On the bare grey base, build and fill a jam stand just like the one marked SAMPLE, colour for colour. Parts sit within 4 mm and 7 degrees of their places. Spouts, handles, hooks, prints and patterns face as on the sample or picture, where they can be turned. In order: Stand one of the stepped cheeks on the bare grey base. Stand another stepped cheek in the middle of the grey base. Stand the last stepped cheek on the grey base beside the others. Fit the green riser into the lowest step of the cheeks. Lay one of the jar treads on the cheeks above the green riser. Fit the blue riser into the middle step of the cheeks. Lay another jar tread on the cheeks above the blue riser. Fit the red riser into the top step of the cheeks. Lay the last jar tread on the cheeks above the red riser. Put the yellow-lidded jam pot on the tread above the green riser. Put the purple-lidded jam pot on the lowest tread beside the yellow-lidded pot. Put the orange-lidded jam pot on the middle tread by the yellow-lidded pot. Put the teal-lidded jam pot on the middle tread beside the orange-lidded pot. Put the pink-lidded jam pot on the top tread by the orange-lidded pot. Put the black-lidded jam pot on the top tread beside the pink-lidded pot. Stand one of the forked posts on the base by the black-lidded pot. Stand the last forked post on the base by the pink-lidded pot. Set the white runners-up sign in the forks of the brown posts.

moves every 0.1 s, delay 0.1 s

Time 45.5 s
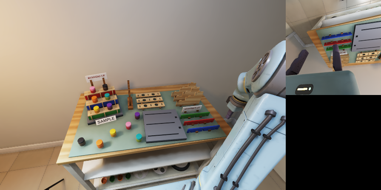C540 R604619348500600499401500484072e562526293

hold
B505500500
B517500500
B530500500
B535500500
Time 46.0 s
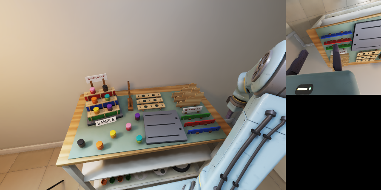C540 R604619349500600500401500484072e562526292

B526499500
hold
hold
hold
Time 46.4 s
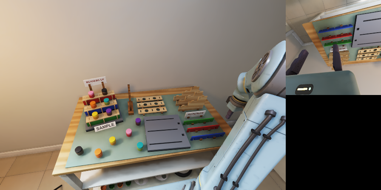C540 R604620348500600499401499484072e562526293

hold
hold
hold
hold
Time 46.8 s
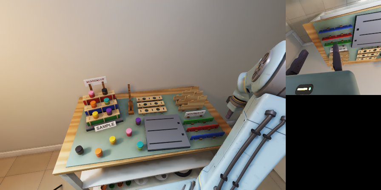C540 R604619348500600499401500484072e562526293

R500501504499498499500
R499501508499495498500
R499503515498491497500
R499504521496487495500
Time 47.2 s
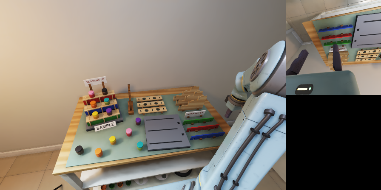C540 R604620351502600498402501479072e562526294

R498504526495484494500
R498504528496483494460
R499504528496483494460
R499505529495483494460
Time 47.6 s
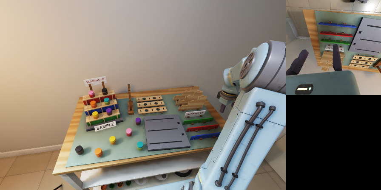C540 R603622362511599493410507456068e563529302

R498505529495483493460
R498504529496482493468
R499504529496482494500
R499504529496483494500
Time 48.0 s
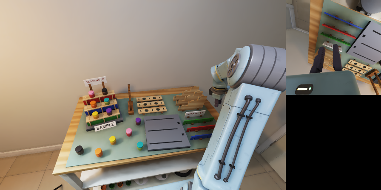C540 R603623374523597491426511434018e564534312

R498504529495483493500
R498504529495483493500
R499504530496482494500
R499505530496482494500
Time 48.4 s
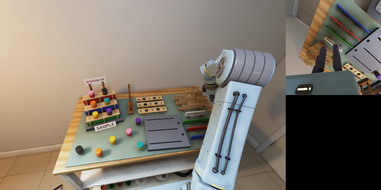C540 R602625387534594491447511416019e563539321

R498504529496483493500
R498504530495483493500
R499504530495483494500
R499504530496483494500
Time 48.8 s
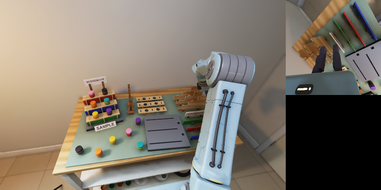C540 R602627400545589495471509405019e561545330

R498504529496482494500
R497505529496482494500
R498509528496484494500
R498516525496486494500
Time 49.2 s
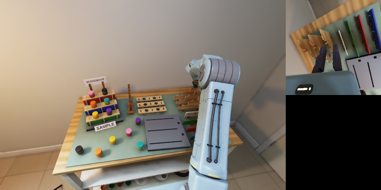C540 R601629413553585502498503400019e559552337

R499530519497489496500
R499541514499492497500
R500543507500496498500
R500538502
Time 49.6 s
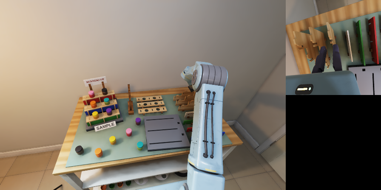C540 R601643420557582507513499401019e558561345

R501527500500500500500
R500516500
R499507500
hold
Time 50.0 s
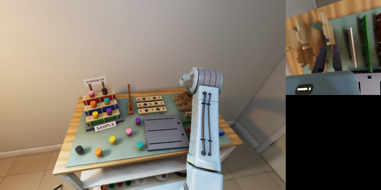C540 R601654420557582507513499401019e559567349

hold
R500504500
R500509500
R500516500e504508504
R500521500
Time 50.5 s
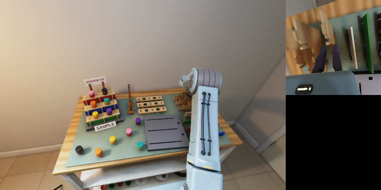C540 R601656421557582507513499401019e559568350

R500522500
R499519501
R499515502
R500509503
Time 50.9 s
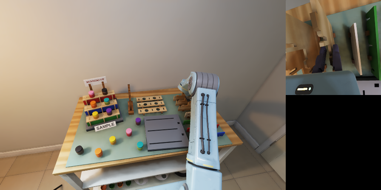C540 R600664421557582507513499401019e560573353

hold
hold
R500500500500499500481
hold
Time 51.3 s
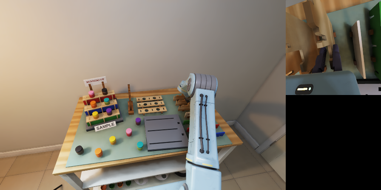C540 R600667421557582507513499401019e559575354

hold
hold
hold
hold
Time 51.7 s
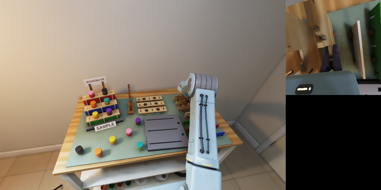C540 R600667421557582507514499401005e560575354

hold
hold
R500493500
R500484500
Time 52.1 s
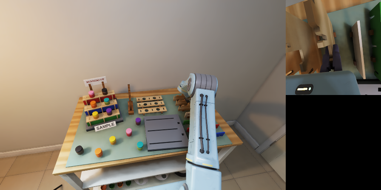C540 R600667421557582507514499401005e560575354

R498471497
R495461493500501501500
R488458484501501501500
R481463475
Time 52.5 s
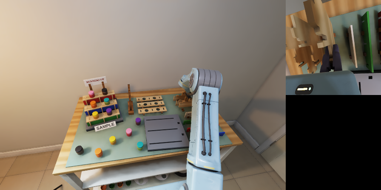C540 R599655420556582507513500401005e559567350

R473471467502501500500
R470480462502501501500
R469487459502501501500
R468493458502501501500
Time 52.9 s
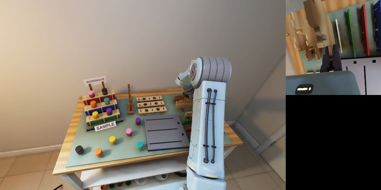C540 R587642405556583510512503401005e552550337

R466500457501501501500
R467505457501501501500e486482478
R467510458502501501500
R467512457502501501500
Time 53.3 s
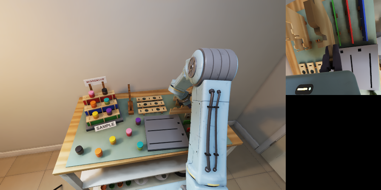C540 R573642386555583511511506401005e545540326

R468513458502501501500
R468513459502501501500
R468513459501501501500
R467513458501501501500
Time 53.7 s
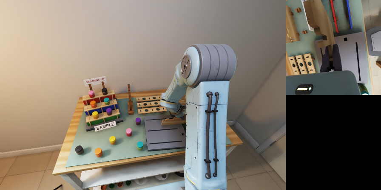C540 R559647368554583513510510401005e537535319

R469513459502501501500
R471512462502501501500
R476512469501501501500
R481512476501501501500
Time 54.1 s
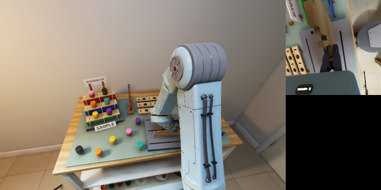C540 R546652351553583515509512401005e530533316

R490512487
R496512495
R499508499
hold
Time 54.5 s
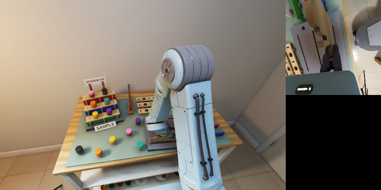C540 R542657346553584515508513401005e525536318

hold
hold
hold
R500501500
R500503501
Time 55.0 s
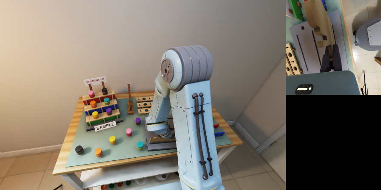C540 R542658346553584515508513401005e525536318

R499505501
R499505501
R500505500
R501503497
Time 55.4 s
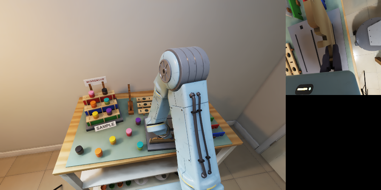C540 R541660347553584515508513401005e524537320

R501501496499500500500
R500501499497500500500
R500502502495501499500
R500503503494501499500
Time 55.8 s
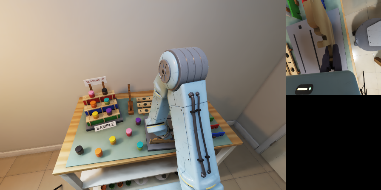C540 R542660346553584514508511401005e524538321

R501503503494500499500
R501502503495500498500
R499503503495500498500
R498504502496500498500
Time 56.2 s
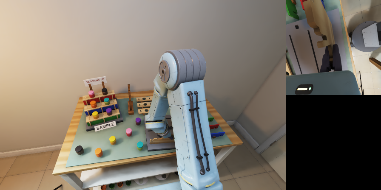C540 R542661348555583507508503400005e524540324

R499505501497500498500
R499504500499500498500
R499503500
hold
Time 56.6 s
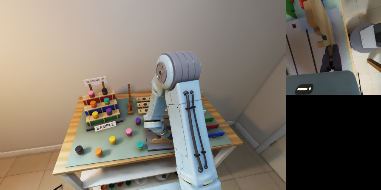C540 R541663348557582504508499400005e523542327

hold
R500500500500500500511
hold
hold
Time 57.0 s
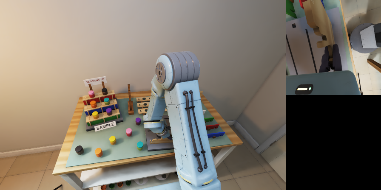C540 R541664348557582504509499400011e523543328

hold
hold
R500496499
R500491497
R500480497
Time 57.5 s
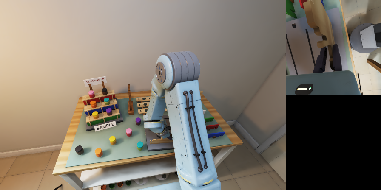C540 R541663348557582504508499400017e523542327

R500468499
R501457500
R501451501
R502452504
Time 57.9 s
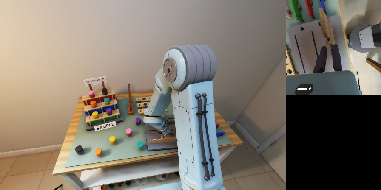C540 R541650347557582504509499400017e527534315

R506459508500500500503
R512472519
R518485529
R524497537
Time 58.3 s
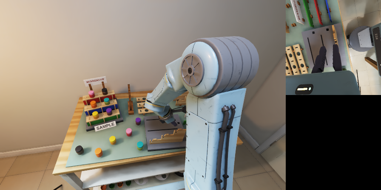C540 R544633352557582505509500400020e532527302

R527506541500499500500
R528510543
R528510544
R529510544500499500500
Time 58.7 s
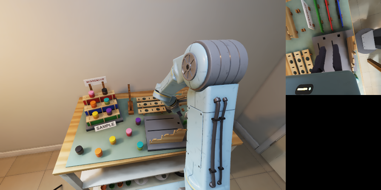C540 R555634368557582504509499400020e535531312

R528510544
R528510543e515520531
R528510544501499499500e516522530
R528510543
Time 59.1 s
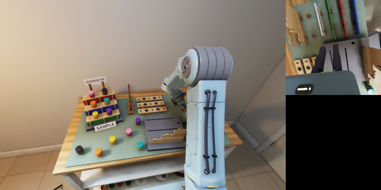C540 R567638387557582504510498400020e541539326

R527510544501499500500
R527511544
R528511544500499500500
R528510544
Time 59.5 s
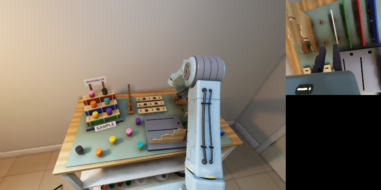C540 R579643406557582505511499401020e547551338

R527510543501499500500
R527510542
R525510540
R520511533500499500500
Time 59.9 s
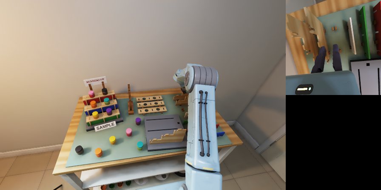C540 R592647424557582506512499401020e554566350

R515514525
R508515514
R503513506
R500508501
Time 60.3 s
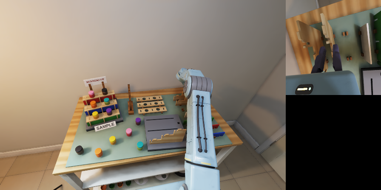C540 R598652435557582506512499401020e557580357

hold
hold
hold
R500506500
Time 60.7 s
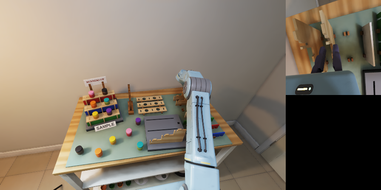C540 R599654435557582506513499401020e558581357

R501514500
R501522501
R500526501500499500500
R499522502
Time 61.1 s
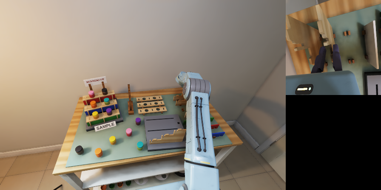C540 R599660435557582506512499401020e558584359

R499514503
hold
R500502501
hold
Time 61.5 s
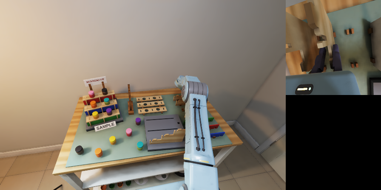C540 R599667436557582507513499401020e558588360

R500500500501500500480
R500500500
hold
hold
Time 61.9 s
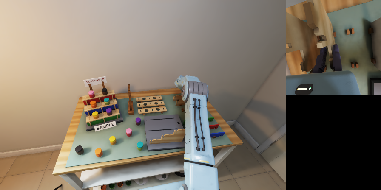C540 R599666436557582508513500401013e558588360

hold
hold
hold
hold
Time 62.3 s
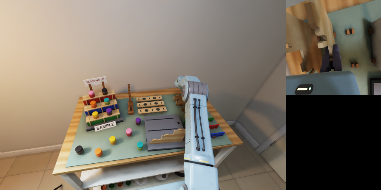C540 R599667436557582508513500401005e558588360

R500493500
R500484500
R500470500
R499460499
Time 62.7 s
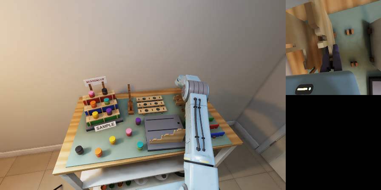C540 R599663436557582508513500401005e558586359

R494458493
R488463486
R479476476501501500500e492462480
R472489468502502501500
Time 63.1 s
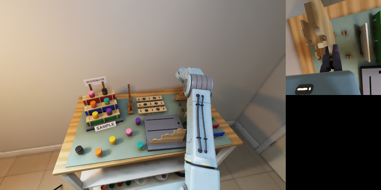C540 R596647433557582508514500401005e556574354

R467499462502501501500
R464503459502501501500
R463505458502501501500
R465505458502501501500
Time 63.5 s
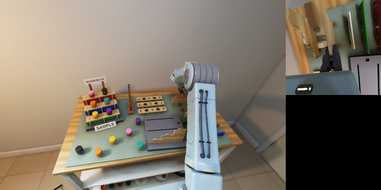C540 R582644418556582510512504401005e549558344

R465505458502501501500
R464505459502501502500
R463505459502501502500
R464504459502501501500
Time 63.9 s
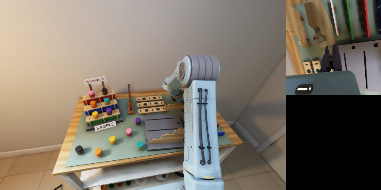C540 R567646400555583512511508401005e541547335

R464504458502502501500
R465505459
R466506461501501501500
R468507463502501501500
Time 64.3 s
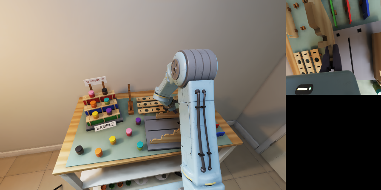C540 R551648382554583514509511401005e532540326

R476512472
R484518482
R492519492
R497514497
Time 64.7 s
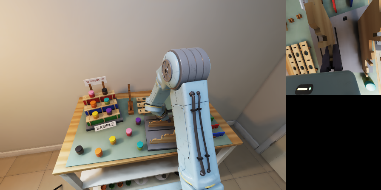C540 R541653370553583515508513401005e526539324

R500508499
R500502500501500501500
hold
R500499500500500500500
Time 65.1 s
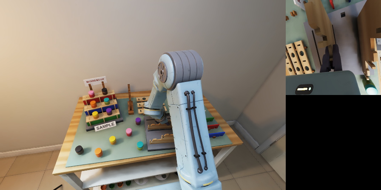C540 R540657369553584515508513401005e524541326

hold
hold
R500501501
R500504501
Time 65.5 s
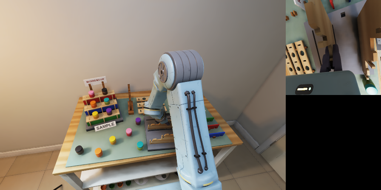C540 R540657369553584515508513401005e524541326

R500506501e502504506
R500506500
R501504499
R500502497
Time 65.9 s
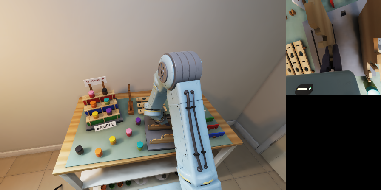C540 R540660369553584515508513401005e524543328

R500501497499500500500
R500501500497500500500
R500502502495500499500
R501502503494500499500
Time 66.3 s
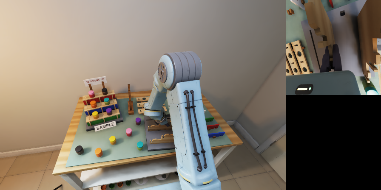C540 R540660369553584513508510401005e525543328

R501502504494500499500
R501504504495500498500
R500504503496500498500
R499504502496500497500
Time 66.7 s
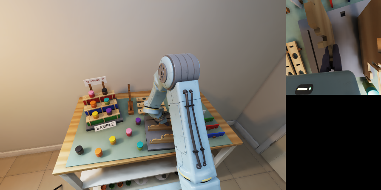C540 R540662370555583506508502400005e525546332

R499504501
R499504501
R500502500500500499500
hold
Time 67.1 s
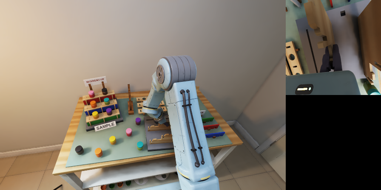C540 R540663371557582504508499400005e524548334

R500501500
hold
hold
hold
R500500500500500500511
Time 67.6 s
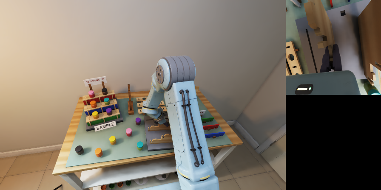C540 R540663371557582504508499400005e524548334

hold
hold
hold
R500498499
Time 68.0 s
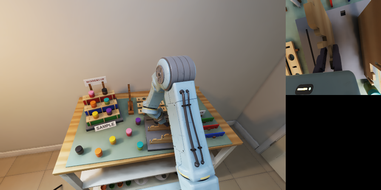C540 R540663371557582504508499400017e524548334

R500493498
R500484497
R500471498
R500460500
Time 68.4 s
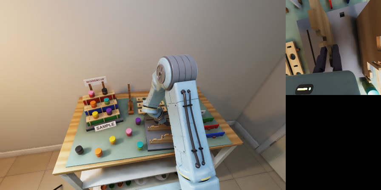C540 R540660370557582504508499400017e525546332

R500452501
R502451502
R505456507500500499500
R511468516500500499503
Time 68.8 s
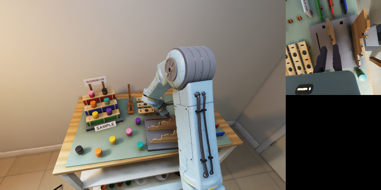C540 R540641371557582504508499400017e528536319

R518483527500500498503
R525495535501499497500
R527505540501499497500
R530509543501499497500
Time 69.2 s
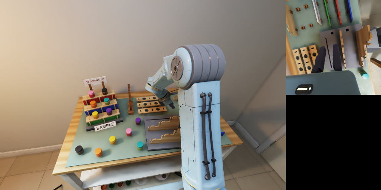C540 R547632381559580505509499400020e531536319

R530511544501499498500
R530511543501499498500
R530511543501499497500
R530511544501499497500
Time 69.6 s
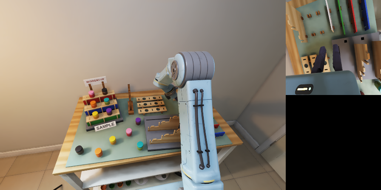C540 R560636399562578506510500401020e535545332

R530511544502499497500
R530511543502499497500
R529510543501499497500
R530510544501499497500
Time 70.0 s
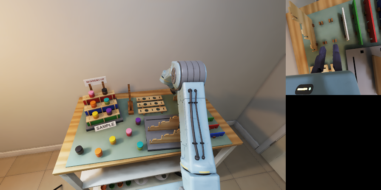C540 R573641418565575508511501401020e539558345

R530511544501499497500
R528511542501499498500
R525510537501499498500
R523508533501499498500
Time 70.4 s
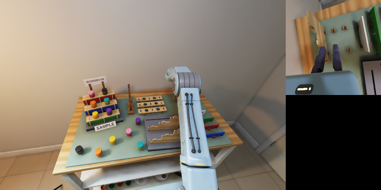C540 R586645436568573509512501401020e544576356

R518510528501499498500
R515514523501499498500
R509515514
R504513506
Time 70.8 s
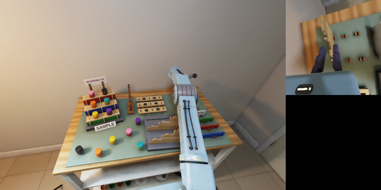C540 R594650448570571510513501401020e549596364

R500508501
hold
hold
R500507500
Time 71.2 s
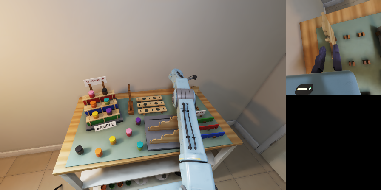C540 R595653450570571510513502401020e549601365

R500515501
R500523501
R500525501501500500500
R500523501
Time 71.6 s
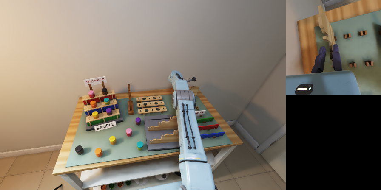C540 R595659450570571510513502401020e549605365

R500515503
R499507502
hold
hold
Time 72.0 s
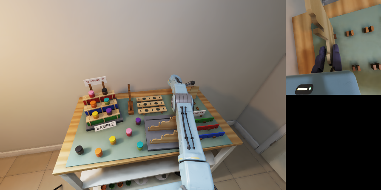C540 R595666451570571511513502401020e549610366

R500500500500500500480
hold
hold
hold
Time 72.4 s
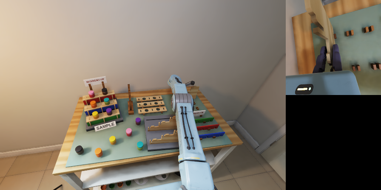C540 R595666451570571511513502401012e549610366

hold
hold
hold
hold
R500493500
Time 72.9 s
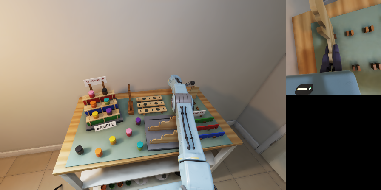C540 R595666451570571511513502401005e549610366

R500485500
R498472498
R495464495
R487466488e495454490
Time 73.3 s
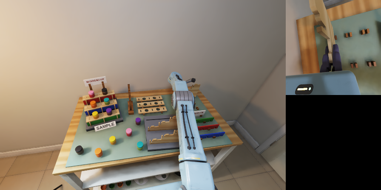C540 R595658450570571511513502401005e549605365

R481477481501501501500
R475486474
R470494468502501501500
R466499465502501501500
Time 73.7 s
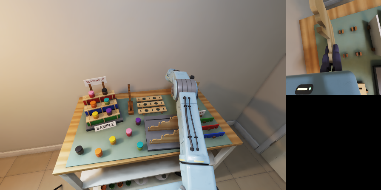C540 R586649441569571512513504401005e545585360

R464501463501501501500
R462501462501501501500
R462501461502502501500
R462501460502502501500
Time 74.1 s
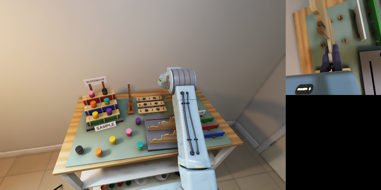C540 R570649425569572513511507401005e536568352

R462501461501501501500
R462501462501501501500
R462502461502501501500
R463502462502501501500
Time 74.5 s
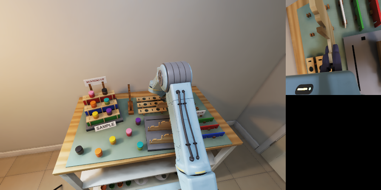C540 R553649408568572514510511401005e527557343

R464502464501502501500e486486484
R469505469501502501500
R478514478
R487518487
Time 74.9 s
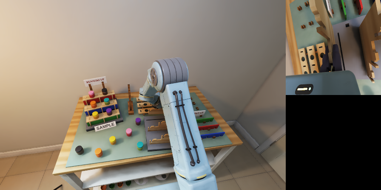C540 R539651394567573515508514401005e520551336

R494517494
R499511498
R500505500
hold
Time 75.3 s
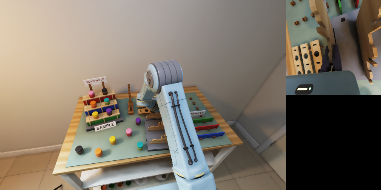C540 R537657391567573515507513401005e517553337

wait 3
R500501500
R499503500
R499505501
R499506501
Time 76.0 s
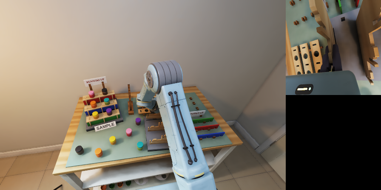C540 R537658391567573515507513401005e517554338

R500505500
R500503497
R500501496
R500501499498500500500
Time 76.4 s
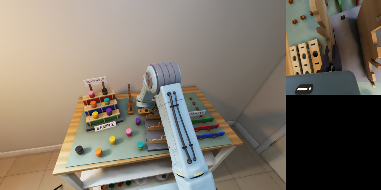C540 R536660391567573515507513401005e516555339

R500501502495500500500
R501502503494500499500
R501503504494500499500
R501504504495500499500
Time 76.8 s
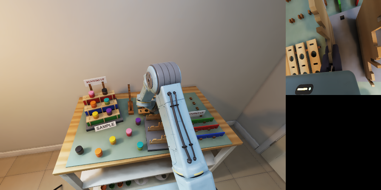C540 R536660392567573511508508401005e516556340

R500504503495500498500
R498503502496500497500
R498504502497500497500
R499504501
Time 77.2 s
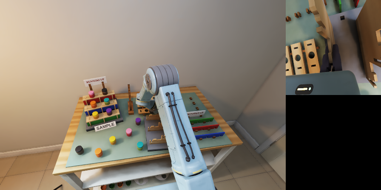C540 R536662393569572506508500400005e516560343

R500504500
hold
hold
R500500500
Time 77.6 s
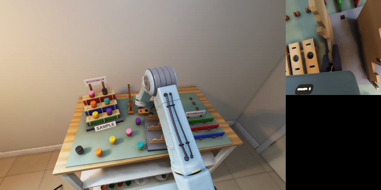C540 R536663393571571505508499400005e515562344

hold
R500500500500500500511
hold
hold
hold
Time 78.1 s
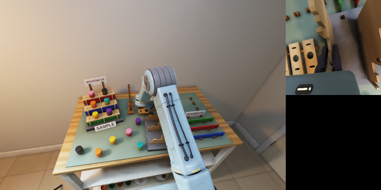C540 R536663393571571505508499400017e515562344

R500497499
R500493498
R500483498
R500471499
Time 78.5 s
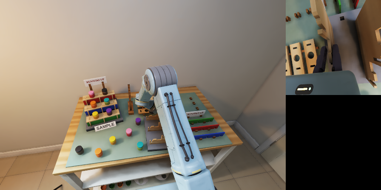C540 R536661393571571505508499400017e515560343

R501460500
R503454500500500501500
R510458499500500503500
R520466499499499506500
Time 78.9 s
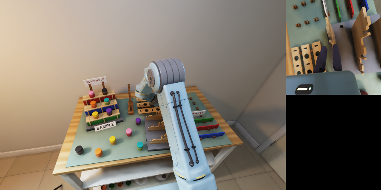C540 R537644393570572505508499400017e518551335

R531479499498499510503
R541491499498500513500
R548501498499500515500
R548507497499499516500
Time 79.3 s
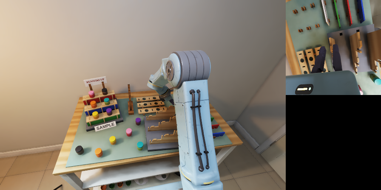C540 R552637392557582504509499400020e530542328

R547512497498499516500
R546517497498499515500
R545522498499500515500
R544525498499500515500
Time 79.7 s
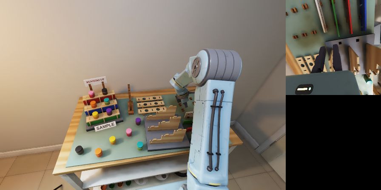C540 R572643390537593503511498401020e548541327

R543526498499499514500
R541526498499499514500
R542527497498500514500
R541526498499500513500
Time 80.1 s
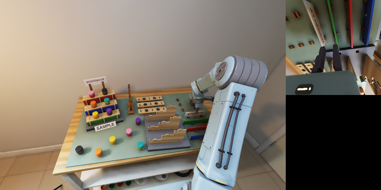C540 R590654389516599501511499401020e569547329

R534525498499499512500
R526524498499499509500
R515521499500500505500
R507516500500500502500
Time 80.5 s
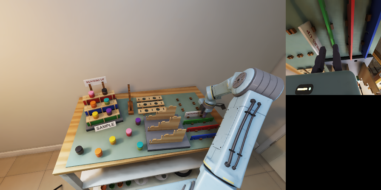C540 R603665388500600499512499401020e587558329

R502509500
hold
hold
hold
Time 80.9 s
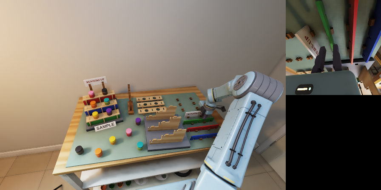C540 R604668388499600499512500401020e591561330

R500504500
R500510500
R499515500
R499517501
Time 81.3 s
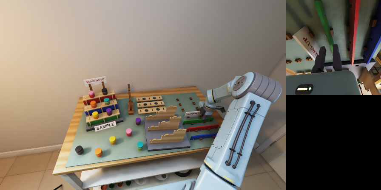C540 R604671388499600499512500401020e591562331

R499514502
R499509503
R499505502
hold
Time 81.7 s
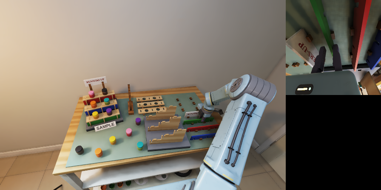C540 R604676389499600499512499401020e592566334

hold
R500499500500500500480
hold
hold
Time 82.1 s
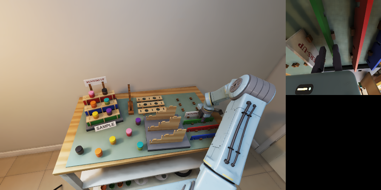C540 R604676389499600499512499401017e591566334

hold
hold
hold
hold
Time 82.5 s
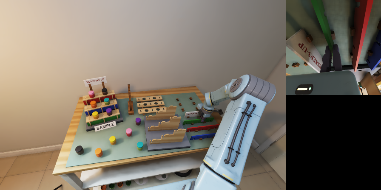C540 R604676389499600499512499401005e591566334

hold
R500493500
R500485500
R500471500
R500459500
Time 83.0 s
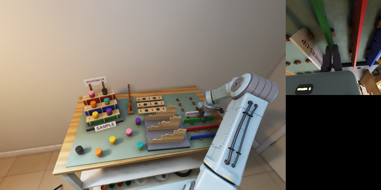C540 R604672389499600499512499401005e591564333

R498449500500501500500
R494447498500503500500
R485450496500508500500
R475457493499513500500
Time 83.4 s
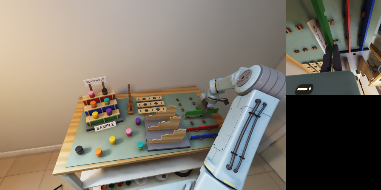C540 R602650389500600500509500400005e586553325

R467465491499516500500
R462472489500518500500
R461475489500519500500
R461475489500519500500
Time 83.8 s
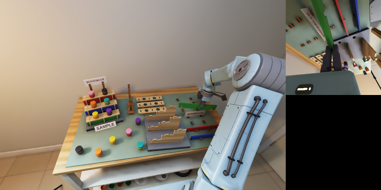C540 R588636385500600500484500401005e575542318

R462476489499519500500
R462477489499519501500
R462480490500519501500
R462485489500519500500
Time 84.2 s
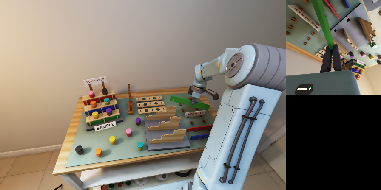C540 R571625380499600499456499410005e562534312

R461492489500519500500
R461498489499519500500
R462506489499519500500
R462512490500519500500
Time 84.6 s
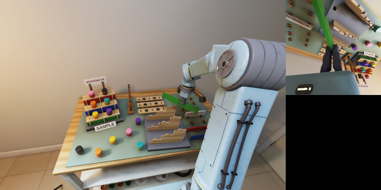C540 R554623376500600499433499426005e553529306

R461519490500519500500
R461525489500519500500
R461529489500520500500
R462528489500519500500
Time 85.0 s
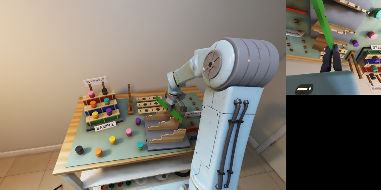C540 R537632371500600499414499448005e546529307

R461528489500519500500
R461529489500519500500
R463529489500519500500e481510516
R466529490500518500500e480511516
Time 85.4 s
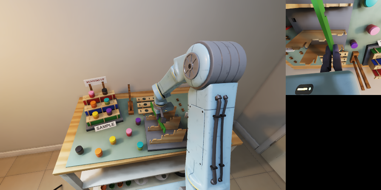C540 R521644366500600499403500474005e537532313

R474529493500514500500
R483529495500508500500
R493523498500504501500
R498515499
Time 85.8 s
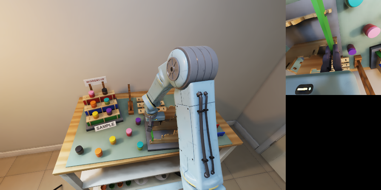C540 R511657363500600499400500491005e529537321

hold
R500502500
R500500500
hold
hold
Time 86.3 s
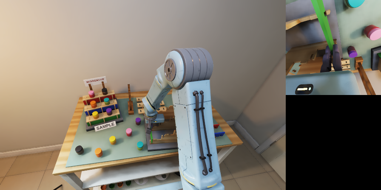C540 R511659363500600499400500492005e528539324

hold
R501500501501500499500
R501502502
R500504501
R500505500
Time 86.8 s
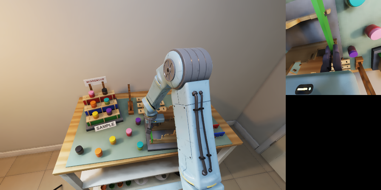C540 R511659364500600500400500492005e527539324

R500505500
R500505500
R500505500
R500505500
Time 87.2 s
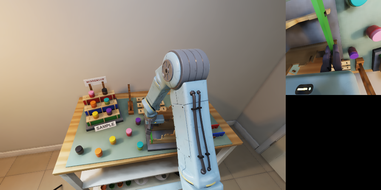C540 R511662364500600500400500492005e527540325

R501505500
R501505500
R500505500
R500505500
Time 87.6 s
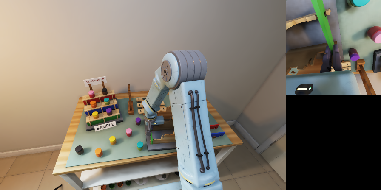C540 R511664364500600500400500492005e526541327

R500505500
R500505500
R500505500
R500505500
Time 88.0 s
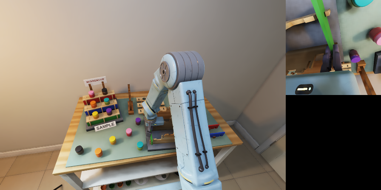C540 R511666364500600500400500492005e526543328

R500505500
R500504500
R500505500
R500505500
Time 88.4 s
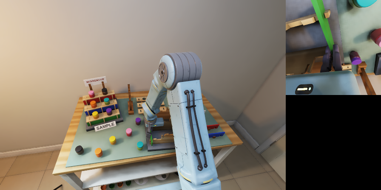C540 R511668364500600500400500492005e525544330

R500505500
R500503500
hold
hold
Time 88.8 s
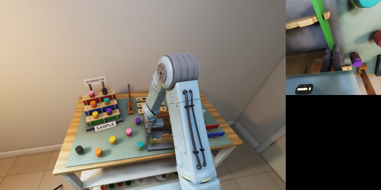C540 R511670364500600500400500492005e525545331

hold
R500500500500500500511
hold
hold
hold
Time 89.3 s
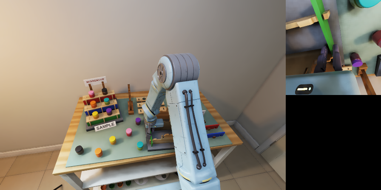C540 R511670364500600500400500492017e524545331

R499497500
R498492500
R497481500
R498468500
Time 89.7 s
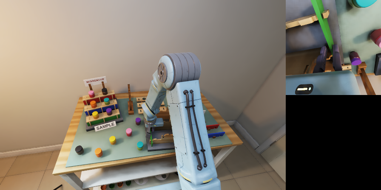C540 R511668364501600500400501492017e525544330

R500460501500499500500
R501457503500497500500
R502463507500494500539
R503474510500490500500
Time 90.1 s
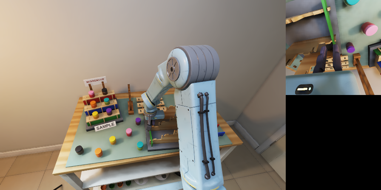C540 R510651365500600500401500489017e529536319

R505485515499486500500
R506492518499483500500
R506497520500482500500
R506498519500482500500
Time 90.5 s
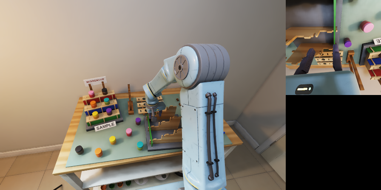C540 R513644371500600499405500468056e533534318

R506498519500482500500
R506497520501481500500
R506498520500481500500
R506497520500481500500
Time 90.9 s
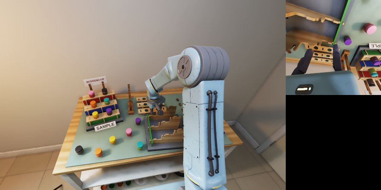C540 R515643380500600500418500442056e536537322

R506498519500482501500
R507497519500482500500
R507497519500481500500
R506497520500481500500
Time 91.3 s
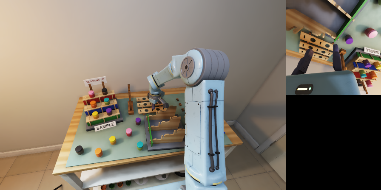C540 R518642387500600499434499425056e540541327

R506499520500482500500
R506501519500482500500
R506506519500481500500
R506513519501481500500
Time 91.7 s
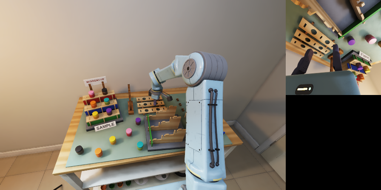C540 R521642397500600499462499408056e544545333

R506523519500482501500
R506530519500482501500
R507537520500482500500
R506541519501482500500
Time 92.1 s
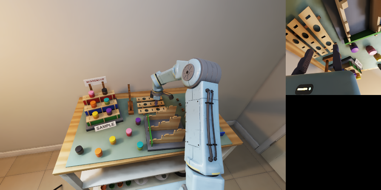C540 R524653405499600499489499401056e548554341

R505542517501484500500
R504538513500487500500
R502530508500492500500
R501519503
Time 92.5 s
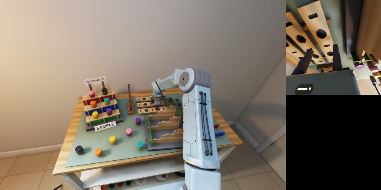C540 R526670412499600499511499401056e550568351

R501510501501499500500
hold
hold
hold
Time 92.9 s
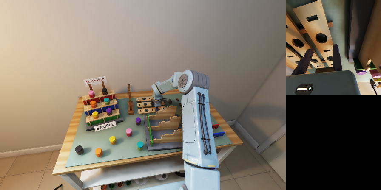C540 R526674412499600499513499401056e550572354

hold
R499503500
R499507499
R499512500500500499500
R500513500
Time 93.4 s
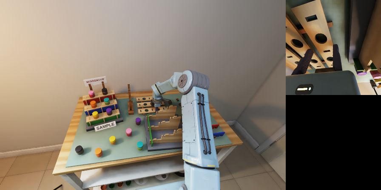C540 R526675412499600499513500401056e550572354

R499511501
R500508501
hold
hold
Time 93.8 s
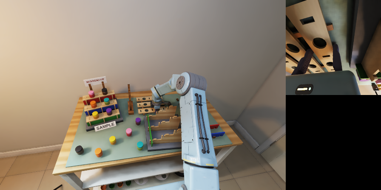C540 R525680412500600499513499401056e549575356

R500500500500500500460
R500500500500500500460
R500500500500500500460
R500500500500500500460
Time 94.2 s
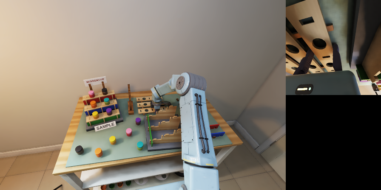C540 R526680412500600499513499401050e549575356

R500500500500500500490
R500500500500500500490
R500500500500500500490
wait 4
R500493500
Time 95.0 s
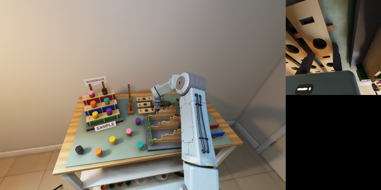C540 R526680412500600499513499401049e549575356

R500484500
R500471500500501500500
R499459499500502500500
R498451495500504500500e503471482
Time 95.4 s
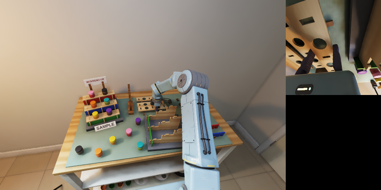C540 R525671412500600500512499401049e549571353

R497449491500508500500
R496450487500513500500
R495453482500517500500
R494461480499518500500
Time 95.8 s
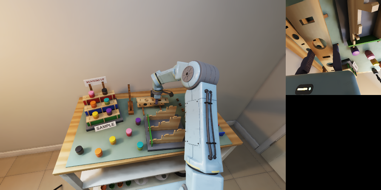C540 R524650408500600500497500400049e549558344

R494467480499519500500
R494476480499519500500
R494484480500519500500
R494494481500519500500
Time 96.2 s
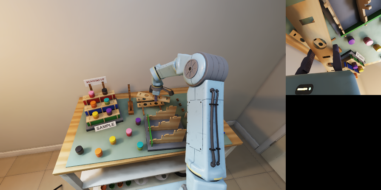C540 R521637399500600499469499405049e546546334

R494500481500519500500
R494504480500518500500
R494506480500518500500
R493508480500519500500
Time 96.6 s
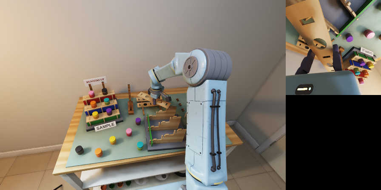C540 R519637391500600500443500418049e542541328

R494508480500519500500
R494507480500519500500
R494507480500519500500
R493508480499519500500
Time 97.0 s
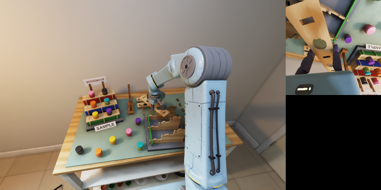C540 R516641382500600500422500437049e539538323

R494508480499519500500
R494507480500518500500
R494507479500519500500
R494508480500519500500
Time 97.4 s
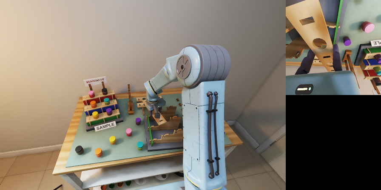C540 R513644373500600499408500462049e535536320

R494511481500518500500
R495518483500515500500
R496526486500513500500
R498532492500508500500
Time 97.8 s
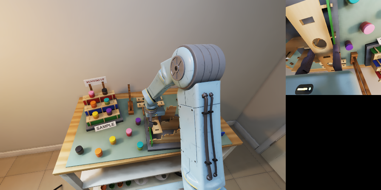C540 R511650365500600499401500486049e531535318

R498534495500504500500
R499526498
R499516499500501500500
R501507499
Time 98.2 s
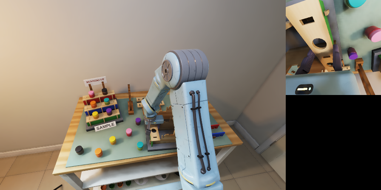C540 R510663363500600499400500492049e527540325

R501502500
hold
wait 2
R500501500
R501503501500500499500
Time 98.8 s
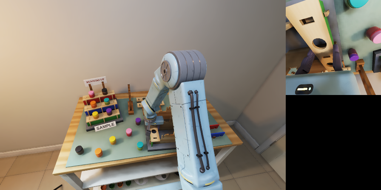C540 R510664363500600499400500493049e526541326

R501504501
R500504501
R500504500
R500505500
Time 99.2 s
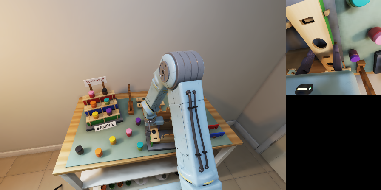C540 R511665364501600499400501493049e525542328

R500505499
R500500500
hold
hold
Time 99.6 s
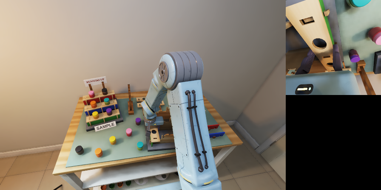C540 R511665364501600499400501493049e525542328

hold
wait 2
R499498499
R499496498500499501500
hold
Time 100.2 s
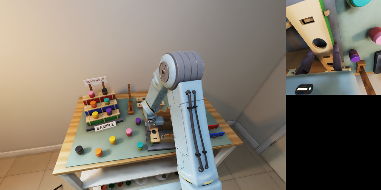C540 R511665364501600499400501493049e525542327

R501498500500500500500
hold
R500500500
hold
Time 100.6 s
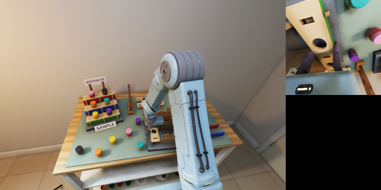C540 R511664363500600499400500492049e526541327

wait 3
R500502500
R500504501
R500505501
R500504500
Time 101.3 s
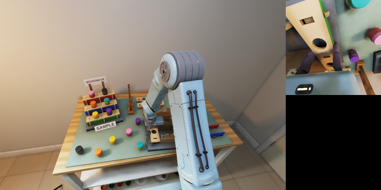C540 R511665363500600499400500492049e526542328

R500504500
R500504500
R500504500
hold
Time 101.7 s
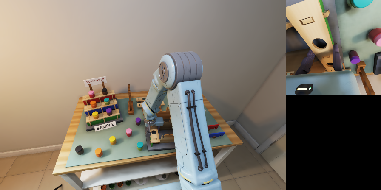C540 R511667364500600499400500492049e525543329

hold
R500501500500500500510
hold
hold
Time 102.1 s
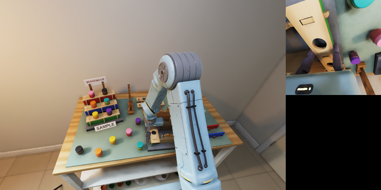C540 R511667364500600499400500492049e525543329

hold
R499499500
R498495500
R497489500
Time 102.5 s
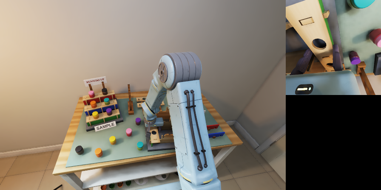C540 R511668363500600499400500492059e525544329

R498476500
R501465500
R509458499500496500500
R518456500500492500460
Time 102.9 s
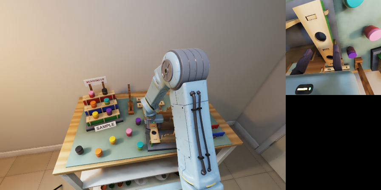C540 R510658363501600499400500492059e527538322

R528460499500487500500
R535466499500483500500
R538473499500482500500
R538479499500482500500
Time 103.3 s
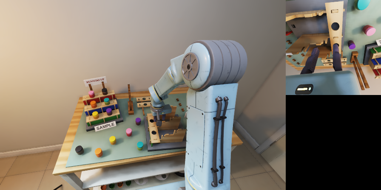C540 R521641363501600500403500474032e537530310

R539486498499482500500
R539493498500482500500
R539502498500482500500
R539508498500481500500
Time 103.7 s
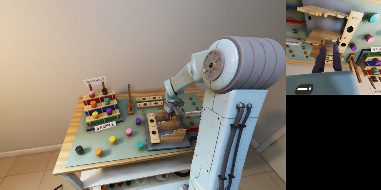C540 R535634362500600499412500452019e544527303

R539513499500481500500
R539516498500482500500
R538517498500482500500
R538517498500482500500
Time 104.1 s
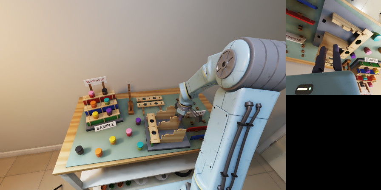C540 R554639361500600499431499428019e553529305

R539517498500482500500
R539517498500482500500
R539517499500481500500
R538517499501482500500
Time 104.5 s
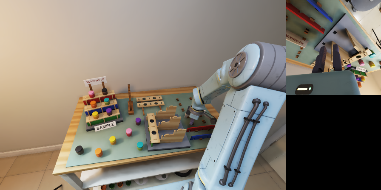C540 R571647360499600499453499412019e564532309

R538517498501482500500
R538517498500482500500
R538517498500482499500
R538517498500482499500
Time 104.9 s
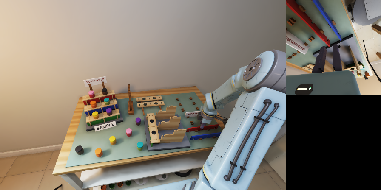C540 R587654359499600499479499402019e576538311

R537515498500483500500
R533515499500485500500
R526516499500488500500
R518518499500491500500
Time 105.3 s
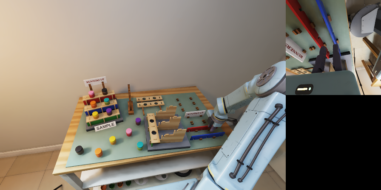C540 R603661359499600499504499400019e589545312

R509516500
R503512500501499500500
R500506500
hold
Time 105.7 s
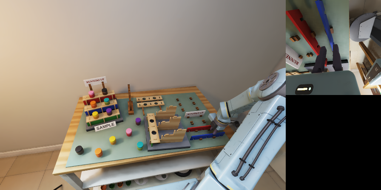C540 R608668358499600499512499401019e594550313

hold
R500504500
R500508500
R500514500
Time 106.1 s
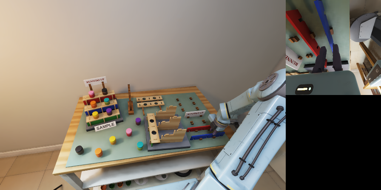C540 R608669358499600500512500401019e595550314

R499516501
R499514502500499499500
R499509503
R500504501500500500500
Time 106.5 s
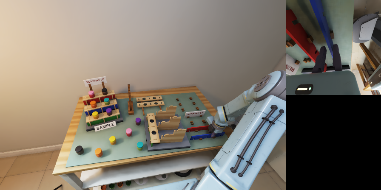C540 R608675359500600500513500401019e596554318

hold
R500500500
R500500501500500500481
R500500500
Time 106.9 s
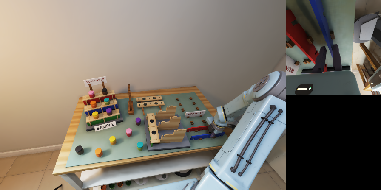C540 R608676359499600500513500401019e596555318

hold
hold
hold
hold
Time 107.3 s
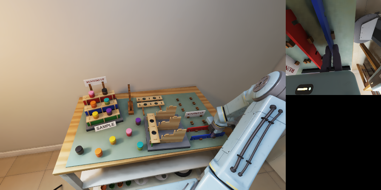C540 R608676359499600500513500401005e596555318

hold
hold
R500493499
R500485499
R500472499
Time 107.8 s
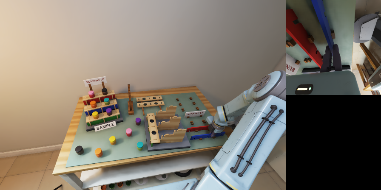C540 R608674359499600500513500401005e596554318

R500461500500501500500
R495452501500503500500
R489450501500506500500
R480454502500511500500
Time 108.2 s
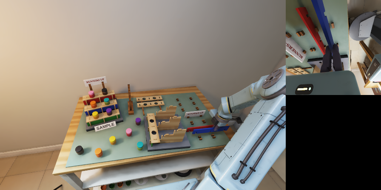C540 R607659359500600500511500401005e591545310

R473460502499516500500
R469465503499518500500
R468468502500518501500
R468471502500518501500
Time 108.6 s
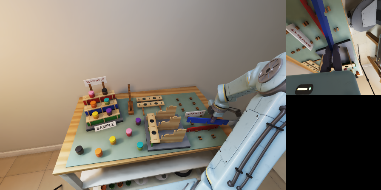C540 R595639360500600499486499401005e577535303

R468471502500519500500
R467471502500519500500
R468472502500518500500
R469477502499518500500
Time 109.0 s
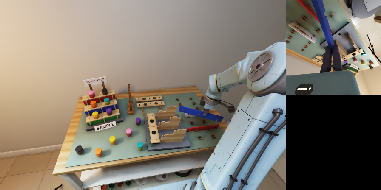C540 R581627361500600500459500409005e565528298

R468482502499518500500
R467489502500518501500
R467495502500518501500
R468502503500519500500
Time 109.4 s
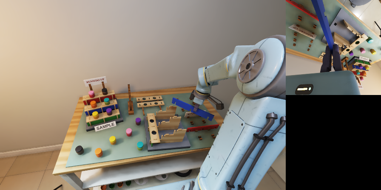C540 R567620362499600499436499423005e556525295

R468509503500519500500
R468515502500518500500
R467519502500519500500
R467521502500519500500
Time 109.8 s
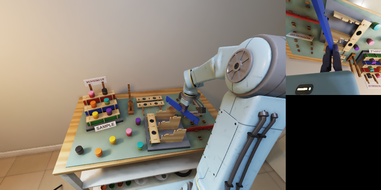C540 R553624363500600499417499444005e552525297

R468522502500519500500
R468522502500519500500
R468522502500518500500
R470521501500517500500
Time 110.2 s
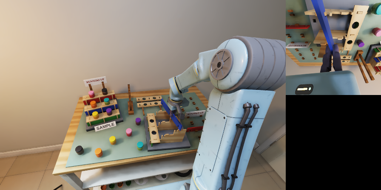C540 R539634364500600499405500470005e548527304

R473520501500516501500
R479523501500512501500
R486526501500508500500
R494521501e498509517
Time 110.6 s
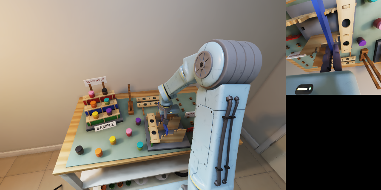C540 R528644365499600499401499489005e543531312

R498514500e501506511
R500507500e501503505
R500502500500501500500
hold
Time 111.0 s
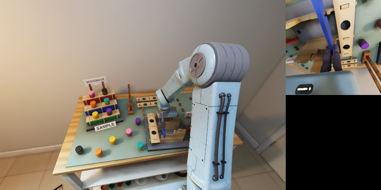C540 R527649365500600499400500492005e542534317

hold
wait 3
R501501500501500499500
R501503500
R500504500
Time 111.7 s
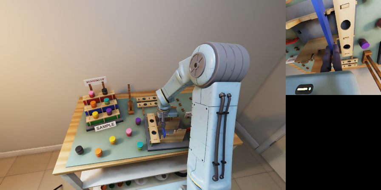C540 R528649365500600499400500492005e542534317

R500505501
R500505500
R500505500
R500505500
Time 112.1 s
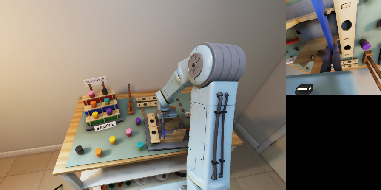C540 R528651365500600500400500492005e541534318

R500505500
R500505500
R500504500
R500504500
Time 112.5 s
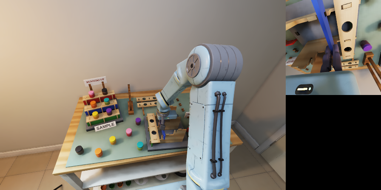C540 R528654365500600500400500492005e541535320

R500505500
R500505500
R500505500
R500505500
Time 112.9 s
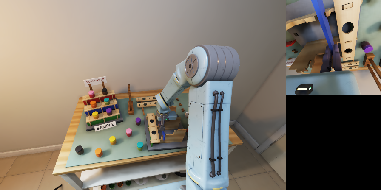C540 R528656365500600500400500492005e541536321

R500505500
R500505500500501500500
R500505500
R501505500
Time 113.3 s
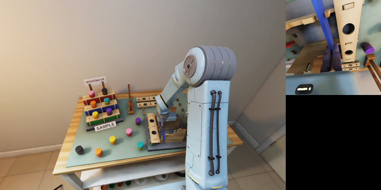C540 R528658365500600500400500493005e541537323

R501504500
R501504500
hold
hold
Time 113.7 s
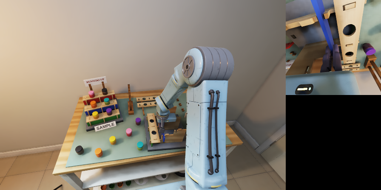C540 R528660365500600500400500493005e540538324

hold
R500500500500500500511
hold
hold
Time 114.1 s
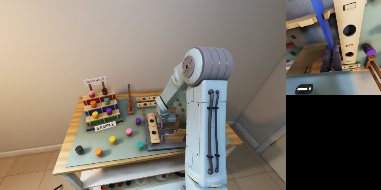C540 R528660365500600500400500492008e540539325

hold
R500497500
R498492500
R497481500
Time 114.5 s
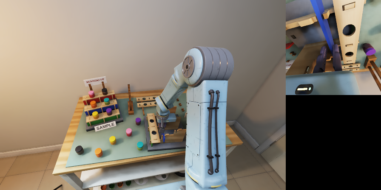C540 R528659365500600500400500493017e540538324

R498468500
R500459501500499500500
R500457504500497500500
R499466509499494500539
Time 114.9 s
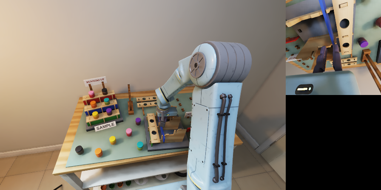C540 R527645365500600500400500492017e541533315

R499478515499490500500
R499490520500486500500
R499499524500483500500
R498503526500481500500
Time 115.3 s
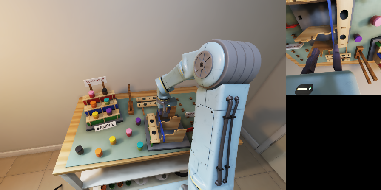C540 R527636372501600500403500475045e543531312

R498504526500481500500
R499505526500481500500
R499506526500481501500
R499508527500481501500
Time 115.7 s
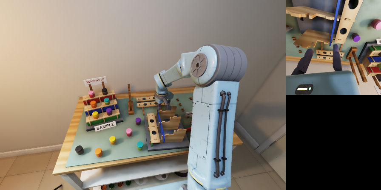C540 R526638384500600499414500448056e545536321

R499510526501481500500
R498513526501481500500
R498514526500481500500
R499516526500481500500
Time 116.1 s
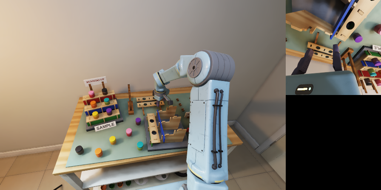C540 R525643395500600500433499426056e547544331

R499519526500482500500
R499520526501482500500
R498520526501481500500
R498520525500481500500e505528523
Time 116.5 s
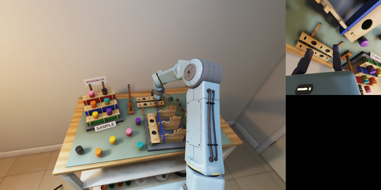C540 R525651406500600500456500410056e549554341

R498521526500481500500
R499521526500481500500
R498520526501481500500
R499519525501482500500
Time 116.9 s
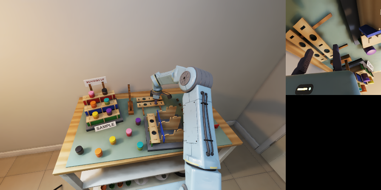C540 R524659416500600499480499402056e550567351

R499519524500483500500
R498519521500485500500
R499519516500488500500
R500518509500493500500
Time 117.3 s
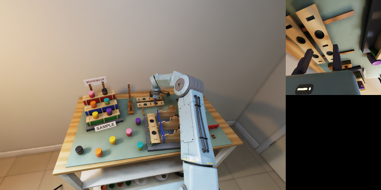C540 R524669427500600499508499400056e548580358

R500515504501497500500
R500510501
hold
R500501500
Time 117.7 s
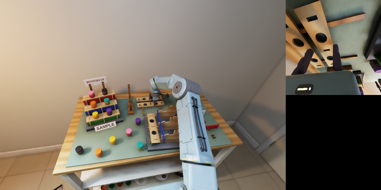C540 R524674429500600500513500401056e548586360

hold
hold
R499503500
R499507500
R499512500499500500500
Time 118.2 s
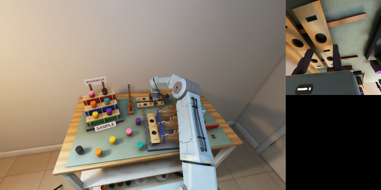C540 R524675429500600500512500401056e548586361

R499514501
R499512501
R499508501
hold
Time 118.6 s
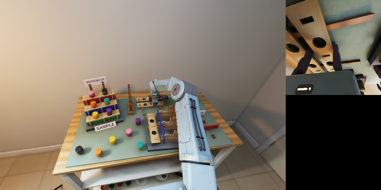C540 R523680429500600499512499401056e547590362

hold
R500500500500500500460
R500500500500500500460
R500500500500500500460
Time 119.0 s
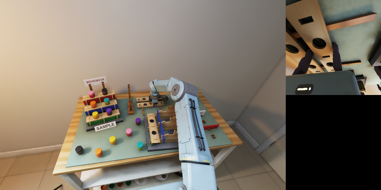C540 R523681429500600499512499401050e547590362

R500500500500500500490
R500500500500500500490
R500500500500500500490
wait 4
R500494499
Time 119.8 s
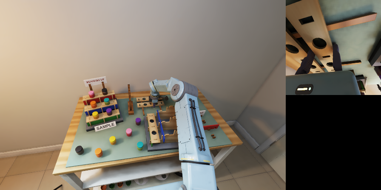C540 R523681429500600499512499401049e547590362

R501487497500502500500
R501476490500507500500
R501467483500513500500
R501461478500516500500
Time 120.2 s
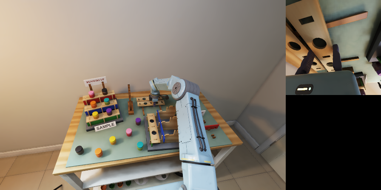C540 R523676427500600499508499400049e548585360

R502460476500518500500
R502459475499519500500e505460476
R502458474499518500500e504462474
R501458474500518500500e502463473
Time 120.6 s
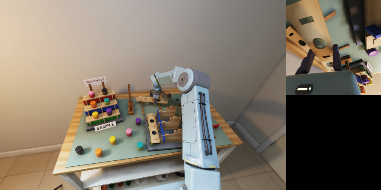C540 R524658417500600499482499402049e549567351

R501458475500519500500e500464471
R502460475499519500500
R502465474499518500500
R501471474500518500500
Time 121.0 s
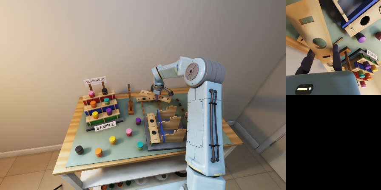C540 R525640406500600499455499411049e549551339

R501476475500518500500
R501484475499518500500
R502491475499518500500
R502497475500518500500
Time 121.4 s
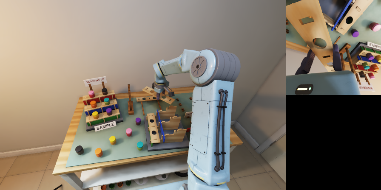C540 R525630395500600499433499426049e548541327

R502502475500519500500
R501506474500519500500
R501509474500518500500
R501510474500518500500
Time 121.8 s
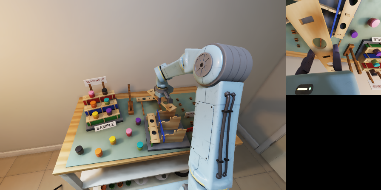C540 R526630384500600499415499448049e546535319

R502510475499518500500
R502510475500518500500
R501513476500517500500
R501521479500515500500
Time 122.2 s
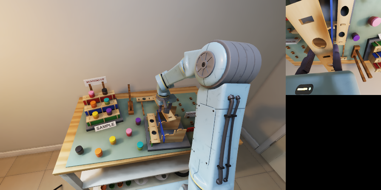C540 R526635373499600499404499473049e544531312

R501529483500512500500
R501534489500508500500
R500533494499504500500
R500524498
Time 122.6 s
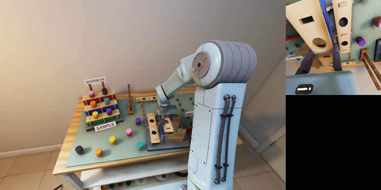C540 R527646366499600500400499491049e542533315

R500514499
R500507499
hold
hold
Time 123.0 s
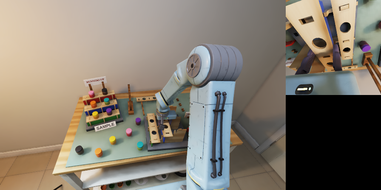C540 R527654365499600499400499492049e542536320

hold
hold
R500500501501500500500
hold
R501501501
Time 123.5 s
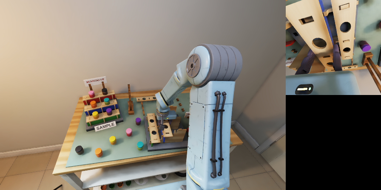C540 R527654365499600500400499492049e541536320

R501503501
R500504500
R500504500
R500504500
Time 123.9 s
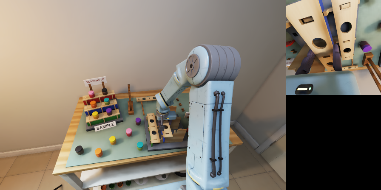C540 R527655365499600500400499492049e541536321

R500504500
R500504500
R500504500
R500503500
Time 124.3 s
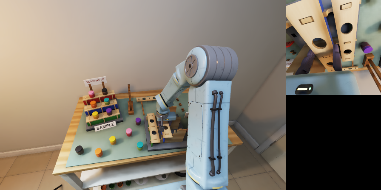C540 R527657365499600500400499492049e541537322

hold
hold
R500501500500501500510
hold
R500501500500500500500
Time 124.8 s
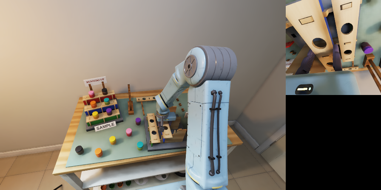C540 R527657365500600500400500493050e541537323

R500500500
R499497500
R498492500
R498482500
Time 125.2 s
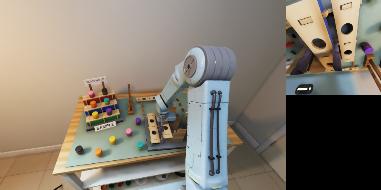C540 R527657365500600499400500493059e541537323

R499470500
R503461500500498500500
R510458501500494500500
R519461503500489500460
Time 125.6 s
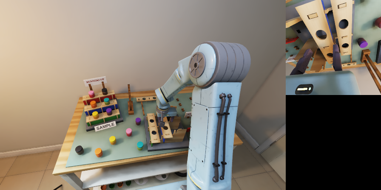C540 R527645365500600500400500492059e542532314

R526467503500485500500
R529475503500483500500
R531479503500482500500
R532486504500482500500
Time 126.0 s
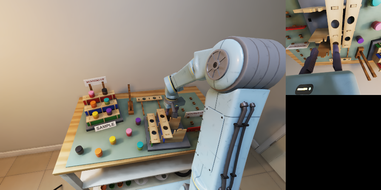C540 R537631366500600500404500472035e547527304

R531493504500482500500
R531501504500482500500e518503502
R531509503500481500500
R532515503500481500500
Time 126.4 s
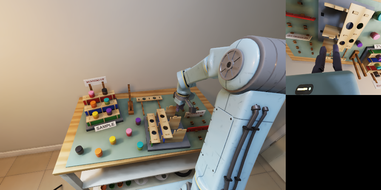C540 R550627368499600500415499447019e553527302

R531518504500482500500
R531520503500482500500
R532521503500482500500
R531521503500482499500
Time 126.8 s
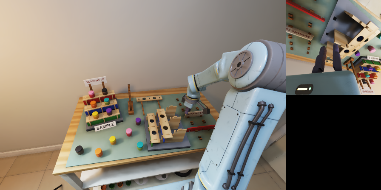C540 R564635369499600499433499425019e562531307

R531521504501482499500
R532521504501482500500
R532521503500482500500
R531521503500482500500
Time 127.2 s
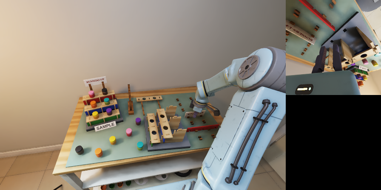C540 R578644370499600500456499410019e572536311

R531521503500482500500
R531520503500482500500
R531521504500482500500
R531521504501483500500
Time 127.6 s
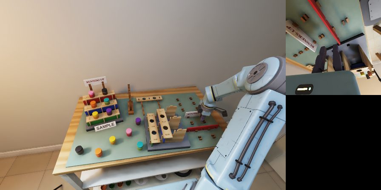C540 R591653372499600499482499402019e583544315

R529519503501483500500
R524518502500486499500
R518520502500489499500
R511519501500493500500
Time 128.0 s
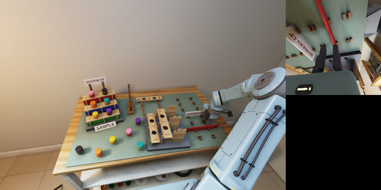C540 R603661373499600499507499400019e593552317

R505514500
R501509500
hold
R500501500
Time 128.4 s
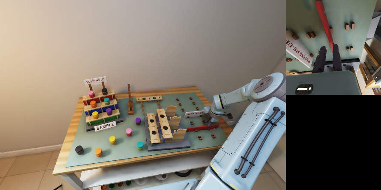C540 R606668373499600499513499401019e597556319

hold
hold
R500504500
R500508500
R499513501
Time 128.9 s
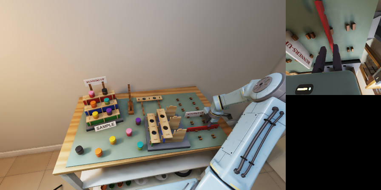C540 R606669373499600499513500401019e597557320

R499515502
R499513503
R500508502
R500504501
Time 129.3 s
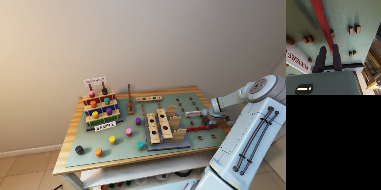C540 R606675374499600499513499401019e598560322

hold
hold
R500499500500500499481
hold
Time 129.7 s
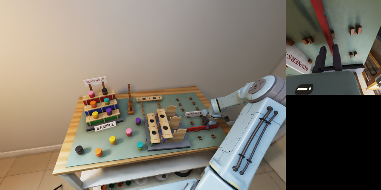C540 R606675374499600499513499401019e598561323

hold
hold
hold
hold
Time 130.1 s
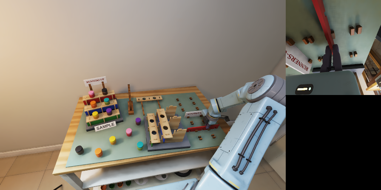C540 R606675374500600499513499401005e598561323

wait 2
R500494500
R500485500
R497472499500502500500
R493462499500505501500
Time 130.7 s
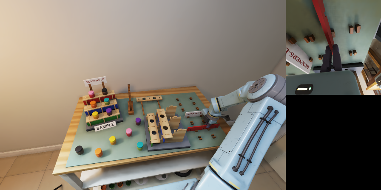C540 R606672374500600499513499401005e597559322

R486459499500510501500
R480461497500515500500
R476465497500518500500
R474466497499519500500
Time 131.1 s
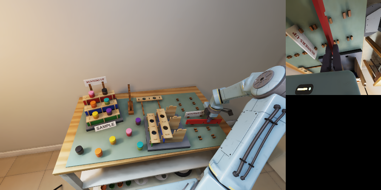C540 R601656374499600500498500400005e590548316

R475467497499519500500
R475469497500518500500
R475472496500519500500
R474475497500519500500
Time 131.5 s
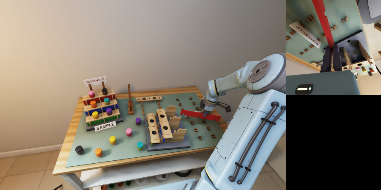C540 R590641372500600499471499404005e578538310

R475480497500519500500
R475485496500519501500
R475489497500519501500
R475493497499518500500
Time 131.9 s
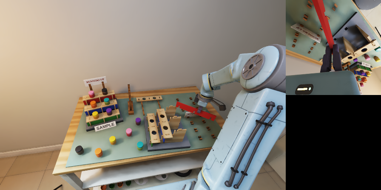C540 R579632371499600500444499417005e568532306

R474497497499518500500
R474499496500519500500
R475500496500519500500
R475501497500519500500
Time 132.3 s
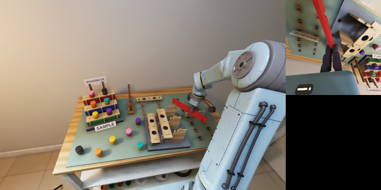C540 R568630369499600499423499436005e561530305

R475501497500519500500
R475500496500518500500
R474500497500518500500
R475501497499519500500
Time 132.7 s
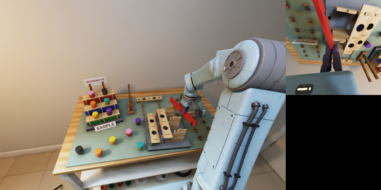C540 R557631368499600500408499460005e555528304

R477502497500518500500
R480503497500515500500
R485510498500511500500
R489517499500508500500e501504510
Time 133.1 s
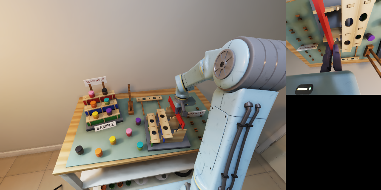C540 R547631367500600499401500485005e550528304

R494517499
R499513499
R500507500
hold
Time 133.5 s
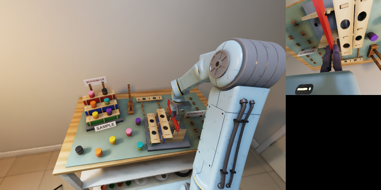C540 R544638366500600499400500492005e550530308

hold
hold
R500501500
R500503500
R500505500
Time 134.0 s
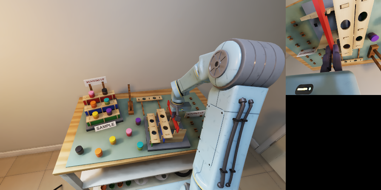C540 R544639366500600499400500492005e550530309

R500505500
R500505500
R500505500
R500506500
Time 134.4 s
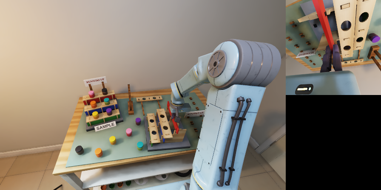C540 R544641366500600499400500492005e550531310

R500506500
R500505500
R500505500
R500505500
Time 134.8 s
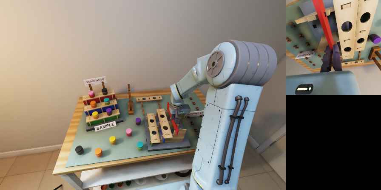C540 R544644366500600499400500492005e550532312

R500505500
R500505500
R500505500
R500506500
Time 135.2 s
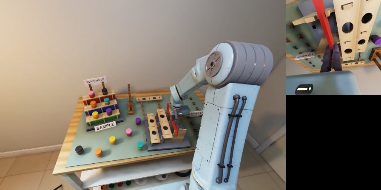C540 R544646366500600499400500492005e551532314

R500506500
R500505500
R500505500
R500505500
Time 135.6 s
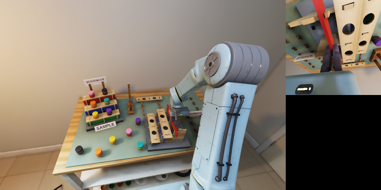C540 R544648366500600499400500492005e551533315

R500504500
R500503500
hold
hold
R500500500
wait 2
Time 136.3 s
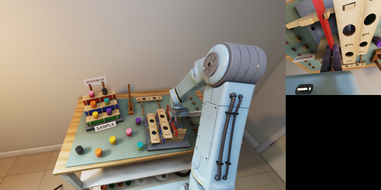C540 R544650366500600499400500492005e551534317

hold
R500500500500500500511
hold
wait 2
R500498500
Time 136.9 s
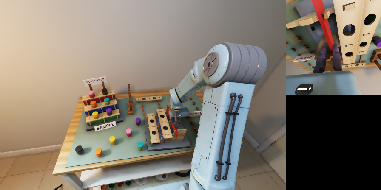C540 R544650366500600499400500492017e551534316

R498494500
R497487501
R497479503501499500500
R498477507501496500500
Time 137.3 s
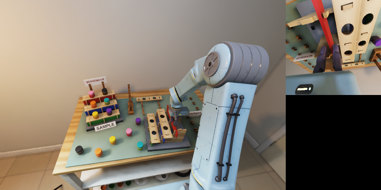C540 R543647366500600499400500492017e550533315

R496484514500491500500
R494492523500487500539
R492495529500484500500
R491495531500482500500
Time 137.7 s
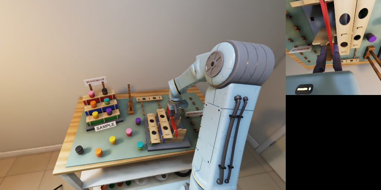C540 R542640373500600500402500480018e550532314

R491498532500481499500
R491501533501481499500
R491503533501481500500
R491507532501481500500
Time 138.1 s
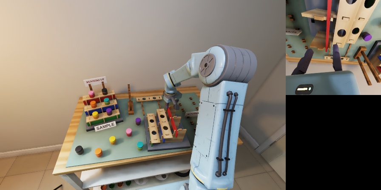C540 R538639386501600500412501453056e551538323

R490511532500481500500
R490514532500481500500
R491517533501481500500
R491519533501481500500
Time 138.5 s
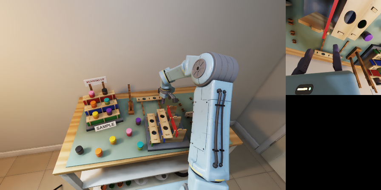C540 R534643401500600500429500430056e552547334

R490519532501481500500
R491519533501481500500
R491519533501481499500
R491519532501481499500
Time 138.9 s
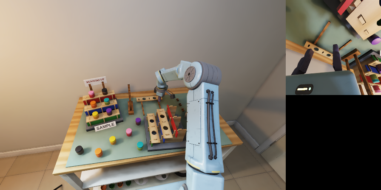C540 R530651415500600501452501412056e551560346

R490519532501481500500
R491519532501482500500
R491519532501481500500
R491519532500481500500
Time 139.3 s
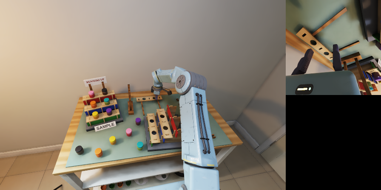C540 R526660429500600502478502402056e547576356

R491518531500482500500
R492518528501484500500
R494519522501487500500
R496518515501492499500
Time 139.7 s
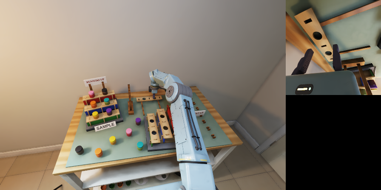C540 R522668442499600502505502400056e541595364

R498515507501496500500
R499511502
R501505501500500500500
hold
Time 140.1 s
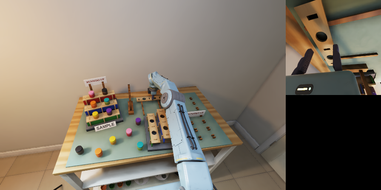C540 R521674446499600503513503401056e537606366

R500500500
hold
hold
R500503500
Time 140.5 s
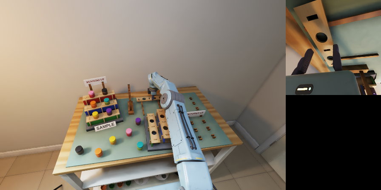C540 R521675446499600503513503401056e536606366

R500507500
R500512500
R500514500
R500512501
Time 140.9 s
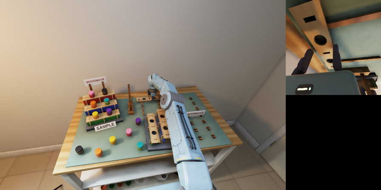C540 R521678446499600503513503401056e536608366

R500508501
hold
hold
R499500500500501500460
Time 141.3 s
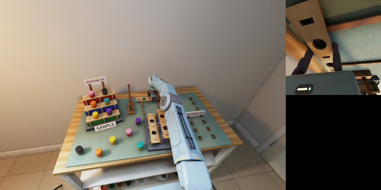C540 R521681446499600503513503401056e536611367

R499500500500501500460
R500500500500500500460
R500500500500500500460
R500500500500500500490
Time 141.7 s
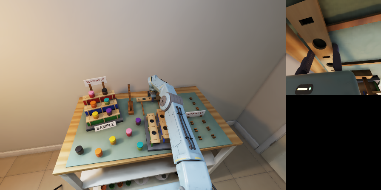C540 R521681446499600503512503401049e536611367

R500500500500500500490
R500500500500500500490
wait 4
R500494499
R501486497500502500500
R504477489500507500500
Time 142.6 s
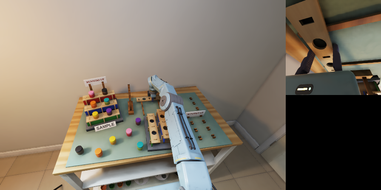C540 R521680446499600503512503401049e536610367

R506473481500511500500e521452491
R508466475500514500500
R509462471500517500500
R509458468499519500500
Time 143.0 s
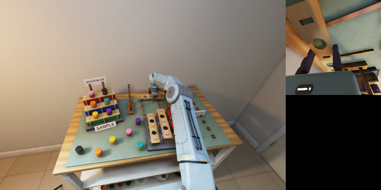C540 R523669439500600503498503400049e543592363

R510458467499519500500
R510458467499519500500
R509458467500519500500
R509460468500519500500
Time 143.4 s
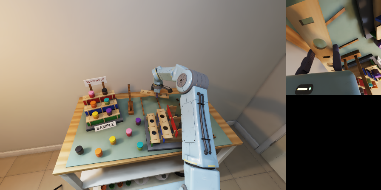C540 R527651425501600502470503405049e549568352

R509464468499519500500
R510470468499519500500
R509477468500519500500
R509484468500519500500
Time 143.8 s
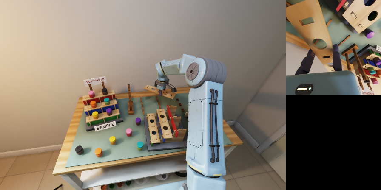C540 R531636411502600502444503417049e550551338

R510490468499519500500
R510497468499518500500
R509504468500518500500
R509508467500519500500
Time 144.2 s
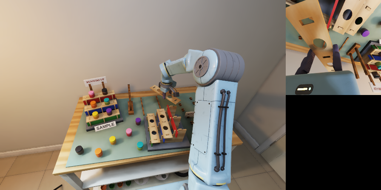C540 R535631397502600501423503436049e550541326

R509510467500519500500e502488482
R509511468499519500500
R509511468499519500500
R509510469500518500500
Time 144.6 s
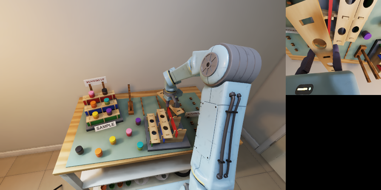C540 R539635383503600501408503461049e550535318

R509510469500517500500
R507510474500515500500
R505511480500512500500
R504511487500507500500
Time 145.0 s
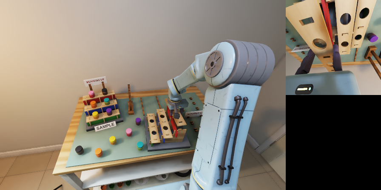C540 R543640370503600500401503486049e549531312

R502511494500503500500
R500509499
hold
hold
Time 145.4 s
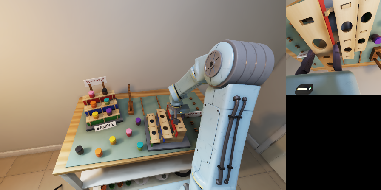C540 R543644366503600500400503493049e549532312

hold
hold
R500500500
R500502499
R500504499500500499500
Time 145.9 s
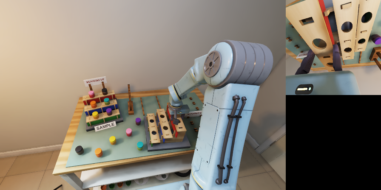C540 R543644366503600500400503492049e549532313

R500504500
R500504500
R500504500
R500504500
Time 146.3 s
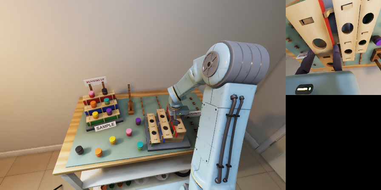C540 R543646366504600500400504492049e549532314

R500504500
R500504500
hold
hold
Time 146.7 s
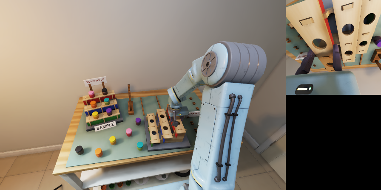C540 R543648366504600500400504492049e549533315

R500501500500500500510
hold
hold
hold
R500498500
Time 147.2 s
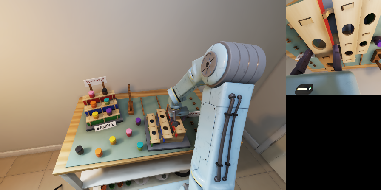C540 R543648366504600500400504492059e549533315

R498494500
R496489499
R491485498
R484484498
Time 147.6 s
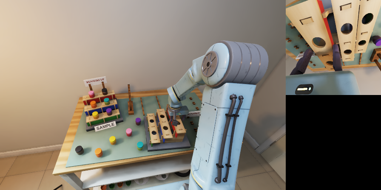C540 R543646366504600500400504492059e548532313

R471486496
R460488493500499501493
R452490491500498501500
R449493491
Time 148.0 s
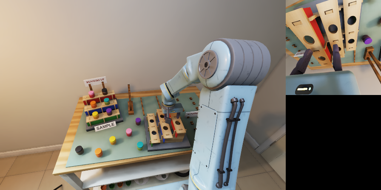C540 R531639364503600500400503492057e543529309

R447499491500498500500
R448505491500498501500
R448511491
R449515492499499501500
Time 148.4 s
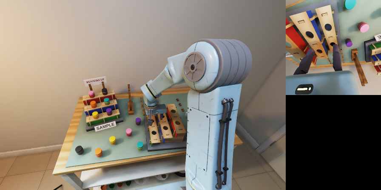C540 R509639360503600500401503489052e534530309

R450518492
R451519491500498501500
R451519491
R451519492500499501500e471516515
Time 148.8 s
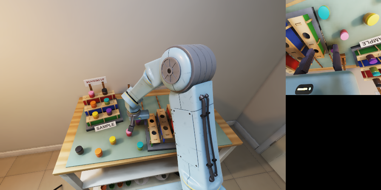C540 R487646357502600500401502488052e523534315

R450519492500499501500e470518514
R451519492500498501500
R452518491
R456518492
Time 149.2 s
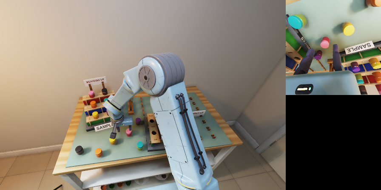C540 R466654354501600500401501486052e509542321

R466519494500499500500
R476519496
R488516498500499501500
R496511499
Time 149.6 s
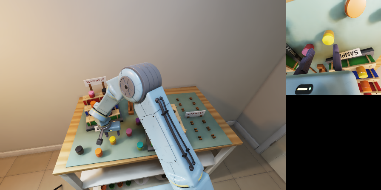C540 R450662351502600500401502484052e497550323

R500506500
hold
hold
R501501500
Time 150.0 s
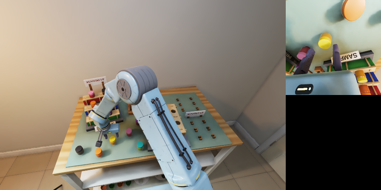C540 R449666351501600500401501484052e495552325

R500506500
R500513500
R500521501
R501525501
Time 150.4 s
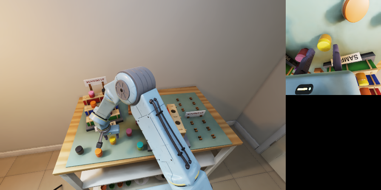C540 R449669351501600500401501484052e494553325

R503520501500501500500
R504512500
R503505500
hold
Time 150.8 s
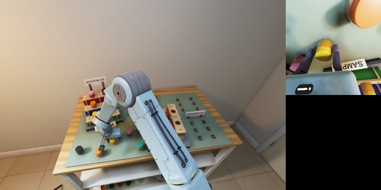C540 R450677351501600500401500484052e491558328

hold
R500500500500500500460
R500500500500500500460
R500500500500500500460
R500500500500500500460
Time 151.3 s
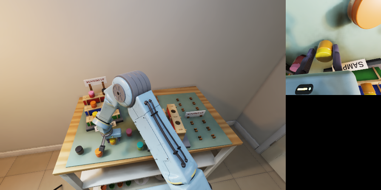C540 R451677351501600500401501484045e491558328

R500500500500500500463
hold
hold
hold
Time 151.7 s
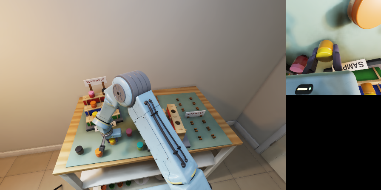C540 R451677351501600500401501484036e491558328

R500493500
R502486501
R510478505500497500500
R520474509500495500500
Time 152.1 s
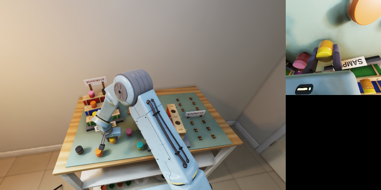C540 R451673351501600500401501484036e492556327

R532471514500492500500
R539472518500490500500
R543475520500489500500
R545479520500489500500
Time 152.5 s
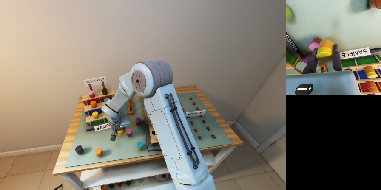C540 R465661358500600500404500472036e506548327

R548484521500489499500e541490504
R548489522500488500500
R550495523500488500500
R549499522500488500500
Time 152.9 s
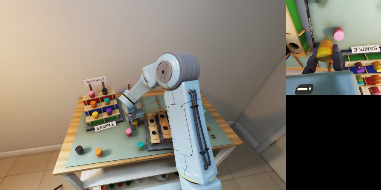C540 R486655367500600500411500455036e523543328

R548500522500488500500
R546501521500489500500
R537503516500491500500
R526506511500494499500
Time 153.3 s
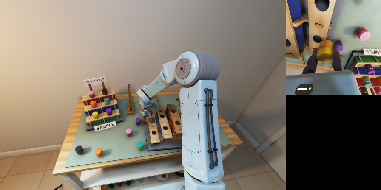C540 R506655376500600500419499441036e537543331

R515508507500497499500
R506509503500499500500
R501507500
hold
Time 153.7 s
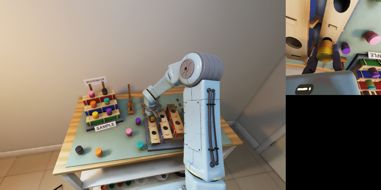C540 R512659378500600499422499437036e542546333

hold
R499499500
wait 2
R500500500
R500502500
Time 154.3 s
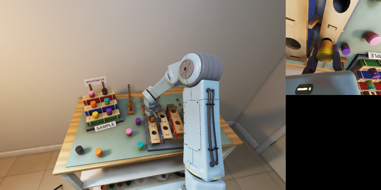C540 R512659378500600499422500437036e542546334

R500504500499499499500
R500505500
R500505500
R500505500
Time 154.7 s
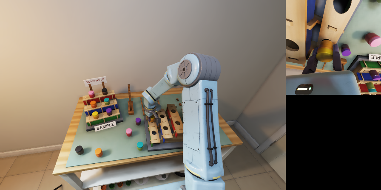C540 R512661378501600498423500437036e541547335

R500505500
R500505500
R500504500
hold
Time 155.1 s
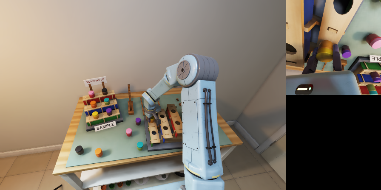C540 R512663378501600498423500437036e541548336

hold
hold
R500500500500500500510
hold
hold
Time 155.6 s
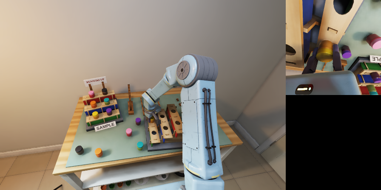C540 R512663378501600499423500437036e541548336

hold
R500499500
R499495499
R498489498
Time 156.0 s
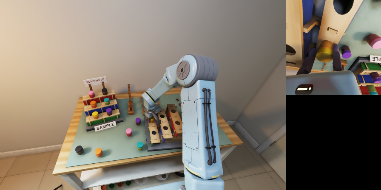C540 R512663378501600498423500437046e541548336

R498478499
R498470500
R495472501500498500500
R489481502500495500506
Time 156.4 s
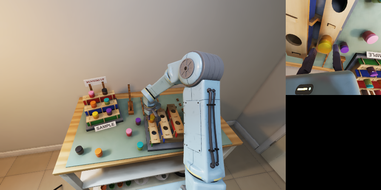C540 R511654378501600499423500437046e541544331

R479497504500490500500
R471511506500487501500
R465521507500485501500
R465523507500484500500
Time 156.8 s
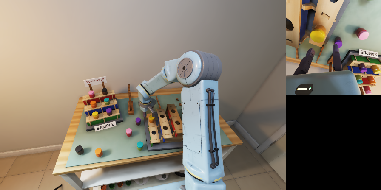C540 R502652379500600499432499427052e538545332

R470524505501486500500e485522521
R479523504501490500500e489519517
R490518502e492513511
R496513501e496508506
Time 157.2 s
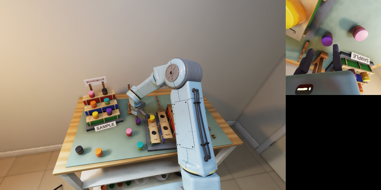C540 R490662382501600499448500415052e531554341

R500507500500500501500e499504503
hold
hold
hold
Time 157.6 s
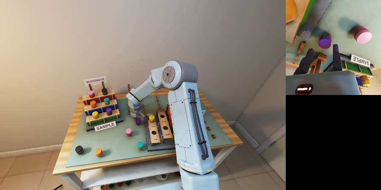C540 R489666382500600499449499414052e531556343

hold
R500506500
R500513500
R501520500
R501523501
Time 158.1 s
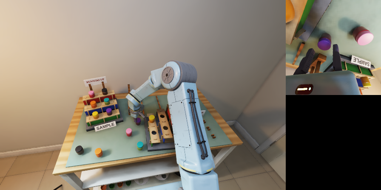C540 R489667382500600499449499414052e530557344

R502519503
R502513503
R502506502
hold
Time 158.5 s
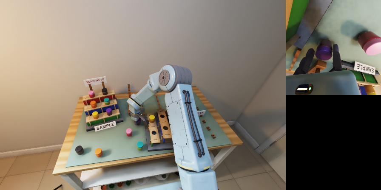C540 R490676383500600499449499414052e528562347

hold
R500500500500500500460
R500500500500500500460
R500500500500500500460
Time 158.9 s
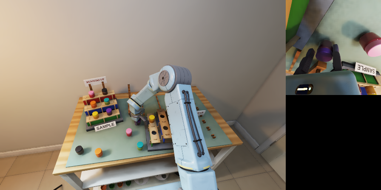C540 R490677383500600499449499414049e528563348

R500500500500500500460
R500500500500500500490
R500500500500500500490
R500500500500500500490
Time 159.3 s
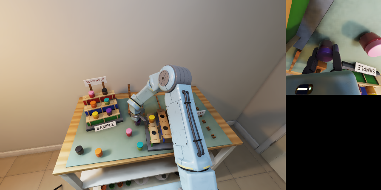C540 R490677383500600499449499414036e528563348

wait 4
R500493500
R500485498
R500476489
R500471478
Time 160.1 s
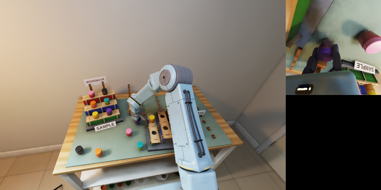C540 R490674383500600499449499414036e529561346

R501468467
R506470460
R519476461
R532482466
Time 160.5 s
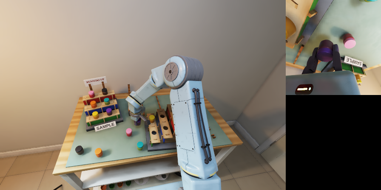C540 R491661370500600500449500414036e531548335

R542489474
R544494480
R537498485
R527501489
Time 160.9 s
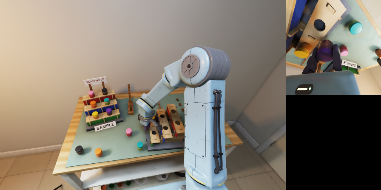C540 R507655358499600500449499414036e540538324

R515506494
R507509498
R501507500
R500503500
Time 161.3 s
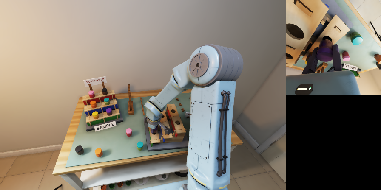C540 R514657355499600499449499414036e544537322

hold
hold
hold
R500501500
R501502500
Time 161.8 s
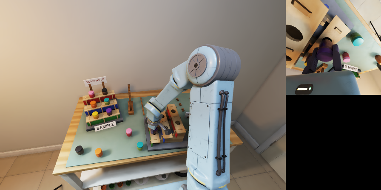C540 R515658355500600499449499414036e543537323

R501504499
R501504499e502503504
R500504500
R500504500
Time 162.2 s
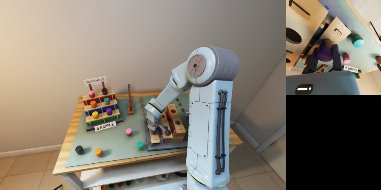C540 R515660354500600499449499414036e543538324

R500504500
R500504500
R500504500
R500504500
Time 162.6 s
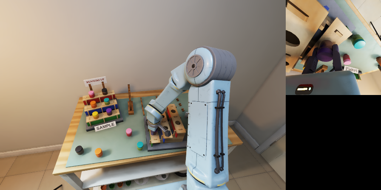C540 R515662354500600499448499414036e543539325

R500503500
hold
hold
R500500500
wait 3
R500500500500500500510
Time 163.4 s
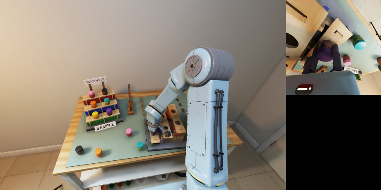C540 R515662354500600499449499414036e543540326

hold
hold
hold
R500498500
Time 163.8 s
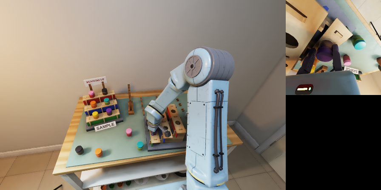C540 R515662354500600499449499414046e543540326

R499495499
R498487498
R499475498
R497468498
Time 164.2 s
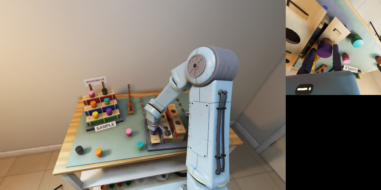C540 R514658354500600499449499414046e543538324

R491471496
R481480494500500500506
R469492491
R460502487
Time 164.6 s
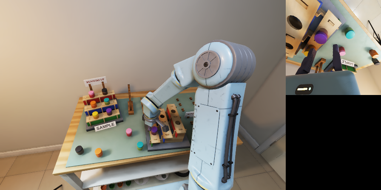C540 R509648352500600500448500414052e544533315

R455508485
R452509484
R451509483
R451509483
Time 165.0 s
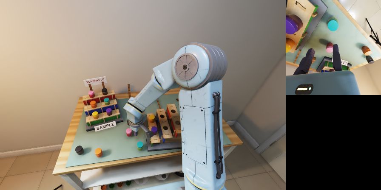C540 R489651346500600500448500414052e532534317

R452508484
R452509484
R451509483e466514507
R452509484
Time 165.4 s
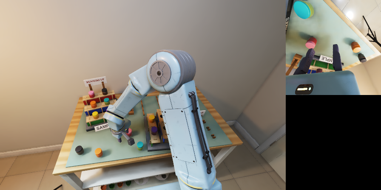C540 R468655339500600500448500414052e517539320

R453509484500500500500
R453509484
R454508485
R461509487500500500500
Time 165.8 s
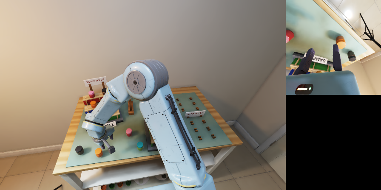C540 R448659332501600500449500414052e502545321

R470512489
R481514493
R492513498
R498510500
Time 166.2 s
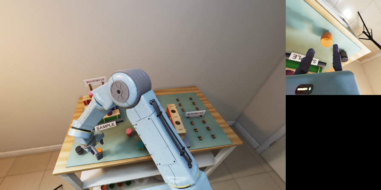C540 R436664328501600500449500414052e491552321

R500505500
hold
hold
hold
R500506500
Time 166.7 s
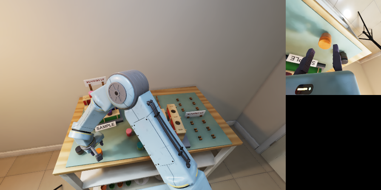C540 R436666328501600500449500414052e489553321

R500513500
R500520500
R500523501
R501519503
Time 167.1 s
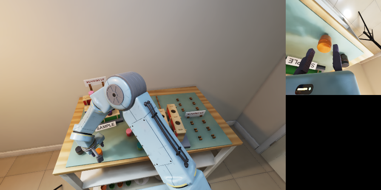C540 R436671328501600500449500414052e487556322

R502512504
hold
hold
R500500500
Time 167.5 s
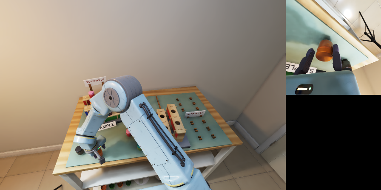C540 R437677329501600500449500414052e484560324

R500501500500500500460
R500501500500500500460
R500500500500500500460
R500499500500500500460
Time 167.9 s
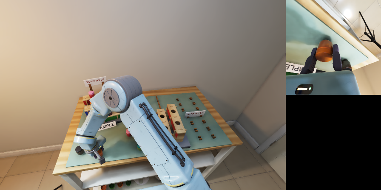C540 R437677329501600500449500414037e484560324

hold
hold
hold
hold
R502495501
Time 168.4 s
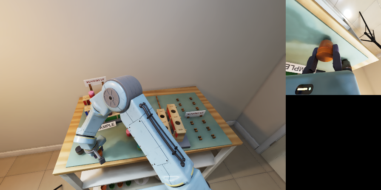C540 R437677329501600500449500414036e484560324

R506489504
R517484509
R528482515
R537480520
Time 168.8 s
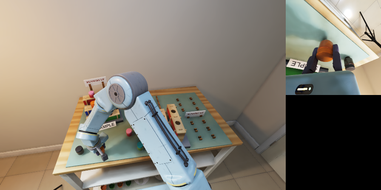C540 R442672332501600500449500414036e488556324

R543478523e542481508
R545477524
R545478524
R544478524
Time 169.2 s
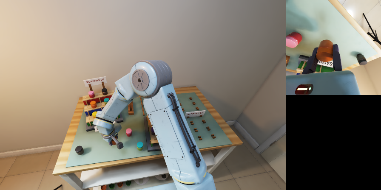C540 R459662341500600500449500414036e505548326

R545477525
R544477524
R543478523
R545478524
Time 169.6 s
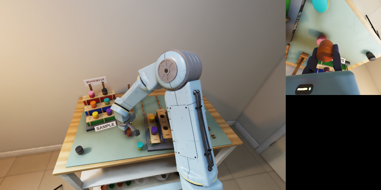C540 R479652352500600500449500414036e523540325

R545479524
R545482525
R546487525
R548493526e531501500
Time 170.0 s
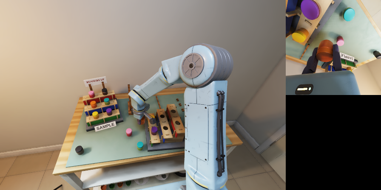C540 R499644362500600499449500414036e538536321

R548498526
R547502526
R544505524
R537507519
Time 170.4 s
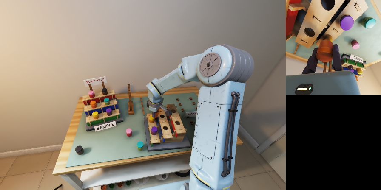C540 R519643373500600499449499414036e550537322

R528508515
R514510508
R505511503
R501507501
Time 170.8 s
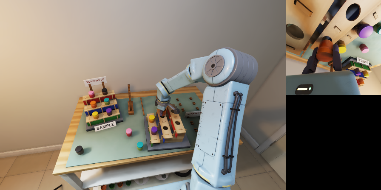C540 R529648378500600499449499414036e556540325

hold
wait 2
R500501499
R500503500
R500504500
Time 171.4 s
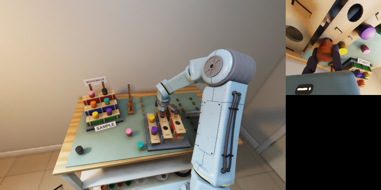C540 R529649378500600500449500414036e556541326

R500504500
R500504500
R500504500
R500504500
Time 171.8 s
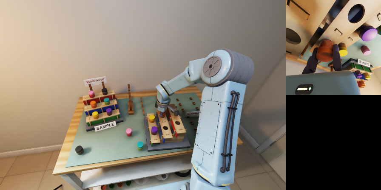C540 R529651378500600500449500414036e556542327

R500504500
R500504500
R501504500
R501503500
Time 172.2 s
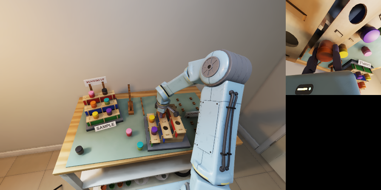C540 R529653378500600499449500414036e556543328

R500502500
hold
R500502500500500501500
hold
hold
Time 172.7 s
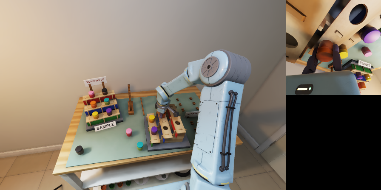C540 R529653378500600500449500414036e556543328

R500500500500500500500
hold
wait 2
R500500500500500500510
hold
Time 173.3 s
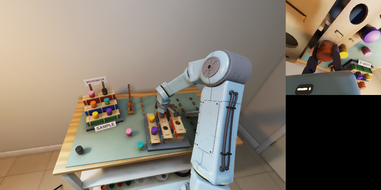C540 R529653378500600500449500414036e556543328

hold
hold
R500499500
R499495498
R499488497
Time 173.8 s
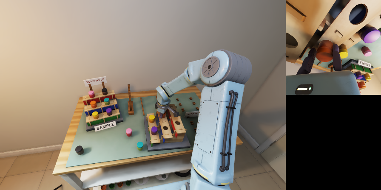C540 R529653378500600500449500414046e556543328

R499477497
R496472496
R490476489500499500500
R483485481500497500506
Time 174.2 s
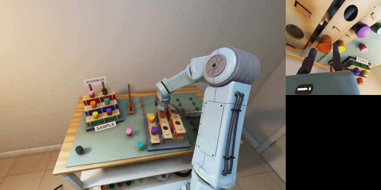C540 R528644377500600500449500414046e556539322

R475493471500496500500
R470497464500496500500
R467499461500495500500
R468502461499495500500
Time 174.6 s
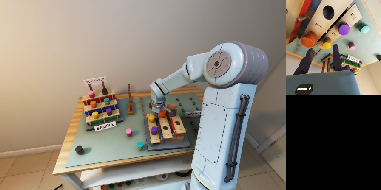C540 R518640365500600500453500412052e550533315

R468507462499496500500
R468514463500496500500
R472524467500496500500
R475531471499496500500
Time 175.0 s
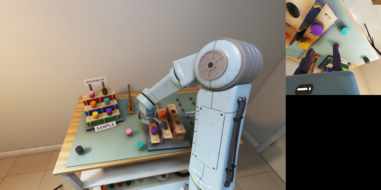C540 R504643349500600500459500409052e542530310

R480534476499497500500
R485534481500498500500
R490531488500498500500
R495526494
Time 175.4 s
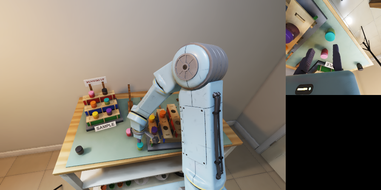C540 R496657338500600499463499407052e530535318

R499519498
R500511500
hold
R500501500
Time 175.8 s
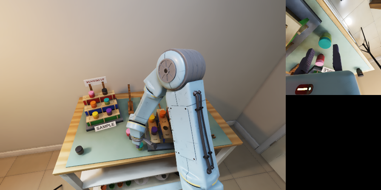C540 R494665337500600499464499407052e523539323

hold
hold
R500506500
R500513500
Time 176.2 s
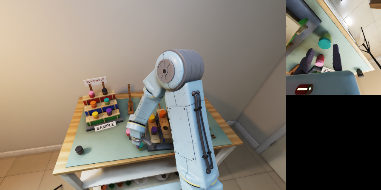C540 R494666337500600499464499407052e523539323

R500519500
R501522501
R501519503
R501512504
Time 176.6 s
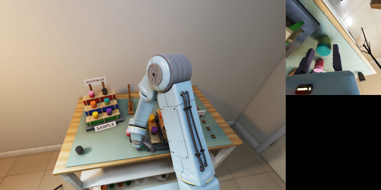C540 R494673337500600499464499407052e516544327

R501505503
R501502501
hold
R500500499500500500460
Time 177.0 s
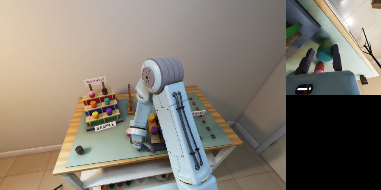C540 R495677338500600499464499407052e513546328

R500500500500500500460
R500500500500500500460
R500500500500500500460
R500500500500500500490
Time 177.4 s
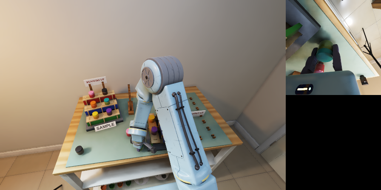C540 R495677338500600499464499407037e513546328

R500500500500500500490
R500500500500500500490
hold
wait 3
R500494500
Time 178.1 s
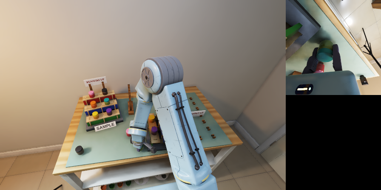C540 R495677338500600499464499407036e513546328

R502486501e519491497
R509476504e535485494
R515467507e545481488
R519459509e549478480
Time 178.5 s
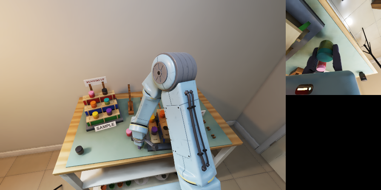C540 R497669339500600499464499407036e521543327

R521456510e547477474
R523457512e541480470
R527460513e535483468
R534470516e530488475
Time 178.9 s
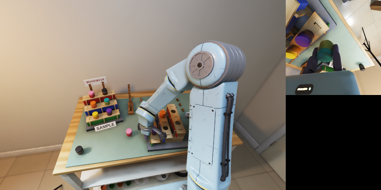C540 R506651344500600499464500407036e540533316

R540481520
R542493521
R540501519
R532506515501500500500
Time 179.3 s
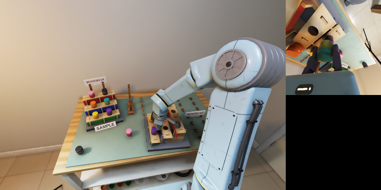C540 R523644351500600499464499407036e552530308

R523508511
R513510506
R505510503
R500506500
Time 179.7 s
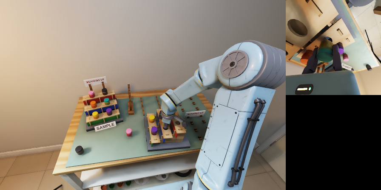C540 R532648355500600500464500407036e557532311

hold
hold
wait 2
R500502500
R500504499499500500500
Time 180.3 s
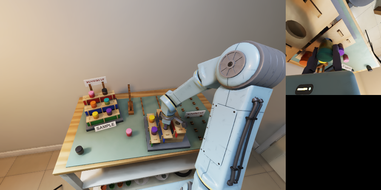C540 R532649355500600500464500407036e557533312

R500505499
R500505500
R500505500
R500505500
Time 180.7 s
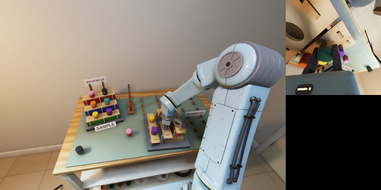C540 R532651355500600499464499407036e557534314

R500505500
R500504500
hold
hold
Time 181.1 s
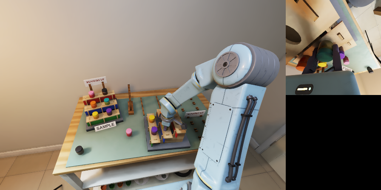C540 R532653355500600499464499407036e557535316

R500500500500500500510
hold
hold
hold
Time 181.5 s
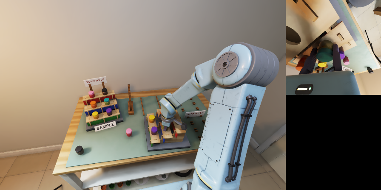C540 R532653355500600499464499407046e557535316

R500499500
R500495499
R499489498
R497479498
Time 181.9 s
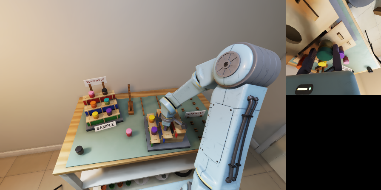C540 R532651355500600499464499407046e557534315

R493474499
R482475501
R469481503500500500506
R457489504
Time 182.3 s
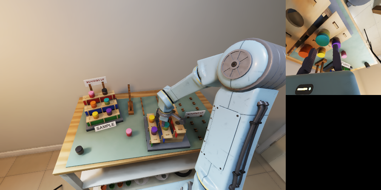C540 R526641355500600499464499407046e555530308

R450497504
R448510504
R451522504e478518534
R453528504
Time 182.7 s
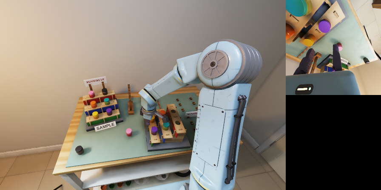C540 R505642357500600499464499407052e546532314

R453529504
R454528504
R457528504
R464527503
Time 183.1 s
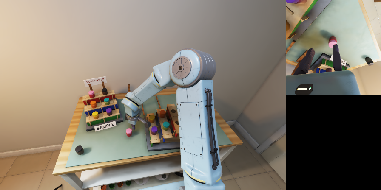C540 R485655359500600499464499407052e533542328

R474525502
R487520501
R496513500
R500507499
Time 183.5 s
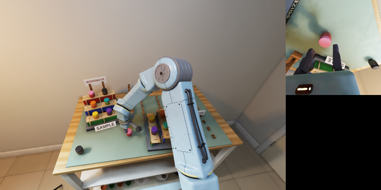C540 R476664359500600499464499407052e523550335

hold
hold
hold
hold
R500506500
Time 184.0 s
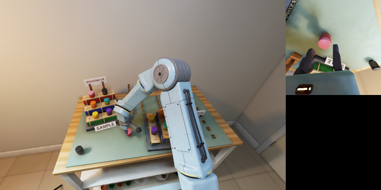C540 R476666359500600499464499407052e522551336

R500513501
R500520501
R501523502
R502519503
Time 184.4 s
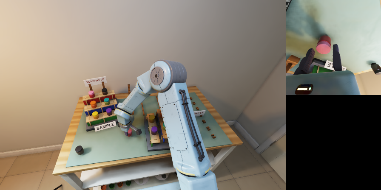C540 R476672360500600499464499407052e520554338

R501513504
R501505503501500500500
hold
R500500500
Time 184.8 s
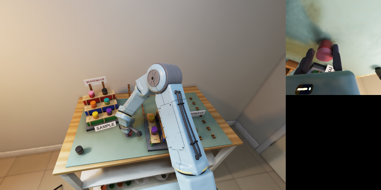C540 R477676361500600500464500407052e517557341

R500500500500500500460
R500500500500500500460
R500500500500500500460
R500500500500500500460
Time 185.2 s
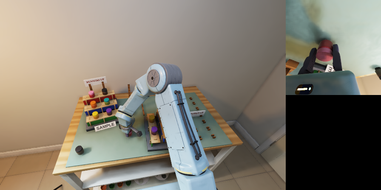C540 R477676361500600500464500407038e517557341

R500500500500500500490
R500500500500500500490
R500500500500500500490
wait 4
R500493500
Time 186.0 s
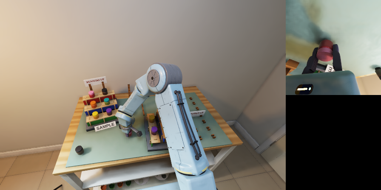C540 R477676361500600500464500407036e517557341

R502486500
R510477503
R520471506
R532468509e538480489
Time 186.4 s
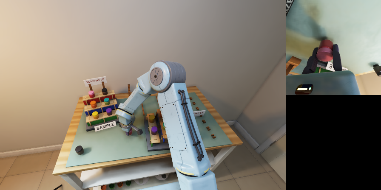C540 R479671361500600500464500407036e521554339

R540467511e542480486
R543467512
R543467511
R542468511
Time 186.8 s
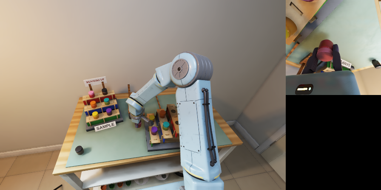C540 R494657366500600500464500407036e537545332

R543468512
R542468512
R543468512
R545473512
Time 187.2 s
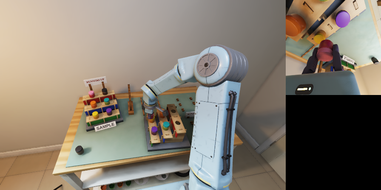C540 R513643371500600500464500407036e550538322

R548480513
R550490514
R548498513e525505499
R539504511
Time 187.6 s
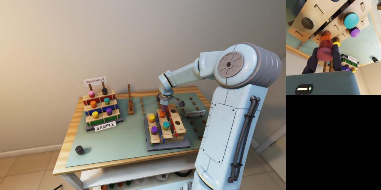C540 R533634376500600500464500407036e560535315

R530508508
R515510504
R506510502
R501506501
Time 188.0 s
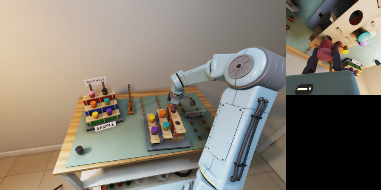C540 R546637379500600500464499407036e567538317

hold
R500500499
hold
hold
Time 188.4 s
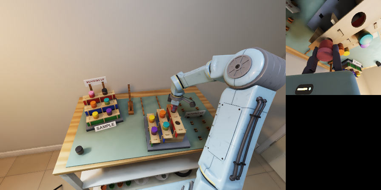C540 R546638380500600500464500407036e567538318

hold
R500501500
R500503499
R500505499
R500505500
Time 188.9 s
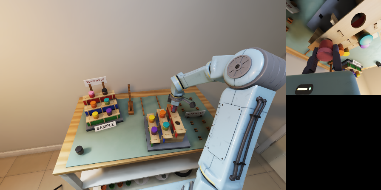C540 R546639379500600500464500407036e567538318

R500505500
R500505500
R500505500
R500505500
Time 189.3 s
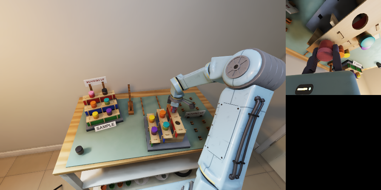C540 R546642379500600500464500407036e568539319

R500503500
R500501500
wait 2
R500501500500500500510
hold
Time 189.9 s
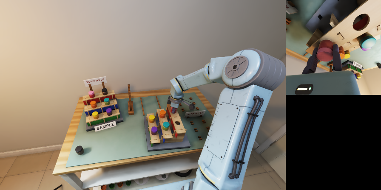C540 R546643379500600500464500407036e568540320

hold
hold
R499497499
R499492498
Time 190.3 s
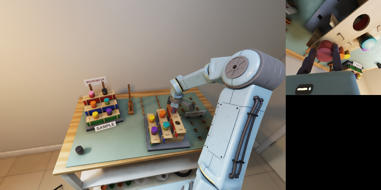C540 R546643379500600500464500407046e568540320

R499483498
R498474498
R493474497
R483482494
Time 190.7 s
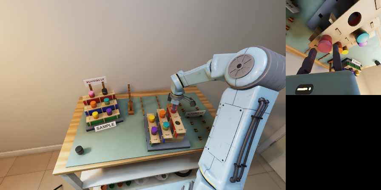C540 R545634378500600500464500407046e566537316

R472494491499500500506
R461504486
R454509484
R451511483
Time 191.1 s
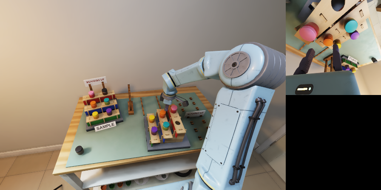C540 R532633374500600499464499407052e560534313

R450511483
R450511482e479503509
R452511482e479504510
R452511483e476504511
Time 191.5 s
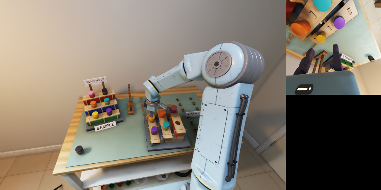C540 R511637366500600499464499407052e551534317

R450511483e473505511
R450511482e471507511
R451511483e470508511
R450511483e468509511
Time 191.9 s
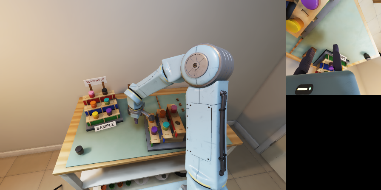C540 R489642359500600499464499407052e539536321

R452511483e468510510
R451511482
R451511483
R451511483
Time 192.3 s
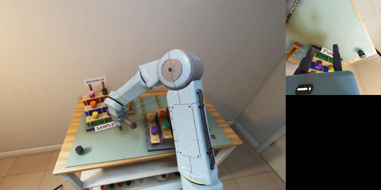C540 R468647351501600499464499407052e525541326

R451511483
R450511482
R450511482
R451511482
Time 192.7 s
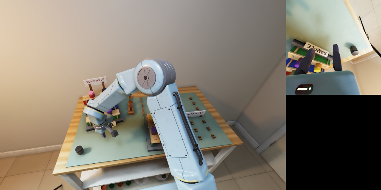C540 R446652344501600499464499407052e508547327

R451511483
R451511483e464523499
R451511483
R453511484
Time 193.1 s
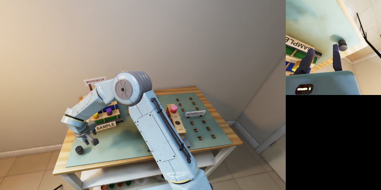C540 R425657337501600499464500407052e492556327

R460511485
R471513489
R482514494
R492514498
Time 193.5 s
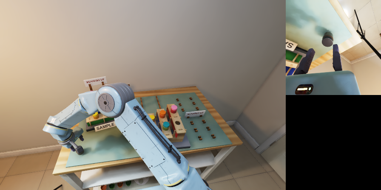C540 R410663331501600499464500407052e478566324

R498510500
hold
hold
hold
R500507500
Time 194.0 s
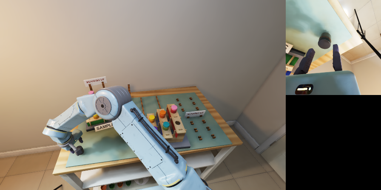C540 R408666331501600499464500407052e475569324

R500514501
R500522501
R501524502
R501520503
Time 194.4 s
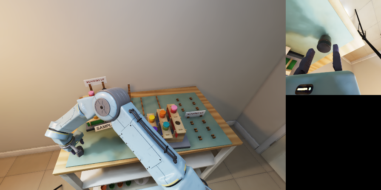C540 R408671331501600499464500407052e474572325

R501514504
R501506503
R501502501
hold
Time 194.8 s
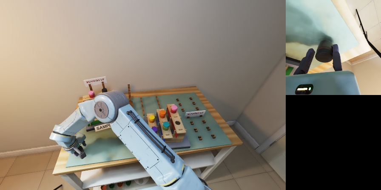C540 R409678333501600499464500407052e472576326

R500500500500500500460
R500500500500500500460
R500500500500500500460
R500500500500500500460
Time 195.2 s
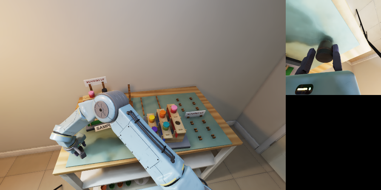C540 R409678333501600499464500407044e473576327

R500500500500500500490
R500500500500500500490
R500500500500500500490
hold
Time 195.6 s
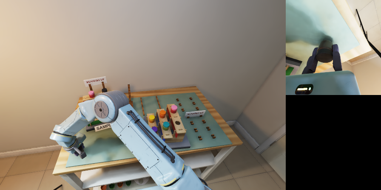C540 R409678333501600499464500407036e473576326

hold
hold
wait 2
R500493500
R502486500500499500500
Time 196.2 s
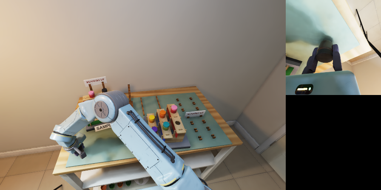C540 R409678333501600499464500407036e473576326

R511481502500496500500
R522478505500494500500e522479506
R535478507500491500500e532474509
R545480508500488500500
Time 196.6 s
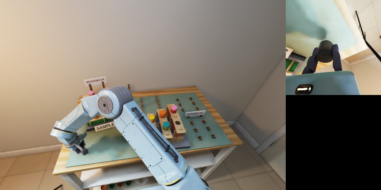C540 R414670334501600500469500405036e478570327

R550481509500486500500
R551481510500486500500
R550482510500486500500
R550482510500486499500
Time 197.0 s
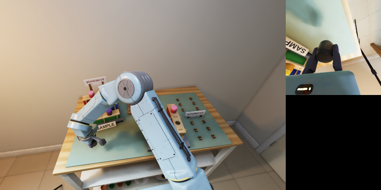C540 R432663337500600500485500401036e495557330

R551481510500486499500
R551481510500486500500e547479498
R551481509499486500500
R550481510499486500500
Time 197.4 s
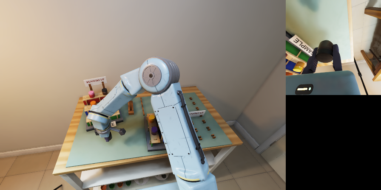C540 R456654341500600500509500400036e514546329

R550481510500486500500
R551482510500486500500
R551482509500486499500
R551481509500486499500
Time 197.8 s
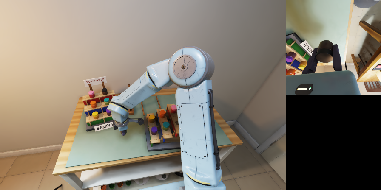C540 R478645345499600500530500405036e534539324

R551482510500486500500e541489480
R551485510500486500500
R553488511500485500500
R552489510500485500500
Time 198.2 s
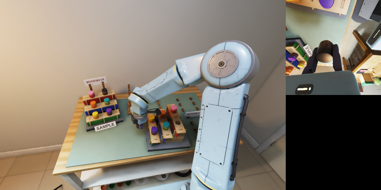C540 R500638349500600500549500413036e551533315

R553493510500485500500
R553496510500485500500
R554498511500485500500e534504487
R554500511500485499500e534507489
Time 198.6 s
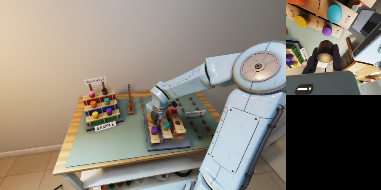C540 R523634353499600500567501426036e565532306

R552502510500486499500
R548503509500487500500
R539504507500489500500
R529506506500492500500
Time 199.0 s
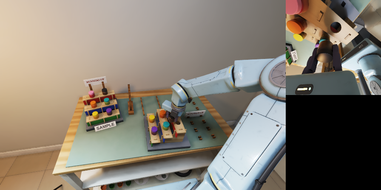C540 R545635358499600500581501442036e579535302

R516509503500495499500
R506510501
R500507500500499500500
hold
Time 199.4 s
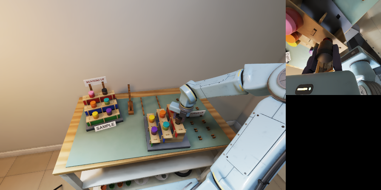C540 R554638359500600500586500449036e584537302

hold
hold
hold
R501500500
R501501499499500501500
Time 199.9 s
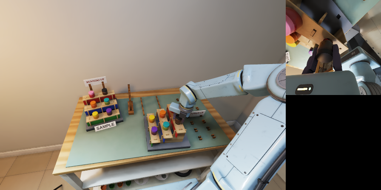C540 R553639359499600500586500449036e585538303

R501503499
R501504499
R500505500
R500505500
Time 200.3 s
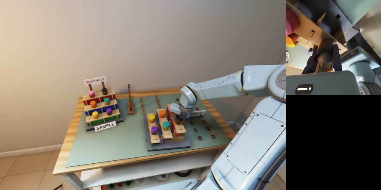C540 R554640358498600499586501449036e586539303

R500505500
R500505500
R500505500
R500504500
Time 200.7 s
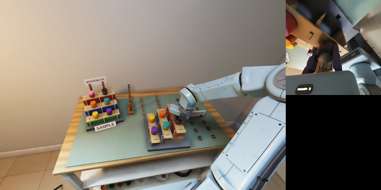C540 R554643359498600499586501449036e586539305

hold
hold
R500500500
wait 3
R500500500500500500510
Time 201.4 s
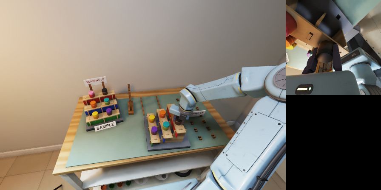C540 R554643359498600499586501449036e586540305

hold
hold
hold
hold
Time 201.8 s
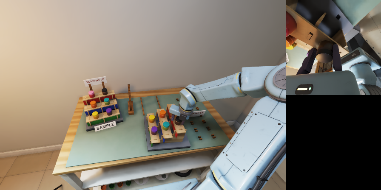C540 R554643358498600499586501449046e586540305

R501496500
R502491499
R502478499
R501465500
R498455501
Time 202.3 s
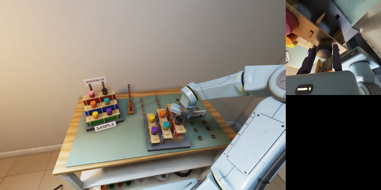C540 R554638358498600499586501449046e585538301

R495453504501499500483
R487462511502497499500
R477473518503494499500
R467488527504492499500
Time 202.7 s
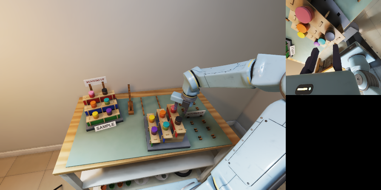C540 R552620361499600501587501451034e579531293

R461498532505490499500
R457503535505489499500
R458504535506489499500
R457504535507489499500e486515539
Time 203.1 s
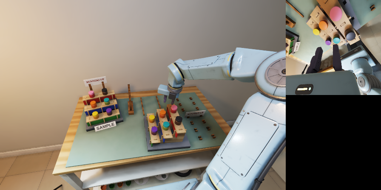C540 R536617374500600507593503464029e574534305

R457504534507489498500e484516538
R457504535506489498500
R457504535506489499500
R457504535507489499500
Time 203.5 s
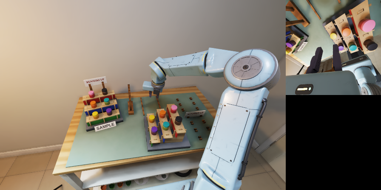C540 R518619389501599516598503480029e567541322

R457503535507489499500
R457503535506489499500
R457504535506489499500
R458505534507489499500
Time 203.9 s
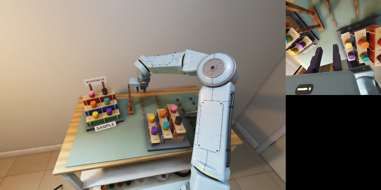C540 R499620404499597524600502496029e555549335

R462507531506490499500
R472513524505492499500
R482521516503495499500e487519515
R492520508502498500500e496515511
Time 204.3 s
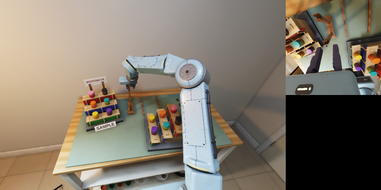C540 R483624417497595532599500510029e542558345

R497515503
R500508500
hold
hold
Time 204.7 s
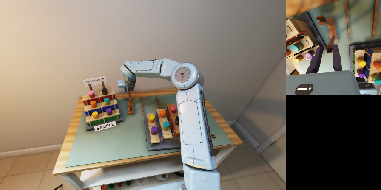C540 R481631419496594533599500512029e541562348

hold
hold
R500506500
R500512500
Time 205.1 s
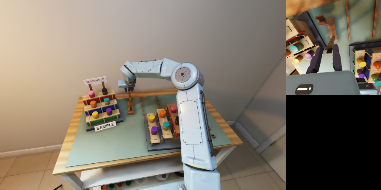C540 R481631419496594533599500512029e541562348

R500519500
R499522500
R497518500
R495512500
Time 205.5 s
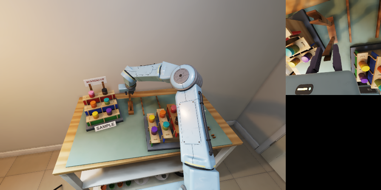C540 R481639419496594533599500512029e541565350

R497505500
R499502500
hold
R500500500500500500471
hold
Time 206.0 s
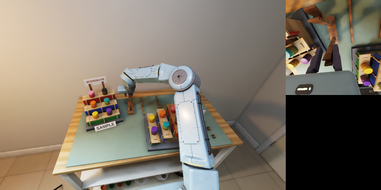C540 R480641419496594533599500512029e540567351

hold
hold
hold
hold
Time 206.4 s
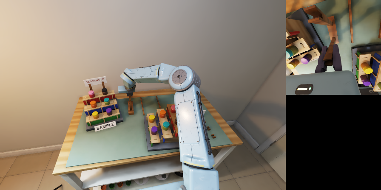C540 R480641419496594533599500512013e540567351

hold
hold
R500493500
R500484500
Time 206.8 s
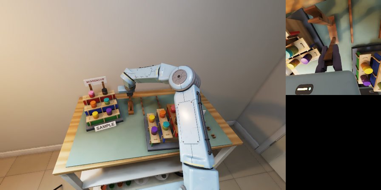C540 R480641419496594533599500512013e540567351

R500470500
R501459499e501485490
R505451497500502499500e502481486
R511450493500506500500e503477482
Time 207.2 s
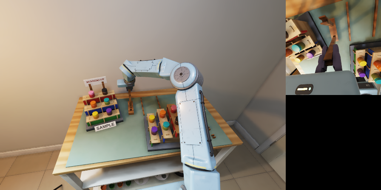C540 R480627418496594533599500512013e540562348

R520456487500511500500e508473478
R530464482500515500500
R535474479500518500500
R536479478500519500500
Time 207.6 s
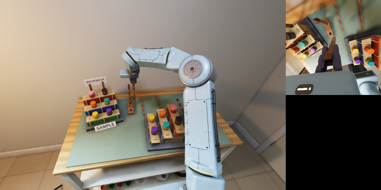C540 R490609412502594534600500494013e544551339

R536480477499520500500
R537479476499520500500
R537479476500519500500
R536480477500519500500
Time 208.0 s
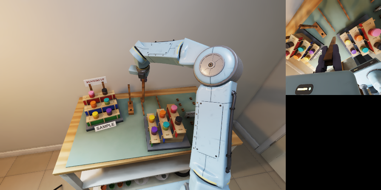C540 R506600402512594531594500465013e549540325

R536480477499519500500
R536480477499519499500e506484470
R537479476500519499500e505485469
R536480476500519500500
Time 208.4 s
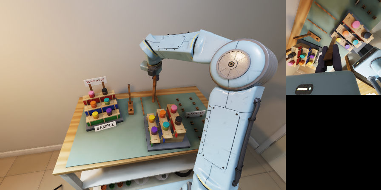C540 R521592392520594527580499440013e552531311

R536480476500519500500
R536481476499519500500
R536485476499520500500
R536491477500520500500
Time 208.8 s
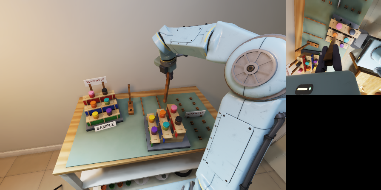C540 R537583382527594519560499420013e552526297

R536500476500519500500
R536509476500519500500
R536519476500519500500
R535526477499518500500
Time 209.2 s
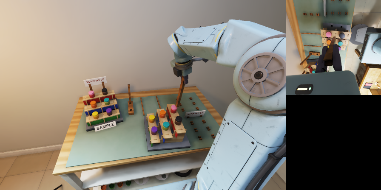C540 R553585371531594511534500406013e549522287

R531534479499516500500
R526542482500514499500
R517548488500510499500
R509553493500506500500
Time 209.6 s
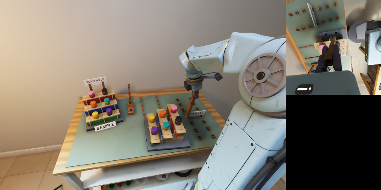C540 R565601362533594503511499401013e550522284

R504554498e523509523
R501553499
R500547500
R499539500
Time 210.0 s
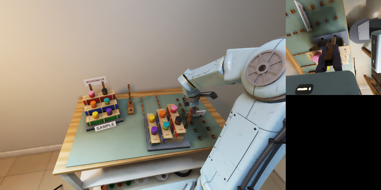C540 R567624361533594501508499400013e559526294

R499526500
R500516500
R499507500
hold
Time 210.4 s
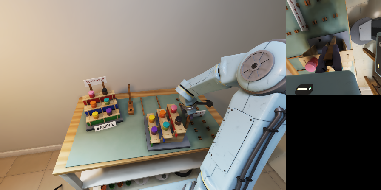C540 R566634361533594502508499400013e563529302

hold
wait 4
R500501500
R500503500
R500504501
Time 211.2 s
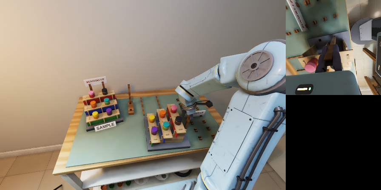C540 R566635361533594502508499400013e563529302

R500504501
R500504500
R500504499
R500504500
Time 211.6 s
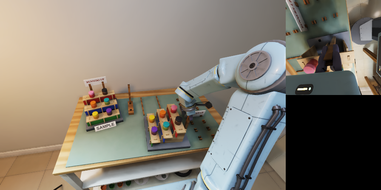C540 R566636361533594502508499400013e564530304

R500505500
R500505500
R500504500
R500503500
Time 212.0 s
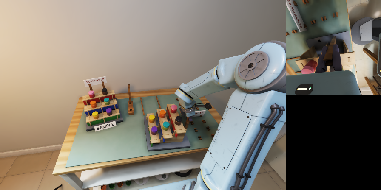C540 R566638361533594502508499400013e564531305

hold
hold
R500501500500500500500
hold
R500500500
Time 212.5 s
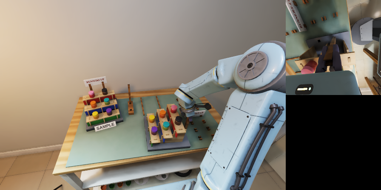C540 R566639361533594502508499400013e564531306

hold
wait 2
R500500500500500500513
hold
hold
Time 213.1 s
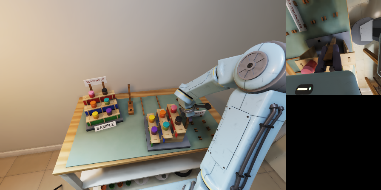C540 R566639361533594502508499400018e564531306

hold
R501498500
R501494498
R501485497
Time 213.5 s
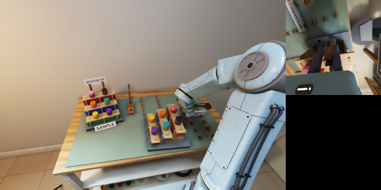C540 R566638361533594502508499400026e564531305

R500471498
R499459501
R497453503500498500500
R492454507500496500500
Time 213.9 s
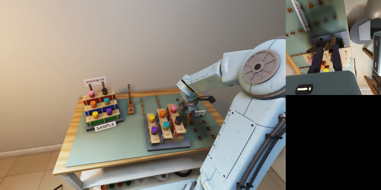C540 R566624361533594502509499400026e560527297

R484465514500492500500
R476478521499487500503
R470490527499484500500
R466496531500482500500
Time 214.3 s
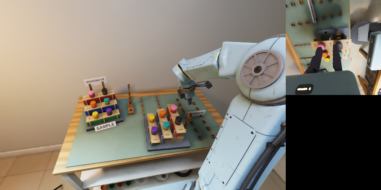C540 R558611368533594507523499403029e554524292

R465499532501481500500e507510526
R464499531500481500500
R464499531500481500500
R464499531501481500500
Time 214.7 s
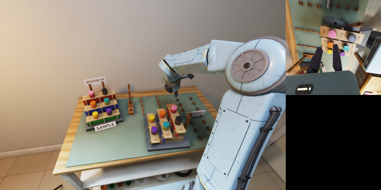C540 R543610381530594516550499413029e556528303

R464499531501481500500
R464499531500481500500
R463499532500481500500
R464499531500481500500
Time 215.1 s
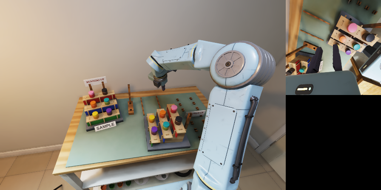C540 R527609395524594524572499431029e555534315

R464500530500481500500
R464501530500481500500
R464504531501481501500e490522530
R464507531501481501500e489525531
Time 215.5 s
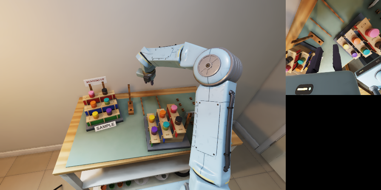C540 R512610408516594529589499454029e550541327

R464511531500481500500
R463515530500481500500
R464518530501481500500
R465520530501481500500
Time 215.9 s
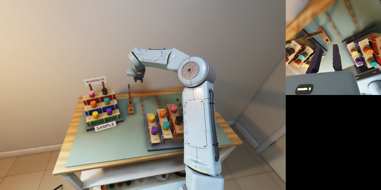C540 R496615422507594533598499481029e544553341

R464522529501482500500
R467522526500484500500
R475522521500487500500
R483521514501491501500
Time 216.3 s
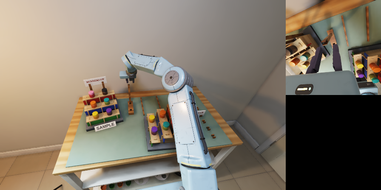C540 R482624434499594533600499507029e533567351

R492517507501495501500
R498511502
hold
hold
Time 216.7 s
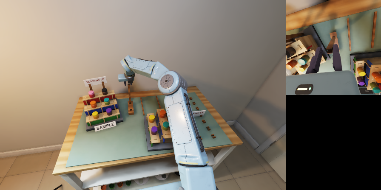C540 R478631436496594534599500513029e530574355

hold
hold
R500506500
R501512500
R500519500e503508505
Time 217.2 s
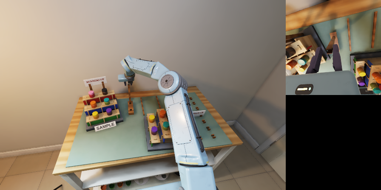C540 R478632436496594534599500513029e530574355

R499522499e502509506
R497518499500500499500e500509504
R497512499e498506503
R497505499
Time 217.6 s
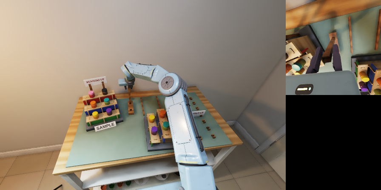C540 R478640436496594534599499513029e531578357

hold
hold
R500499501500500500471
hold
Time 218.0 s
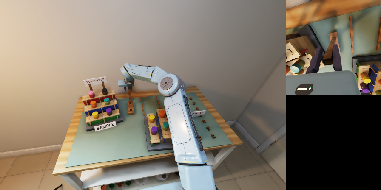C540 R477641436497594534599499513029e531578357

R500500500
hold
hold
hold
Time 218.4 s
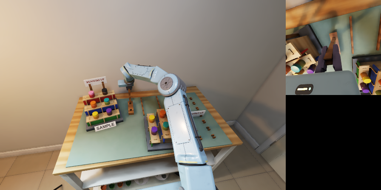C540 R477641436496594534599499513013e530578357

hold
hold
R501494500
R501485500
R501470500
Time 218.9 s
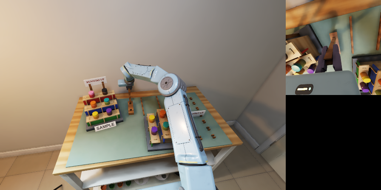C540 R477640436496594534599499513013e531578357

R501458500500501500500
R505450497500503500500
R510450493500506500500
R520456488500511500500
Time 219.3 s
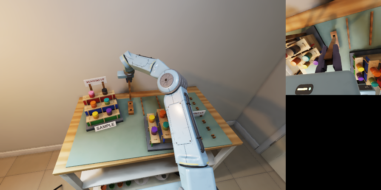C540 R479621435497594534600500510013e529571353

R529466484500515500500e518473484
R535473481499518500500
R537478480499519500500
R536480479500519500500
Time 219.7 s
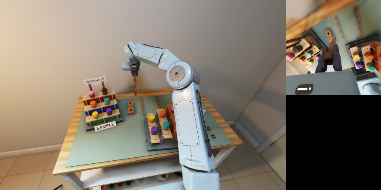C540 R491607428505594533599500487013e535559346

R537480478500519499500
R537480478499519500500
R536480479499520500500
R537479479500520500500
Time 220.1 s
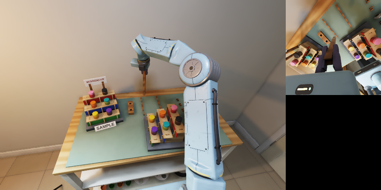C540 R507598419514594530591499459013e543548336

R536480479500519500500
R537479478500519500500e513483478
R536479478499519500500
R536480479499519500500
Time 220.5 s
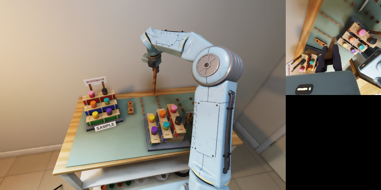C540 R523589409522594525576500435013e549540325

R536481479500519499500
R537486478500519499500
R536492478500519500500
R536500478500519500500
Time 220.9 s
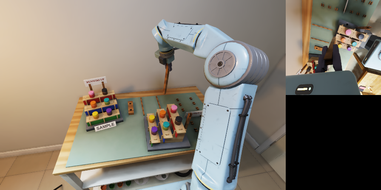C540 R539582400529594518554499416013e552533315

R536508478500519500500
R536518478499519500500
R534526479499519500500
R531535481500517500500
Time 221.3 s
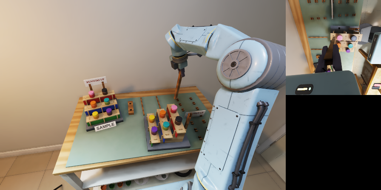C540 R554587390533594508528499404013e555530307

R526542484500514500500e513501497
R518549489500510500500e514505505
R511553494500506500500e512508512
R503554497e511511517
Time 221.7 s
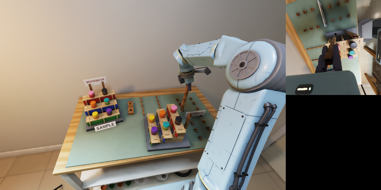C540 R564606384534594502509499400013e559530306

R500553499
R500547500
R500538500
R499527500
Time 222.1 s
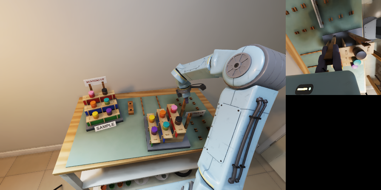C540 R565628383533594501508499400013e564535314

R499516500
R500507500
hold
hold
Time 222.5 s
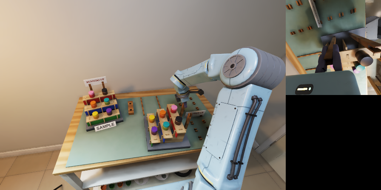C540 R564634383533594502508499400013e565538318

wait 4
R500501500
R500503501
R500505501
R500506500
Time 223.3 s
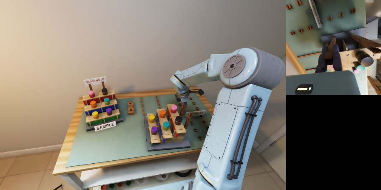C540 R565635383533594502508499400013e565538319

R499506500
R499505500
R500505500
R500505500
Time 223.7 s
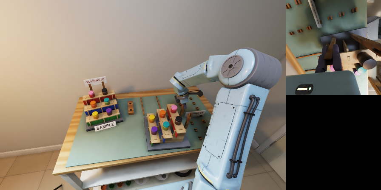C540 R564637383534594502508499400013e565539320

hold
R500501500
hold
R500501500
hold
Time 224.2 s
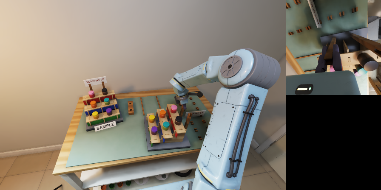C540 R564638383534594502508499400013e565540321

R500501500500500500513
hold
R500501500
hold
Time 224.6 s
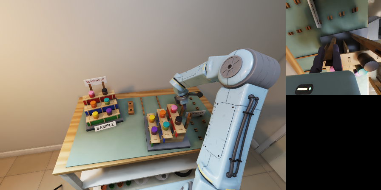C540 R564639383534594502508499400026e565540321

R500497499
R500492498
R500482497
R500471498
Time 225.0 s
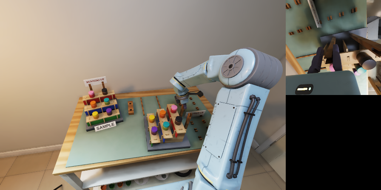C540 R564636383534594502508499400026e565539320

R501466500
R504468502e499491486
R509480505
R514495509
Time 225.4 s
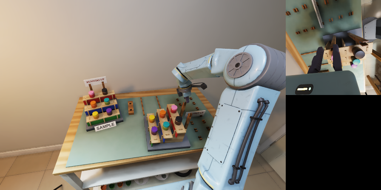C540 R566623383534594502508499400026e563535313

R520511512500499501493
R526526515
R530535517500499502500
R530538518500499503500
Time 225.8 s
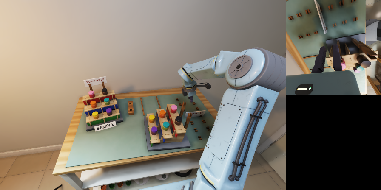C540 R575630389532595502509499400019e568538317

R531538518500499504500
R531538518500499504500e529531520
R531538518500499505500
R530537518500498505500
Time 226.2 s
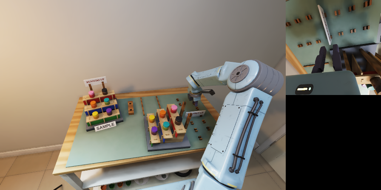C540 R588646396526596502511499401019e579550326

R526536515500498504500
R520533512500499503500
R512525507500499502500
R505518503
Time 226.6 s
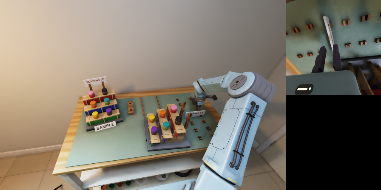C540 R598661402520598502513499401019e589564333

R501510501
hold
hold
hold
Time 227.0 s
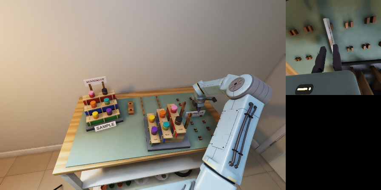C540 R599665403520598502513499401019e591567335

hold
hold
hold
hold
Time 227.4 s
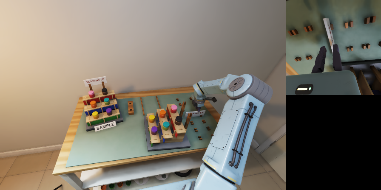C540 R599665403520598502513499401019e591567335

R500505500
R500511500
R500517500
R500519501
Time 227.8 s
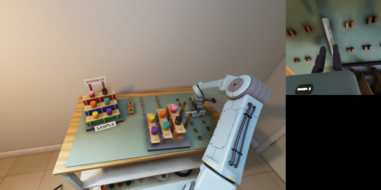C540 R599668403520598502513499401019e591568336

R500516502
R500511503
hold
R500501501
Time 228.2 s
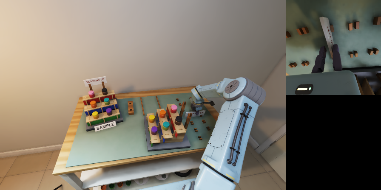C540 R599674404520598502513499401019e591572339

R500500500500500501481
hold
hold
hold
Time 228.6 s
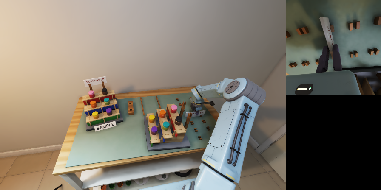C540 R599674404519598502513499401006e591573339

hold
hold
hold
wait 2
R500493500
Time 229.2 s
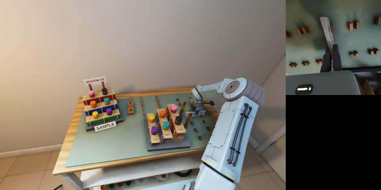C540 R599674404519598502513499401005e591573339

R500484500
R499470499500502500500e498484490
R498459498500503500500e496478486
R495450495500507500500e491472484
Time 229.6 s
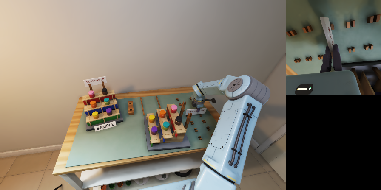C540 R599665403519598502512500401005e591569336

R491447492500512500500e486469483
R488450489500516500500e483470484
R486453487500518500500e482472484
R485456486499519500500e482475485
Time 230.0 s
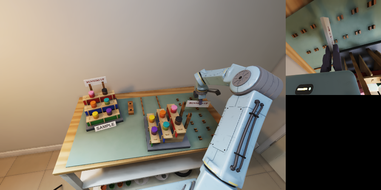C540 R595643400520598499493500400005e586556329

R485456486499519500500e482477485
R485456487499519500500
R486457487500519500500
R485459486500520500500
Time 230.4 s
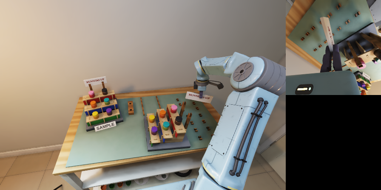C540 R589624394519598492465499406005e578546322

R485463486500519500500
R485470487499519500500
R486477487499519500500
R485485486500519500500
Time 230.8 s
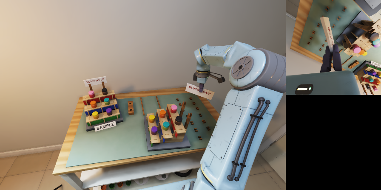C540 R582609388516598487439499421005e570538316

R485491486500519500500
R485498486499519501500
R485504487499519501500
R485507487500519500500
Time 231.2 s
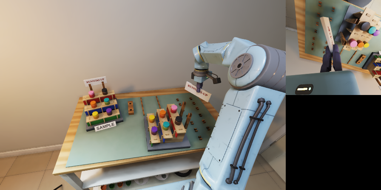C540 R575606382511598483419499442005e566535312

R484509487500519500500
R485509487500519500500e497496494
R485509487500519500500e497496493
R486508487500519500500e496496493
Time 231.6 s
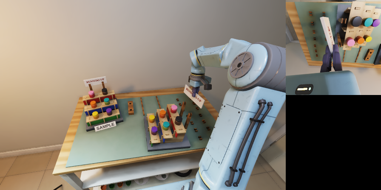C540 R569610376506598480406499467005e563533310

R486508488500517500500
R489508491500513500500
R493509493500509500500
R496511496499506500500
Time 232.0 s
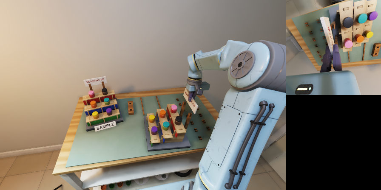C540 R563613372502598479401500489005e561531307

R498510499
R499507500
hold
hold
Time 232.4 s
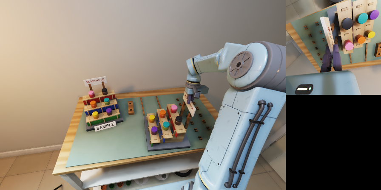C540 R563617371501598478400500493005e562532308

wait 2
R500500501
R501501501501499501500
R501503500
R500504500
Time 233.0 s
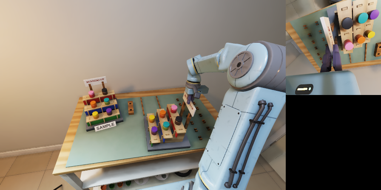C540 R563617371500598479400499492005e562532308

R500504500
R500504500
R500504500
R500505500
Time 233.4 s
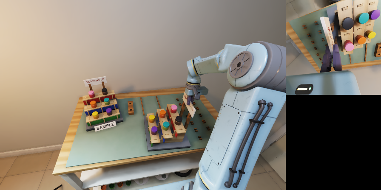C540 R563619371500598479400499492005e562532309

R500505500
R500505500
R500504500
R500504500
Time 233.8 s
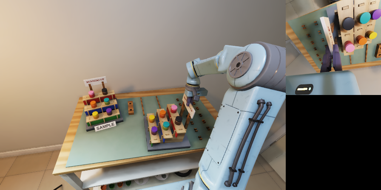C540 R563621371500598479400499492005e562532309

R500505500
R500505500
R500504500
R500503500
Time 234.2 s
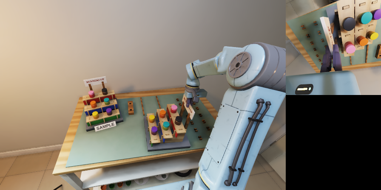C540 R563623371500598479400499492005e563533310

R500502500
R500501500
hold
hold
R500501500500500500511
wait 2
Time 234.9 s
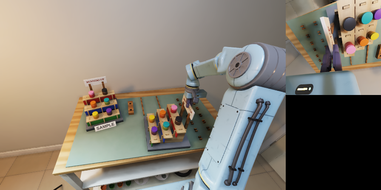C540 R563624371500598479400499492005e563533311

hold
R499498500
R498494500
R497487500
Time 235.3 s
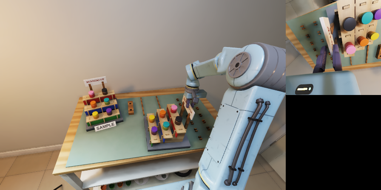C540 R563624371500598479400499492017e563533311

R498479500
R500472500
R501467499
R500467500
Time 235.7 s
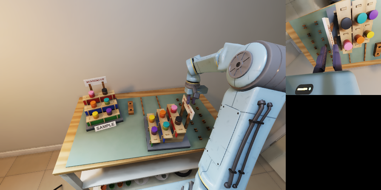C540 R562615371500598479400499492017e561531307

R500470500
R500478500500500500540
R500486500500500500540
R500492500500500500540
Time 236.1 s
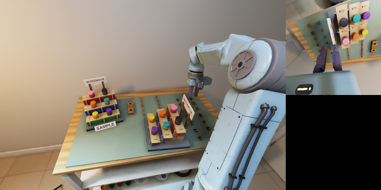C540 R562603371501598480400499492017e558529303

R500497500499500500540
R500500500499500500535
R500501501500500500500
hold
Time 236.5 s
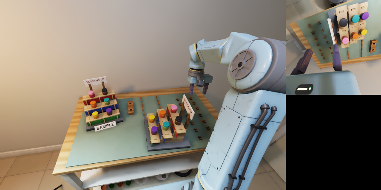C540 R562601371501598479400499492065e558529303

hold
hold
hold
hold
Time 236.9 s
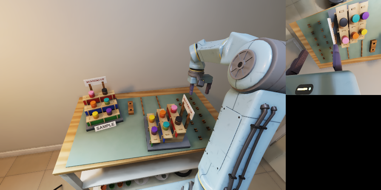C540 R562601371501598479400499492072e558529303

hold
hold
hold
hold
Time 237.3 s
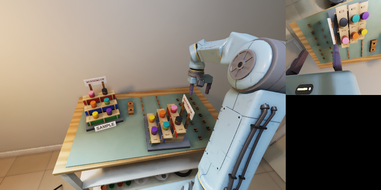C540 R562601371501598479400499492072e558529303

done
